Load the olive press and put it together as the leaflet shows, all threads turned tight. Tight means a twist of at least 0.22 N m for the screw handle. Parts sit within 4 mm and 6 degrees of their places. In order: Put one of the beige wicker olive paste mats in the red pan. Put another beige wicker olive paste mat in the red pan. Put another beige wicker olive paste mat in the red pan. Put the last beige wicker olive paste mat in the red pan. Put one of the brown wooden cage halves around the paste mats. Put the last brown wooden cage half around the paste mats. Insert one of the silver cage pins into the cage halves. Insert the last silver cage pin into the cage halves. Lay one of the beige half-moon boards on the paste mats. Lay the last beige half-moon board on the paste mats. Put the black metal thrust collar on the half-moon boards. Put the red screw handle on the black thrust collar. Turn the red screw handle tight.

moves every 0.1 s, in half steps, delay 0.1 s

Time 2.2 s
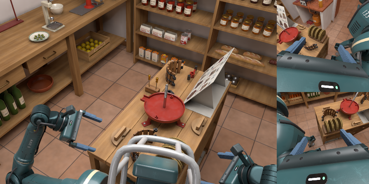C542 R563685363452567556564483575110e643700326 L466692403585552505489526404110e391730378

hold
R500494500 L500494500
R500482500e500482500 L500482500e500482500
R500466500e500466500 L500466500e500466500
R500452500e500452502 L500452500e500452500
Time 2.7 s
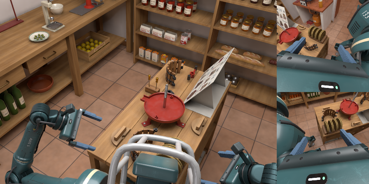C542 R563682363452567556564483575110e642698326 L466689403585552505489526404110e391728378

R500446500e499448506 L500446500e498446502
R500448500e499448504 L500448500e498448502
R500456500e500456500 L500456500e500456500
R500460500e500458498 L500458500e500460500
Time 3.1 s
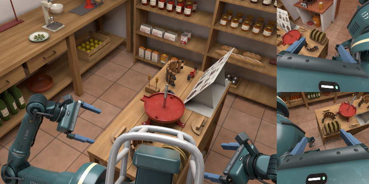C542 R563672363452567556564483575110e642688327 L466680403585552505489526404110e391717378

R500462500e501462496 L500462500e502462498
R500474500e503470493 L500474500e503474496
hold
hold
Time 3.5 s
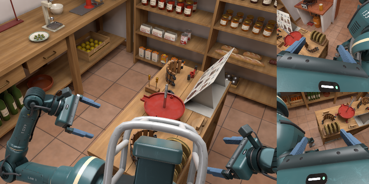C542 R563665363452568556564483575110e642680326 L466672403585552505489526404110e391710378

hold
hold
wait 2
B500501499
B499503498
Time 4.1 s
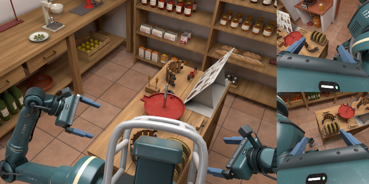C542 R563665363452567556564483575110e643680326 L466672403585552505489526404110e391710378

B499505497
B499507496
B498509495
B498511494
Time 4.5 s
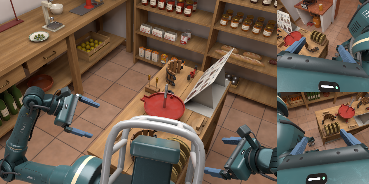C542 R561665363452567556564483575110e641680325 L465672403585552504488526404110e390710379

B498513493
B497515492
B497516491
B496518490
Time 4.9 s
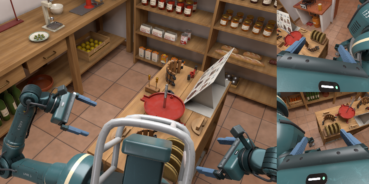C542 R557665363453567557566483573110e636680323 L462672405585552502486526404110e386710382

B496520489
B496522488
B496523487
B496524486
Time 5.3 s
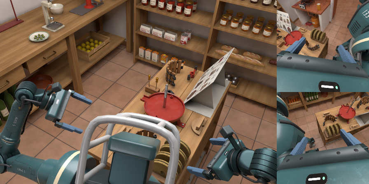C542 R551665363455567558568483572110e628680321 L457672408585552500484526405110e380710388

B495526485
B495528484
B495529483
B495530482
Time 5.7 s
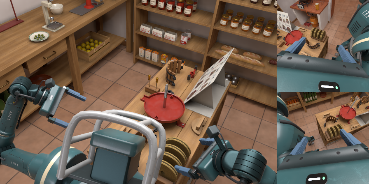C542 R541665363458567561571483568110e617680318 L449672412585552496479526406110e372710395

B494532482
B494533481
B494535481
B493536480
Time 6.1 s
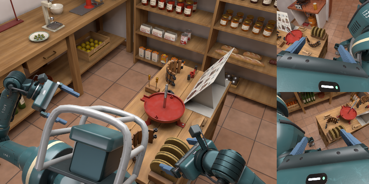C542 R531665364461567563575483564110e604680315 L441672418585552491474526407110e363710405

B493537479
B493537478
B494538478
B493539478
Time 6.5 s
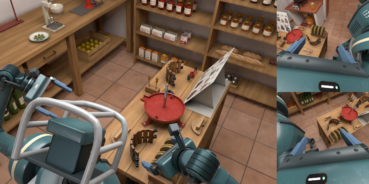C542 R518665365465567565578483560110e588680312 L432672425584552486469526409110e354710417

B493540477
B493541477
B493541477
B492542477
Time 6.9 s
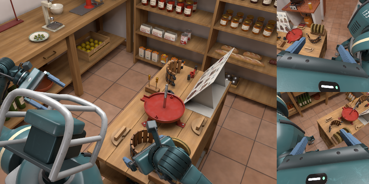C542 R505665368469567567582483554110e571680310 L423672433583552481463526411110e344710430

B492542476
B493543475
B493543475
B493543476
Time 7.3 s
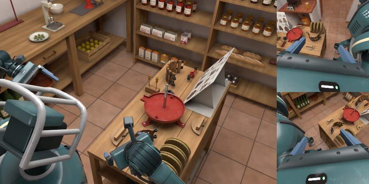C542 R491665372474567569586483549110e553680309 L414672442582552475457526414110e335710445

B492543476
B492543476
B492543476
B493542476
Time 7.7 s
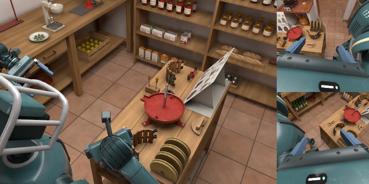C542 R477665377479567571589483542110e534680310 L405672453580552469451526417110e326710461

B493542476
B493542476
B493542476
B493541476
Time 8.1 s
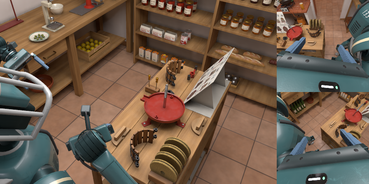C542 R464665383484567572592483536110e516680312 L397672463577552464445526421110e319710477

B493540477
B493540478
B493539478
B493538478
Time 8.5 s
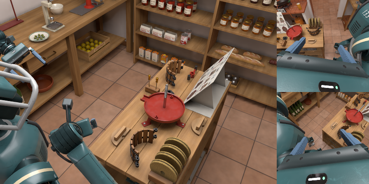C542 R451665389489567573594483530110e499680315 L390672474575552459440526425110e314710493

B493537479
B493536479
B494535480
B494534481
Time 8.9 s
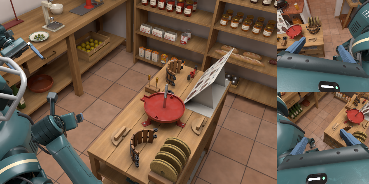C542 R441665395493567574595483525110e483680319 L385672483572552455436526428110e309710507

B494533482
B494531482
B495530483
B495529484
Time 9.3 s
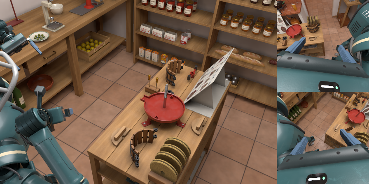C542 R430665402497567574597483519110e469680323 L380672493569552450431526432110e306710521

B495527485
B495525485
B495524486
B496523487
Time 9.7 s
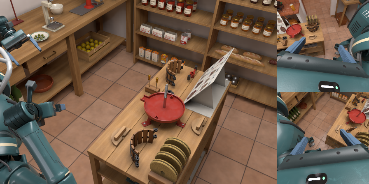C542 R424665407500567574597483515110e458680327 L377672501567552448429526435110e304710532

B496521488
B497519489
B497517490
B497515491
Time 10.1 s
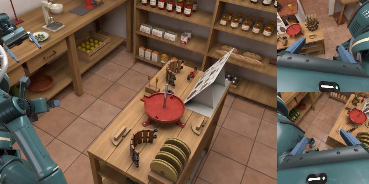C542 R417665412503567574598483511110e450680330 L375672508565552445426526438110e303710541

B497514492
B498512494
B498510495
B498508495
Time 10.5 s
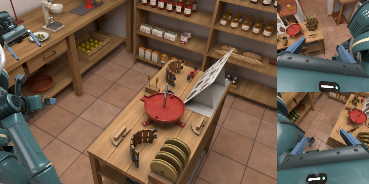C542 R414665416505567574598483508110e444680333 L373672512564552443425526440110e302710547

B499506496
B499504497
hold
hold
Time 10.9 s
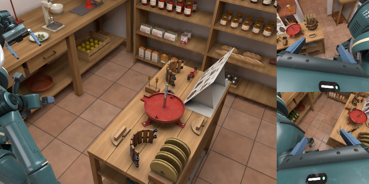C542 R412665417506567574598483507110e442680334 L373672514563552443424526440110e302710549

hold
hold
hold
hold
hold
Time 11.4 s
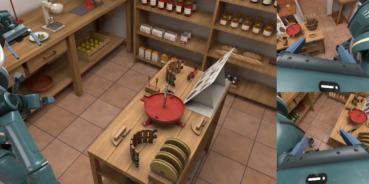C542 R412665417506567574598483507110e441680334 L373672514563552443424526440110e302710549

B500501499
B501503498
B502505496
B504507494
B505509493
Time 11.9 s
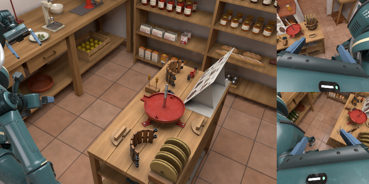C542 R412665418507567574598483507110e441680334 L373672515563552442424526441110e303710551

B505511491
B506513489
B507516487
B508518486
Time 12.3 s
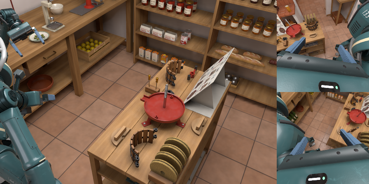C542 R412665421508567573598483504110e439680337 L376672518561552441422526443110e306710557

B509520485
B510521483
B511523481
B512525480
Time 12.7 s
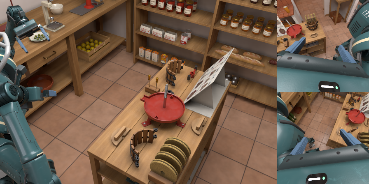C542 R412665426512567573599483500110e435680341 L380672526559552438420526446110e312710567

B513527479
B513528477
B514529476
B515531474
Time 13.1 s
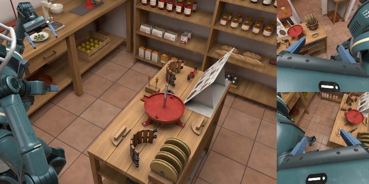C542 R413665435517567572598483493110e430680348 L388672537554552434416526452110e322710581

B515533474
B516534472
B517535471
B518536470
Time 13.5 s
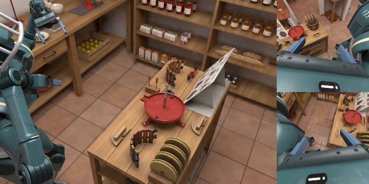C542 R414665445522567570597483485110e425680356 L397672548549552430413526459110e334710596

B518538470
B518538469
B519539469
B519540468
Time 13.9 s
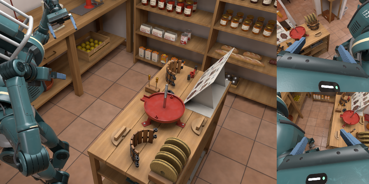C542 R416665456529567568596483477110e419680366 L409672560542552426409526467110e351710614

B519541467
B520541466
B520541466
B520541466
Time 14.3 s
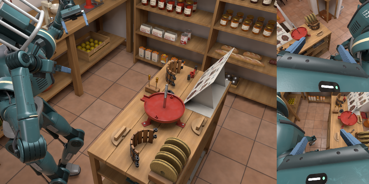C542 R420665468535567565593483467110e415680378 L422672572535552422407526476110e370710631

B520542466
B521542466
B521542466
B520542466
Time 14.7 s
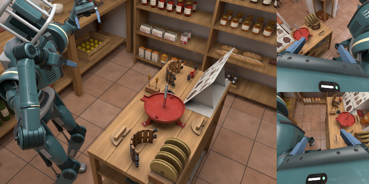C542 R425665479541567561589483458110e411680390 L438672583527552419405526485110e391710646

B520542466
B520541467
B520540467
B519540468
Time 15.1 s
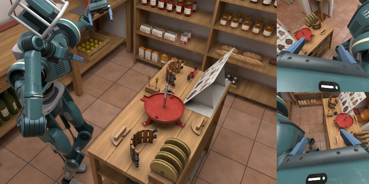C542 R432665490547567557585483450110e408680403 L454672592519552417404526494110e414710660

B519539468
B518539469
B518538469
B518537470
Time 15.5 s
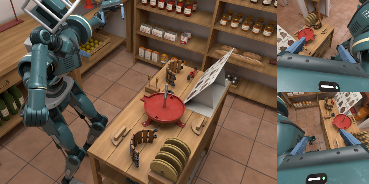C542 R438665499552567552580483442110e407680415 L470672599511552416404526503110e437710670

B518536471
B516534472
B515533473
B515532474
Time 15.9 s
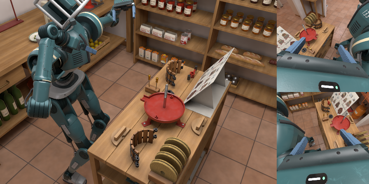C542 R445665506556567548575483437110e407680426 L484672603505552415404526511110e458710678

B515531475
B514529477
B513527478
B512525479
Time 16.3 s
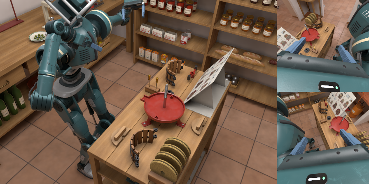C542 R452665514559567544570483431110e408680436 L499672607498552415405526518110e477710683

B511524480
B510522482
B509520484
B509518486
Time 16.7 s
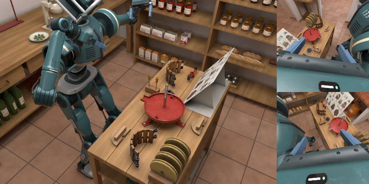C542 R457665518562567540566483427110e409680443 L509672609493552415406526523110e492710686

B508517487
B507514488
B505512490
B504510492
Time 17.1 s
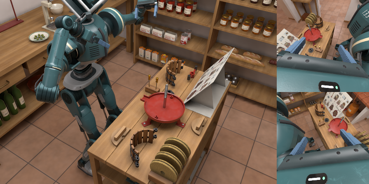C542 R460665521563568538563483424110e410680448 L516672610490552415407526527110e503710687

B503508494
B503506495
B502504497
hold
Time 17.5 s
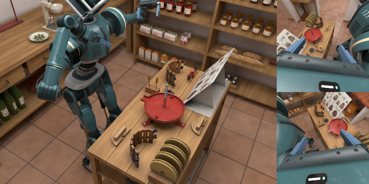C542 R462665523564567537562483423110e410680451 L519672610489552415408526528110e508710688

hold
hold
R517518483502508500460 L512518480501496504460
R539538467504516501460 L526536460500492508460
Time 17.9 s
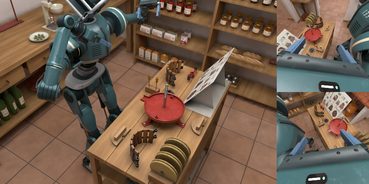C542 R462665522564567537562483423110e410680451 L519672610489552415408526528110e508710688

R556556452504524499460 L538552442502490511460
R563564445504528499460 L543560433502488513462
R568568442504530499460 L546566427504486513500
R568568440505530497460 L548566428502484513500
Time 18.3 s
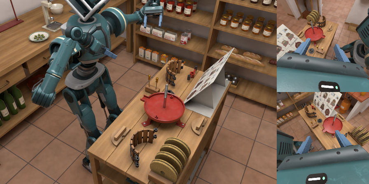C542 R474677512570566527547486413075e403688451 L527683597491553415404518522075e508710689

R569568438505530497465 L548566428502484513500
R567568437505532497500 L546564427501486515500e515432509
R569568438507532497500 L548564428501486515500e521404506
R569568438505532497500 L548564430499486514500
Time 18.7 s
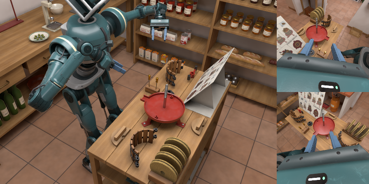C542 R486689501575565516530488405044e398695452 L536695584494553416401509513060e509700690

R568568440505530497500 L542556439500486512500
R567568439505530497500 L535544454500488508500
R567568437505532497500 L521526474499492504500
R567568437505532497500
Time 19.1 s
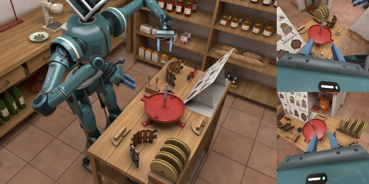C542 R500704489577563502509491401036e400703453 L544707571496554416400501505060e516675686

R568568440505532495500
R567568439503530494500 L500498500
R567568437503530494500
R567568437503532496500
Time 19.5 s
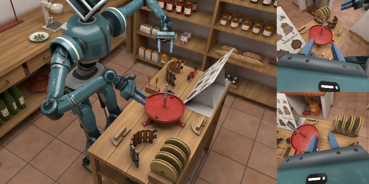C542 R515720474578561485485495401036e407712455 L546708570498553415400500503060e516673685

R567568439503532496500
R567568439503532494500
R567568437503530494500e552536524
R564566441503530494500e554530527
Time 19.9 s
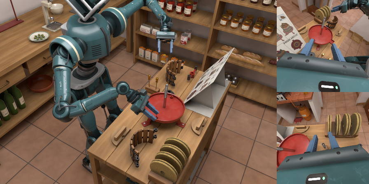C542 R529735462574560469463498407036e417721459 L546708570498553415400500503060e516673685

R554554449501526494500
R539542465501520496500
R525524478500512498500
R512510488500506498500 L500500500
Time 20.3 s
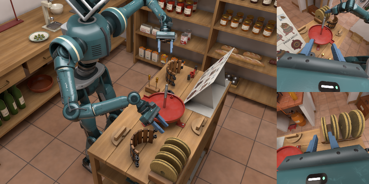C542 R538745453570558459450499413036e427727465 L546708570498553415400500503060e516673685

R505502495
hold
hold
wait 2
R514520488
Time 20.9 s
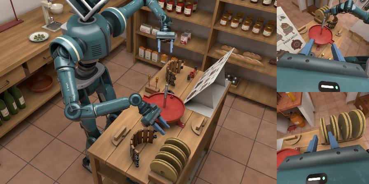C542 R540746451570558457448500415036e428727465 L546708570498553415400500503060e517673685

R527540475500502500497
R538546471
R540540471500500500497
R539534475
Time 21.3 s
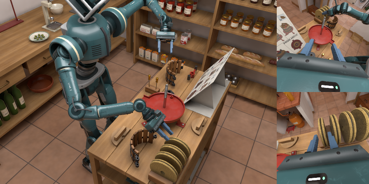C542 R546754447569558457447500415030e432729468 L546708570498553415400500503060e517673685

R534530480500500500497
R523518488
R507506495500500500497
hold
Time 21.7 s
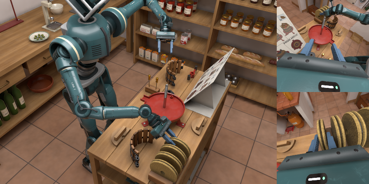C542 R551759443569558457447500415024e438729471 L546708570498553415400500503060e517673685

R498500500500500500497
hold
R500500500500500500497
hold
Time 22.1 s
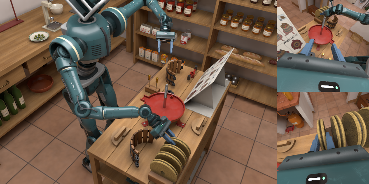C542 R551759443569558457447500415020e438729471 L546708570498553415400500503060e517673685

hold
R500500500500500500497
hold
hold
R500468500
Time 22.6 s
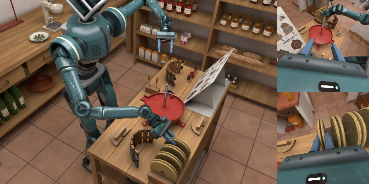C542 R551759443569558457447500415017e438729471 L546708570497553415400500503060e517673685

R500434500
R501398504502500498500
R498388512507500497500
R494382523514498490500
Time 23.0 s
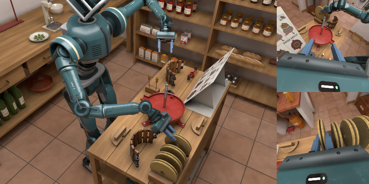C542 R551750443569558457447500415017e439725468 L546708570497553415400500503060e517673685

R487388534523498486500
R485392546530498481500
R484394552534498480500
R485404558537498478500
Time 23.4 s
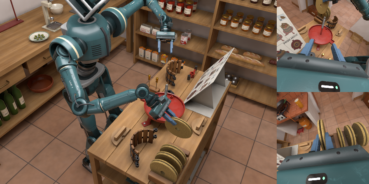C542 R549724450574558467449518416017e438719465 L546708570497553415400500503060e517673685

R484414560539498479500e495492493
R484430560541498477500
R483438560541498477500
R484452562541498479500
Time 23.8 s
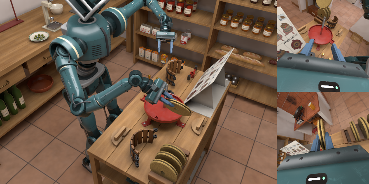C542 R546708461582554482454544423017e437718463 L546708570497553415400500503060e516673685

R484460564541498479500
R486474564541498477500
R486482562541498477500
R486494564541498479500
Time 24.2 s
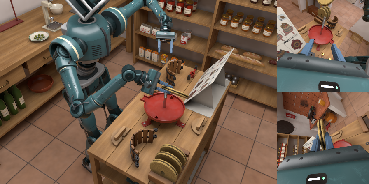C542 R543698475591542499465574442017e436723466 L546708570497553415400500503060e516673685

R486502564541498479500
R487516567541498479500
R487530567541498479500
R489548569541496479500
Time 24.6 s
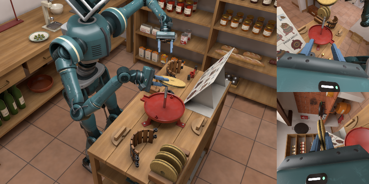C542 R540699489596527510478592466017e433735473 L546708570497553415400500503060e517673685

R490560565541498479500
R490562553534498484500
R493552539523498488500
R496534522514498492500
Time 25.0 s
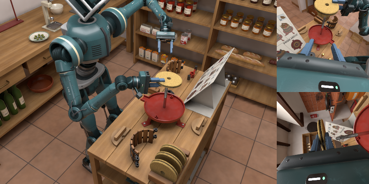C542 R538709501598511516490599491017e425751488 L546708570497553415400500503060e517673685

R500518510
R499504504
hold
hold
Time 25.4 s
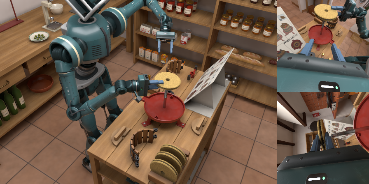C542 R537715505598505518495600499017e421754492 L546708570497553415400500503060e517673685

hold
hold
R502516502502502498500
R504530503e484506507
R502538502
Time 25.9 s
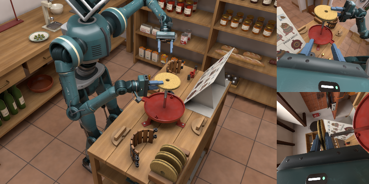C542 R537718505598505517495600499017e421755493 L546708570497553415400500503060e517673685

R500532500500500500500
R500542502502500502500
R500554502499500504500
R500580500498500510500
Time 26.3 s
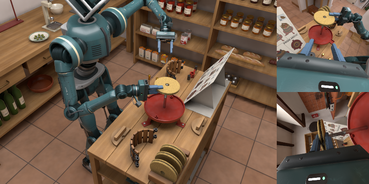C542 R537726506598506517493600500017e417756494 L546708570497553415400500503060e517673685

R500598498497500516500e478502500
R500606500499500518500e480500498
R500602500499500516500e486500499
R502584500498500512500e491502502
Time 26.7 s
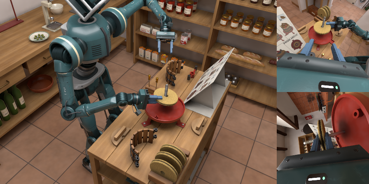C542 R537744505597516517484599498017e412756494 L546708570497553415400500503060e517673685

R500562500498500510500e496500501
R500536500
R500512500500500502508
hold
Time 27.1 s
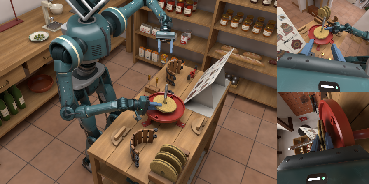C542 R537757506596524517476597496017e411756495 L546708570498553415400500503060e517673685

hold
hold
hold
hold
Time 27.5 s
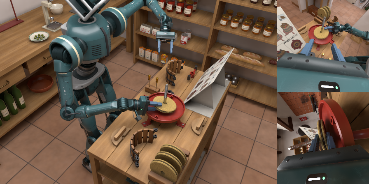C542 R537757506596524517477597496025e411756495 L546708570497553415400500503060e517673685

R480496496
R461490493
R447482490
R447472490
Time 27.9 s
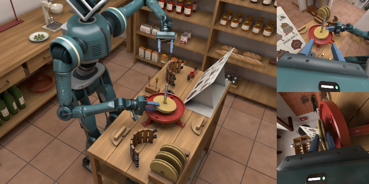C542 R534757505596524517476597496025e407756494 L546708570497553415400500503060e517673685

R453452489498500502500
R465436481491500504500e483484472
R487460451471498513500
R507492418449496521500
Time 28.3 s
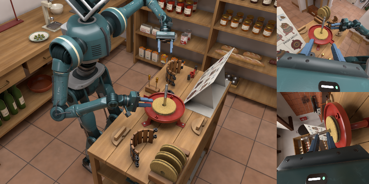C542 R524746501595527516474596491025e400754491 L546708570497553415400500503060e517673685

R517510399438496527500
R518512395436498528511
R516510395436498528500
R516508395436498526500
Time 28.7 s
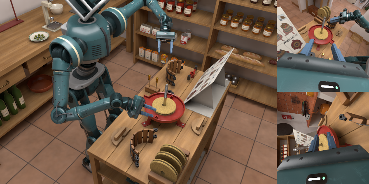C542 R527748480588548501458577452032e406744476 L546708570498553415400500503060e517673685

R516508395436498526500e535452458
R514508395438498527500
R514504393436498525500
R515504399438496525500
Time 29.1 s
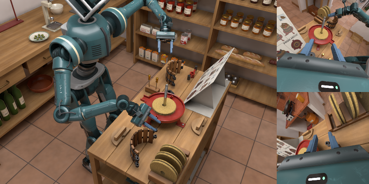C542 R530749458577560478448539424036e414734467 L546708570498553415400500503060e517673685

R512502417447498520500
R508500438461498515500
R505500464478500508500
R503500482489500504500
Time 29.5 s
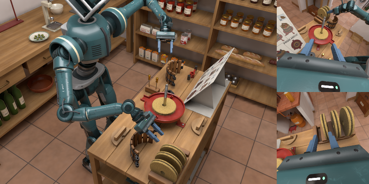C542 R532749442570559459447503415036e419729465 L546708570498553415400500503060e517673685

hold
R500500498
hold
R500500500
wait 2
R519512487
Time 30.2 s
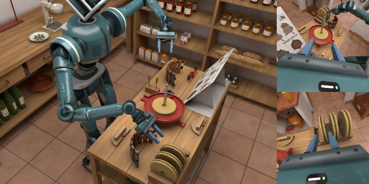C542 R532749441569558457447500415036e420729464 L546708570497553415400500503060e517673685

R535524474498500500497
R544532472
R542532473
R537530475500500500497
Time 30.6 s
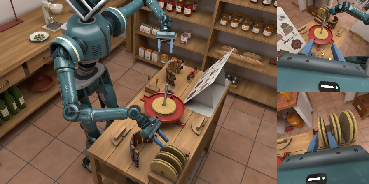C542 R539754436569558457447500415033e426730466 L546708570498553415400500503060e516673685

R532526480
R521516488500500500497
hold
R500500500500500500497
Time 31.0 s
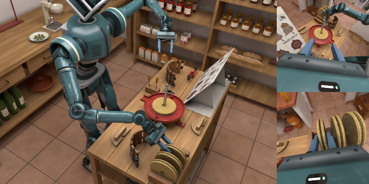C542 R545759432569558457447500415027e433730468 L546708570498553415400500503060e516673685

hold
R500500500500500500497
hold
R500500500500500500497
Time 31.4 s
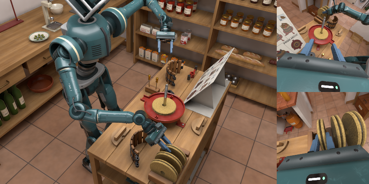C542 R545759433569558457447500415021e433730469 L546708570498553415400500503060e517673685

hold
hold
R500500500500500500497
hold
hold
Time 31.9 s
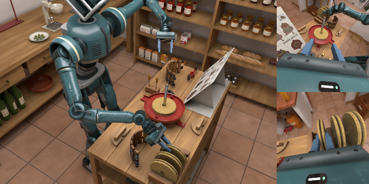C542 R545759433569558457447500415017e433730469 L546708570497553415400500503060e517673685

hold
R500468500
R500434500
R499398504503500496500
R495388513505498495500
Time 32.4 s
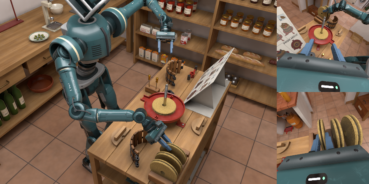C542 R545753432569558457447500415017e433727467 L546708570497553415400500503060e517673685

R495382526514498490500
R494388542523498486500
R491392555530498483500
R490396561534498480500e496480489
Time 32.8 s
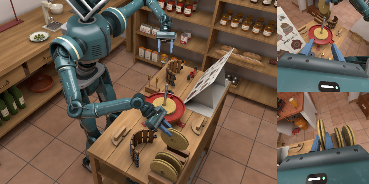C542 R544730438573558463448511415017e433721463 L546708570497553415400500503060e516673685

R489404567537498478500
R488416571541498477500
R490430573541498477500
R490440573541498477500
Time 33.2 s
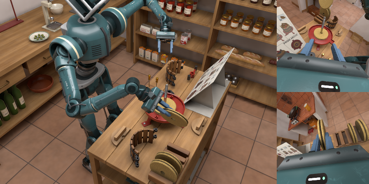C542 R541710451581555479453540421017e432718462 L546708570497553415400500503060e517673685

R490454573541498477500
R492462574541498477500
R492474576541496479500
R492484576541496479500
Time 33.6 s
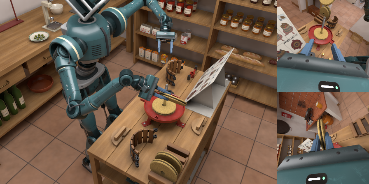C542 R540700466589545495462568437017e432723464 L546708570497553415400500503060e517673685

R492496576543498480500
R494504576543498480500
R495516578541498477500
R495530578541498477500
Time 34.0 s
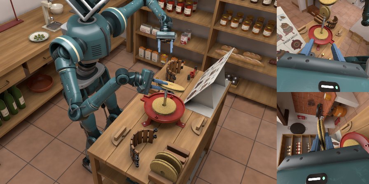C542 R538699480594533507473586457017e431733471 L546708570497553415400500503060e517673685

R493550578541498479500
R494564574540496481500
R497562560532496484500
R498550544523498488500
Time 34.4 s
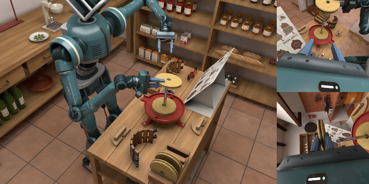C542 R537707497598515515488598484017e425749486 L546708570497553415400500503060e517673685

R499532526513500494500
R499518514507500497500
hold
hold
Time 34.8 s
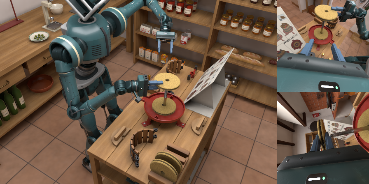C542 R537716505598505517495600498017e421756495 L546708570497553415400500503060e517673685

hold
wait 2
R502512502502500500500
R504524503e490502498
R504532503e486502497
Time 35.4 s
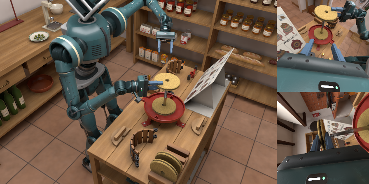C542 R537717505598505518495600499017e420756496 L546708570497553415400500503060e517673685

R500530500e484502501
R500538500500500500500
R500548500499500504500
R500570500500500510500
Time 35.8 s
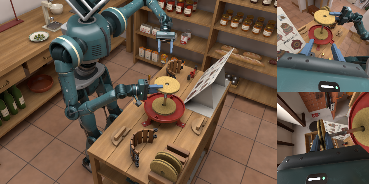C542 R537724506598506518494600499017e417756496 L546708570498553415400500503060e517673685

R500584500500500512500
R500592500497500514500e480502498
R500588500497500514500e484500497
R500572500498500512500e490500498
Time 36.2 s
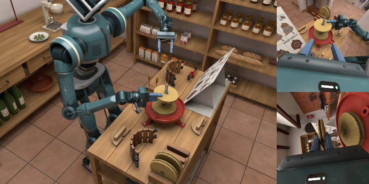C542 R537741506597514518486599498017e413757496 L546708570497553415400500503060e517673685

R500554502499500508500
R500528500
R500510500500500502508
hold
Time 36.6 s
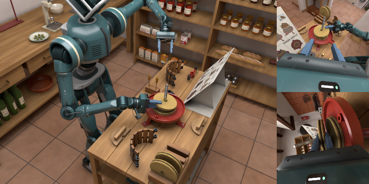C542 R537753506596521517479598496017e411757496 L546708570497553415400500503060e516673685

hold
hold
hold
hold
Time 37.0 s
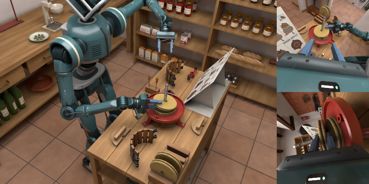C542 R537753506596522517479598496025e411757496 L546708570498553415400500503060e516673685

R480496498
R458490494
R443480489
R441470487
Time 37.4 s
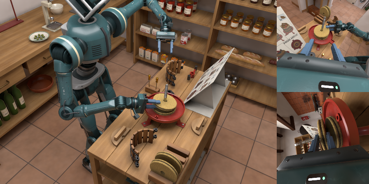C542 R533752505596522517479598496025e407757496 L546708570497553415400500503060e517673685

R453454479493498503500
R468446463484498507500e486472455
R488468433464498516500e505458430
R502500403449498523511e516446417
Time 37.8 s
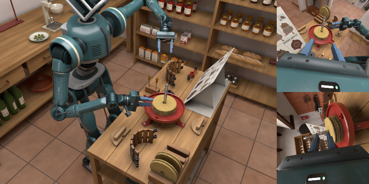C542 R523743500595525517477597491025e400754490 L546708570497553415400500503060e516673685

R508516385440498525500e520440418
R506516381438498527500e520438428
R504514383438498527500e521444441
R504514381438498527500e522450451
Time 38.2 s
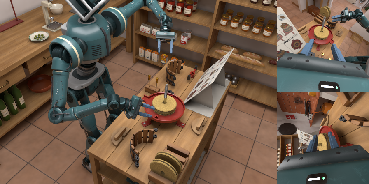C542 R524744481590542506464584459036e404742474 L546708570498553415400500503060e517673685

R504514381438500527500e524456462
R504512381438500525500
R504510381436498525500
R504510385438498525500
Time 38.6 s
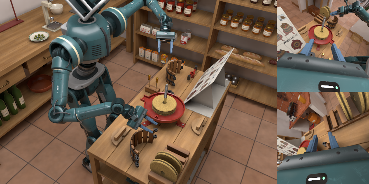C542 R525747456580557484451549428036e409732466 L546708570498553415400500503060e517673685

R504506403449500521500
R504504427462500515500
R502502458476500508500
R500502480487500504500
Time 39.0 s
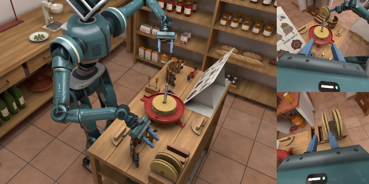C542 R526749433570559461447506415036e413728463 L546708570498553415400500503060e517673685

R501502494
hold
hold
hold
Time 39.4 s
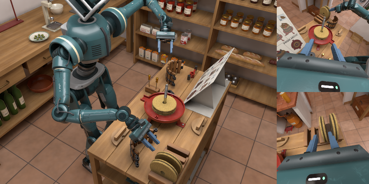C542 R526749430570558457448500415036e414728463 L546708570498553415400500503060e517673685

hold
R516514489
R535528478500500500497
R544536472
R544534474498500500500
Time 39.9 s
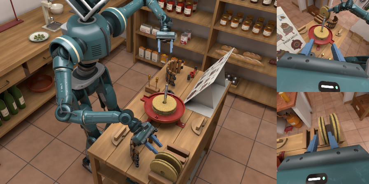C542 R531753427569558458448500415033e418728464 L546708570498553415400500503060e516673685

R539532475498500500497
R532528480
R521516488500500500497
R507506495
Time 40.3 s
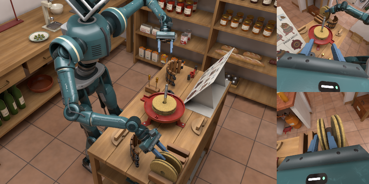C542 R538759422569558457448500415027e427729466 L546708570498553415400500503060e517673685

R500498498500500500497
hold
R500500500500500500497
hold
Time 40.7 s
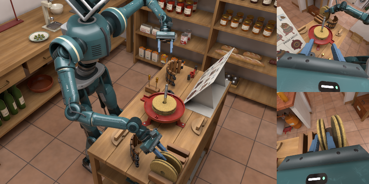C542 R538759422569558457448500415024e428729467 L546708570498553415400500503060e517673685

R500500500500500500497
hold
hold
R500500500500500500497
hold
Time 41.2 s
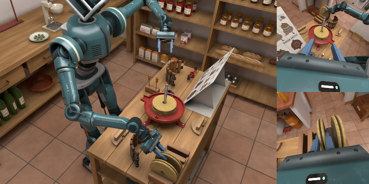C542 R538759422569558457448500415018e428729467 L546708570498553415400500503060e517673685

hold
hold
R500472500
R500440502
R502404502500500498500
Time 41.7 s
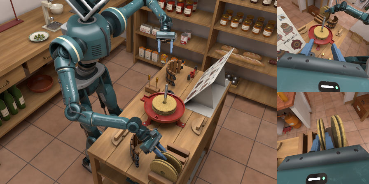C542 R538758422569558457448500415017e428729466 L546708570497553415400500503060e516673685

R498394510505500497500
R497390524512500492500
R496398542519498487500
R498402555525498484500
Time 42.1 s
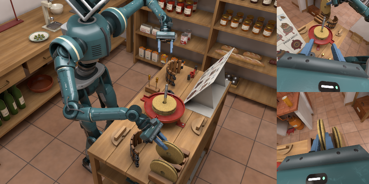C542 R538738424570558460448504415017e428722462 L546708570497553415400500503060e517673685

R497404560530498483500
R497408567532498482500e500482492
R496414573534498480500
R496424577536498480500
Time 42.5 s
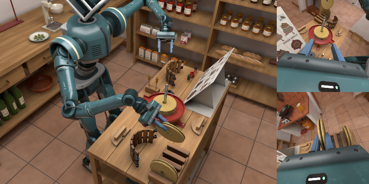C542 R538718436577557472450527418017e428719461 L546708570497553415400500503060e517673685

R497436579539498479500
R499446579539498479500
R499456581539498479500
R497464581539498479500
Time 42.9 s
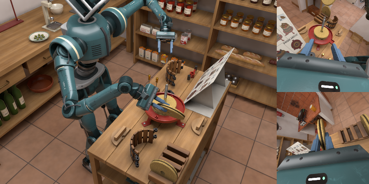C542 R537706450585551486456552426017e428719461 L546708570497553415400500503060e517673685

R497474581538498481500
R499484581538496481500
R501490582539496479500
R501500582539498479500
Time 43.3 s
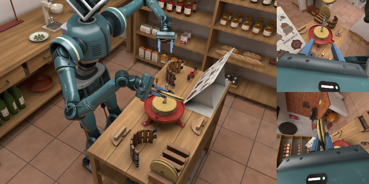C542 R537699469592539501468578446017e429726465 L546708570497553415400500503060e517673685

R499510581538498481500
R498524583538498481500
R500536584540498481500
R503550582538498481500
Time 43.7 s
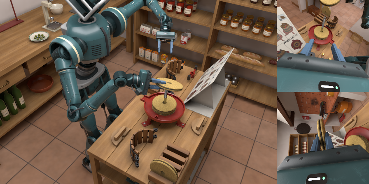C542 R537701486596524511481593470017e428738474 L546708570497553415400500503060e517673685

R501560578536498482500
R501558561527498487500
R500544543520498490500
R499528524511498494500
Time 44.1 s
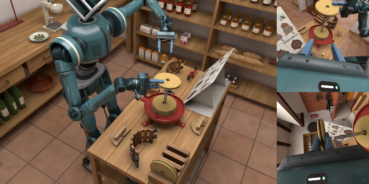C542 R537712502598509516492600494017e423753491 L546708570497553415400500503060e517673685

R500516512
R501504504502500498500
hold
hold
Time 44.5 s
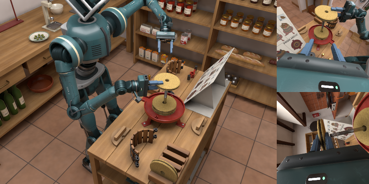C542 R537717505598505517495600499017e421756496 L546708570497553415400500503060e517673685

hold
hold
R502512500
R504526503
R504534503
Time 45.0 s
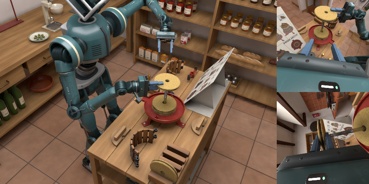C542 R537717505598505517495600499017e421756496 L546708570497553415400500503060e517673685

R502534500e482502497
R500548500502500502500
R500568500500500508500
R500588500498500512500
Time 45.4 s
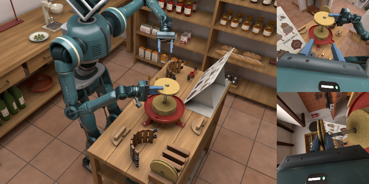C542 R538728506598507518493600500017e417757496 L546708570497553415400500503060e517673685

R500596500497500514500e476502497
R500586502498500512500
R500562500499500508500
R500534500
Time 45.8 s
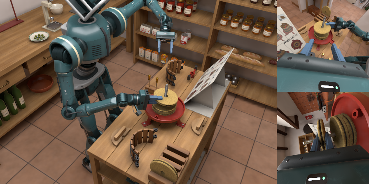C542 R538744506597515517485599498017e413757497 L546708570498553415400500503060e516673685

R500510500500500502508
hold
hold
hold
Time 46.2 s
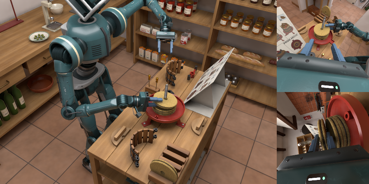C542 R538749506597518517482598497025e412758497 L546708570498553415400500503060e517673685

hold
R500500500
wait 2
R480496496
R458490494
R443482489
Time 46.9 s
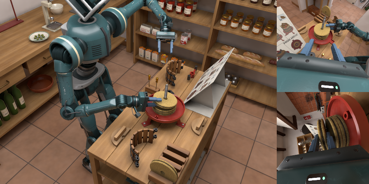C542 R536749506597518517482598497025e411758497 L546708570497553415400500503060e516673685

R441470487
R451456478495500503500e461482468
R466448465487498506500e482472454
R483470432469498512500e495458432
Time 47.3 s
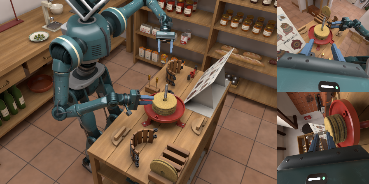C542 R525743503597519517482598496025e401756493 L546708570497553415400500503060e517673685

R492500403455500520500e500444416
R495518387446500524500
R495520385446500524511
R496518383446500524500
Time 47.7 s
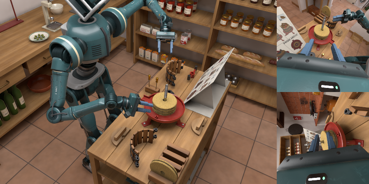C542 R522741482593537508468588464025e400745478 L546708570498553415400500503060e516673685

R496518383446500524500
R496518383445500524500
R496518383445500524500
R496516383447500522500
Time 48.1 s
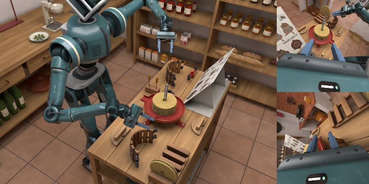C542 R521745457585553491455561434036e402734467 L546708570498553415400500503060e516673685

R494514381447500522500
R494512383447500522500
R495510385447500522500
R496510404455502520500
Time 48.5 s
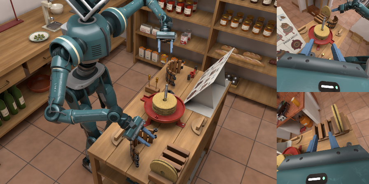C542 R520747436577558473449529419036e405728463 L546708570498553415400500503060e517673685

R497508430467502514500
R498504459480500508500
R500500480489500504500
R500500492
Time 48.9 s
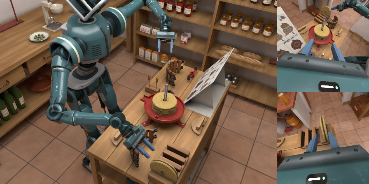C542 R520749420570558458448502415036e409725461 L546708570498553415400500503060e517673685

hold
hold
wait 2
R518516489
R535532478500500500497
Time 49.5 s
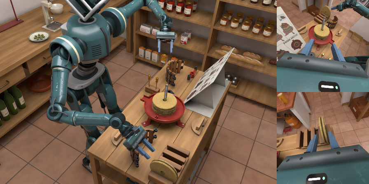C542 R520749419570557457447500415036e409725461 L546708570497553415400500503060e517673685

R544540474
R544538474500500500497
R541532477
R534526480500500498497
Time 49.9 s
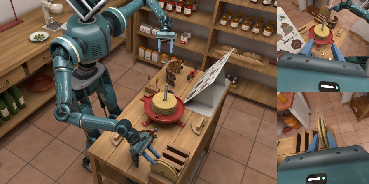C542 R526755414570557457447500415030e419727463 L546708570498553415400500503060e517673685

R521516488
R507506495500500500497
hold
R500500500500500500497
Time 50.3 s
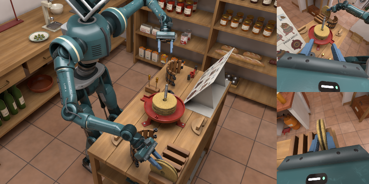C542 R532760411570557457448500415024e425727465 L546708570498553415400500503060e517673685

hold
R500500500500500500497
hold
hold
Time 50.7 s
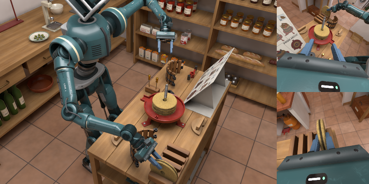C542 R532760411570557457448500415020e425727465 L546708570498553415400500503060e517673685

R500500500500500500497
hold
hold
hold
R500470500
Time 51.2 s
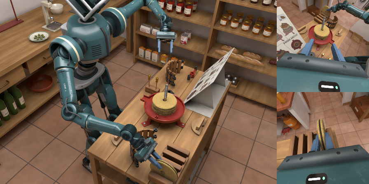C542 R532760411570557457448500415017e425727465 L546708570498553415400500503060e517673685

R500436502e493474482
R501402504503500496500
R499396516507500495500
R501396539516500491500
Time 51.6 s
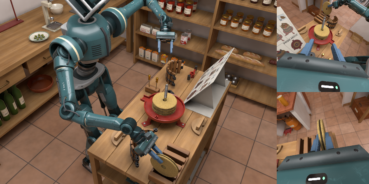C542 R532746412570557458447502415017e424723462 L546708570497553415400500503060e517673685

R502404564525498484500
R501414580534498482500
R502420586536498480500
R503428590539496479500
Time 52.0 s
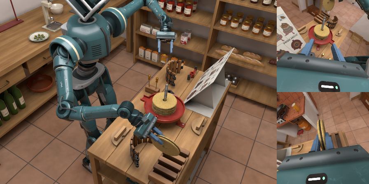C542 R532729423575557467449520416017e422719459 L546708570497553415400500503060e517673685

R503438592539496477500
R503448592539498477500
R505456593541498479500
R506462595541498479500
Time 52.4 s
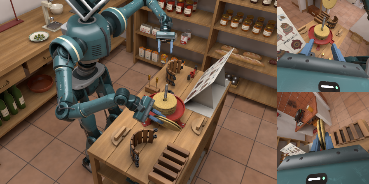C542 R533716441584552484455549425017e420721460 L546708570497553415400500503060e517673685

R504468594541498479500
R504474594541496479500
R506480595541496479500
R506488595539498479500
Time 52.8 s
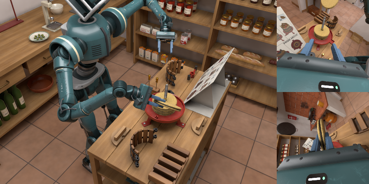C542 R534709461591541499466575443017e421727463 L546708570497553415400500503060e517673685

R506492597539498479500
R506500597541498479500
R508510597541496479500
R508522597540496481500
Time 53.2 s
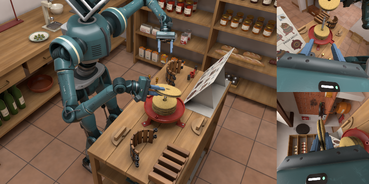C542 R536708481596526510479592467017e423738472 L546708570497553415400500503060e517673685

R508530595538496481500
R507532581532498484500
R505530560525498488500
R501518535516498493500e491522535
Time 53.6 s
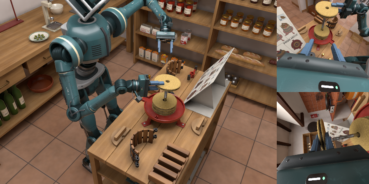C542 R538714502598508517493600494017e423752488 L546708570497553415400500503060e517673685

R501510516e493508515
R499502506502500498500e497502504
R500502502e498500502
hold
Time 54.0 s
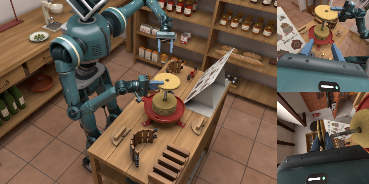C542 R538716505598505518495600499017e421755494 L546708570497553415400500503060e517673685

hold
R500498500
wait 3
R502512502500500498500
R505526505
R505534505
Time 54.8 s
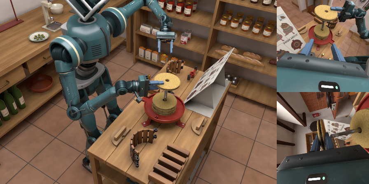C542 R538716505598505518495600499017e421755494 L546708570497553415400500503060e517673685

R502530502
R500540500500500502500
R500552500499500504500e480502498
R500570500499500508500e478502498
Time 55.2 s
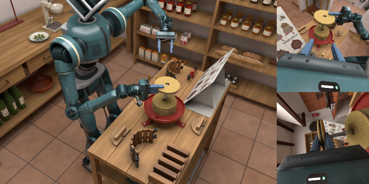C542 R539725506598506518494600499017e418756495 L546708570497553415400500503060e517673685

R500584500498500512500e480504500
R500576500498500512500e484502501
R500558498499500508500e490500500
R500532498e494500501
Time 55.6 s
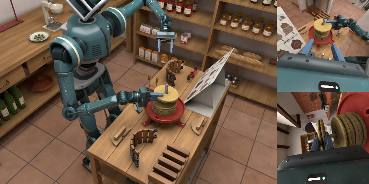C542 R539740506598513518487599497017e414757495 L546708570498553415400500503060e516673685

R502512500500500502508e500502502
Re502500500
hold
hold
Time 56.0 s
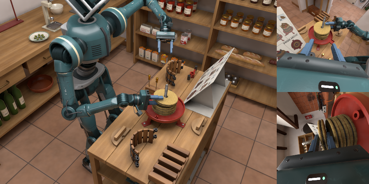C542 R539745506597516518485599497025e413757495 L546708570497553415400500503060e517673685

hold
hold
R478496496 L506524522508496500474
R454490493 L514552545514492501500e484562521
R441480491 L518572565520490500500
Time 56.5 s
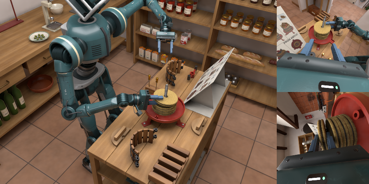C542 R538745506597515518485599497025e412757495 L546708570498553415400500503060e516674686

R441468489 L522584576524488501500
R448450486491492502500e462470452 L525590580526488501500
R458436484481484504500e478446414 L527592583526486501500
R468444478464470507500e486408379 L525592582528486503500
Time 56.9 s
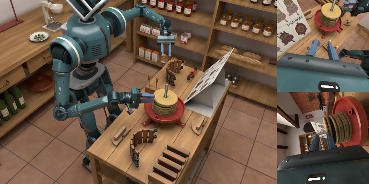C542 R527740504597516518485599496025e402754490 L550724584503565424400500495034e509700691

R471464470449458509500e489386374 L525588580526486503500
R471472462442452507500e491386397 L521574569522490502500
R469472459442452503505e499410431 L514558554518492501500
R469470459441452499500e504436456 L508532532512496500500
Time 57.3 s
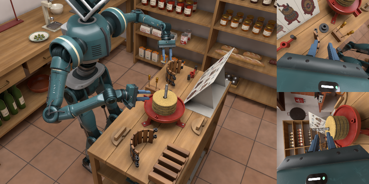C542 R520729498590528534484592465025e400733467 L555742601509578437401499486034e501710692

R469470459442452493500 L505518515506498501500
R469468459441450487500 L503506505502498500500
R471468460442450483500
R471468458445452477500
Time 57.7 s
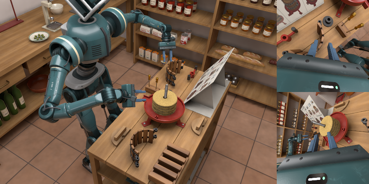C542 R513723490576544547505569428030e401722460 L557749607510582443401500483034e500710693

R471468458448452472500
R471468458449452468500
R473468458451454466500
R478472463459460468500
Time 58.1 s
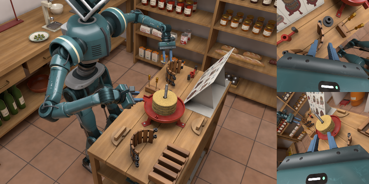C542 R506715480566552554546529416030e403718458 L557749607510582443402500482034e500710693

R483476472470466474500
R490486486483480484500
R497496495
hold
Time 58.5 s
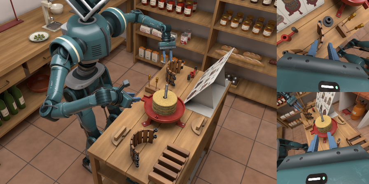C542 R503710474562553558568500427030e404717457 L557749607510582443402500482034e500710693

R500500500500500500500
hold
hold
L501516492
L503534484
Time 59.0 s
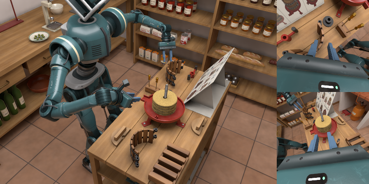C542 R503710474562553558568500427030e404717457 L557749607510582443402500482034e500710693

L504544476500498500500
L505546472e534468490
L503540474e532470490
L502532478
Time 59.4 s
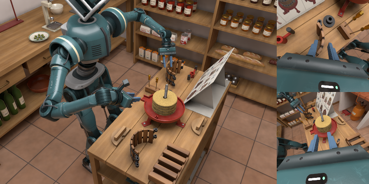C542 R503710474562553558568500427030e404717457 L558757602510582444402500482034e505706692

L503518486500500500500
hold
hold
L498500500500500500466
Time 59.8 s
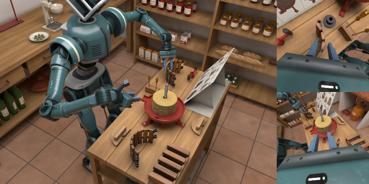C542 R503710474562553558568500427030e404716457 L558761599511582444402500481034e508705690

hold
L500500500
hold
hold
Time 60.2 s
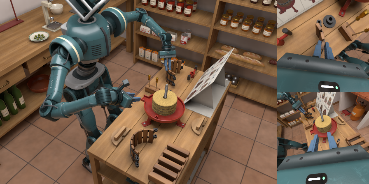C542 R503710474562553558568500427030e404716457 L558761599511582444402500481010e508705690

hold
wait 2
Le496508501
Le488532498
Le481554492
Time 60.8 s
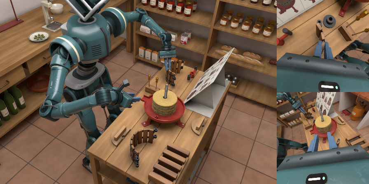C542 R503710474562553558568500427030e404717457 L558761599511582444402500481010e508706690

R500500500 Le478562488
Le479562484
hold
Le495520493
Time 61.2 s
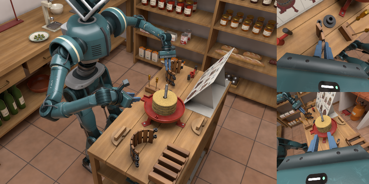C542 R503710474562553558568500427030e404716457 L558762600511582444402500481010e504718688

hold
hold
L500494500
L500470500
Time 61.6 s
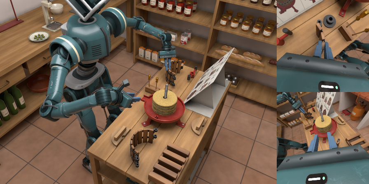C542 R503710474562553558568500427030e404717457 L558762600511582444402500481010e503720687

L500440498
L496416489
L486402479500502498500
L476400465
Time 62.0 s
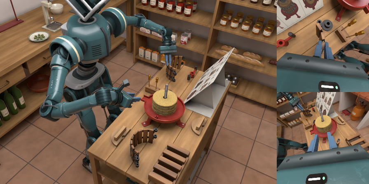C542 R503710474562553558568500427030e404717457 L558751599510582444402499481010e505716688

L470408454500504498500
L465418447e546480474
L464422444500504498500e550520452
L459426435498506500500e557536434
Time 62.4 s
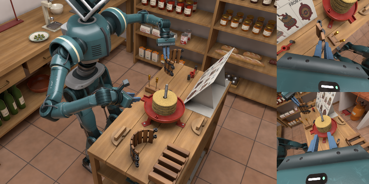C542 R503710474562553558568500427030e404717457 L551730589509582444401500483010e514708685

L457430429498506498500e566524423
L451436424500506498500e570514411
L450442421500506498500
L447450417498506498500
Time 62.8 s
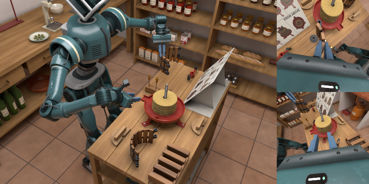C542 R503710474562553558568500427030e404717457 L541717574507583444401500487010e527713669

L443460414498506498500
L441472413498506500500
L442480411498506500500
L442494411
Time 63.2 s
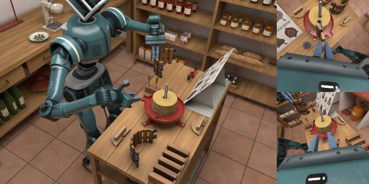C542 R503710474562553558568500427030e404717457 L530710556505582443400499490010e538714646

L442506411500506498500
L441520413
L442534418498506500500
L447550425498506500500
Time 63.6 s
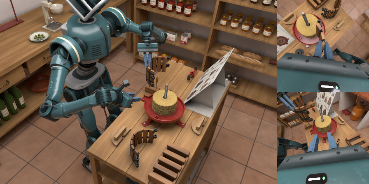C542 R503710474562553558568500427030e404717457 L517713537503582443400500494010e541714624

L454562430
R500500500 L477566437500502500500
L505566442500502500500
L529552455500502500500
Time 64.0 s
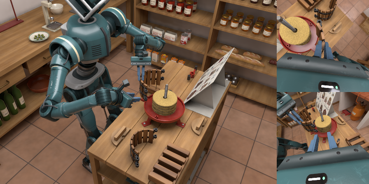C542 R503710474562553558568500427030e404717457 L510726523502582443400500497010e537719612

L539536467e491516496
L534518480
L520508490
hold
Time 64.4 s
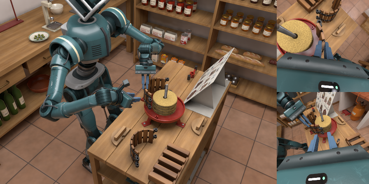C542 R503710474562553558568500427030e404717457 L517733516501582443400500498010e535723611

hold
hold
L502498500
hold
hold
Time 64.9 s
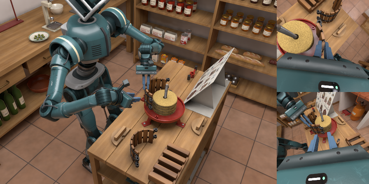C542 R503710474562553558568500427030e404717457 L517733516501582443400500497010e535723611

L500498502500500498500
hold
hold
L505504497500498498500
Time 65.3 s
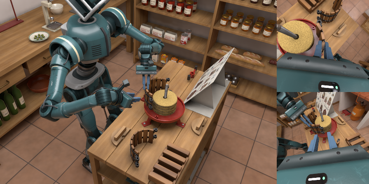C542 R503710474562553558568500427030e404717457 L517733516502582443400500497010e535723611

L511512494
L516516491502498498500
L520518492
L516518491
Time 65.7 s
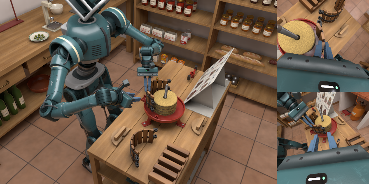C542 R503710474562553558568500427030e404717457 L520736514503582443400501496010e535724611

L513522494
L511518494
L514512492
L514506492
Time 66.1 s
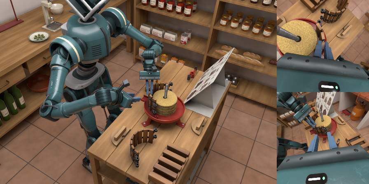C542 R503710474562553558568500427030e404717457 L523740513503582443400501496010e534725611

L512502492
L509500496
L507502497
hold
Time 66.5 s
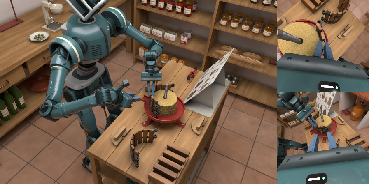C542 R503710474562553558568500427030e404717457 L525741512502582443400500496010e534725611

hold
L502504500500500500516
hold
hold
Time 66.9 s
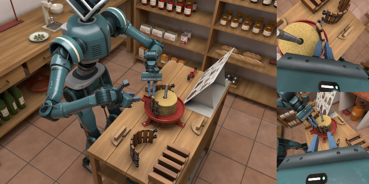C542 R503710474562553558568500427030e404717457 L525741511502582443400500496017e534725611

hold
hold
hold
R507510497500520500500 L500480510
R514522492500542502500 L499458524
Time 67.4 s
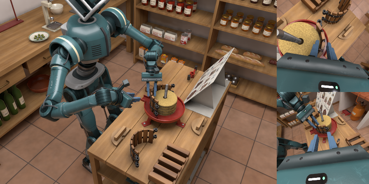C542 R503710474562553558568500427030e404717457 L525741511503582443400500496026e534725611

R514530490499560504500 L507446538498500500500
R516534489499570504500 L515446550494504499500
R516538489499574504500e462492505 L535452564490510500500
R514538488501574504500e491510506 L551460575485514501505
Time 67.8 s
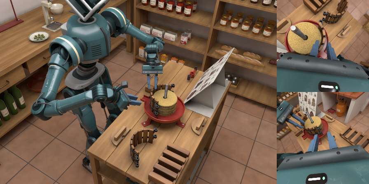C542 R505715472576555535542500409030e393715457 L526733517503581442400501496026e537721616

R513536486501574504500e519532510 L560466581481516503500
R511536486501574504504 L560468581481516503500
R509534483502576502500 L560466579481516503500
R507534483502576502500 L558468578483514503500
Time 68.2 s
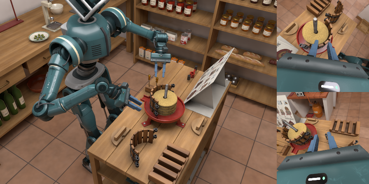C542 R508723470582557492491500400030e396720460 L536724533496574433400500506031e537720637

R505530485502564502500 L550472569485512503500
R503524493501552504500e569520511 L541478555487510502500
R503522494501546504500e559460477 L534480547489510502500
R501524492501550504500e565418459 L537478552489510502500
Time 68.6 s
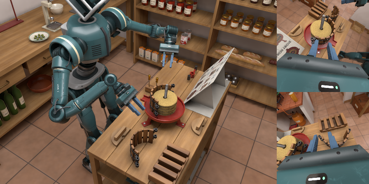C542 R509730467567558454442501418034e411730464 L548717549488565425401500517031e534718653

R498528487502556502500e573418469 L544474559487512504500
R496532489504560503500e584448496 L547474564485512503500
R497536493504566503500e593478516 L544476559487512504500e490498519
R498536500506568503500e597476525 L535480549489510504500
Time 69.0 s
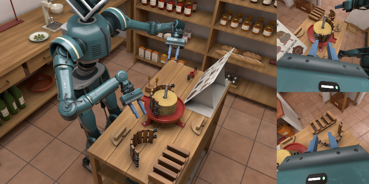C542 R509735465544559432416501446034e426716459 L557712561480557421403501525031e531716660

R499530504504558503500e587434513 L519488526
R498522502502546502500e572410506 L506496509
R494518497502540500500e557420509
R494522499504544501500e555436519
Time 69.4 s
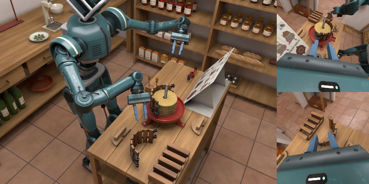C542 R509741465512561422401500485034e444705462 L562709568476553419404500529031e531716661

R498528502504556501500e563444532
R497532506504568501500e574458549
R499534508504574499500e567476554
R498534510504570499500e559492554
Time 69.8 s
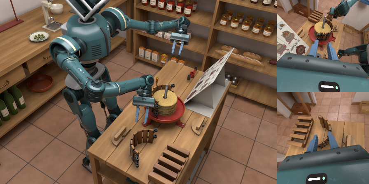C542 R508747465481562424403500524034e457693469 L561709568476553419404500529031e531716662

R498530510504558499500e544496545
R499522508504542499500e534494535
R501512504502524498500e517496519
R502504500500512498500e506494509
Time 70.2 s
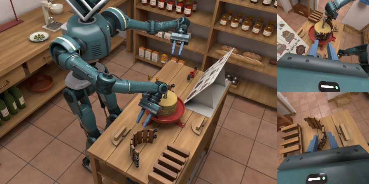C542 R508753467452564440422500562034e467692478 L561709568476553419404500529031e531716662

hold
hold
hold
hold
hold
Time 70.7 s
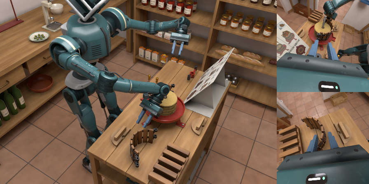C542 R508753467449564443425500566034e468691480 L561709568476553419404500529031e531716662

R490510488e493494493
R480520476e487492485
R472528466502498500500e484498479
R472530464e482502478
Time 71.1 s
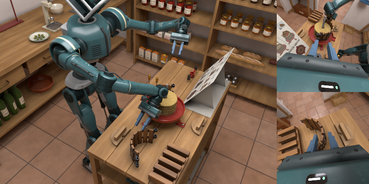C542 R505756464449564443425500566034e467690478 L561709568476553419404500529031e531716662

R473530468e483508481
R480524476
R488514488
R497506495
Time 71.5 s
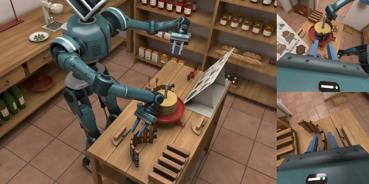C542 R501761458450565443424499566034e463691474 L561709568476553419404500529031e531716661

hold
R500500500500500502466
hold
hold
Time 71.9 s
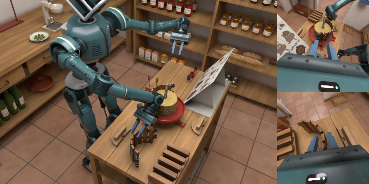C542 R500762458450565443424499565032e463692474 L561709568476553419404500529031e531716661

hold
hold
hold
hold
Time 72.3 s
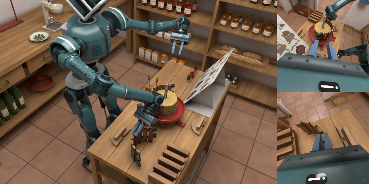C542 R500762458449564443424499566011e463692474 L561709568476553419404500529031e531716661

hold
R500468502
R500436502498498498500
R504410499498484498500
R506404501498468500500e478416486
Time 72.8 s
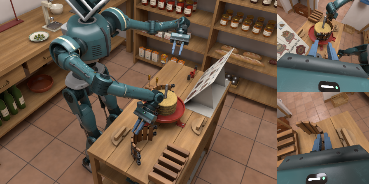C542 R500756458450565442424499565011e462688472 L562709568476553419404500529031e531716661

R510412502498452500500e472412487
R514424503498444500500e464424485
R516436501498440502500e459442482
R520440500498440500500e456446484
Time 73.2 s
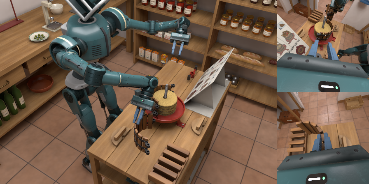C542 R502738458471565429407500538011e456672469 L561709568476553419404500529031e531716661

R526448501498440500500e453458481
R530452502498440500500e449472478
R534456504500440500500
R538458505500440500500
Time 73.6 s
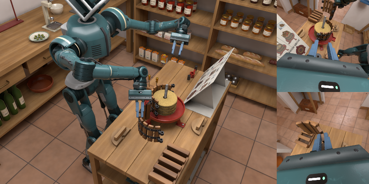C542 R508728458504564423400500494011e446663465 L561709568476553419404500529031e531716661

R541462508498440500500
R545466511498440498500
R549468511500440498500e450492482
R552468514500438498500e454494485
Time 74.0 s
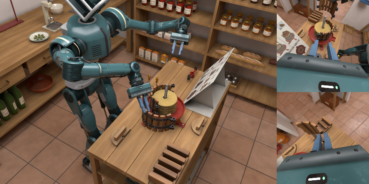C542 R516720460536564432412499452011e435660461 L561709568476553419404500529031e531716661

R554472516498438498500e461498489
R557476519498440498500e471504490
R561478524500440498500e481506492
R562480528500438498500e493504497
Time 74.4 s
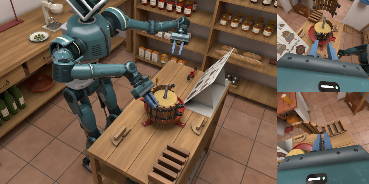C542 R526715463560564451437499422011e427660458 L561709568476553419404500529031e531716662

R563484532500438500500e506502501
R562486536500440500500e519502506
R562488538502442498500e529508506
R560490538500446498500
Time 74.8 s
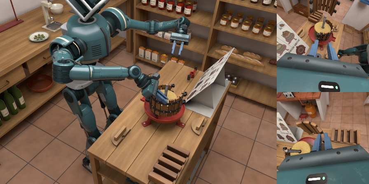C542 R540712469575565486482499402011e428660458 L561709568476553419404500529031e531716662

R561492542500446498500e547552499
R560498548500444498500e557582499 L500500500
R562504550500442498500
R561508552500440498500
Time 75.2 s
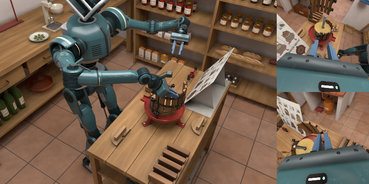C542 R553711478574565517522499403011e438670459 L561709568476553419404500529031e531716662

R558512558501440496500
R554518557499444496500
R545532551498452498500
R527560540500466498500
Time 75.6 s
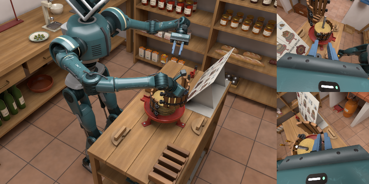C542 R565714490561565546561500421011e457683468 L562709568476553419404500529031e531716662

R510582524500482498500
R499580508
R496558501
R496534501
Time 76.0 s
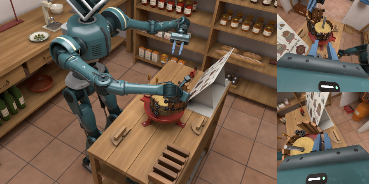C542 R569727496553564556573499432011e465692476 L562709568476553419404500529031e531716662

R498514502
hold
hold
R498498500502498500500
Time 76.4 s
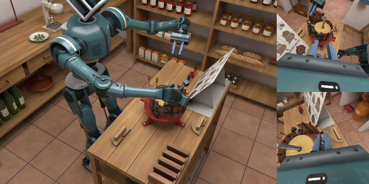C542 R568734496553564555573499432011e464694476 L562709568476553419404500529031e531716662

hold
R500498500502500500500
hold
hold
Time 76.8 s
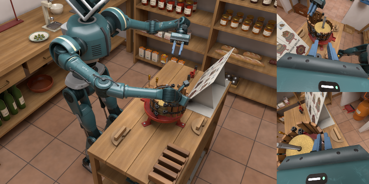C542 R568734496552564556573499432011e465695476 L562709568476553419404500529031e531716661

R489504504499506504500
R480510508500512508500
R478514508
R485516505
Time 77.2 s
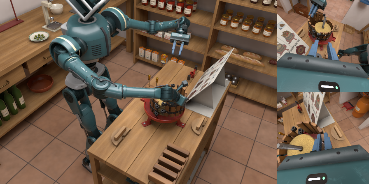C542 R566735497553566553570501428011e462694473 L562709568476553419404500529031e531716662

R493522505
R495524503
R498520502
R498512500
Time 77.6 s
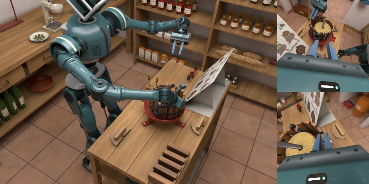C542 R564740498553566553570502428011e460696472 L562709568476553419404500529031e531716662

R498506502
R495504503500500502500
R491504506
R486504508
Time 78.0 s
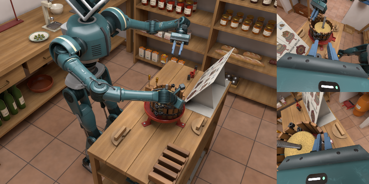C542 R564741498553566553569501428011e460697472 L561709568476553419404500529031e531716661

R482502511
R482502509
R486502510
R488502508
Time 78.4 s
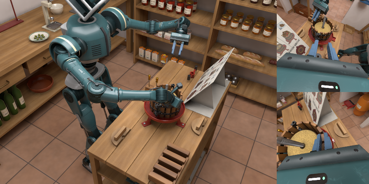C542 R561741500553566553569501428011e457697469 L561709568476553419404500529031e531716662

hold
R495502503
hold
hold
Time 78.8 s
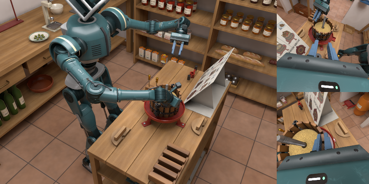C542 R559741501553566553570501428011e456697468 L561709568476553419404500529031e531716662

hold
R500498500
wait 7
R500498500500500500516
R500500500
hold
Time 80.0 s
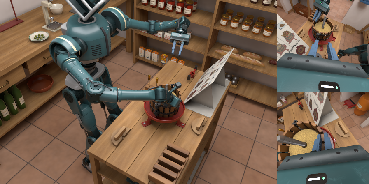C542 R559741501553566553570502428015e456697468 L561709568476553419404500529031e531716661

hold
hold
hold
R488482490 L480524506504506499500
R474464477 L459550513507510497505
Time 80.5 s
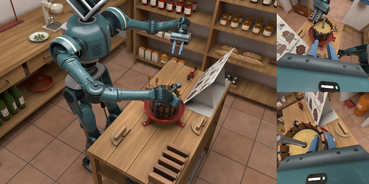C542 R559741501553566553570502428027e456697468 L561709568476553419404500529031e531716662

R456450465500500498500 L441570519511514496500
R440450464503500496500 L432580524511516496500
R422450459505500495500 L428586525513516494500
R408454458505500495504 L426588525513516494500
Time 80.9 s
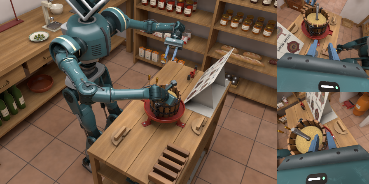C542 R553734496553566553570501428027e447693461 L553720571471558424407500536036e525718668

R400456459505500495500 L428586525513518494500
R400458461505500493500 L430584523513518494500
R402460459507500493500 L443570522511514494500
R400460459507500493500 L456554516507510495500
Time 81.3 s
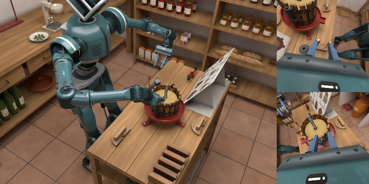C542 R531723486557561555569500427031e425691453 L536741576465567435412500548036e519718676

R402458459507500493500 L474532509504506499500
R404458459505500493500 L487516504
R415464464505500495500 L496504501502502500500
R432472473505498497500
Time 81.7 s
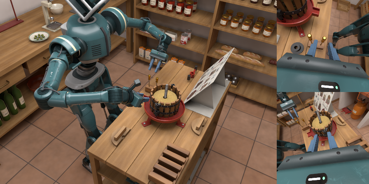C542 R511714477561555557568500427031e403690451 L530748579463570439415500552036e516718678

R462484485
R487496493
R500502500500500500500
hold
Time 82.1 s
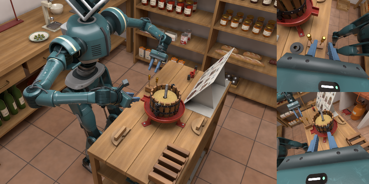C542 R502710474562553558569500427031e394689452 L529749579462571440415500553036e516718678

R500500500 L500500500
hold
L498504498
L487516485499496496500
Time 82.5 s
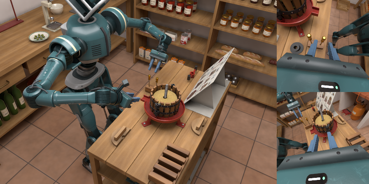C542 R502710474562553558568500427031e394689452 L529749579462571440415500553036e516718678

L475530471500494492500
L474536465
L480536468
L489522482
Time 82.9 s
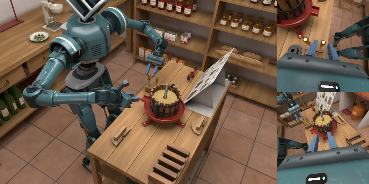C542 R502710474562553558568500427031e394689452 L525755573466572439414503551036e516722676

L495508493
hold
L500500500500500500464
hold
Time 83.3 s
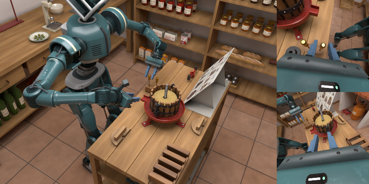C542 R502710474562553558568500427031e394689452 L524757571466572439414503551036e516724674

hold
hold
hold
hold
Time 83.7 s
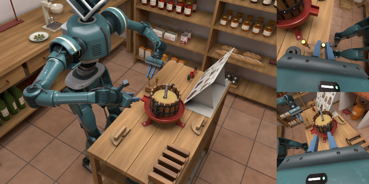C542 R502710474562553558568500427031e394689452 L524757571466572439414503551015e516724674

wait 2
L500472500
L500442500
L496416501500498498500
L492402500500494500500
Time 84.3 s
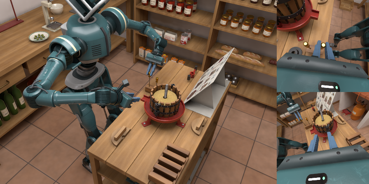C542 R502710474562553558568500427031e394689452 L524749571467572439414503551015e517722674

L486396499500488500500
L482396497500484502500
L485398491500480502500
L495398483500478502500
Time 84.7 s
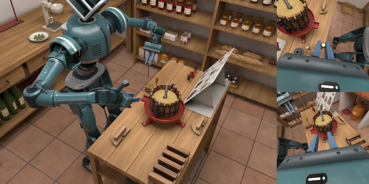C542 R502710474562553558568500427031e394689452 L521727571473572436409503542015e521715675

L508400471500474500500
L520404461500470500500
L536416448500466502500
L550428438498462502500
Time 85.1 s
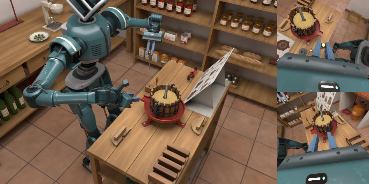C542 R502710474562553558568500427031e394689452 L522709566483572433404502526015e530711665

L564448431498462502500
L571466426498464500500
L577488425498468500500
L581506428498470500500
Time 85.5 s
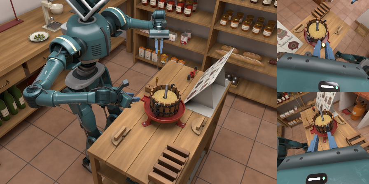C542 R502710474562553558568500427031e394689452 L536697550502571430400501498015e540707647

L582524432498474500500
L577534437498480500500
L563536449498486500500
L548530464498490500500
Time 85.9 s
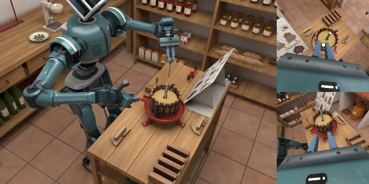C542 R502710474562553558568500427031e394689452 L553702536514571431402500481015e542707636

L528520479500494500500
L514510490500496500500
hold
L502502500
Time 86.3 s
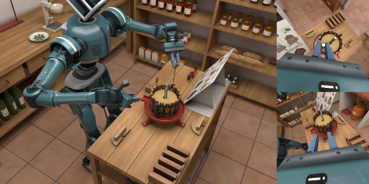C542 R502710474562553558568500427031e394689452 L558705532516571431403500477015e542709632

hold
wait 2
L500512500498498500500
L502524498496498499500
L502532498496498499500
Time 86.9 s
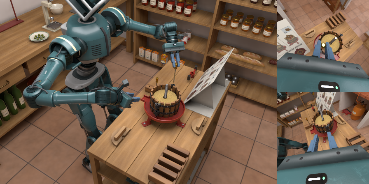C542 R502710474562553558568500427031e394689452 L558706532517571431403500477015e542709632

L502530500
L500528500
L500530500
L500536500
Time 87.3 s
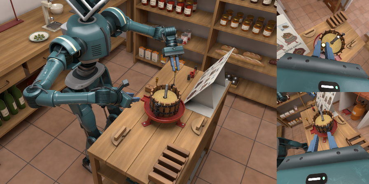C542 R502710474562553558568500427031e394689452 L559713532518569430403500475015e541713634

L500544500
L498548500
L498552500
L498554500
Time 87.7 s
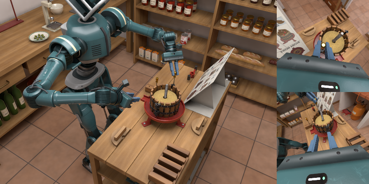C542 R502710474562553558568500427031e394689452 L558721532518569430403500476015e539717637

L500552500
L500544500
L500534498
L500520498
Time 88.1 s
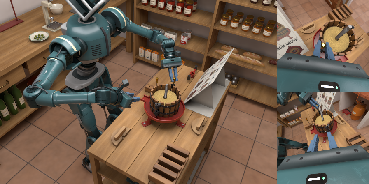C542 R502710474562553558568500427031e394689452 L558731532518569430403500475015e536722639

hold
L500500500
hold
L500500500498500500517
hold
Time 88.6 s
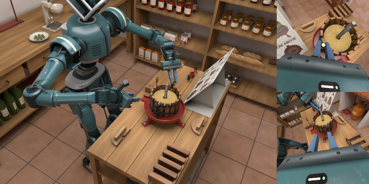C542 R502710474562553558568500427031e394689452 L558734532518570430403500476015e536722639

L500500500500500500500
hold
hold
hold
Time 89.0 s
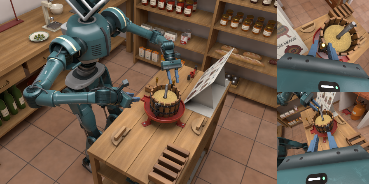C542 R502710474562553558568500427031e394689452 L558734532518569430403500475032e536723639

L495482513
L492464531
L484466550500504500500
L476486561500508500500
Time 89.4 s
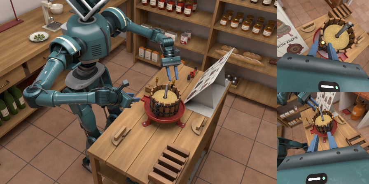C542 R502710474562553558568500427031e394689452 L557730536518569430403500476032e536721642

L464516571500512500500
L457540577500516502504
L454552581502520502500
L454554581502520500500
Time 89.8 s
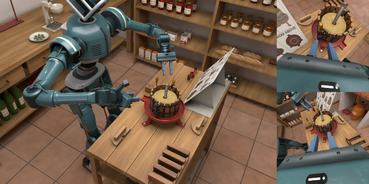C542 R502710474562553558568500427031e394689452 L551733549512569429401500483032e531719658

L454554581500520500500
L454554579500518502500
L463544566500514502500
L473532548500512500500
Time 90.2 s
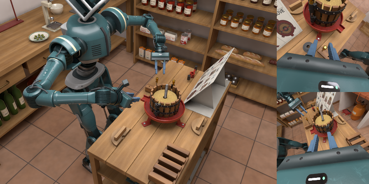C542 R502710474562553558568500427031e394689452 L540745568501570428400500498036e521711678

L483520527
L491510515502504500500
hold
hold
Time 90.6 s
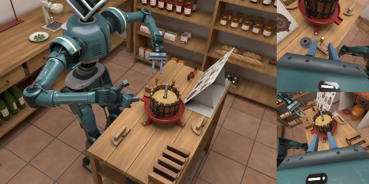C542 R502710474562553558568500427031e394689452 L537749573498570429400501503036e517704684

hold
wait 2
L501516482502500502500
L503532464
L502538458502500502500
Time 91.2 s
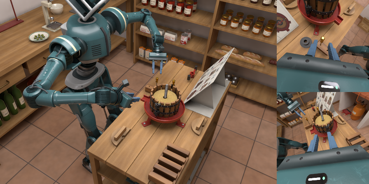C542 R502710474562553558568500427031e394689452 L537749573498570429400500503036e517706683

L501532464
L498520477
hold
hold
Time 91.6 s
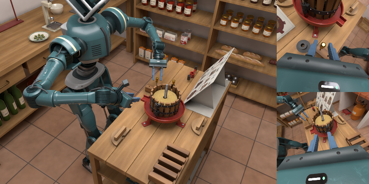C542 R502710474562553558568500427031e394689452 L537756565497571429400499503036e520716676

L500500502500500500464
hold
hold
hold
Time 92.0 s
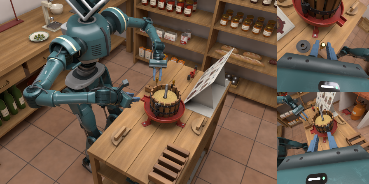C542 R502710474562553558568500427031e394689452 L537756565497571429400499503021e520716676

hold
hold
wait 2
L500470500
L500440498
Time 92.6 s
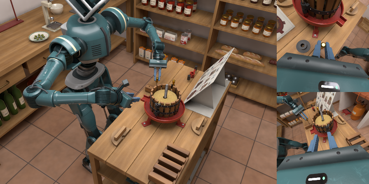C542 R502710474562553558568500427031e394689452 L537756565497571429400499503015e520716676

L501414492500498500500
L501402484500494500500
L500398469500492500500
L498400457500490500500
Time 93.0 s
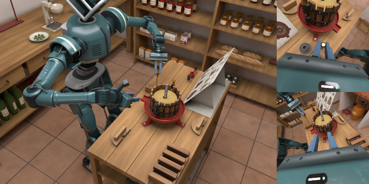C542 R502710474562553558568500427031e394689452 L537743564498571429400498502015e523713674

L498404449500486498500
L496406444500484498500
L496410438498482498500
L497414432498482500500
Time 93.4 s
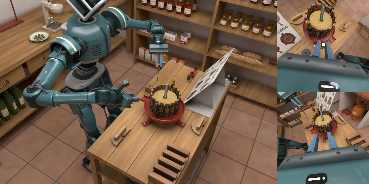C542 R502710474562553558568500427031e394689452 L537723555504571430400499493015e533714659

L498422426498480500500
L497428422500478500500
L494434415500476498500
L493440411498476498500
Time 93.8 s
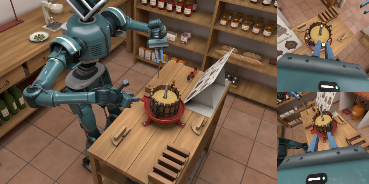C542 R502710474562553558568500427031e394689452 L536704538515571431403499478015e542709635

L494452405498474498500
L494466403498472498500
L493486399498472498500
L493504397498472500500
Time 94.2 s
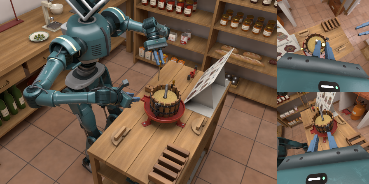C542 R502710474562553558568500427031e394689452 L535693519528571435408500460015e543699610

L494530403498474500500
L494550413498476500500
L496556436498482500500
L496548456500488500500
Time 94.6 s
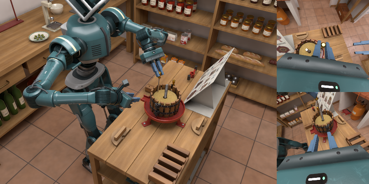C542 R502710474562553558568500427031e394689452 L533698499541570441418500443015e537696591

L499532475500494500500
L500516488
L501506496
L500502500500500500500
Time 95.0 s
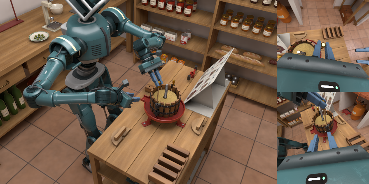C542 R502710474562553558568500427031e394689452 L533705492544570444422500438015e534698586

hold
hold
hold
L500514500498498500500
L500528498
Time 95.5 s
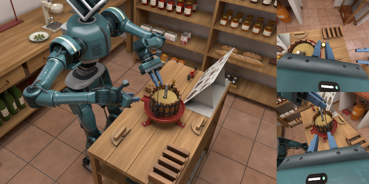C542 R502710474562553558568500427031e394689452 L533705492544570444422500438015e534698586

L502534498498498500500
L502530498
L500530500
L498530500
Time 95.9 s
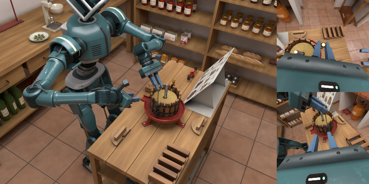C542 R502710474562553558568500427031e394689452 L533711492545569444422499437015e534702587

L500536500
L502544498
L502550498
L500552498
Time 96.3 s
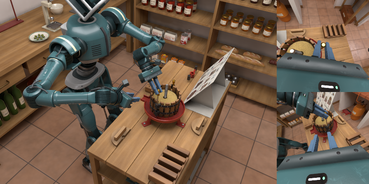C542 R502710474562553558568500427031e394689452 L533719491545569444422500437015e533706588

L500554498
L500554500
L500546500
L500534500
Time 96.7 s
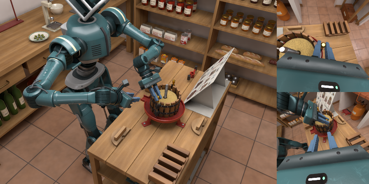C542 R502710474562553558568500427031e394689452 L534730491546569444422500437015e532711590

L500518500
hold
L500502500
hold
L500502500500500500517
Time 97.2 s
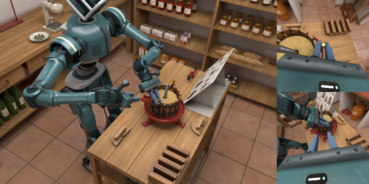C542 R502710474562553558568500427031e394689452 L534735491546569444422500437015e532714591

hold
hold
hold
hold
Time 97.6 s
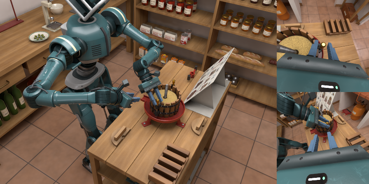C542 R502710474562553558568500427031e394689452 L534735491546569444422500437032e532714591

hold
L492480511
L479462525
L457456533502508500500
L438464535504516503500
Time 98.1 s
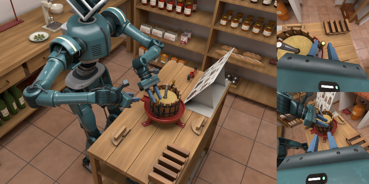C542 R502710474562553558568500427031e394689452 L532731493546569444422500437032e533713592

L417482531504530503500
L400506524506542503509
L391530514509554504500
L395546506511562504500
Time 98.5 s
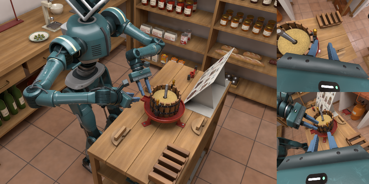C542 R502710474562553558568500427031e394689452 L515727500533571438411500453037e534712594

L405564498512568502500
L416578492510570502500
L434588483510568500500
L452594477510564500500
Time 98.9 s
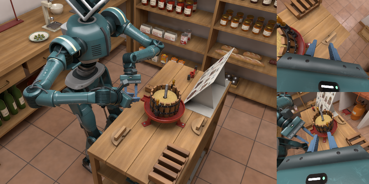C542 R502710474562553558568500427031e394689452 L495740499502576436400501498041e533717596

L471598468510560500500
L491598464508552500500
L504580466504538499500
L509558475502526498500
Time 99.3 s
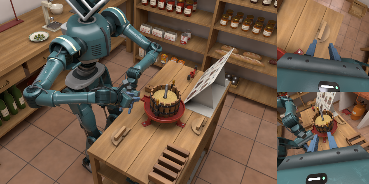C542 R502710474562553558568500427031e394689452 L489757494479580445407500536041e529720592

L509534485502514498500
L505516493500506498500
L503506496
L500502498500500500500
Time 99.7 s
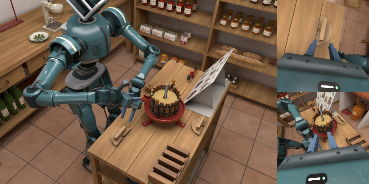C542 R502710474562553558568500427031e394689452 L490768490471582451414500551041e527721589

hold
hold
hold
L498514489
L494530477
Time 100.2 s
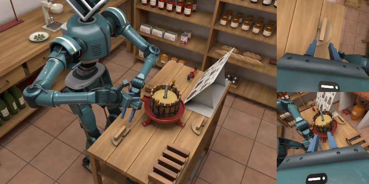C542 R502710474562553558568500427031e394689452 L490768490471582451414500551041e526722589

L490542470
L488544467500498500500
L487540473
L488532479
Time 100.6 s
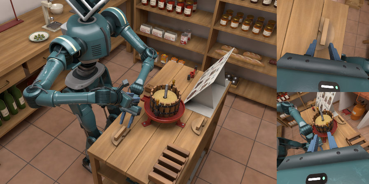C542 R502710474562553558568500427031e394689452 L488776484471582451414500551041e521724584

L492518488
hold
hold
L502500500500500500460
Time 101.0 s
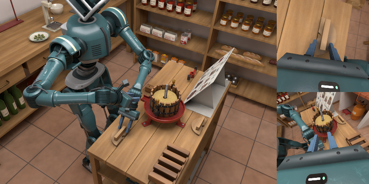C542 R502710474562553558568500427031e394689452 L487780481471582451414500550041e518726581

hold
hold
hold
hold
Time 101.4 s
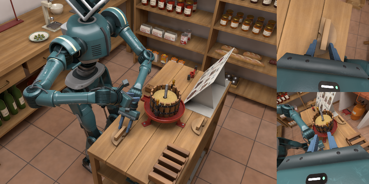C542 R502710474562553558568500427031e394689452 L487780481471582451414500550035e518726581

hold
hold
hold
hold
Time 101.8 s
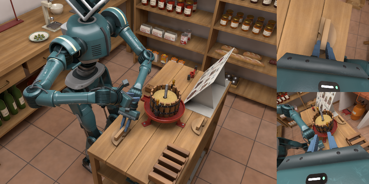C542 R502710474562553558568500427031e394689452 L487780481471582451414500550018e518726581

hold
L500472500
L499442504
L499416516
L498410534
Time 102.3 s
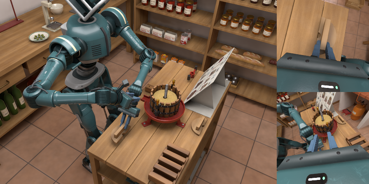C542 R502710474562553558568500427031e394689452 L487772482471582451414500550018e520723581

L502412553
L508418567500502500500
L519422571
L529422571
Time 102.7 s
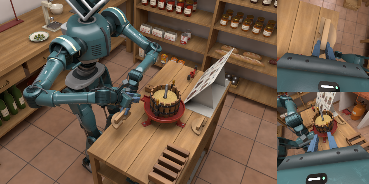C542 R502710474562553558568500427031e394689452 L487756491471582450414500550018e529717588

L540428569
L548430568
L559436564502502500500
L566440561
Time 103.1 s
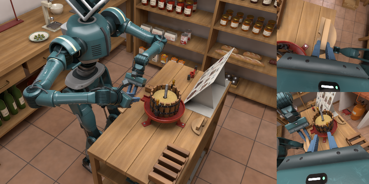C542 R502710474562553558568500427031e394689452 L496739507471582450414500551018e538710601

L575444557
L582448552
L589456545500502500500
L594464538
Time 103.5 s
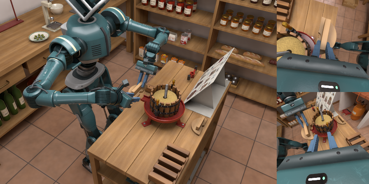C542 R502710474562553558568500427031e394689452 L509729518471582451414500552018e543704615

L600472531
L599482523
L585492514
L564498506500500500500
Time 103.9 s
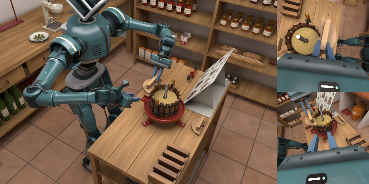C542 R502710474562553558568500427031e394689452 L532723525470582451415500552018e544701623

L538500501
L520500500
hold
hold
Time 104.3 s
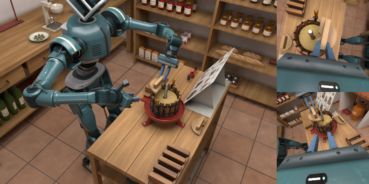C542 R502710474562553558568500427031e394689452 L539723526470582451415500552018e544700623

hold
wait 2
L514512490498500502500
L526524483495498503500
L525536484
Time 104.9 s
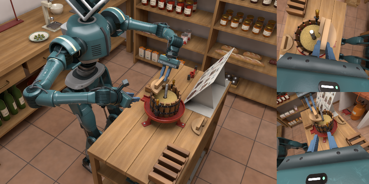C542 R502710474562553558568500427031e394689452 L541724525470581450415500552018e544700623

L514540490498498502500
L505542495
L500544498
L500538498
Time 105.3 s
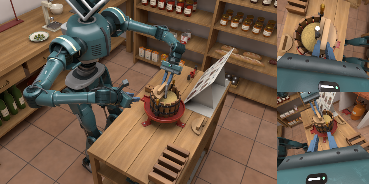C542 R502710474562553558568500427031e394689452 L544732523470581449414500551018e544704621

L500530500
L500514500
L500506500500500500511
hold
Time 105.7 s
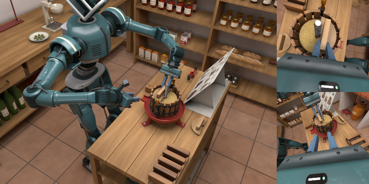C542 R502710474562553558568500427031e394689452 L544738523470581449414500551018e543707622

hold
hold
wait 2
L501482504
L506464511
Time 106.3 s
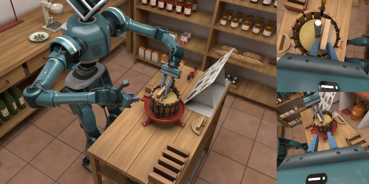C542 R502710474562553558568500427031e394689452 L544738523470581449414500551029e543707622

L511446516
L512436521
L512426521
L513422519
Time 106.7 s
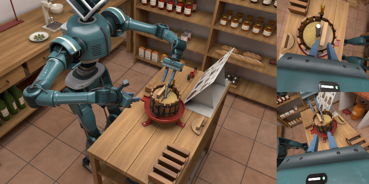C542 R502710474562553558568500427031e394689452 L546726526470581449414500551029e544703624

L510430512
L505448507
L500472502
L500490500
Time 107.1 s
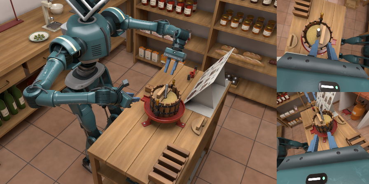C542 R502710474562553558568500427031e394689452 L547713529470580449414500551029e545696624

hold
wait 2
B500500495
B500500485
B500500473
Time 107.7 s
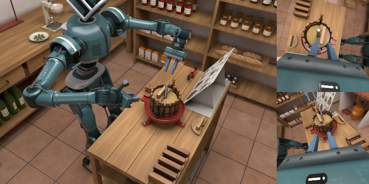C542 R502710474562553558568500427031e394689452 L547713528469580449414500551029e545696623

B500500463
B500500453
B500500444
B500500436
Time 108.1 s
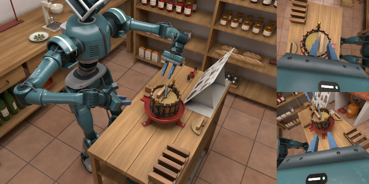C542 R490710467567553551560500420031e381689456 L541713516464580452420500560029e549696611

B500500430
B500500425
B500500420
B500500418
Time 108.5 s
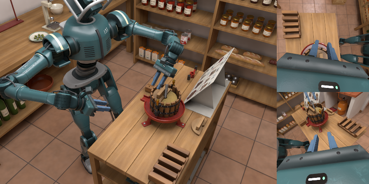C542 R466710456576553537543500410031e356689468 L525713495456580461434500575029e552696586

B500500417
B500500418
B500500419
B500500423
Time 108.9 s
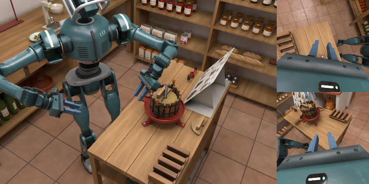C542 R434710451583553518521500402031e331689488 L501713474447580472453500588029e549696557

B500500428
B500500435
B500500443
B500500452
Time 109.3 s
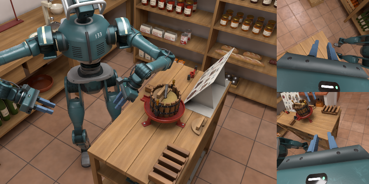C542 R406710453585553500500500400031e313689511 L477713461443580484473500596029e540696532

B500500461
B500500471
B500500482
L500500500
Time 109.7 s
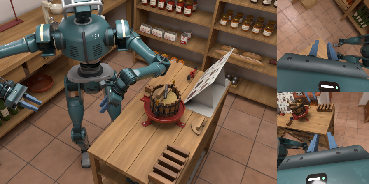C542 R390710456584553490488500401031e305689525 L462713456441580491485500599029e533696519

hold
hold
hold
hold
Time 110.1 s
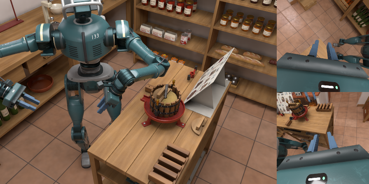C542 R389710457584553489487500401031e304689527 L460713456441580491486500599029e533696518

hold
B500500503
B500500509
B500500516
B500500522
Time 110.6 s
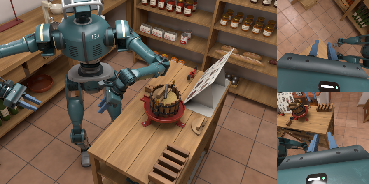C542 R390710456584553490488500401031e305689525 L461713456441580491485500599029e533696519

B500500528
B500500534
B500500540
B500500546
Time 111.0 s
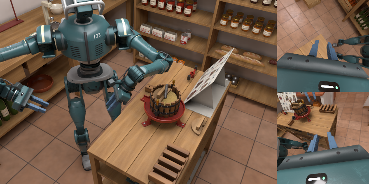C542 R400710454585553496495500400031e310689516 L471713459442580486477500597029e538696527

B500500551
B500500556
B500500561
B500500565
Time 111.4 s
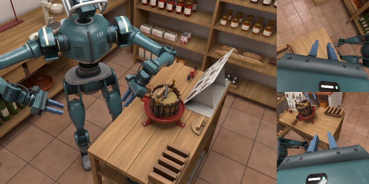C542 R419710451584553508510500400031e321689500 L489713467445580478463500593029e545696544

B500500569
B500500573
B500500577
B500500580
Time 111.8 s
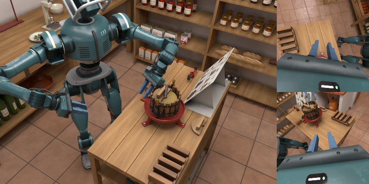C542 R446710452581553525529500404031e340689480 L511713481450580468446500584029e551696568

B500500582
B500500585
B500500587
B500500588
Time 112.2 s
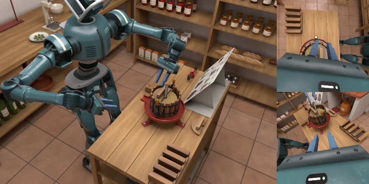C542 R476710460573553543551500414031e366689462 L533713504459580457427500569029e551696597

B500500589
B500500589
B500500589
B500500589
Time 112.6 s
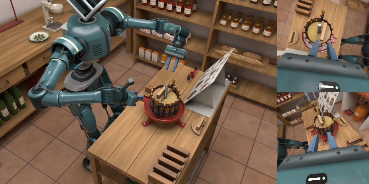C542 R506710477559553561571500430031e400689451 L550713533472580448412500548029e543696628

B500500588
B500500586
B500500584
B500500582
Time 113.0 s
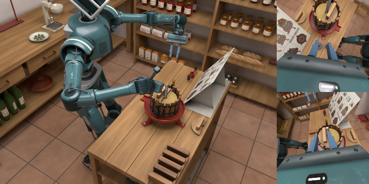C542 R533710504540553575588500453031e434689448 L559713570488580442402500521029e528696656

B500500580
B500500577
B500500573
B500500569
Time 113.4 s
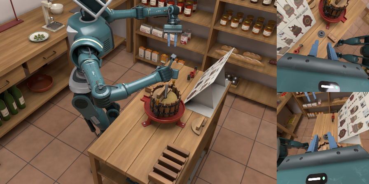C542 R549710530521553582597500475031e466689453 L558713600501580440400500498029e509696678

B500500565
B500500561
B500500555
B500500550
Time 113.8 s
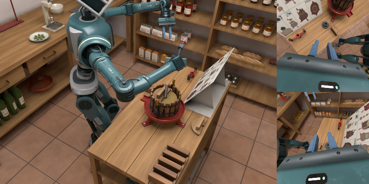C542 R557710553506553584600500493031e490689463 L553713624512580442402500480029e489696691

B500500545
B500500540
B500500534
B500500527
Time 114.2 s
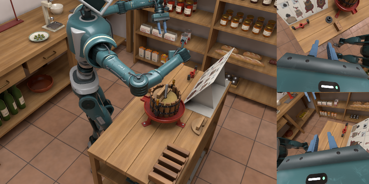C542 R560710570495553584600500505031e505689472 L547713640519580444405500467029e474696699

B500500521
B500500515
B500500509
hold
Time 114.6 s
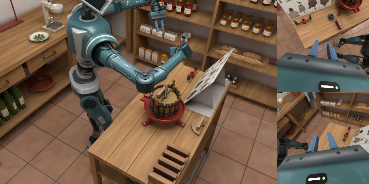C542 R560710577491553584599500511031e512689478 L544713647523580445407500462029e467696702

hold
hold
hold
R509488485496520501500
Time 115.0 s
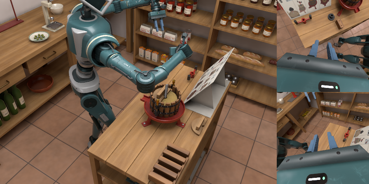C542 R560710578490553584599500511031e513689478 L543713647523580445408500462029e466696702

R520474469489540502500
R529466453485558503500
R533468443482568507500
R536476440482572509500
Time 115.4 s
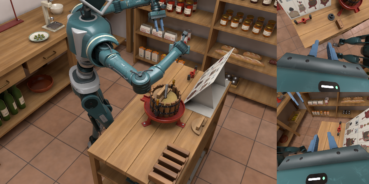C542 R565705570515560579598502480031e508687474 L543713647523580445408500462029e466696702

R534484437484572511500
R533494435483574513500
R531500433485574515500
R531508435487574516500
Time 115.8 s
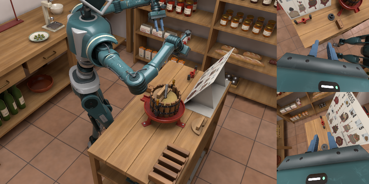C542 R572702557545571554575503434031e503684470 L543713647523580445408500462029e466696702

R529514434489574516510
R527518434490574519500
R523522433492574519500
R521528433496574522500
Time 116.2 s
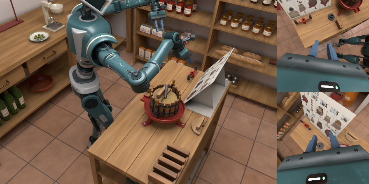C542 R577705543556580521530504405041e505683472 L543713647523580445408500462029e466696702

R521532435498574522500e523492519
R518534436500574520500
R518536436502572521500
R516542440506572520500
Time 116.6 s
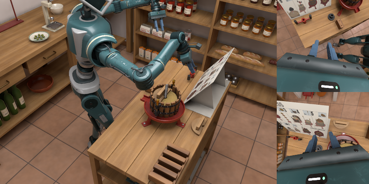C542 R581710531549587495484504401041e510682476 L543713647523580445408500462029e466696702

R516546440509574518500
R515550442511572516500
R515552442511572516500
R515556444513572515500
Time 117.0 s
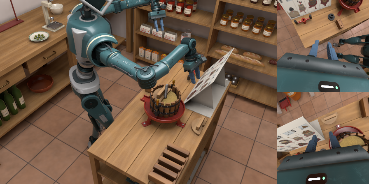C542 R584721517527594479431504427041e514684479 L543713647523580445408500462029e466696702

R516560446516574511500
R518566448519572508500
R518572450519572508500
R518580450519572506500e507514507
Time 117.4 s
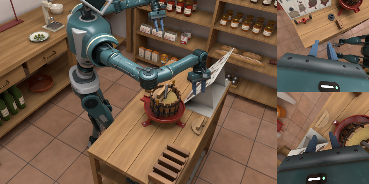C542 R588734506509598481404503473041e516687481 L543713647523580445408500462029e466696702

R520588451520572504500
R522594451518570499500
R521596455518566499500
R517580465515552497500
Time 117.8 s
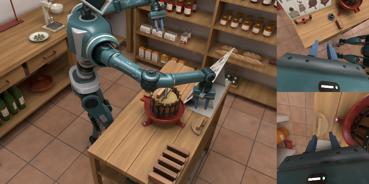C542 R591751496500600491402501518041e518691484 L543713647523580445408500462029e466696702

R513562474511538498500
R507536485505522497500
R503518493502512498500
hold
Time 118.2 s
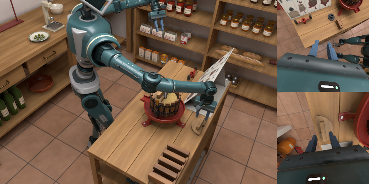C542 R594764491500600500412500547041e520696487 L543713647523580445408500462029e466696702

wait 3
R500500500
hold
hold
R497520495500502500500
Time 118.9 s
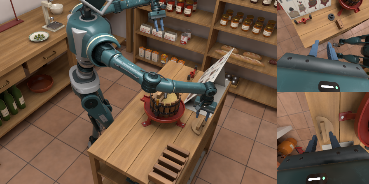C542 R594765490500600500412500548041e520696487 L543713647523580445408500462029e466696702

R492538490500504500500
R490554490500506500500
R492558490
R495554495500502500500
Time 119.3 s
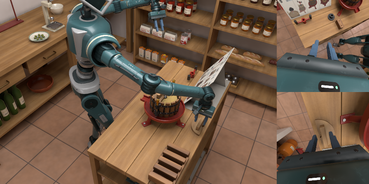C542 R592772489500600500414500551041e519699487 L543713647523580445408500462029e466696702

R498540500
R500522502
R500508500
hold
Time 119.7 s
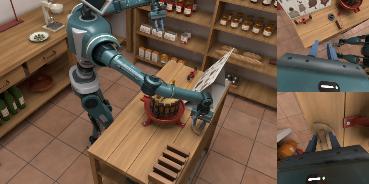C542 R592780488500600500414500551041e520702488 L543713647523580445408500462029e466696702

R500500500500500500460
hold
hold
hold
hold
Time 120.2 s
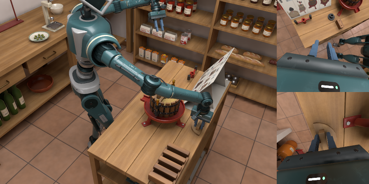C542 R592780488500600500414500551022e520703489 L543713647523580445408500462029e466696702

hold
hold
hold
R500468500
R502434498500496500500
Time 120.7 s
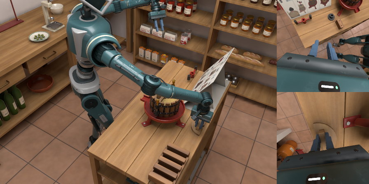C542 R592780488500600500414500551017e520703489 L543713647523580445408500462029e466696702

R508404489500482500500
R512394482500466500500
R517392477500448500500
R517398475500436500500
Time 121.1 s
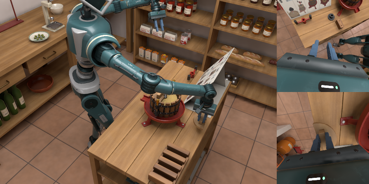C542 R593763486500600500408500540017e519696485 L543713647523580445408500462029e466696702

R514406478500430498500
R512416482500428498500
R505426487498428500500
R501434492498428500500
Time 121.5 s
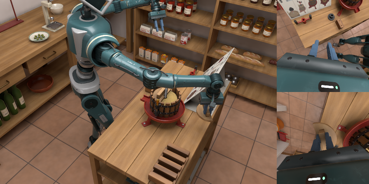C542 R596743482500600501400500493017e521689487 L543713647523580445408500462029e466696702

R496442499498428500500
R493446503500428500500
R488450508500428498500
R486454512500428498500
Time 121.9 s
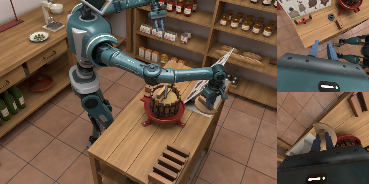C542 R596731481499600500417499444017e521685487 L543713647523580445408500462029e466696702

R483460517500430500500
R480464521500430500500
R475470526500428500500
R470472529500428500500
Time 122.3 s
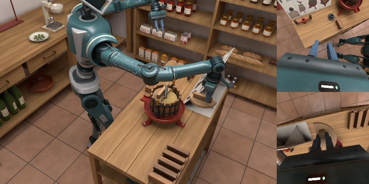C542 R592722484500600500455500411017e519682484 L543713647523580445408500462029e466696702

R467476532500430500500e476490477
R460482537500430502500e476494477
R454488540500428502500
R449492543500428500500
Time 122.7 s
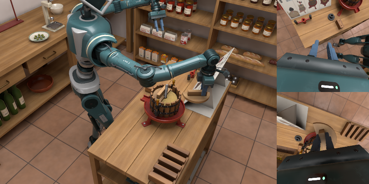C542 R585717491500600500506499400017e514681479 L543713647523580445408500462029e466696702

R442498548502430500500
R435508553500430502500
R426520557500430502500
R422526558500432502500
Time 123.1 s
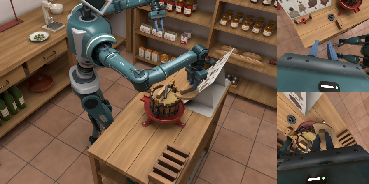C542 R574717501500600499554499416017e507683473 L543713647523580445408500462029e466696702

R429528550502444502500
R444524538502458500500
R467516524502476500500
R484508511502490500500
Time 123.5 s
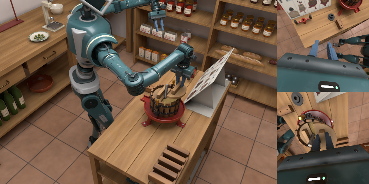C542 R561722510500600499582500442017e500685469 L543713647523580445408500462029e466696702

R495502505500496502500
hold
hold
hold
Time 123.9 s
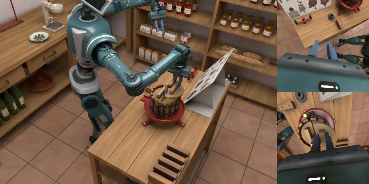C542 R557723513500600500586500450017e500685468 L543713647523580445408500462029e466696702

hold
R486514508498502500500
R473528515496504501500
R473538513496504501500
R484542507
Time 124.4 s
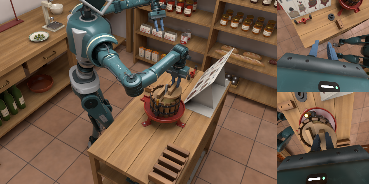C542 R556725514500600499586500449017e499685468 L544713647523580445408500462029e466696702

R493546503
R498544502
R500536502
R500530500
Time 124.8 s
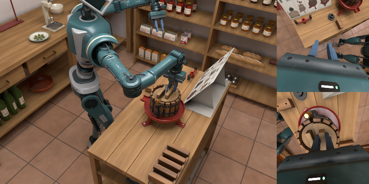C542 R553734515499600497585499448017e497686467 L543713647523580445408500462029e466696702

R500516500
R500506500500500500511
hold
hold
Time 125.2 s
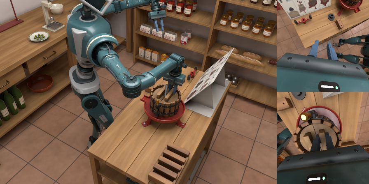C542 R553739515499600497585499448018e497687467 L543713647523580445408500462029e466696702

hold
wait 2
R500476500 L500496500
R500448500 L500490500
R500420500
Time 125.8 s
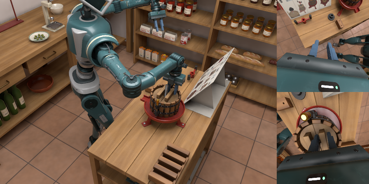C542 R553738515499600497585499448028e497687467 L543713647523580445408500462029e466696702

R500406502
R500410502
R500426502
R500456500
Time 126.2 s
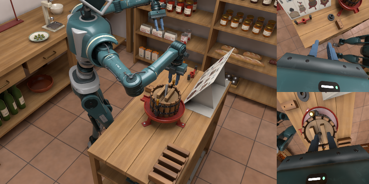C542 R553720516500600498585499448028e499685468 L543711647523580445408500462029e466695702

hold
hold
hold
hold
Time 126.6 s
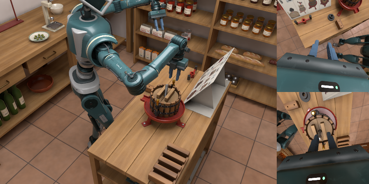C542 R553715516499600497585499447028e501684469 L543712647523580445408500462029e466695702

hold
B500500495
B500500485
R500500498 B500500474
B500500464
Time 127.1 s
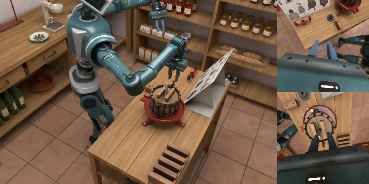C542 R551715513499600497584499445028e499684468 L545712644521580444407500464029e468695701

B500500454
B500500444
B500500437
B500500430
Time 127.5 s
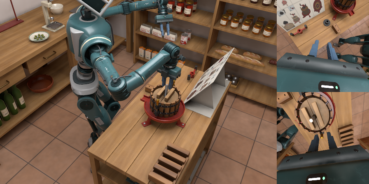C542 R540715496499600498575499434028e484684460 L552712627513580442402500478029e483695695

B500500425
B500500420
B500500418
B500500416
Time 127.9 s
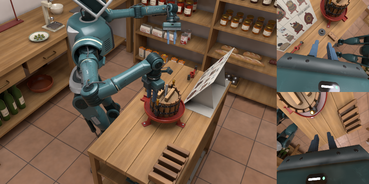C542 R517715473498600498559499419028e456684451 L559712598500580441400500500029e505695681

B500500417
B500500418
B500500422
B500500426
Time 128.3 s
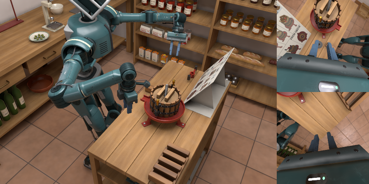C542 R488715455498600498538499407028e423684448 L558712566486580442403500524029e526695659

B500500432
B500500439
B500500448
B500500457
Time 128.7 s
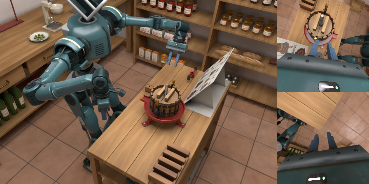C542 R465715446498600499521499402028e396684451 L553712544476580446408500540029e539695638

B500500467
B500500477
B500500488
hold
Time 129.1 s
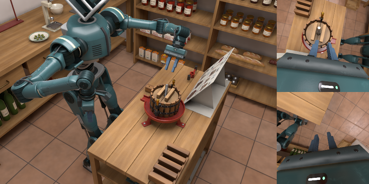C542 R450715443498600499511499401028e382684455 L548712531470580448413500550029e544695626

hold
hold
hold
L501502504
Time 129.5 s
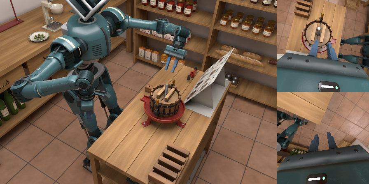C542 R450715443497600499511499401028e382684455 L548712531470580448413500550029e544695625

L507516526498496502500
L513532549493492503500
L520554567491488504500
L521570573491488506534
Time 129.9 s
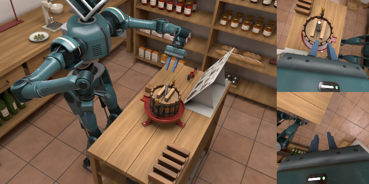C542 R450715443497600499511499401028e382684455 L550716537472579445411501546029e544698632

L521582573491488506500
L519588569491488504500
L518590565493488503500
L517592562493490503500
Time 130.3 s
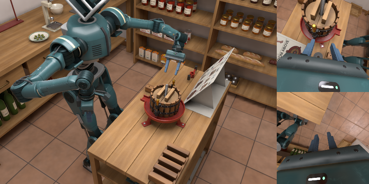C542 R450715443497600499511499401028e382684455 L554731551474574438408500539053e538707651

L517594560493490505500
L516598556493490505500
L515600552493490503500
L513598549494492501500
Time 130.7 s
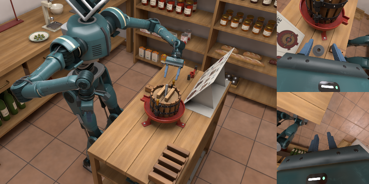C542 R450715443498600499511499401028e382684455 L558753564477570432405500531063e531712663

L511582541494494501500
L509562528496496501500
L505538515
L503520507500498500500
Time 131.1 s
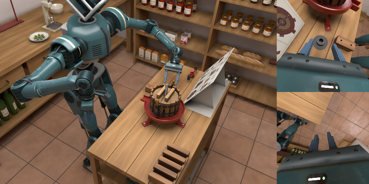C542 R450714443497600499511499401028e382684455 L560768572480567429404500528063e526717668

hold
hold
hold
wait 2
L500514490
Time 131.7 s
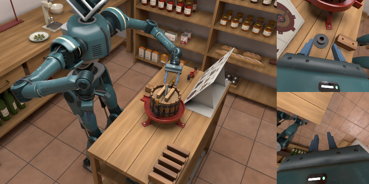C542 R450715443497600499511499401028e382684455 L560771573480567429404500527063e525717668

L498528477
L494538466
L493540464
L492536466
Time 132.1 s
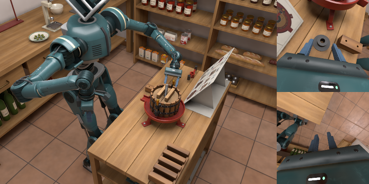C542 R450715443497600499511499401028e382684455 L560776568480567429404500527063e526721665

L493526472
L495514483
hold
L500500500
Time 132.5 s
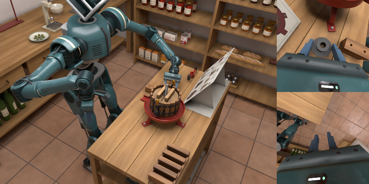C542 R450715443497600499511499401028e382684455 L559781563480567429404500527063e526725660

L500500502500500500460
L500500500500500500460
L500500500500500500460
L500500500500500500460
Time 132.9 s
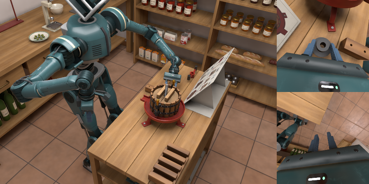C542 R450715443497600499511499401028e382684455 L559781563480567429404500527048e526725660

L500500500500500500461
hold
hold
hold
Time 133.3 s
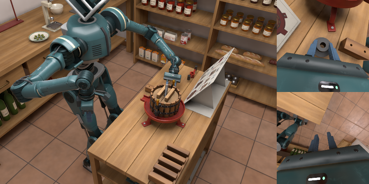C542 R450715443497600499511499401028e382684455 L559781563480567429404500527037e526725660

L500472500
L498442500
L488414498
L469406500e506454532
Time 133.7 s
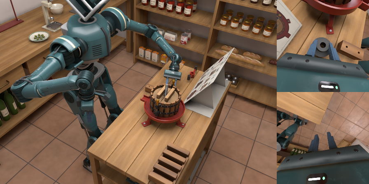C542 R450715443497600499511499401028e382684455 L558774563480568429404500527037e527722661

L458402496e504452531
L451406491
L453406481
L458406474
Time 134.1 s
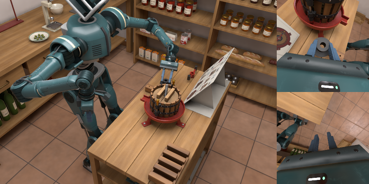C542 R450714443497600499511499401028e382684455 L551757562480568429404500527037e528713667

L466404465
L469406458
L477410449500500500500
L487412440
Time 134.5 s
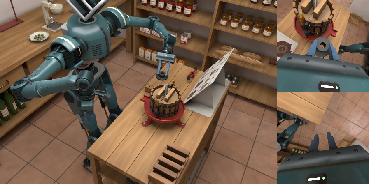C542 R450715443497600499511499401028e382684455 L542735554480567429404500527037e531709665

L499418433
L508424426
L522438419
L532452417
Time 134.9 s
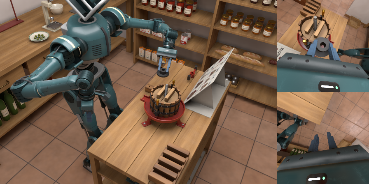C542 R450715443497600499511499401028e382684455 L542718539480568429404499527037e539706650

L534470429
L531482447
L520494469
L511496486
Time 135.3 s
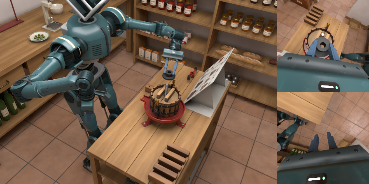C542 R450715443497600499511499401028e382684455 L548713526479567429404499527037e543703633

L505498497
hold
hold
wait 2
L489502473
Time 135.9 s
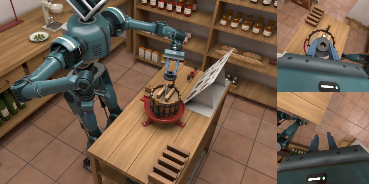C542 R450715443497600499511499401028e382684455 L550713524480567429404500527037e543703631

L480506447
L474510436
L478516445498498498500
L488522467
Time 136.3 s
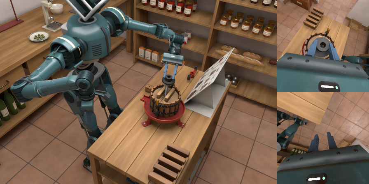C542 R450715443497600499511499401028e382684455 L546714516480567429404499527037e543703624

L496530489
L500540500
L500550502
L498546500
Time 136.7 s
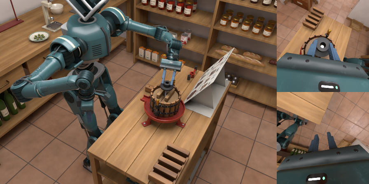C542 R450715443497600499511499401028e382684455 L545720512481567428404501526037e542706621

L498534500
L500518500
L500506500500502500519
L500502500
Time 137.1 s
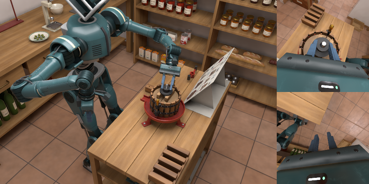C542 R450715443497600499511499401028e382684455 L545728511481567428404501526037e541710622

hold
hold
hold
hold
L505482517
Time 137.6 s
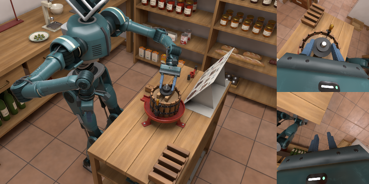C542 R450715443497600499511499401028e382684455 L545729511480567428404501527056e541710622

L510464534502500500494
L522458555504500499500
L532470569509502498500
L545488584515506495500
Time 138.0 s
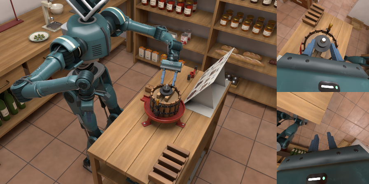C542 R450715443497600499511499401028e382684455 L547723518481568429404501527050e542707627

L554508592522508494500
L557520594524508492500
L555526594524506492500
L555530594524506492500
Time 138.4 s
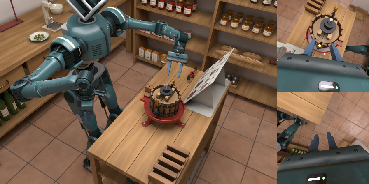C542 R450715443497600499511499401028e382684455 L557723536481578440405501531050e543703636

L555534594524508492500
L556538592524508492500
L556540592522508492500
L554540592522506490500
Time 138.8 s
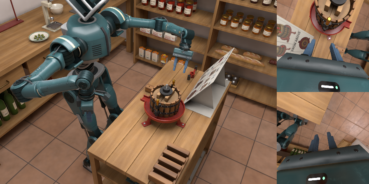C542 R450715443497600499511499401028e382684455 L567729554482586453407500536050e542700644

L554542590522506490500
L554544590522506490500
L555548588522508492500
L553550587520508490500
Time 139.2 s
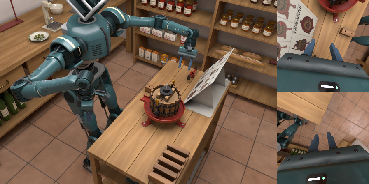C542 R450715443497600499511499401028e382684455 L580739575487594469409501541050e541700649

L553550585520506490500
L553552585520506490500
L551556585520506490500
L549560583518506489500
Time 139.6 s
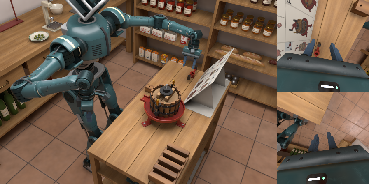C542 R450715443497600499511499401028e382684455 L590750593492598484411500545050e540700652

L546560578518506491500
L539550562514506492500
L530538546512504492500
L517524526
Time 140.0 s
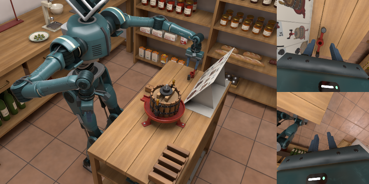C542 R450715443497600499511499401028e382684455 L600761609498600497413500549050e539702652

L508512512
hold
L502500500
hold
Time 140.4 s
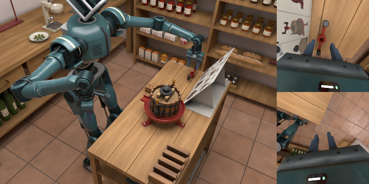C542 R450715443497600499511499401028e382684455 L602765613500600499413500550050e539703652

hold
L500500500502500500500
hold
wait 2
L504520503
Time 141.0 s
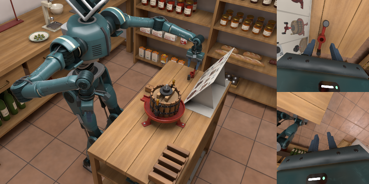C542 R450715443497600499511499401028e382684455 L602765613500600500413500550050e539703652

L505542505
L507560505
L506562503498500498500
L504554501
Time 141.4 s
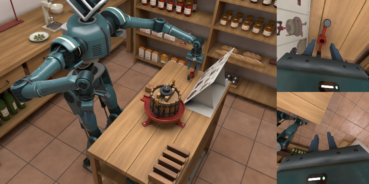C542 R450715443497600499511499401028e382684455 L603770614500600500413499550050e539706650

L502544502
L500526500
hold
hold
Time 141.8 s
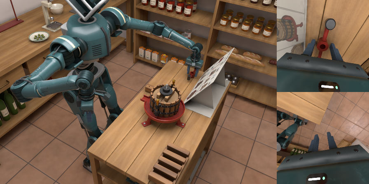C542 R450715443497600499511499401028e382684455 L604781614501600500413501550050e539709647

L500498500500500500460
L500498500500500500460
L500500500500500500460
L500500500500500500464
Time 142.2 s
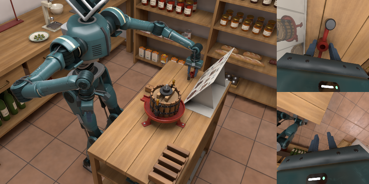C542 R450715443497600499511499401028e382684455 L604781614501600500413501550037e539709647

hold
hold
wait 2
L500470500
L498440498
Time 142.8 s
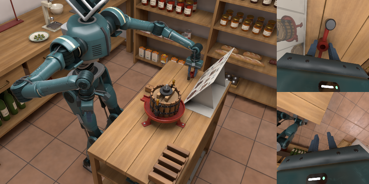C542 R450715443497600499511499401028e382684455 L604781614500600500413501550036e539709647

L491416484
L478412467500498500500
L467416449500496500500e506466509
L457424435500494500500
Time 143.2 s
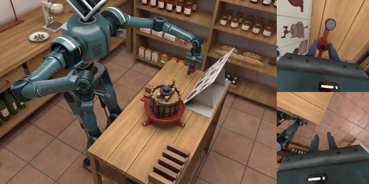C542 R450715443497600499511499401028e382684455 L601765610501600500413501549036e539704652

L451432427500494502500
L449434425500494502500
L449438423500496500500
L448440423500496500500
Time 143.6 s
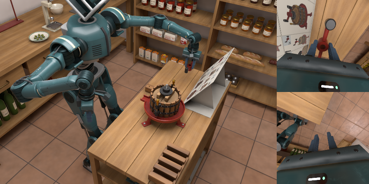C542 R450714443497600499511499401028e382684455 L591751595500600500411500545036e540699651

L448442423500494500500
L448442423500494500500
L446444420500494500500
L446446420500494500500
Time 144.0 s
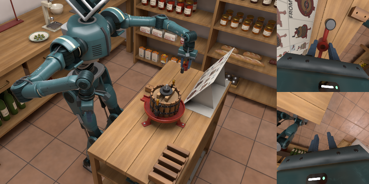C542 R450715443497600499511499401028e382684455 L580739578501600500409501542036e543696644

L446450420500494500500
L446450419500494500500
L444452418500494500500e506462436
Re500500500 L444454418500494500500e502446437
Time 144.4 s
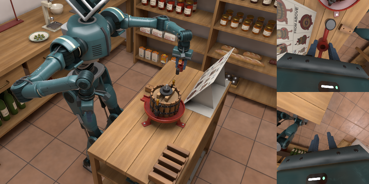C542 R450715443497600499511499401028e382684455 L570730564501600500407500538036e545692632

L444456418500494500500e498444436
Re500500500 L444458418500494502500e493460427
L443460416500494500500e488462426
L443464416500494500500e482460425
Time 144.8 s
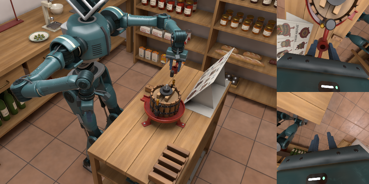C542 R450715443497600499511499401028e382683456 L557720544500600500406499533036e544682617

L441464413498494500500e477460420
L442474418500494500500
L451480427500494500500
L463488446
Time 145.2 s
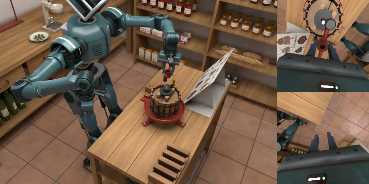C542 R450715443497600499511499401028e382684455 L546714528500600500404499529036e540675601

L479492470498498500500
L490494486
L497496495
hold
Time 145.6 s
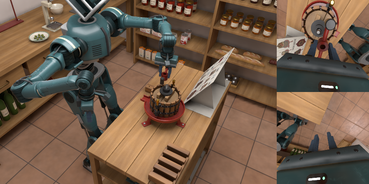C542 R450715443497600499511499401028e382684455 L541713520500600500404500527036e536674593

hold
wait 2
L510504481
L519508463498500500500
L518516461
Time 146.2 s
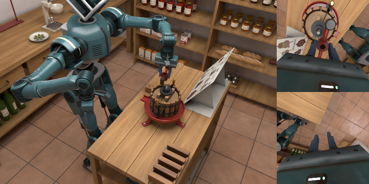C542 R450715443497600499511499401028e382684455 L541713520500600500404500527036e536674592

L512520472
L507520487498500500500
L503518496
L500510500
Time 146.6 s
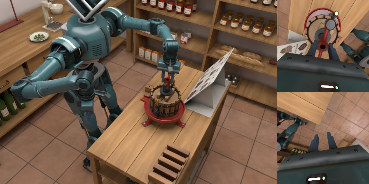C542 R450715443497600499511499401028e382684455 L545717513500600499404500527036e533676586

hold
hold
L500504502500538500500
L500504502500576500500
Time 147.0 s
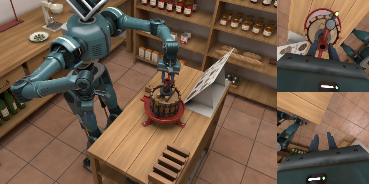C542 R450715443497600499511499401028e382684455 L545718513499600498404500529036e533676586

L498504502500596500500
L498504502502598500500
L500504502502598502500
L500504502502598502500
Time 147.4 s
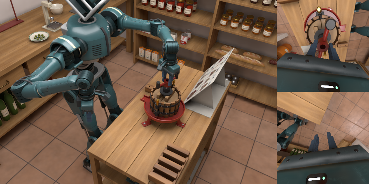C542 R450715443497600499511499401028e382684455 L544718513499600499444501583036e533677586

L499504504502596502500
L499504504502596502500
L499504504504598503500
L499504504504598503500
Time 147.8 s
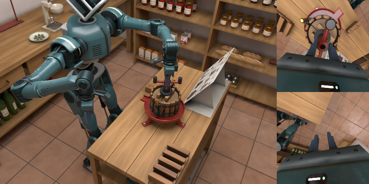C542 R450715443497600499511499401028e382684455 L544718513499600499510501599036e533677586

L501504504504596501500
L502502502504590501500
L500498502504558501500
L500494502
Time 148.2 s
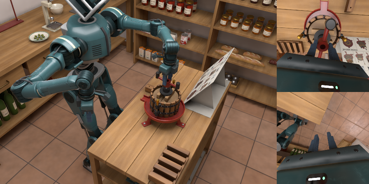C542 R450715443497600499511499401028e382684455 L544718514499600500569501573036e533677586

L500492502
hold
hold
L500498502502500498510
hold
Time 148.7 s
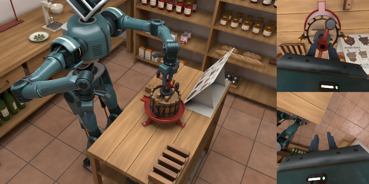C542 R450715443497600499511499401028e382684455 L544718514499600501571501570036e533677586

L500488502
L500478500
L500468498
L502466502500500500460
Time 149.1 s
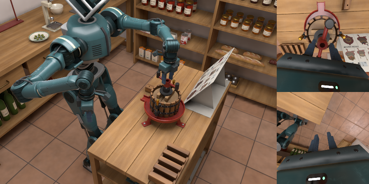C542 R450715443497600499511499401028e382684455 L544715514499600502571500570046e532675585

L519478518500500500460
L539494532500500500460
L548508536500500502464
L543514531
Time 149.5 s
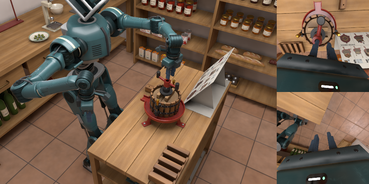C542 R450715443497600499511499401028e382684455 L549711518499600501571500570022e533673588

L525510517
L509504506
hold
hold
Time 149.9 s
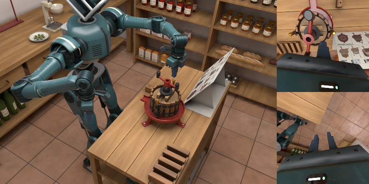C542 R450715443497600499511499401028e382684455 L554713521498600501571500570000e535674591

L508516489
L513532474
L513536454
L504528438
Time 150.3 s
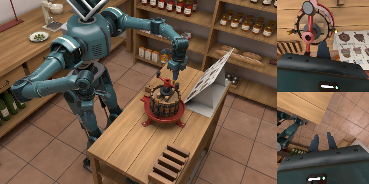C542 R450714443497600499511499401028e382684455 L556717518498600501571500570000e534676588

L479514427
L455506428
L436500449
L424500473
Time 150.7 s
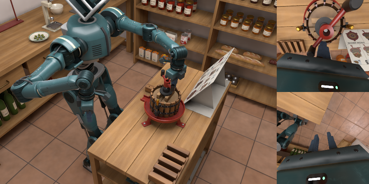C542 R450714443497600499511499401028e382684455 L552720506498600502571500570000e521676572

L427502507
L434502536
L448500561500500500500
L472500580
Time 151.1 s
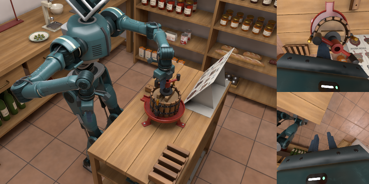C542 R450715443497600499511499401028e382684455 L538720505499600501571500570000e527677578

L506500589
L544502578
L573502555
L588502517
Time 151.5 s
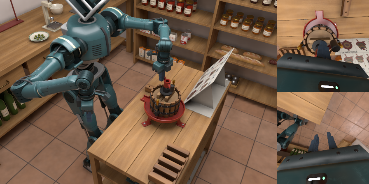C542 R450715443498600499511499401028e382684455 L540720523499600501571500570000e537679594

L585502480
L565500447
L542500431
L510500425
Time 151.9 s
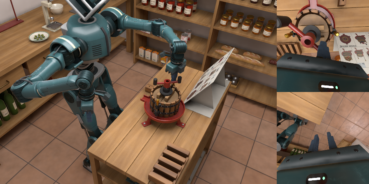C542 R450715443497600499511499401028e382684455 L554721520498600502571500570000e535678590

L480500423
L452500434
L425500453
L417502484
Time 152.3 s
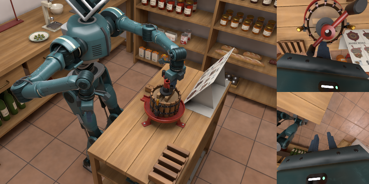C542 R450715443497600499511499401028e382684455 L550721504499600502571500570000e521677571

L423502518
L438502545
L458500569
L485500587
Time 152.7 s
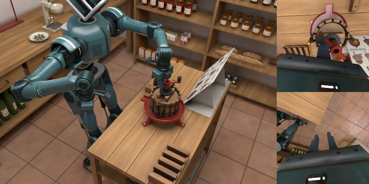C542 R450715443497600499511499401028e382684455 L535721508500600501572499570000e528678579

L524502586
L558502570
L583502536
L589502501
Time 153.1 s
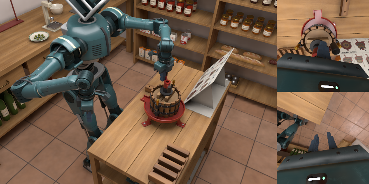C542 R450714443498600499511499401028e382684455 L539721523499600501571500570000e538679596

L576502464
L557500438
L527500424
L497500422
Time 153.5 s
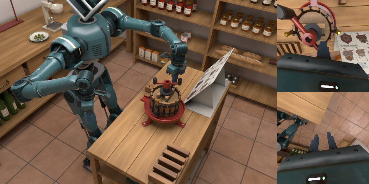C542 R450715443497600499511499401028e382684455 L556722516498600502571500570000e534679587

L469500429
L439500444
L421502465
L421502497
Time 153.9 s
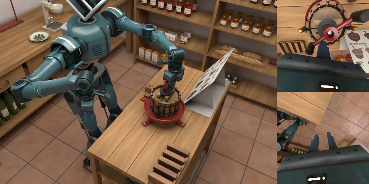C542 R450715443497600499511499401028e382684455 L548722503499600502572500570000e521677571

L432502526
L447502555
L465502579
L500500587
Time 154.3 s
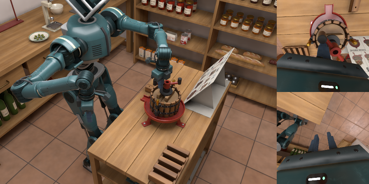C542 R450715443497600499511499401028e382684455 L535722510500600501572499570000e529679581

L535500584
L566500557
L587502527
L586502486
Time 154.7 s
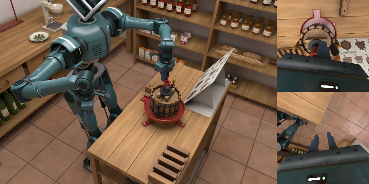C542 R450714443497600499511499401028e382684455 L543722524499600501571500570000e539680597

L577502449
L546500429
L515500423
L486500426
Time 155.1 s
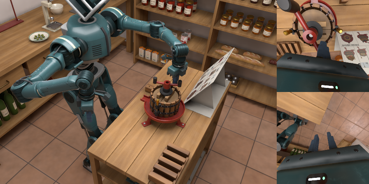C542 R450715443497600499511499401028e382684455 L556723514498600502571500570000e533679585

L455500435
L430502448
L423502477
L425502508
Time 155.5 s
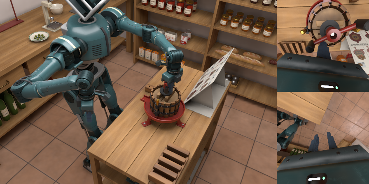C542 R450715443497600499511499401028e382684455 L546723502499600502572499570000e521678571

L437502541
L448502568
L471500580
L498500573
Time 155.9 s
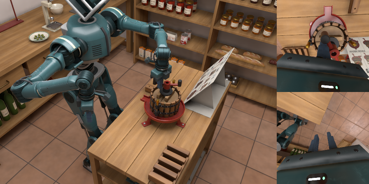C542 R450715443497600499511499401028e382684455 L535723510500600501572499570000e531679583

L516500556
L523502539
L520500524
hold
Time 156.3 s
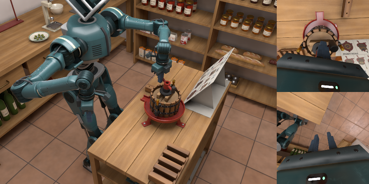C542 R450715443497600499511499401028e382684455 L537723522499600501571500570000e538681595

hold
hold
hold
L504500503
L509500506
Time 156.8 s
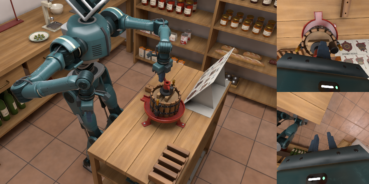C542 R450715443497600499511499401028e382684455 L537723523499600502571500570000e538681596

L511500506
L511500506
L511500506
L513500507
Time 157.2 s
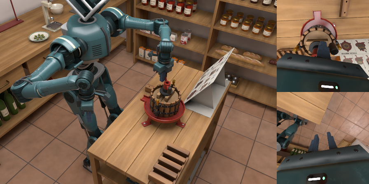C542 R450715443497600499511499401028e382684455 L539723524499600502571500570000e539681597

L513502505
L511502504
L512500502
L512500502
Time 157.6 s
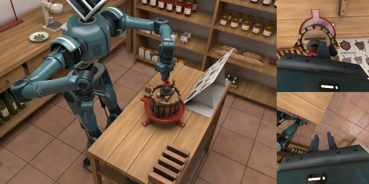C542 R450715443497600499511499401028e382684455 L541723525499600502571500570000e539681598

L512500502
L512500502
L514500501
L512500500
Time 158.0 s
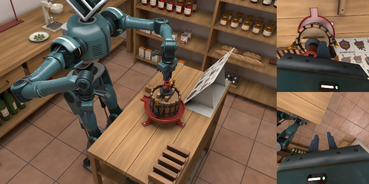C542 R450715443497600499511499401028e382684455 L544724526499600502571500570000e539681598

L513500498
L513500498
L515500499
L513500498
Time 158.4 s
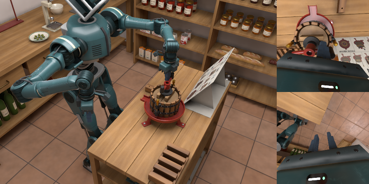C542 R450715443497600499511499401028e382684455 L546723525499600502571500570000e539681598

L513500496
L513500496
L513500496
L513500496
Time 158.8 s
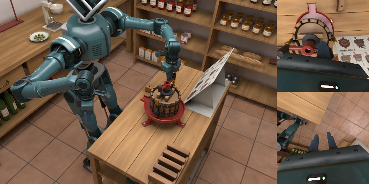C542 R450715443497600499511499401028e382684455 L548724525499600502572500570000e539680597

L515500497
L515500497
L515502495
L515502495
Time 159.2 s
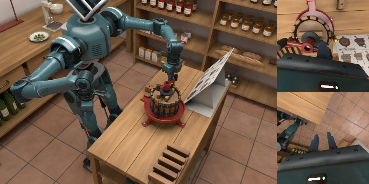C542 R450715443498600499511499401028e382684455 L551723523499600502572500570000e538680595

L511500494
L510500492
L510500490
L510500490
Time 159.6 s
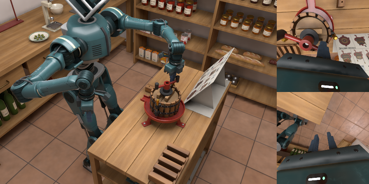C542 R450714443497600499511499401028e382684455 L553724522499600502572500570000e537680593

L510500490
L508500489
L509500487
L507500487
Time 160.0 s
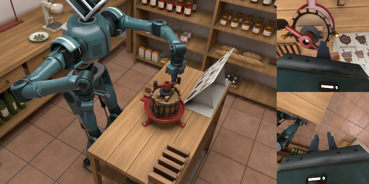C542 R450714443497600499511499401028e382684455 L555724521499600502571500570000e536680591

L509500485
L510500481
L502502498500500500500
L502502498498500500500
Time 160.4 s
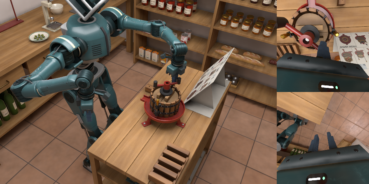C542 R450714444498600499511499401028e382684455 L555724520498600503572499570000e534680588

L503502496
hold
hold
hold
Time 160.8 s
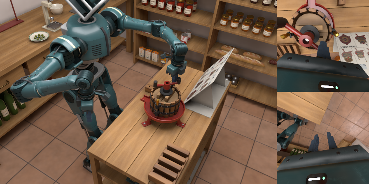C542 R450714443498600499511499401028e382684455 L555724520498600503572499570000e535680589

L497492507496500497500
L488480520
L488448522
L492422523500500500540
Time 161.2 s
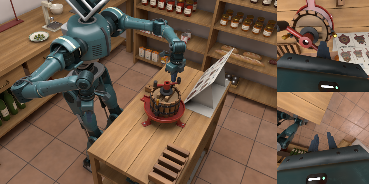C542 R450715443497600499511499401028e382684455 L554721523499600501572500570000e537679593

L491428547500500500540e512458543
L489454579502500500540e523462582
L488474604502498502540e525462605
L485484609502498502532e519474614
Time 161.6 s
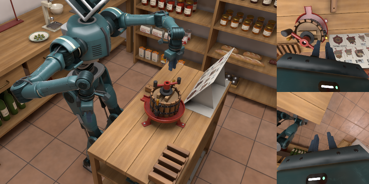C542 R450715443497600499511499401028e382684455 L552708534500600501572499570023e540671603

L483488611
L484490607
L486490593
L490492575e496496573
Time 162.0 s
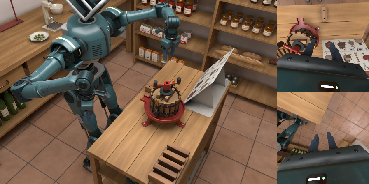C542 R450715443497600499511499401028e382685455 L549705554499600501571499570050e543668626

L494496544e496494544
Le497494516
hold
hold
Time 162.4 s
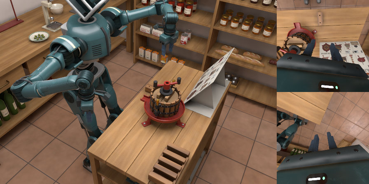C542 R450715443497600499511499401028e382684455 L547704564499600502571500570050e542667636

hold
hold
hold
hold
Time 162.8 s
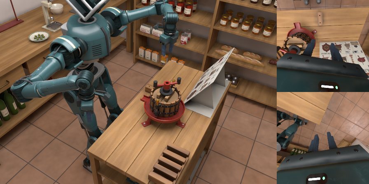C542 R450715443497600499511499401028e382684455 L547704564499600502571500570050e542667635

hold
hold
hold
hold
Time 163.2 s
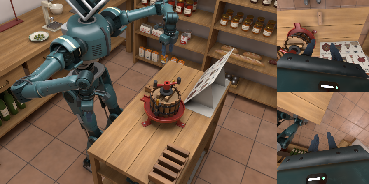C542 R450715443497600499511499401028e382684455 L547704564499600502571500570050e542667635

done
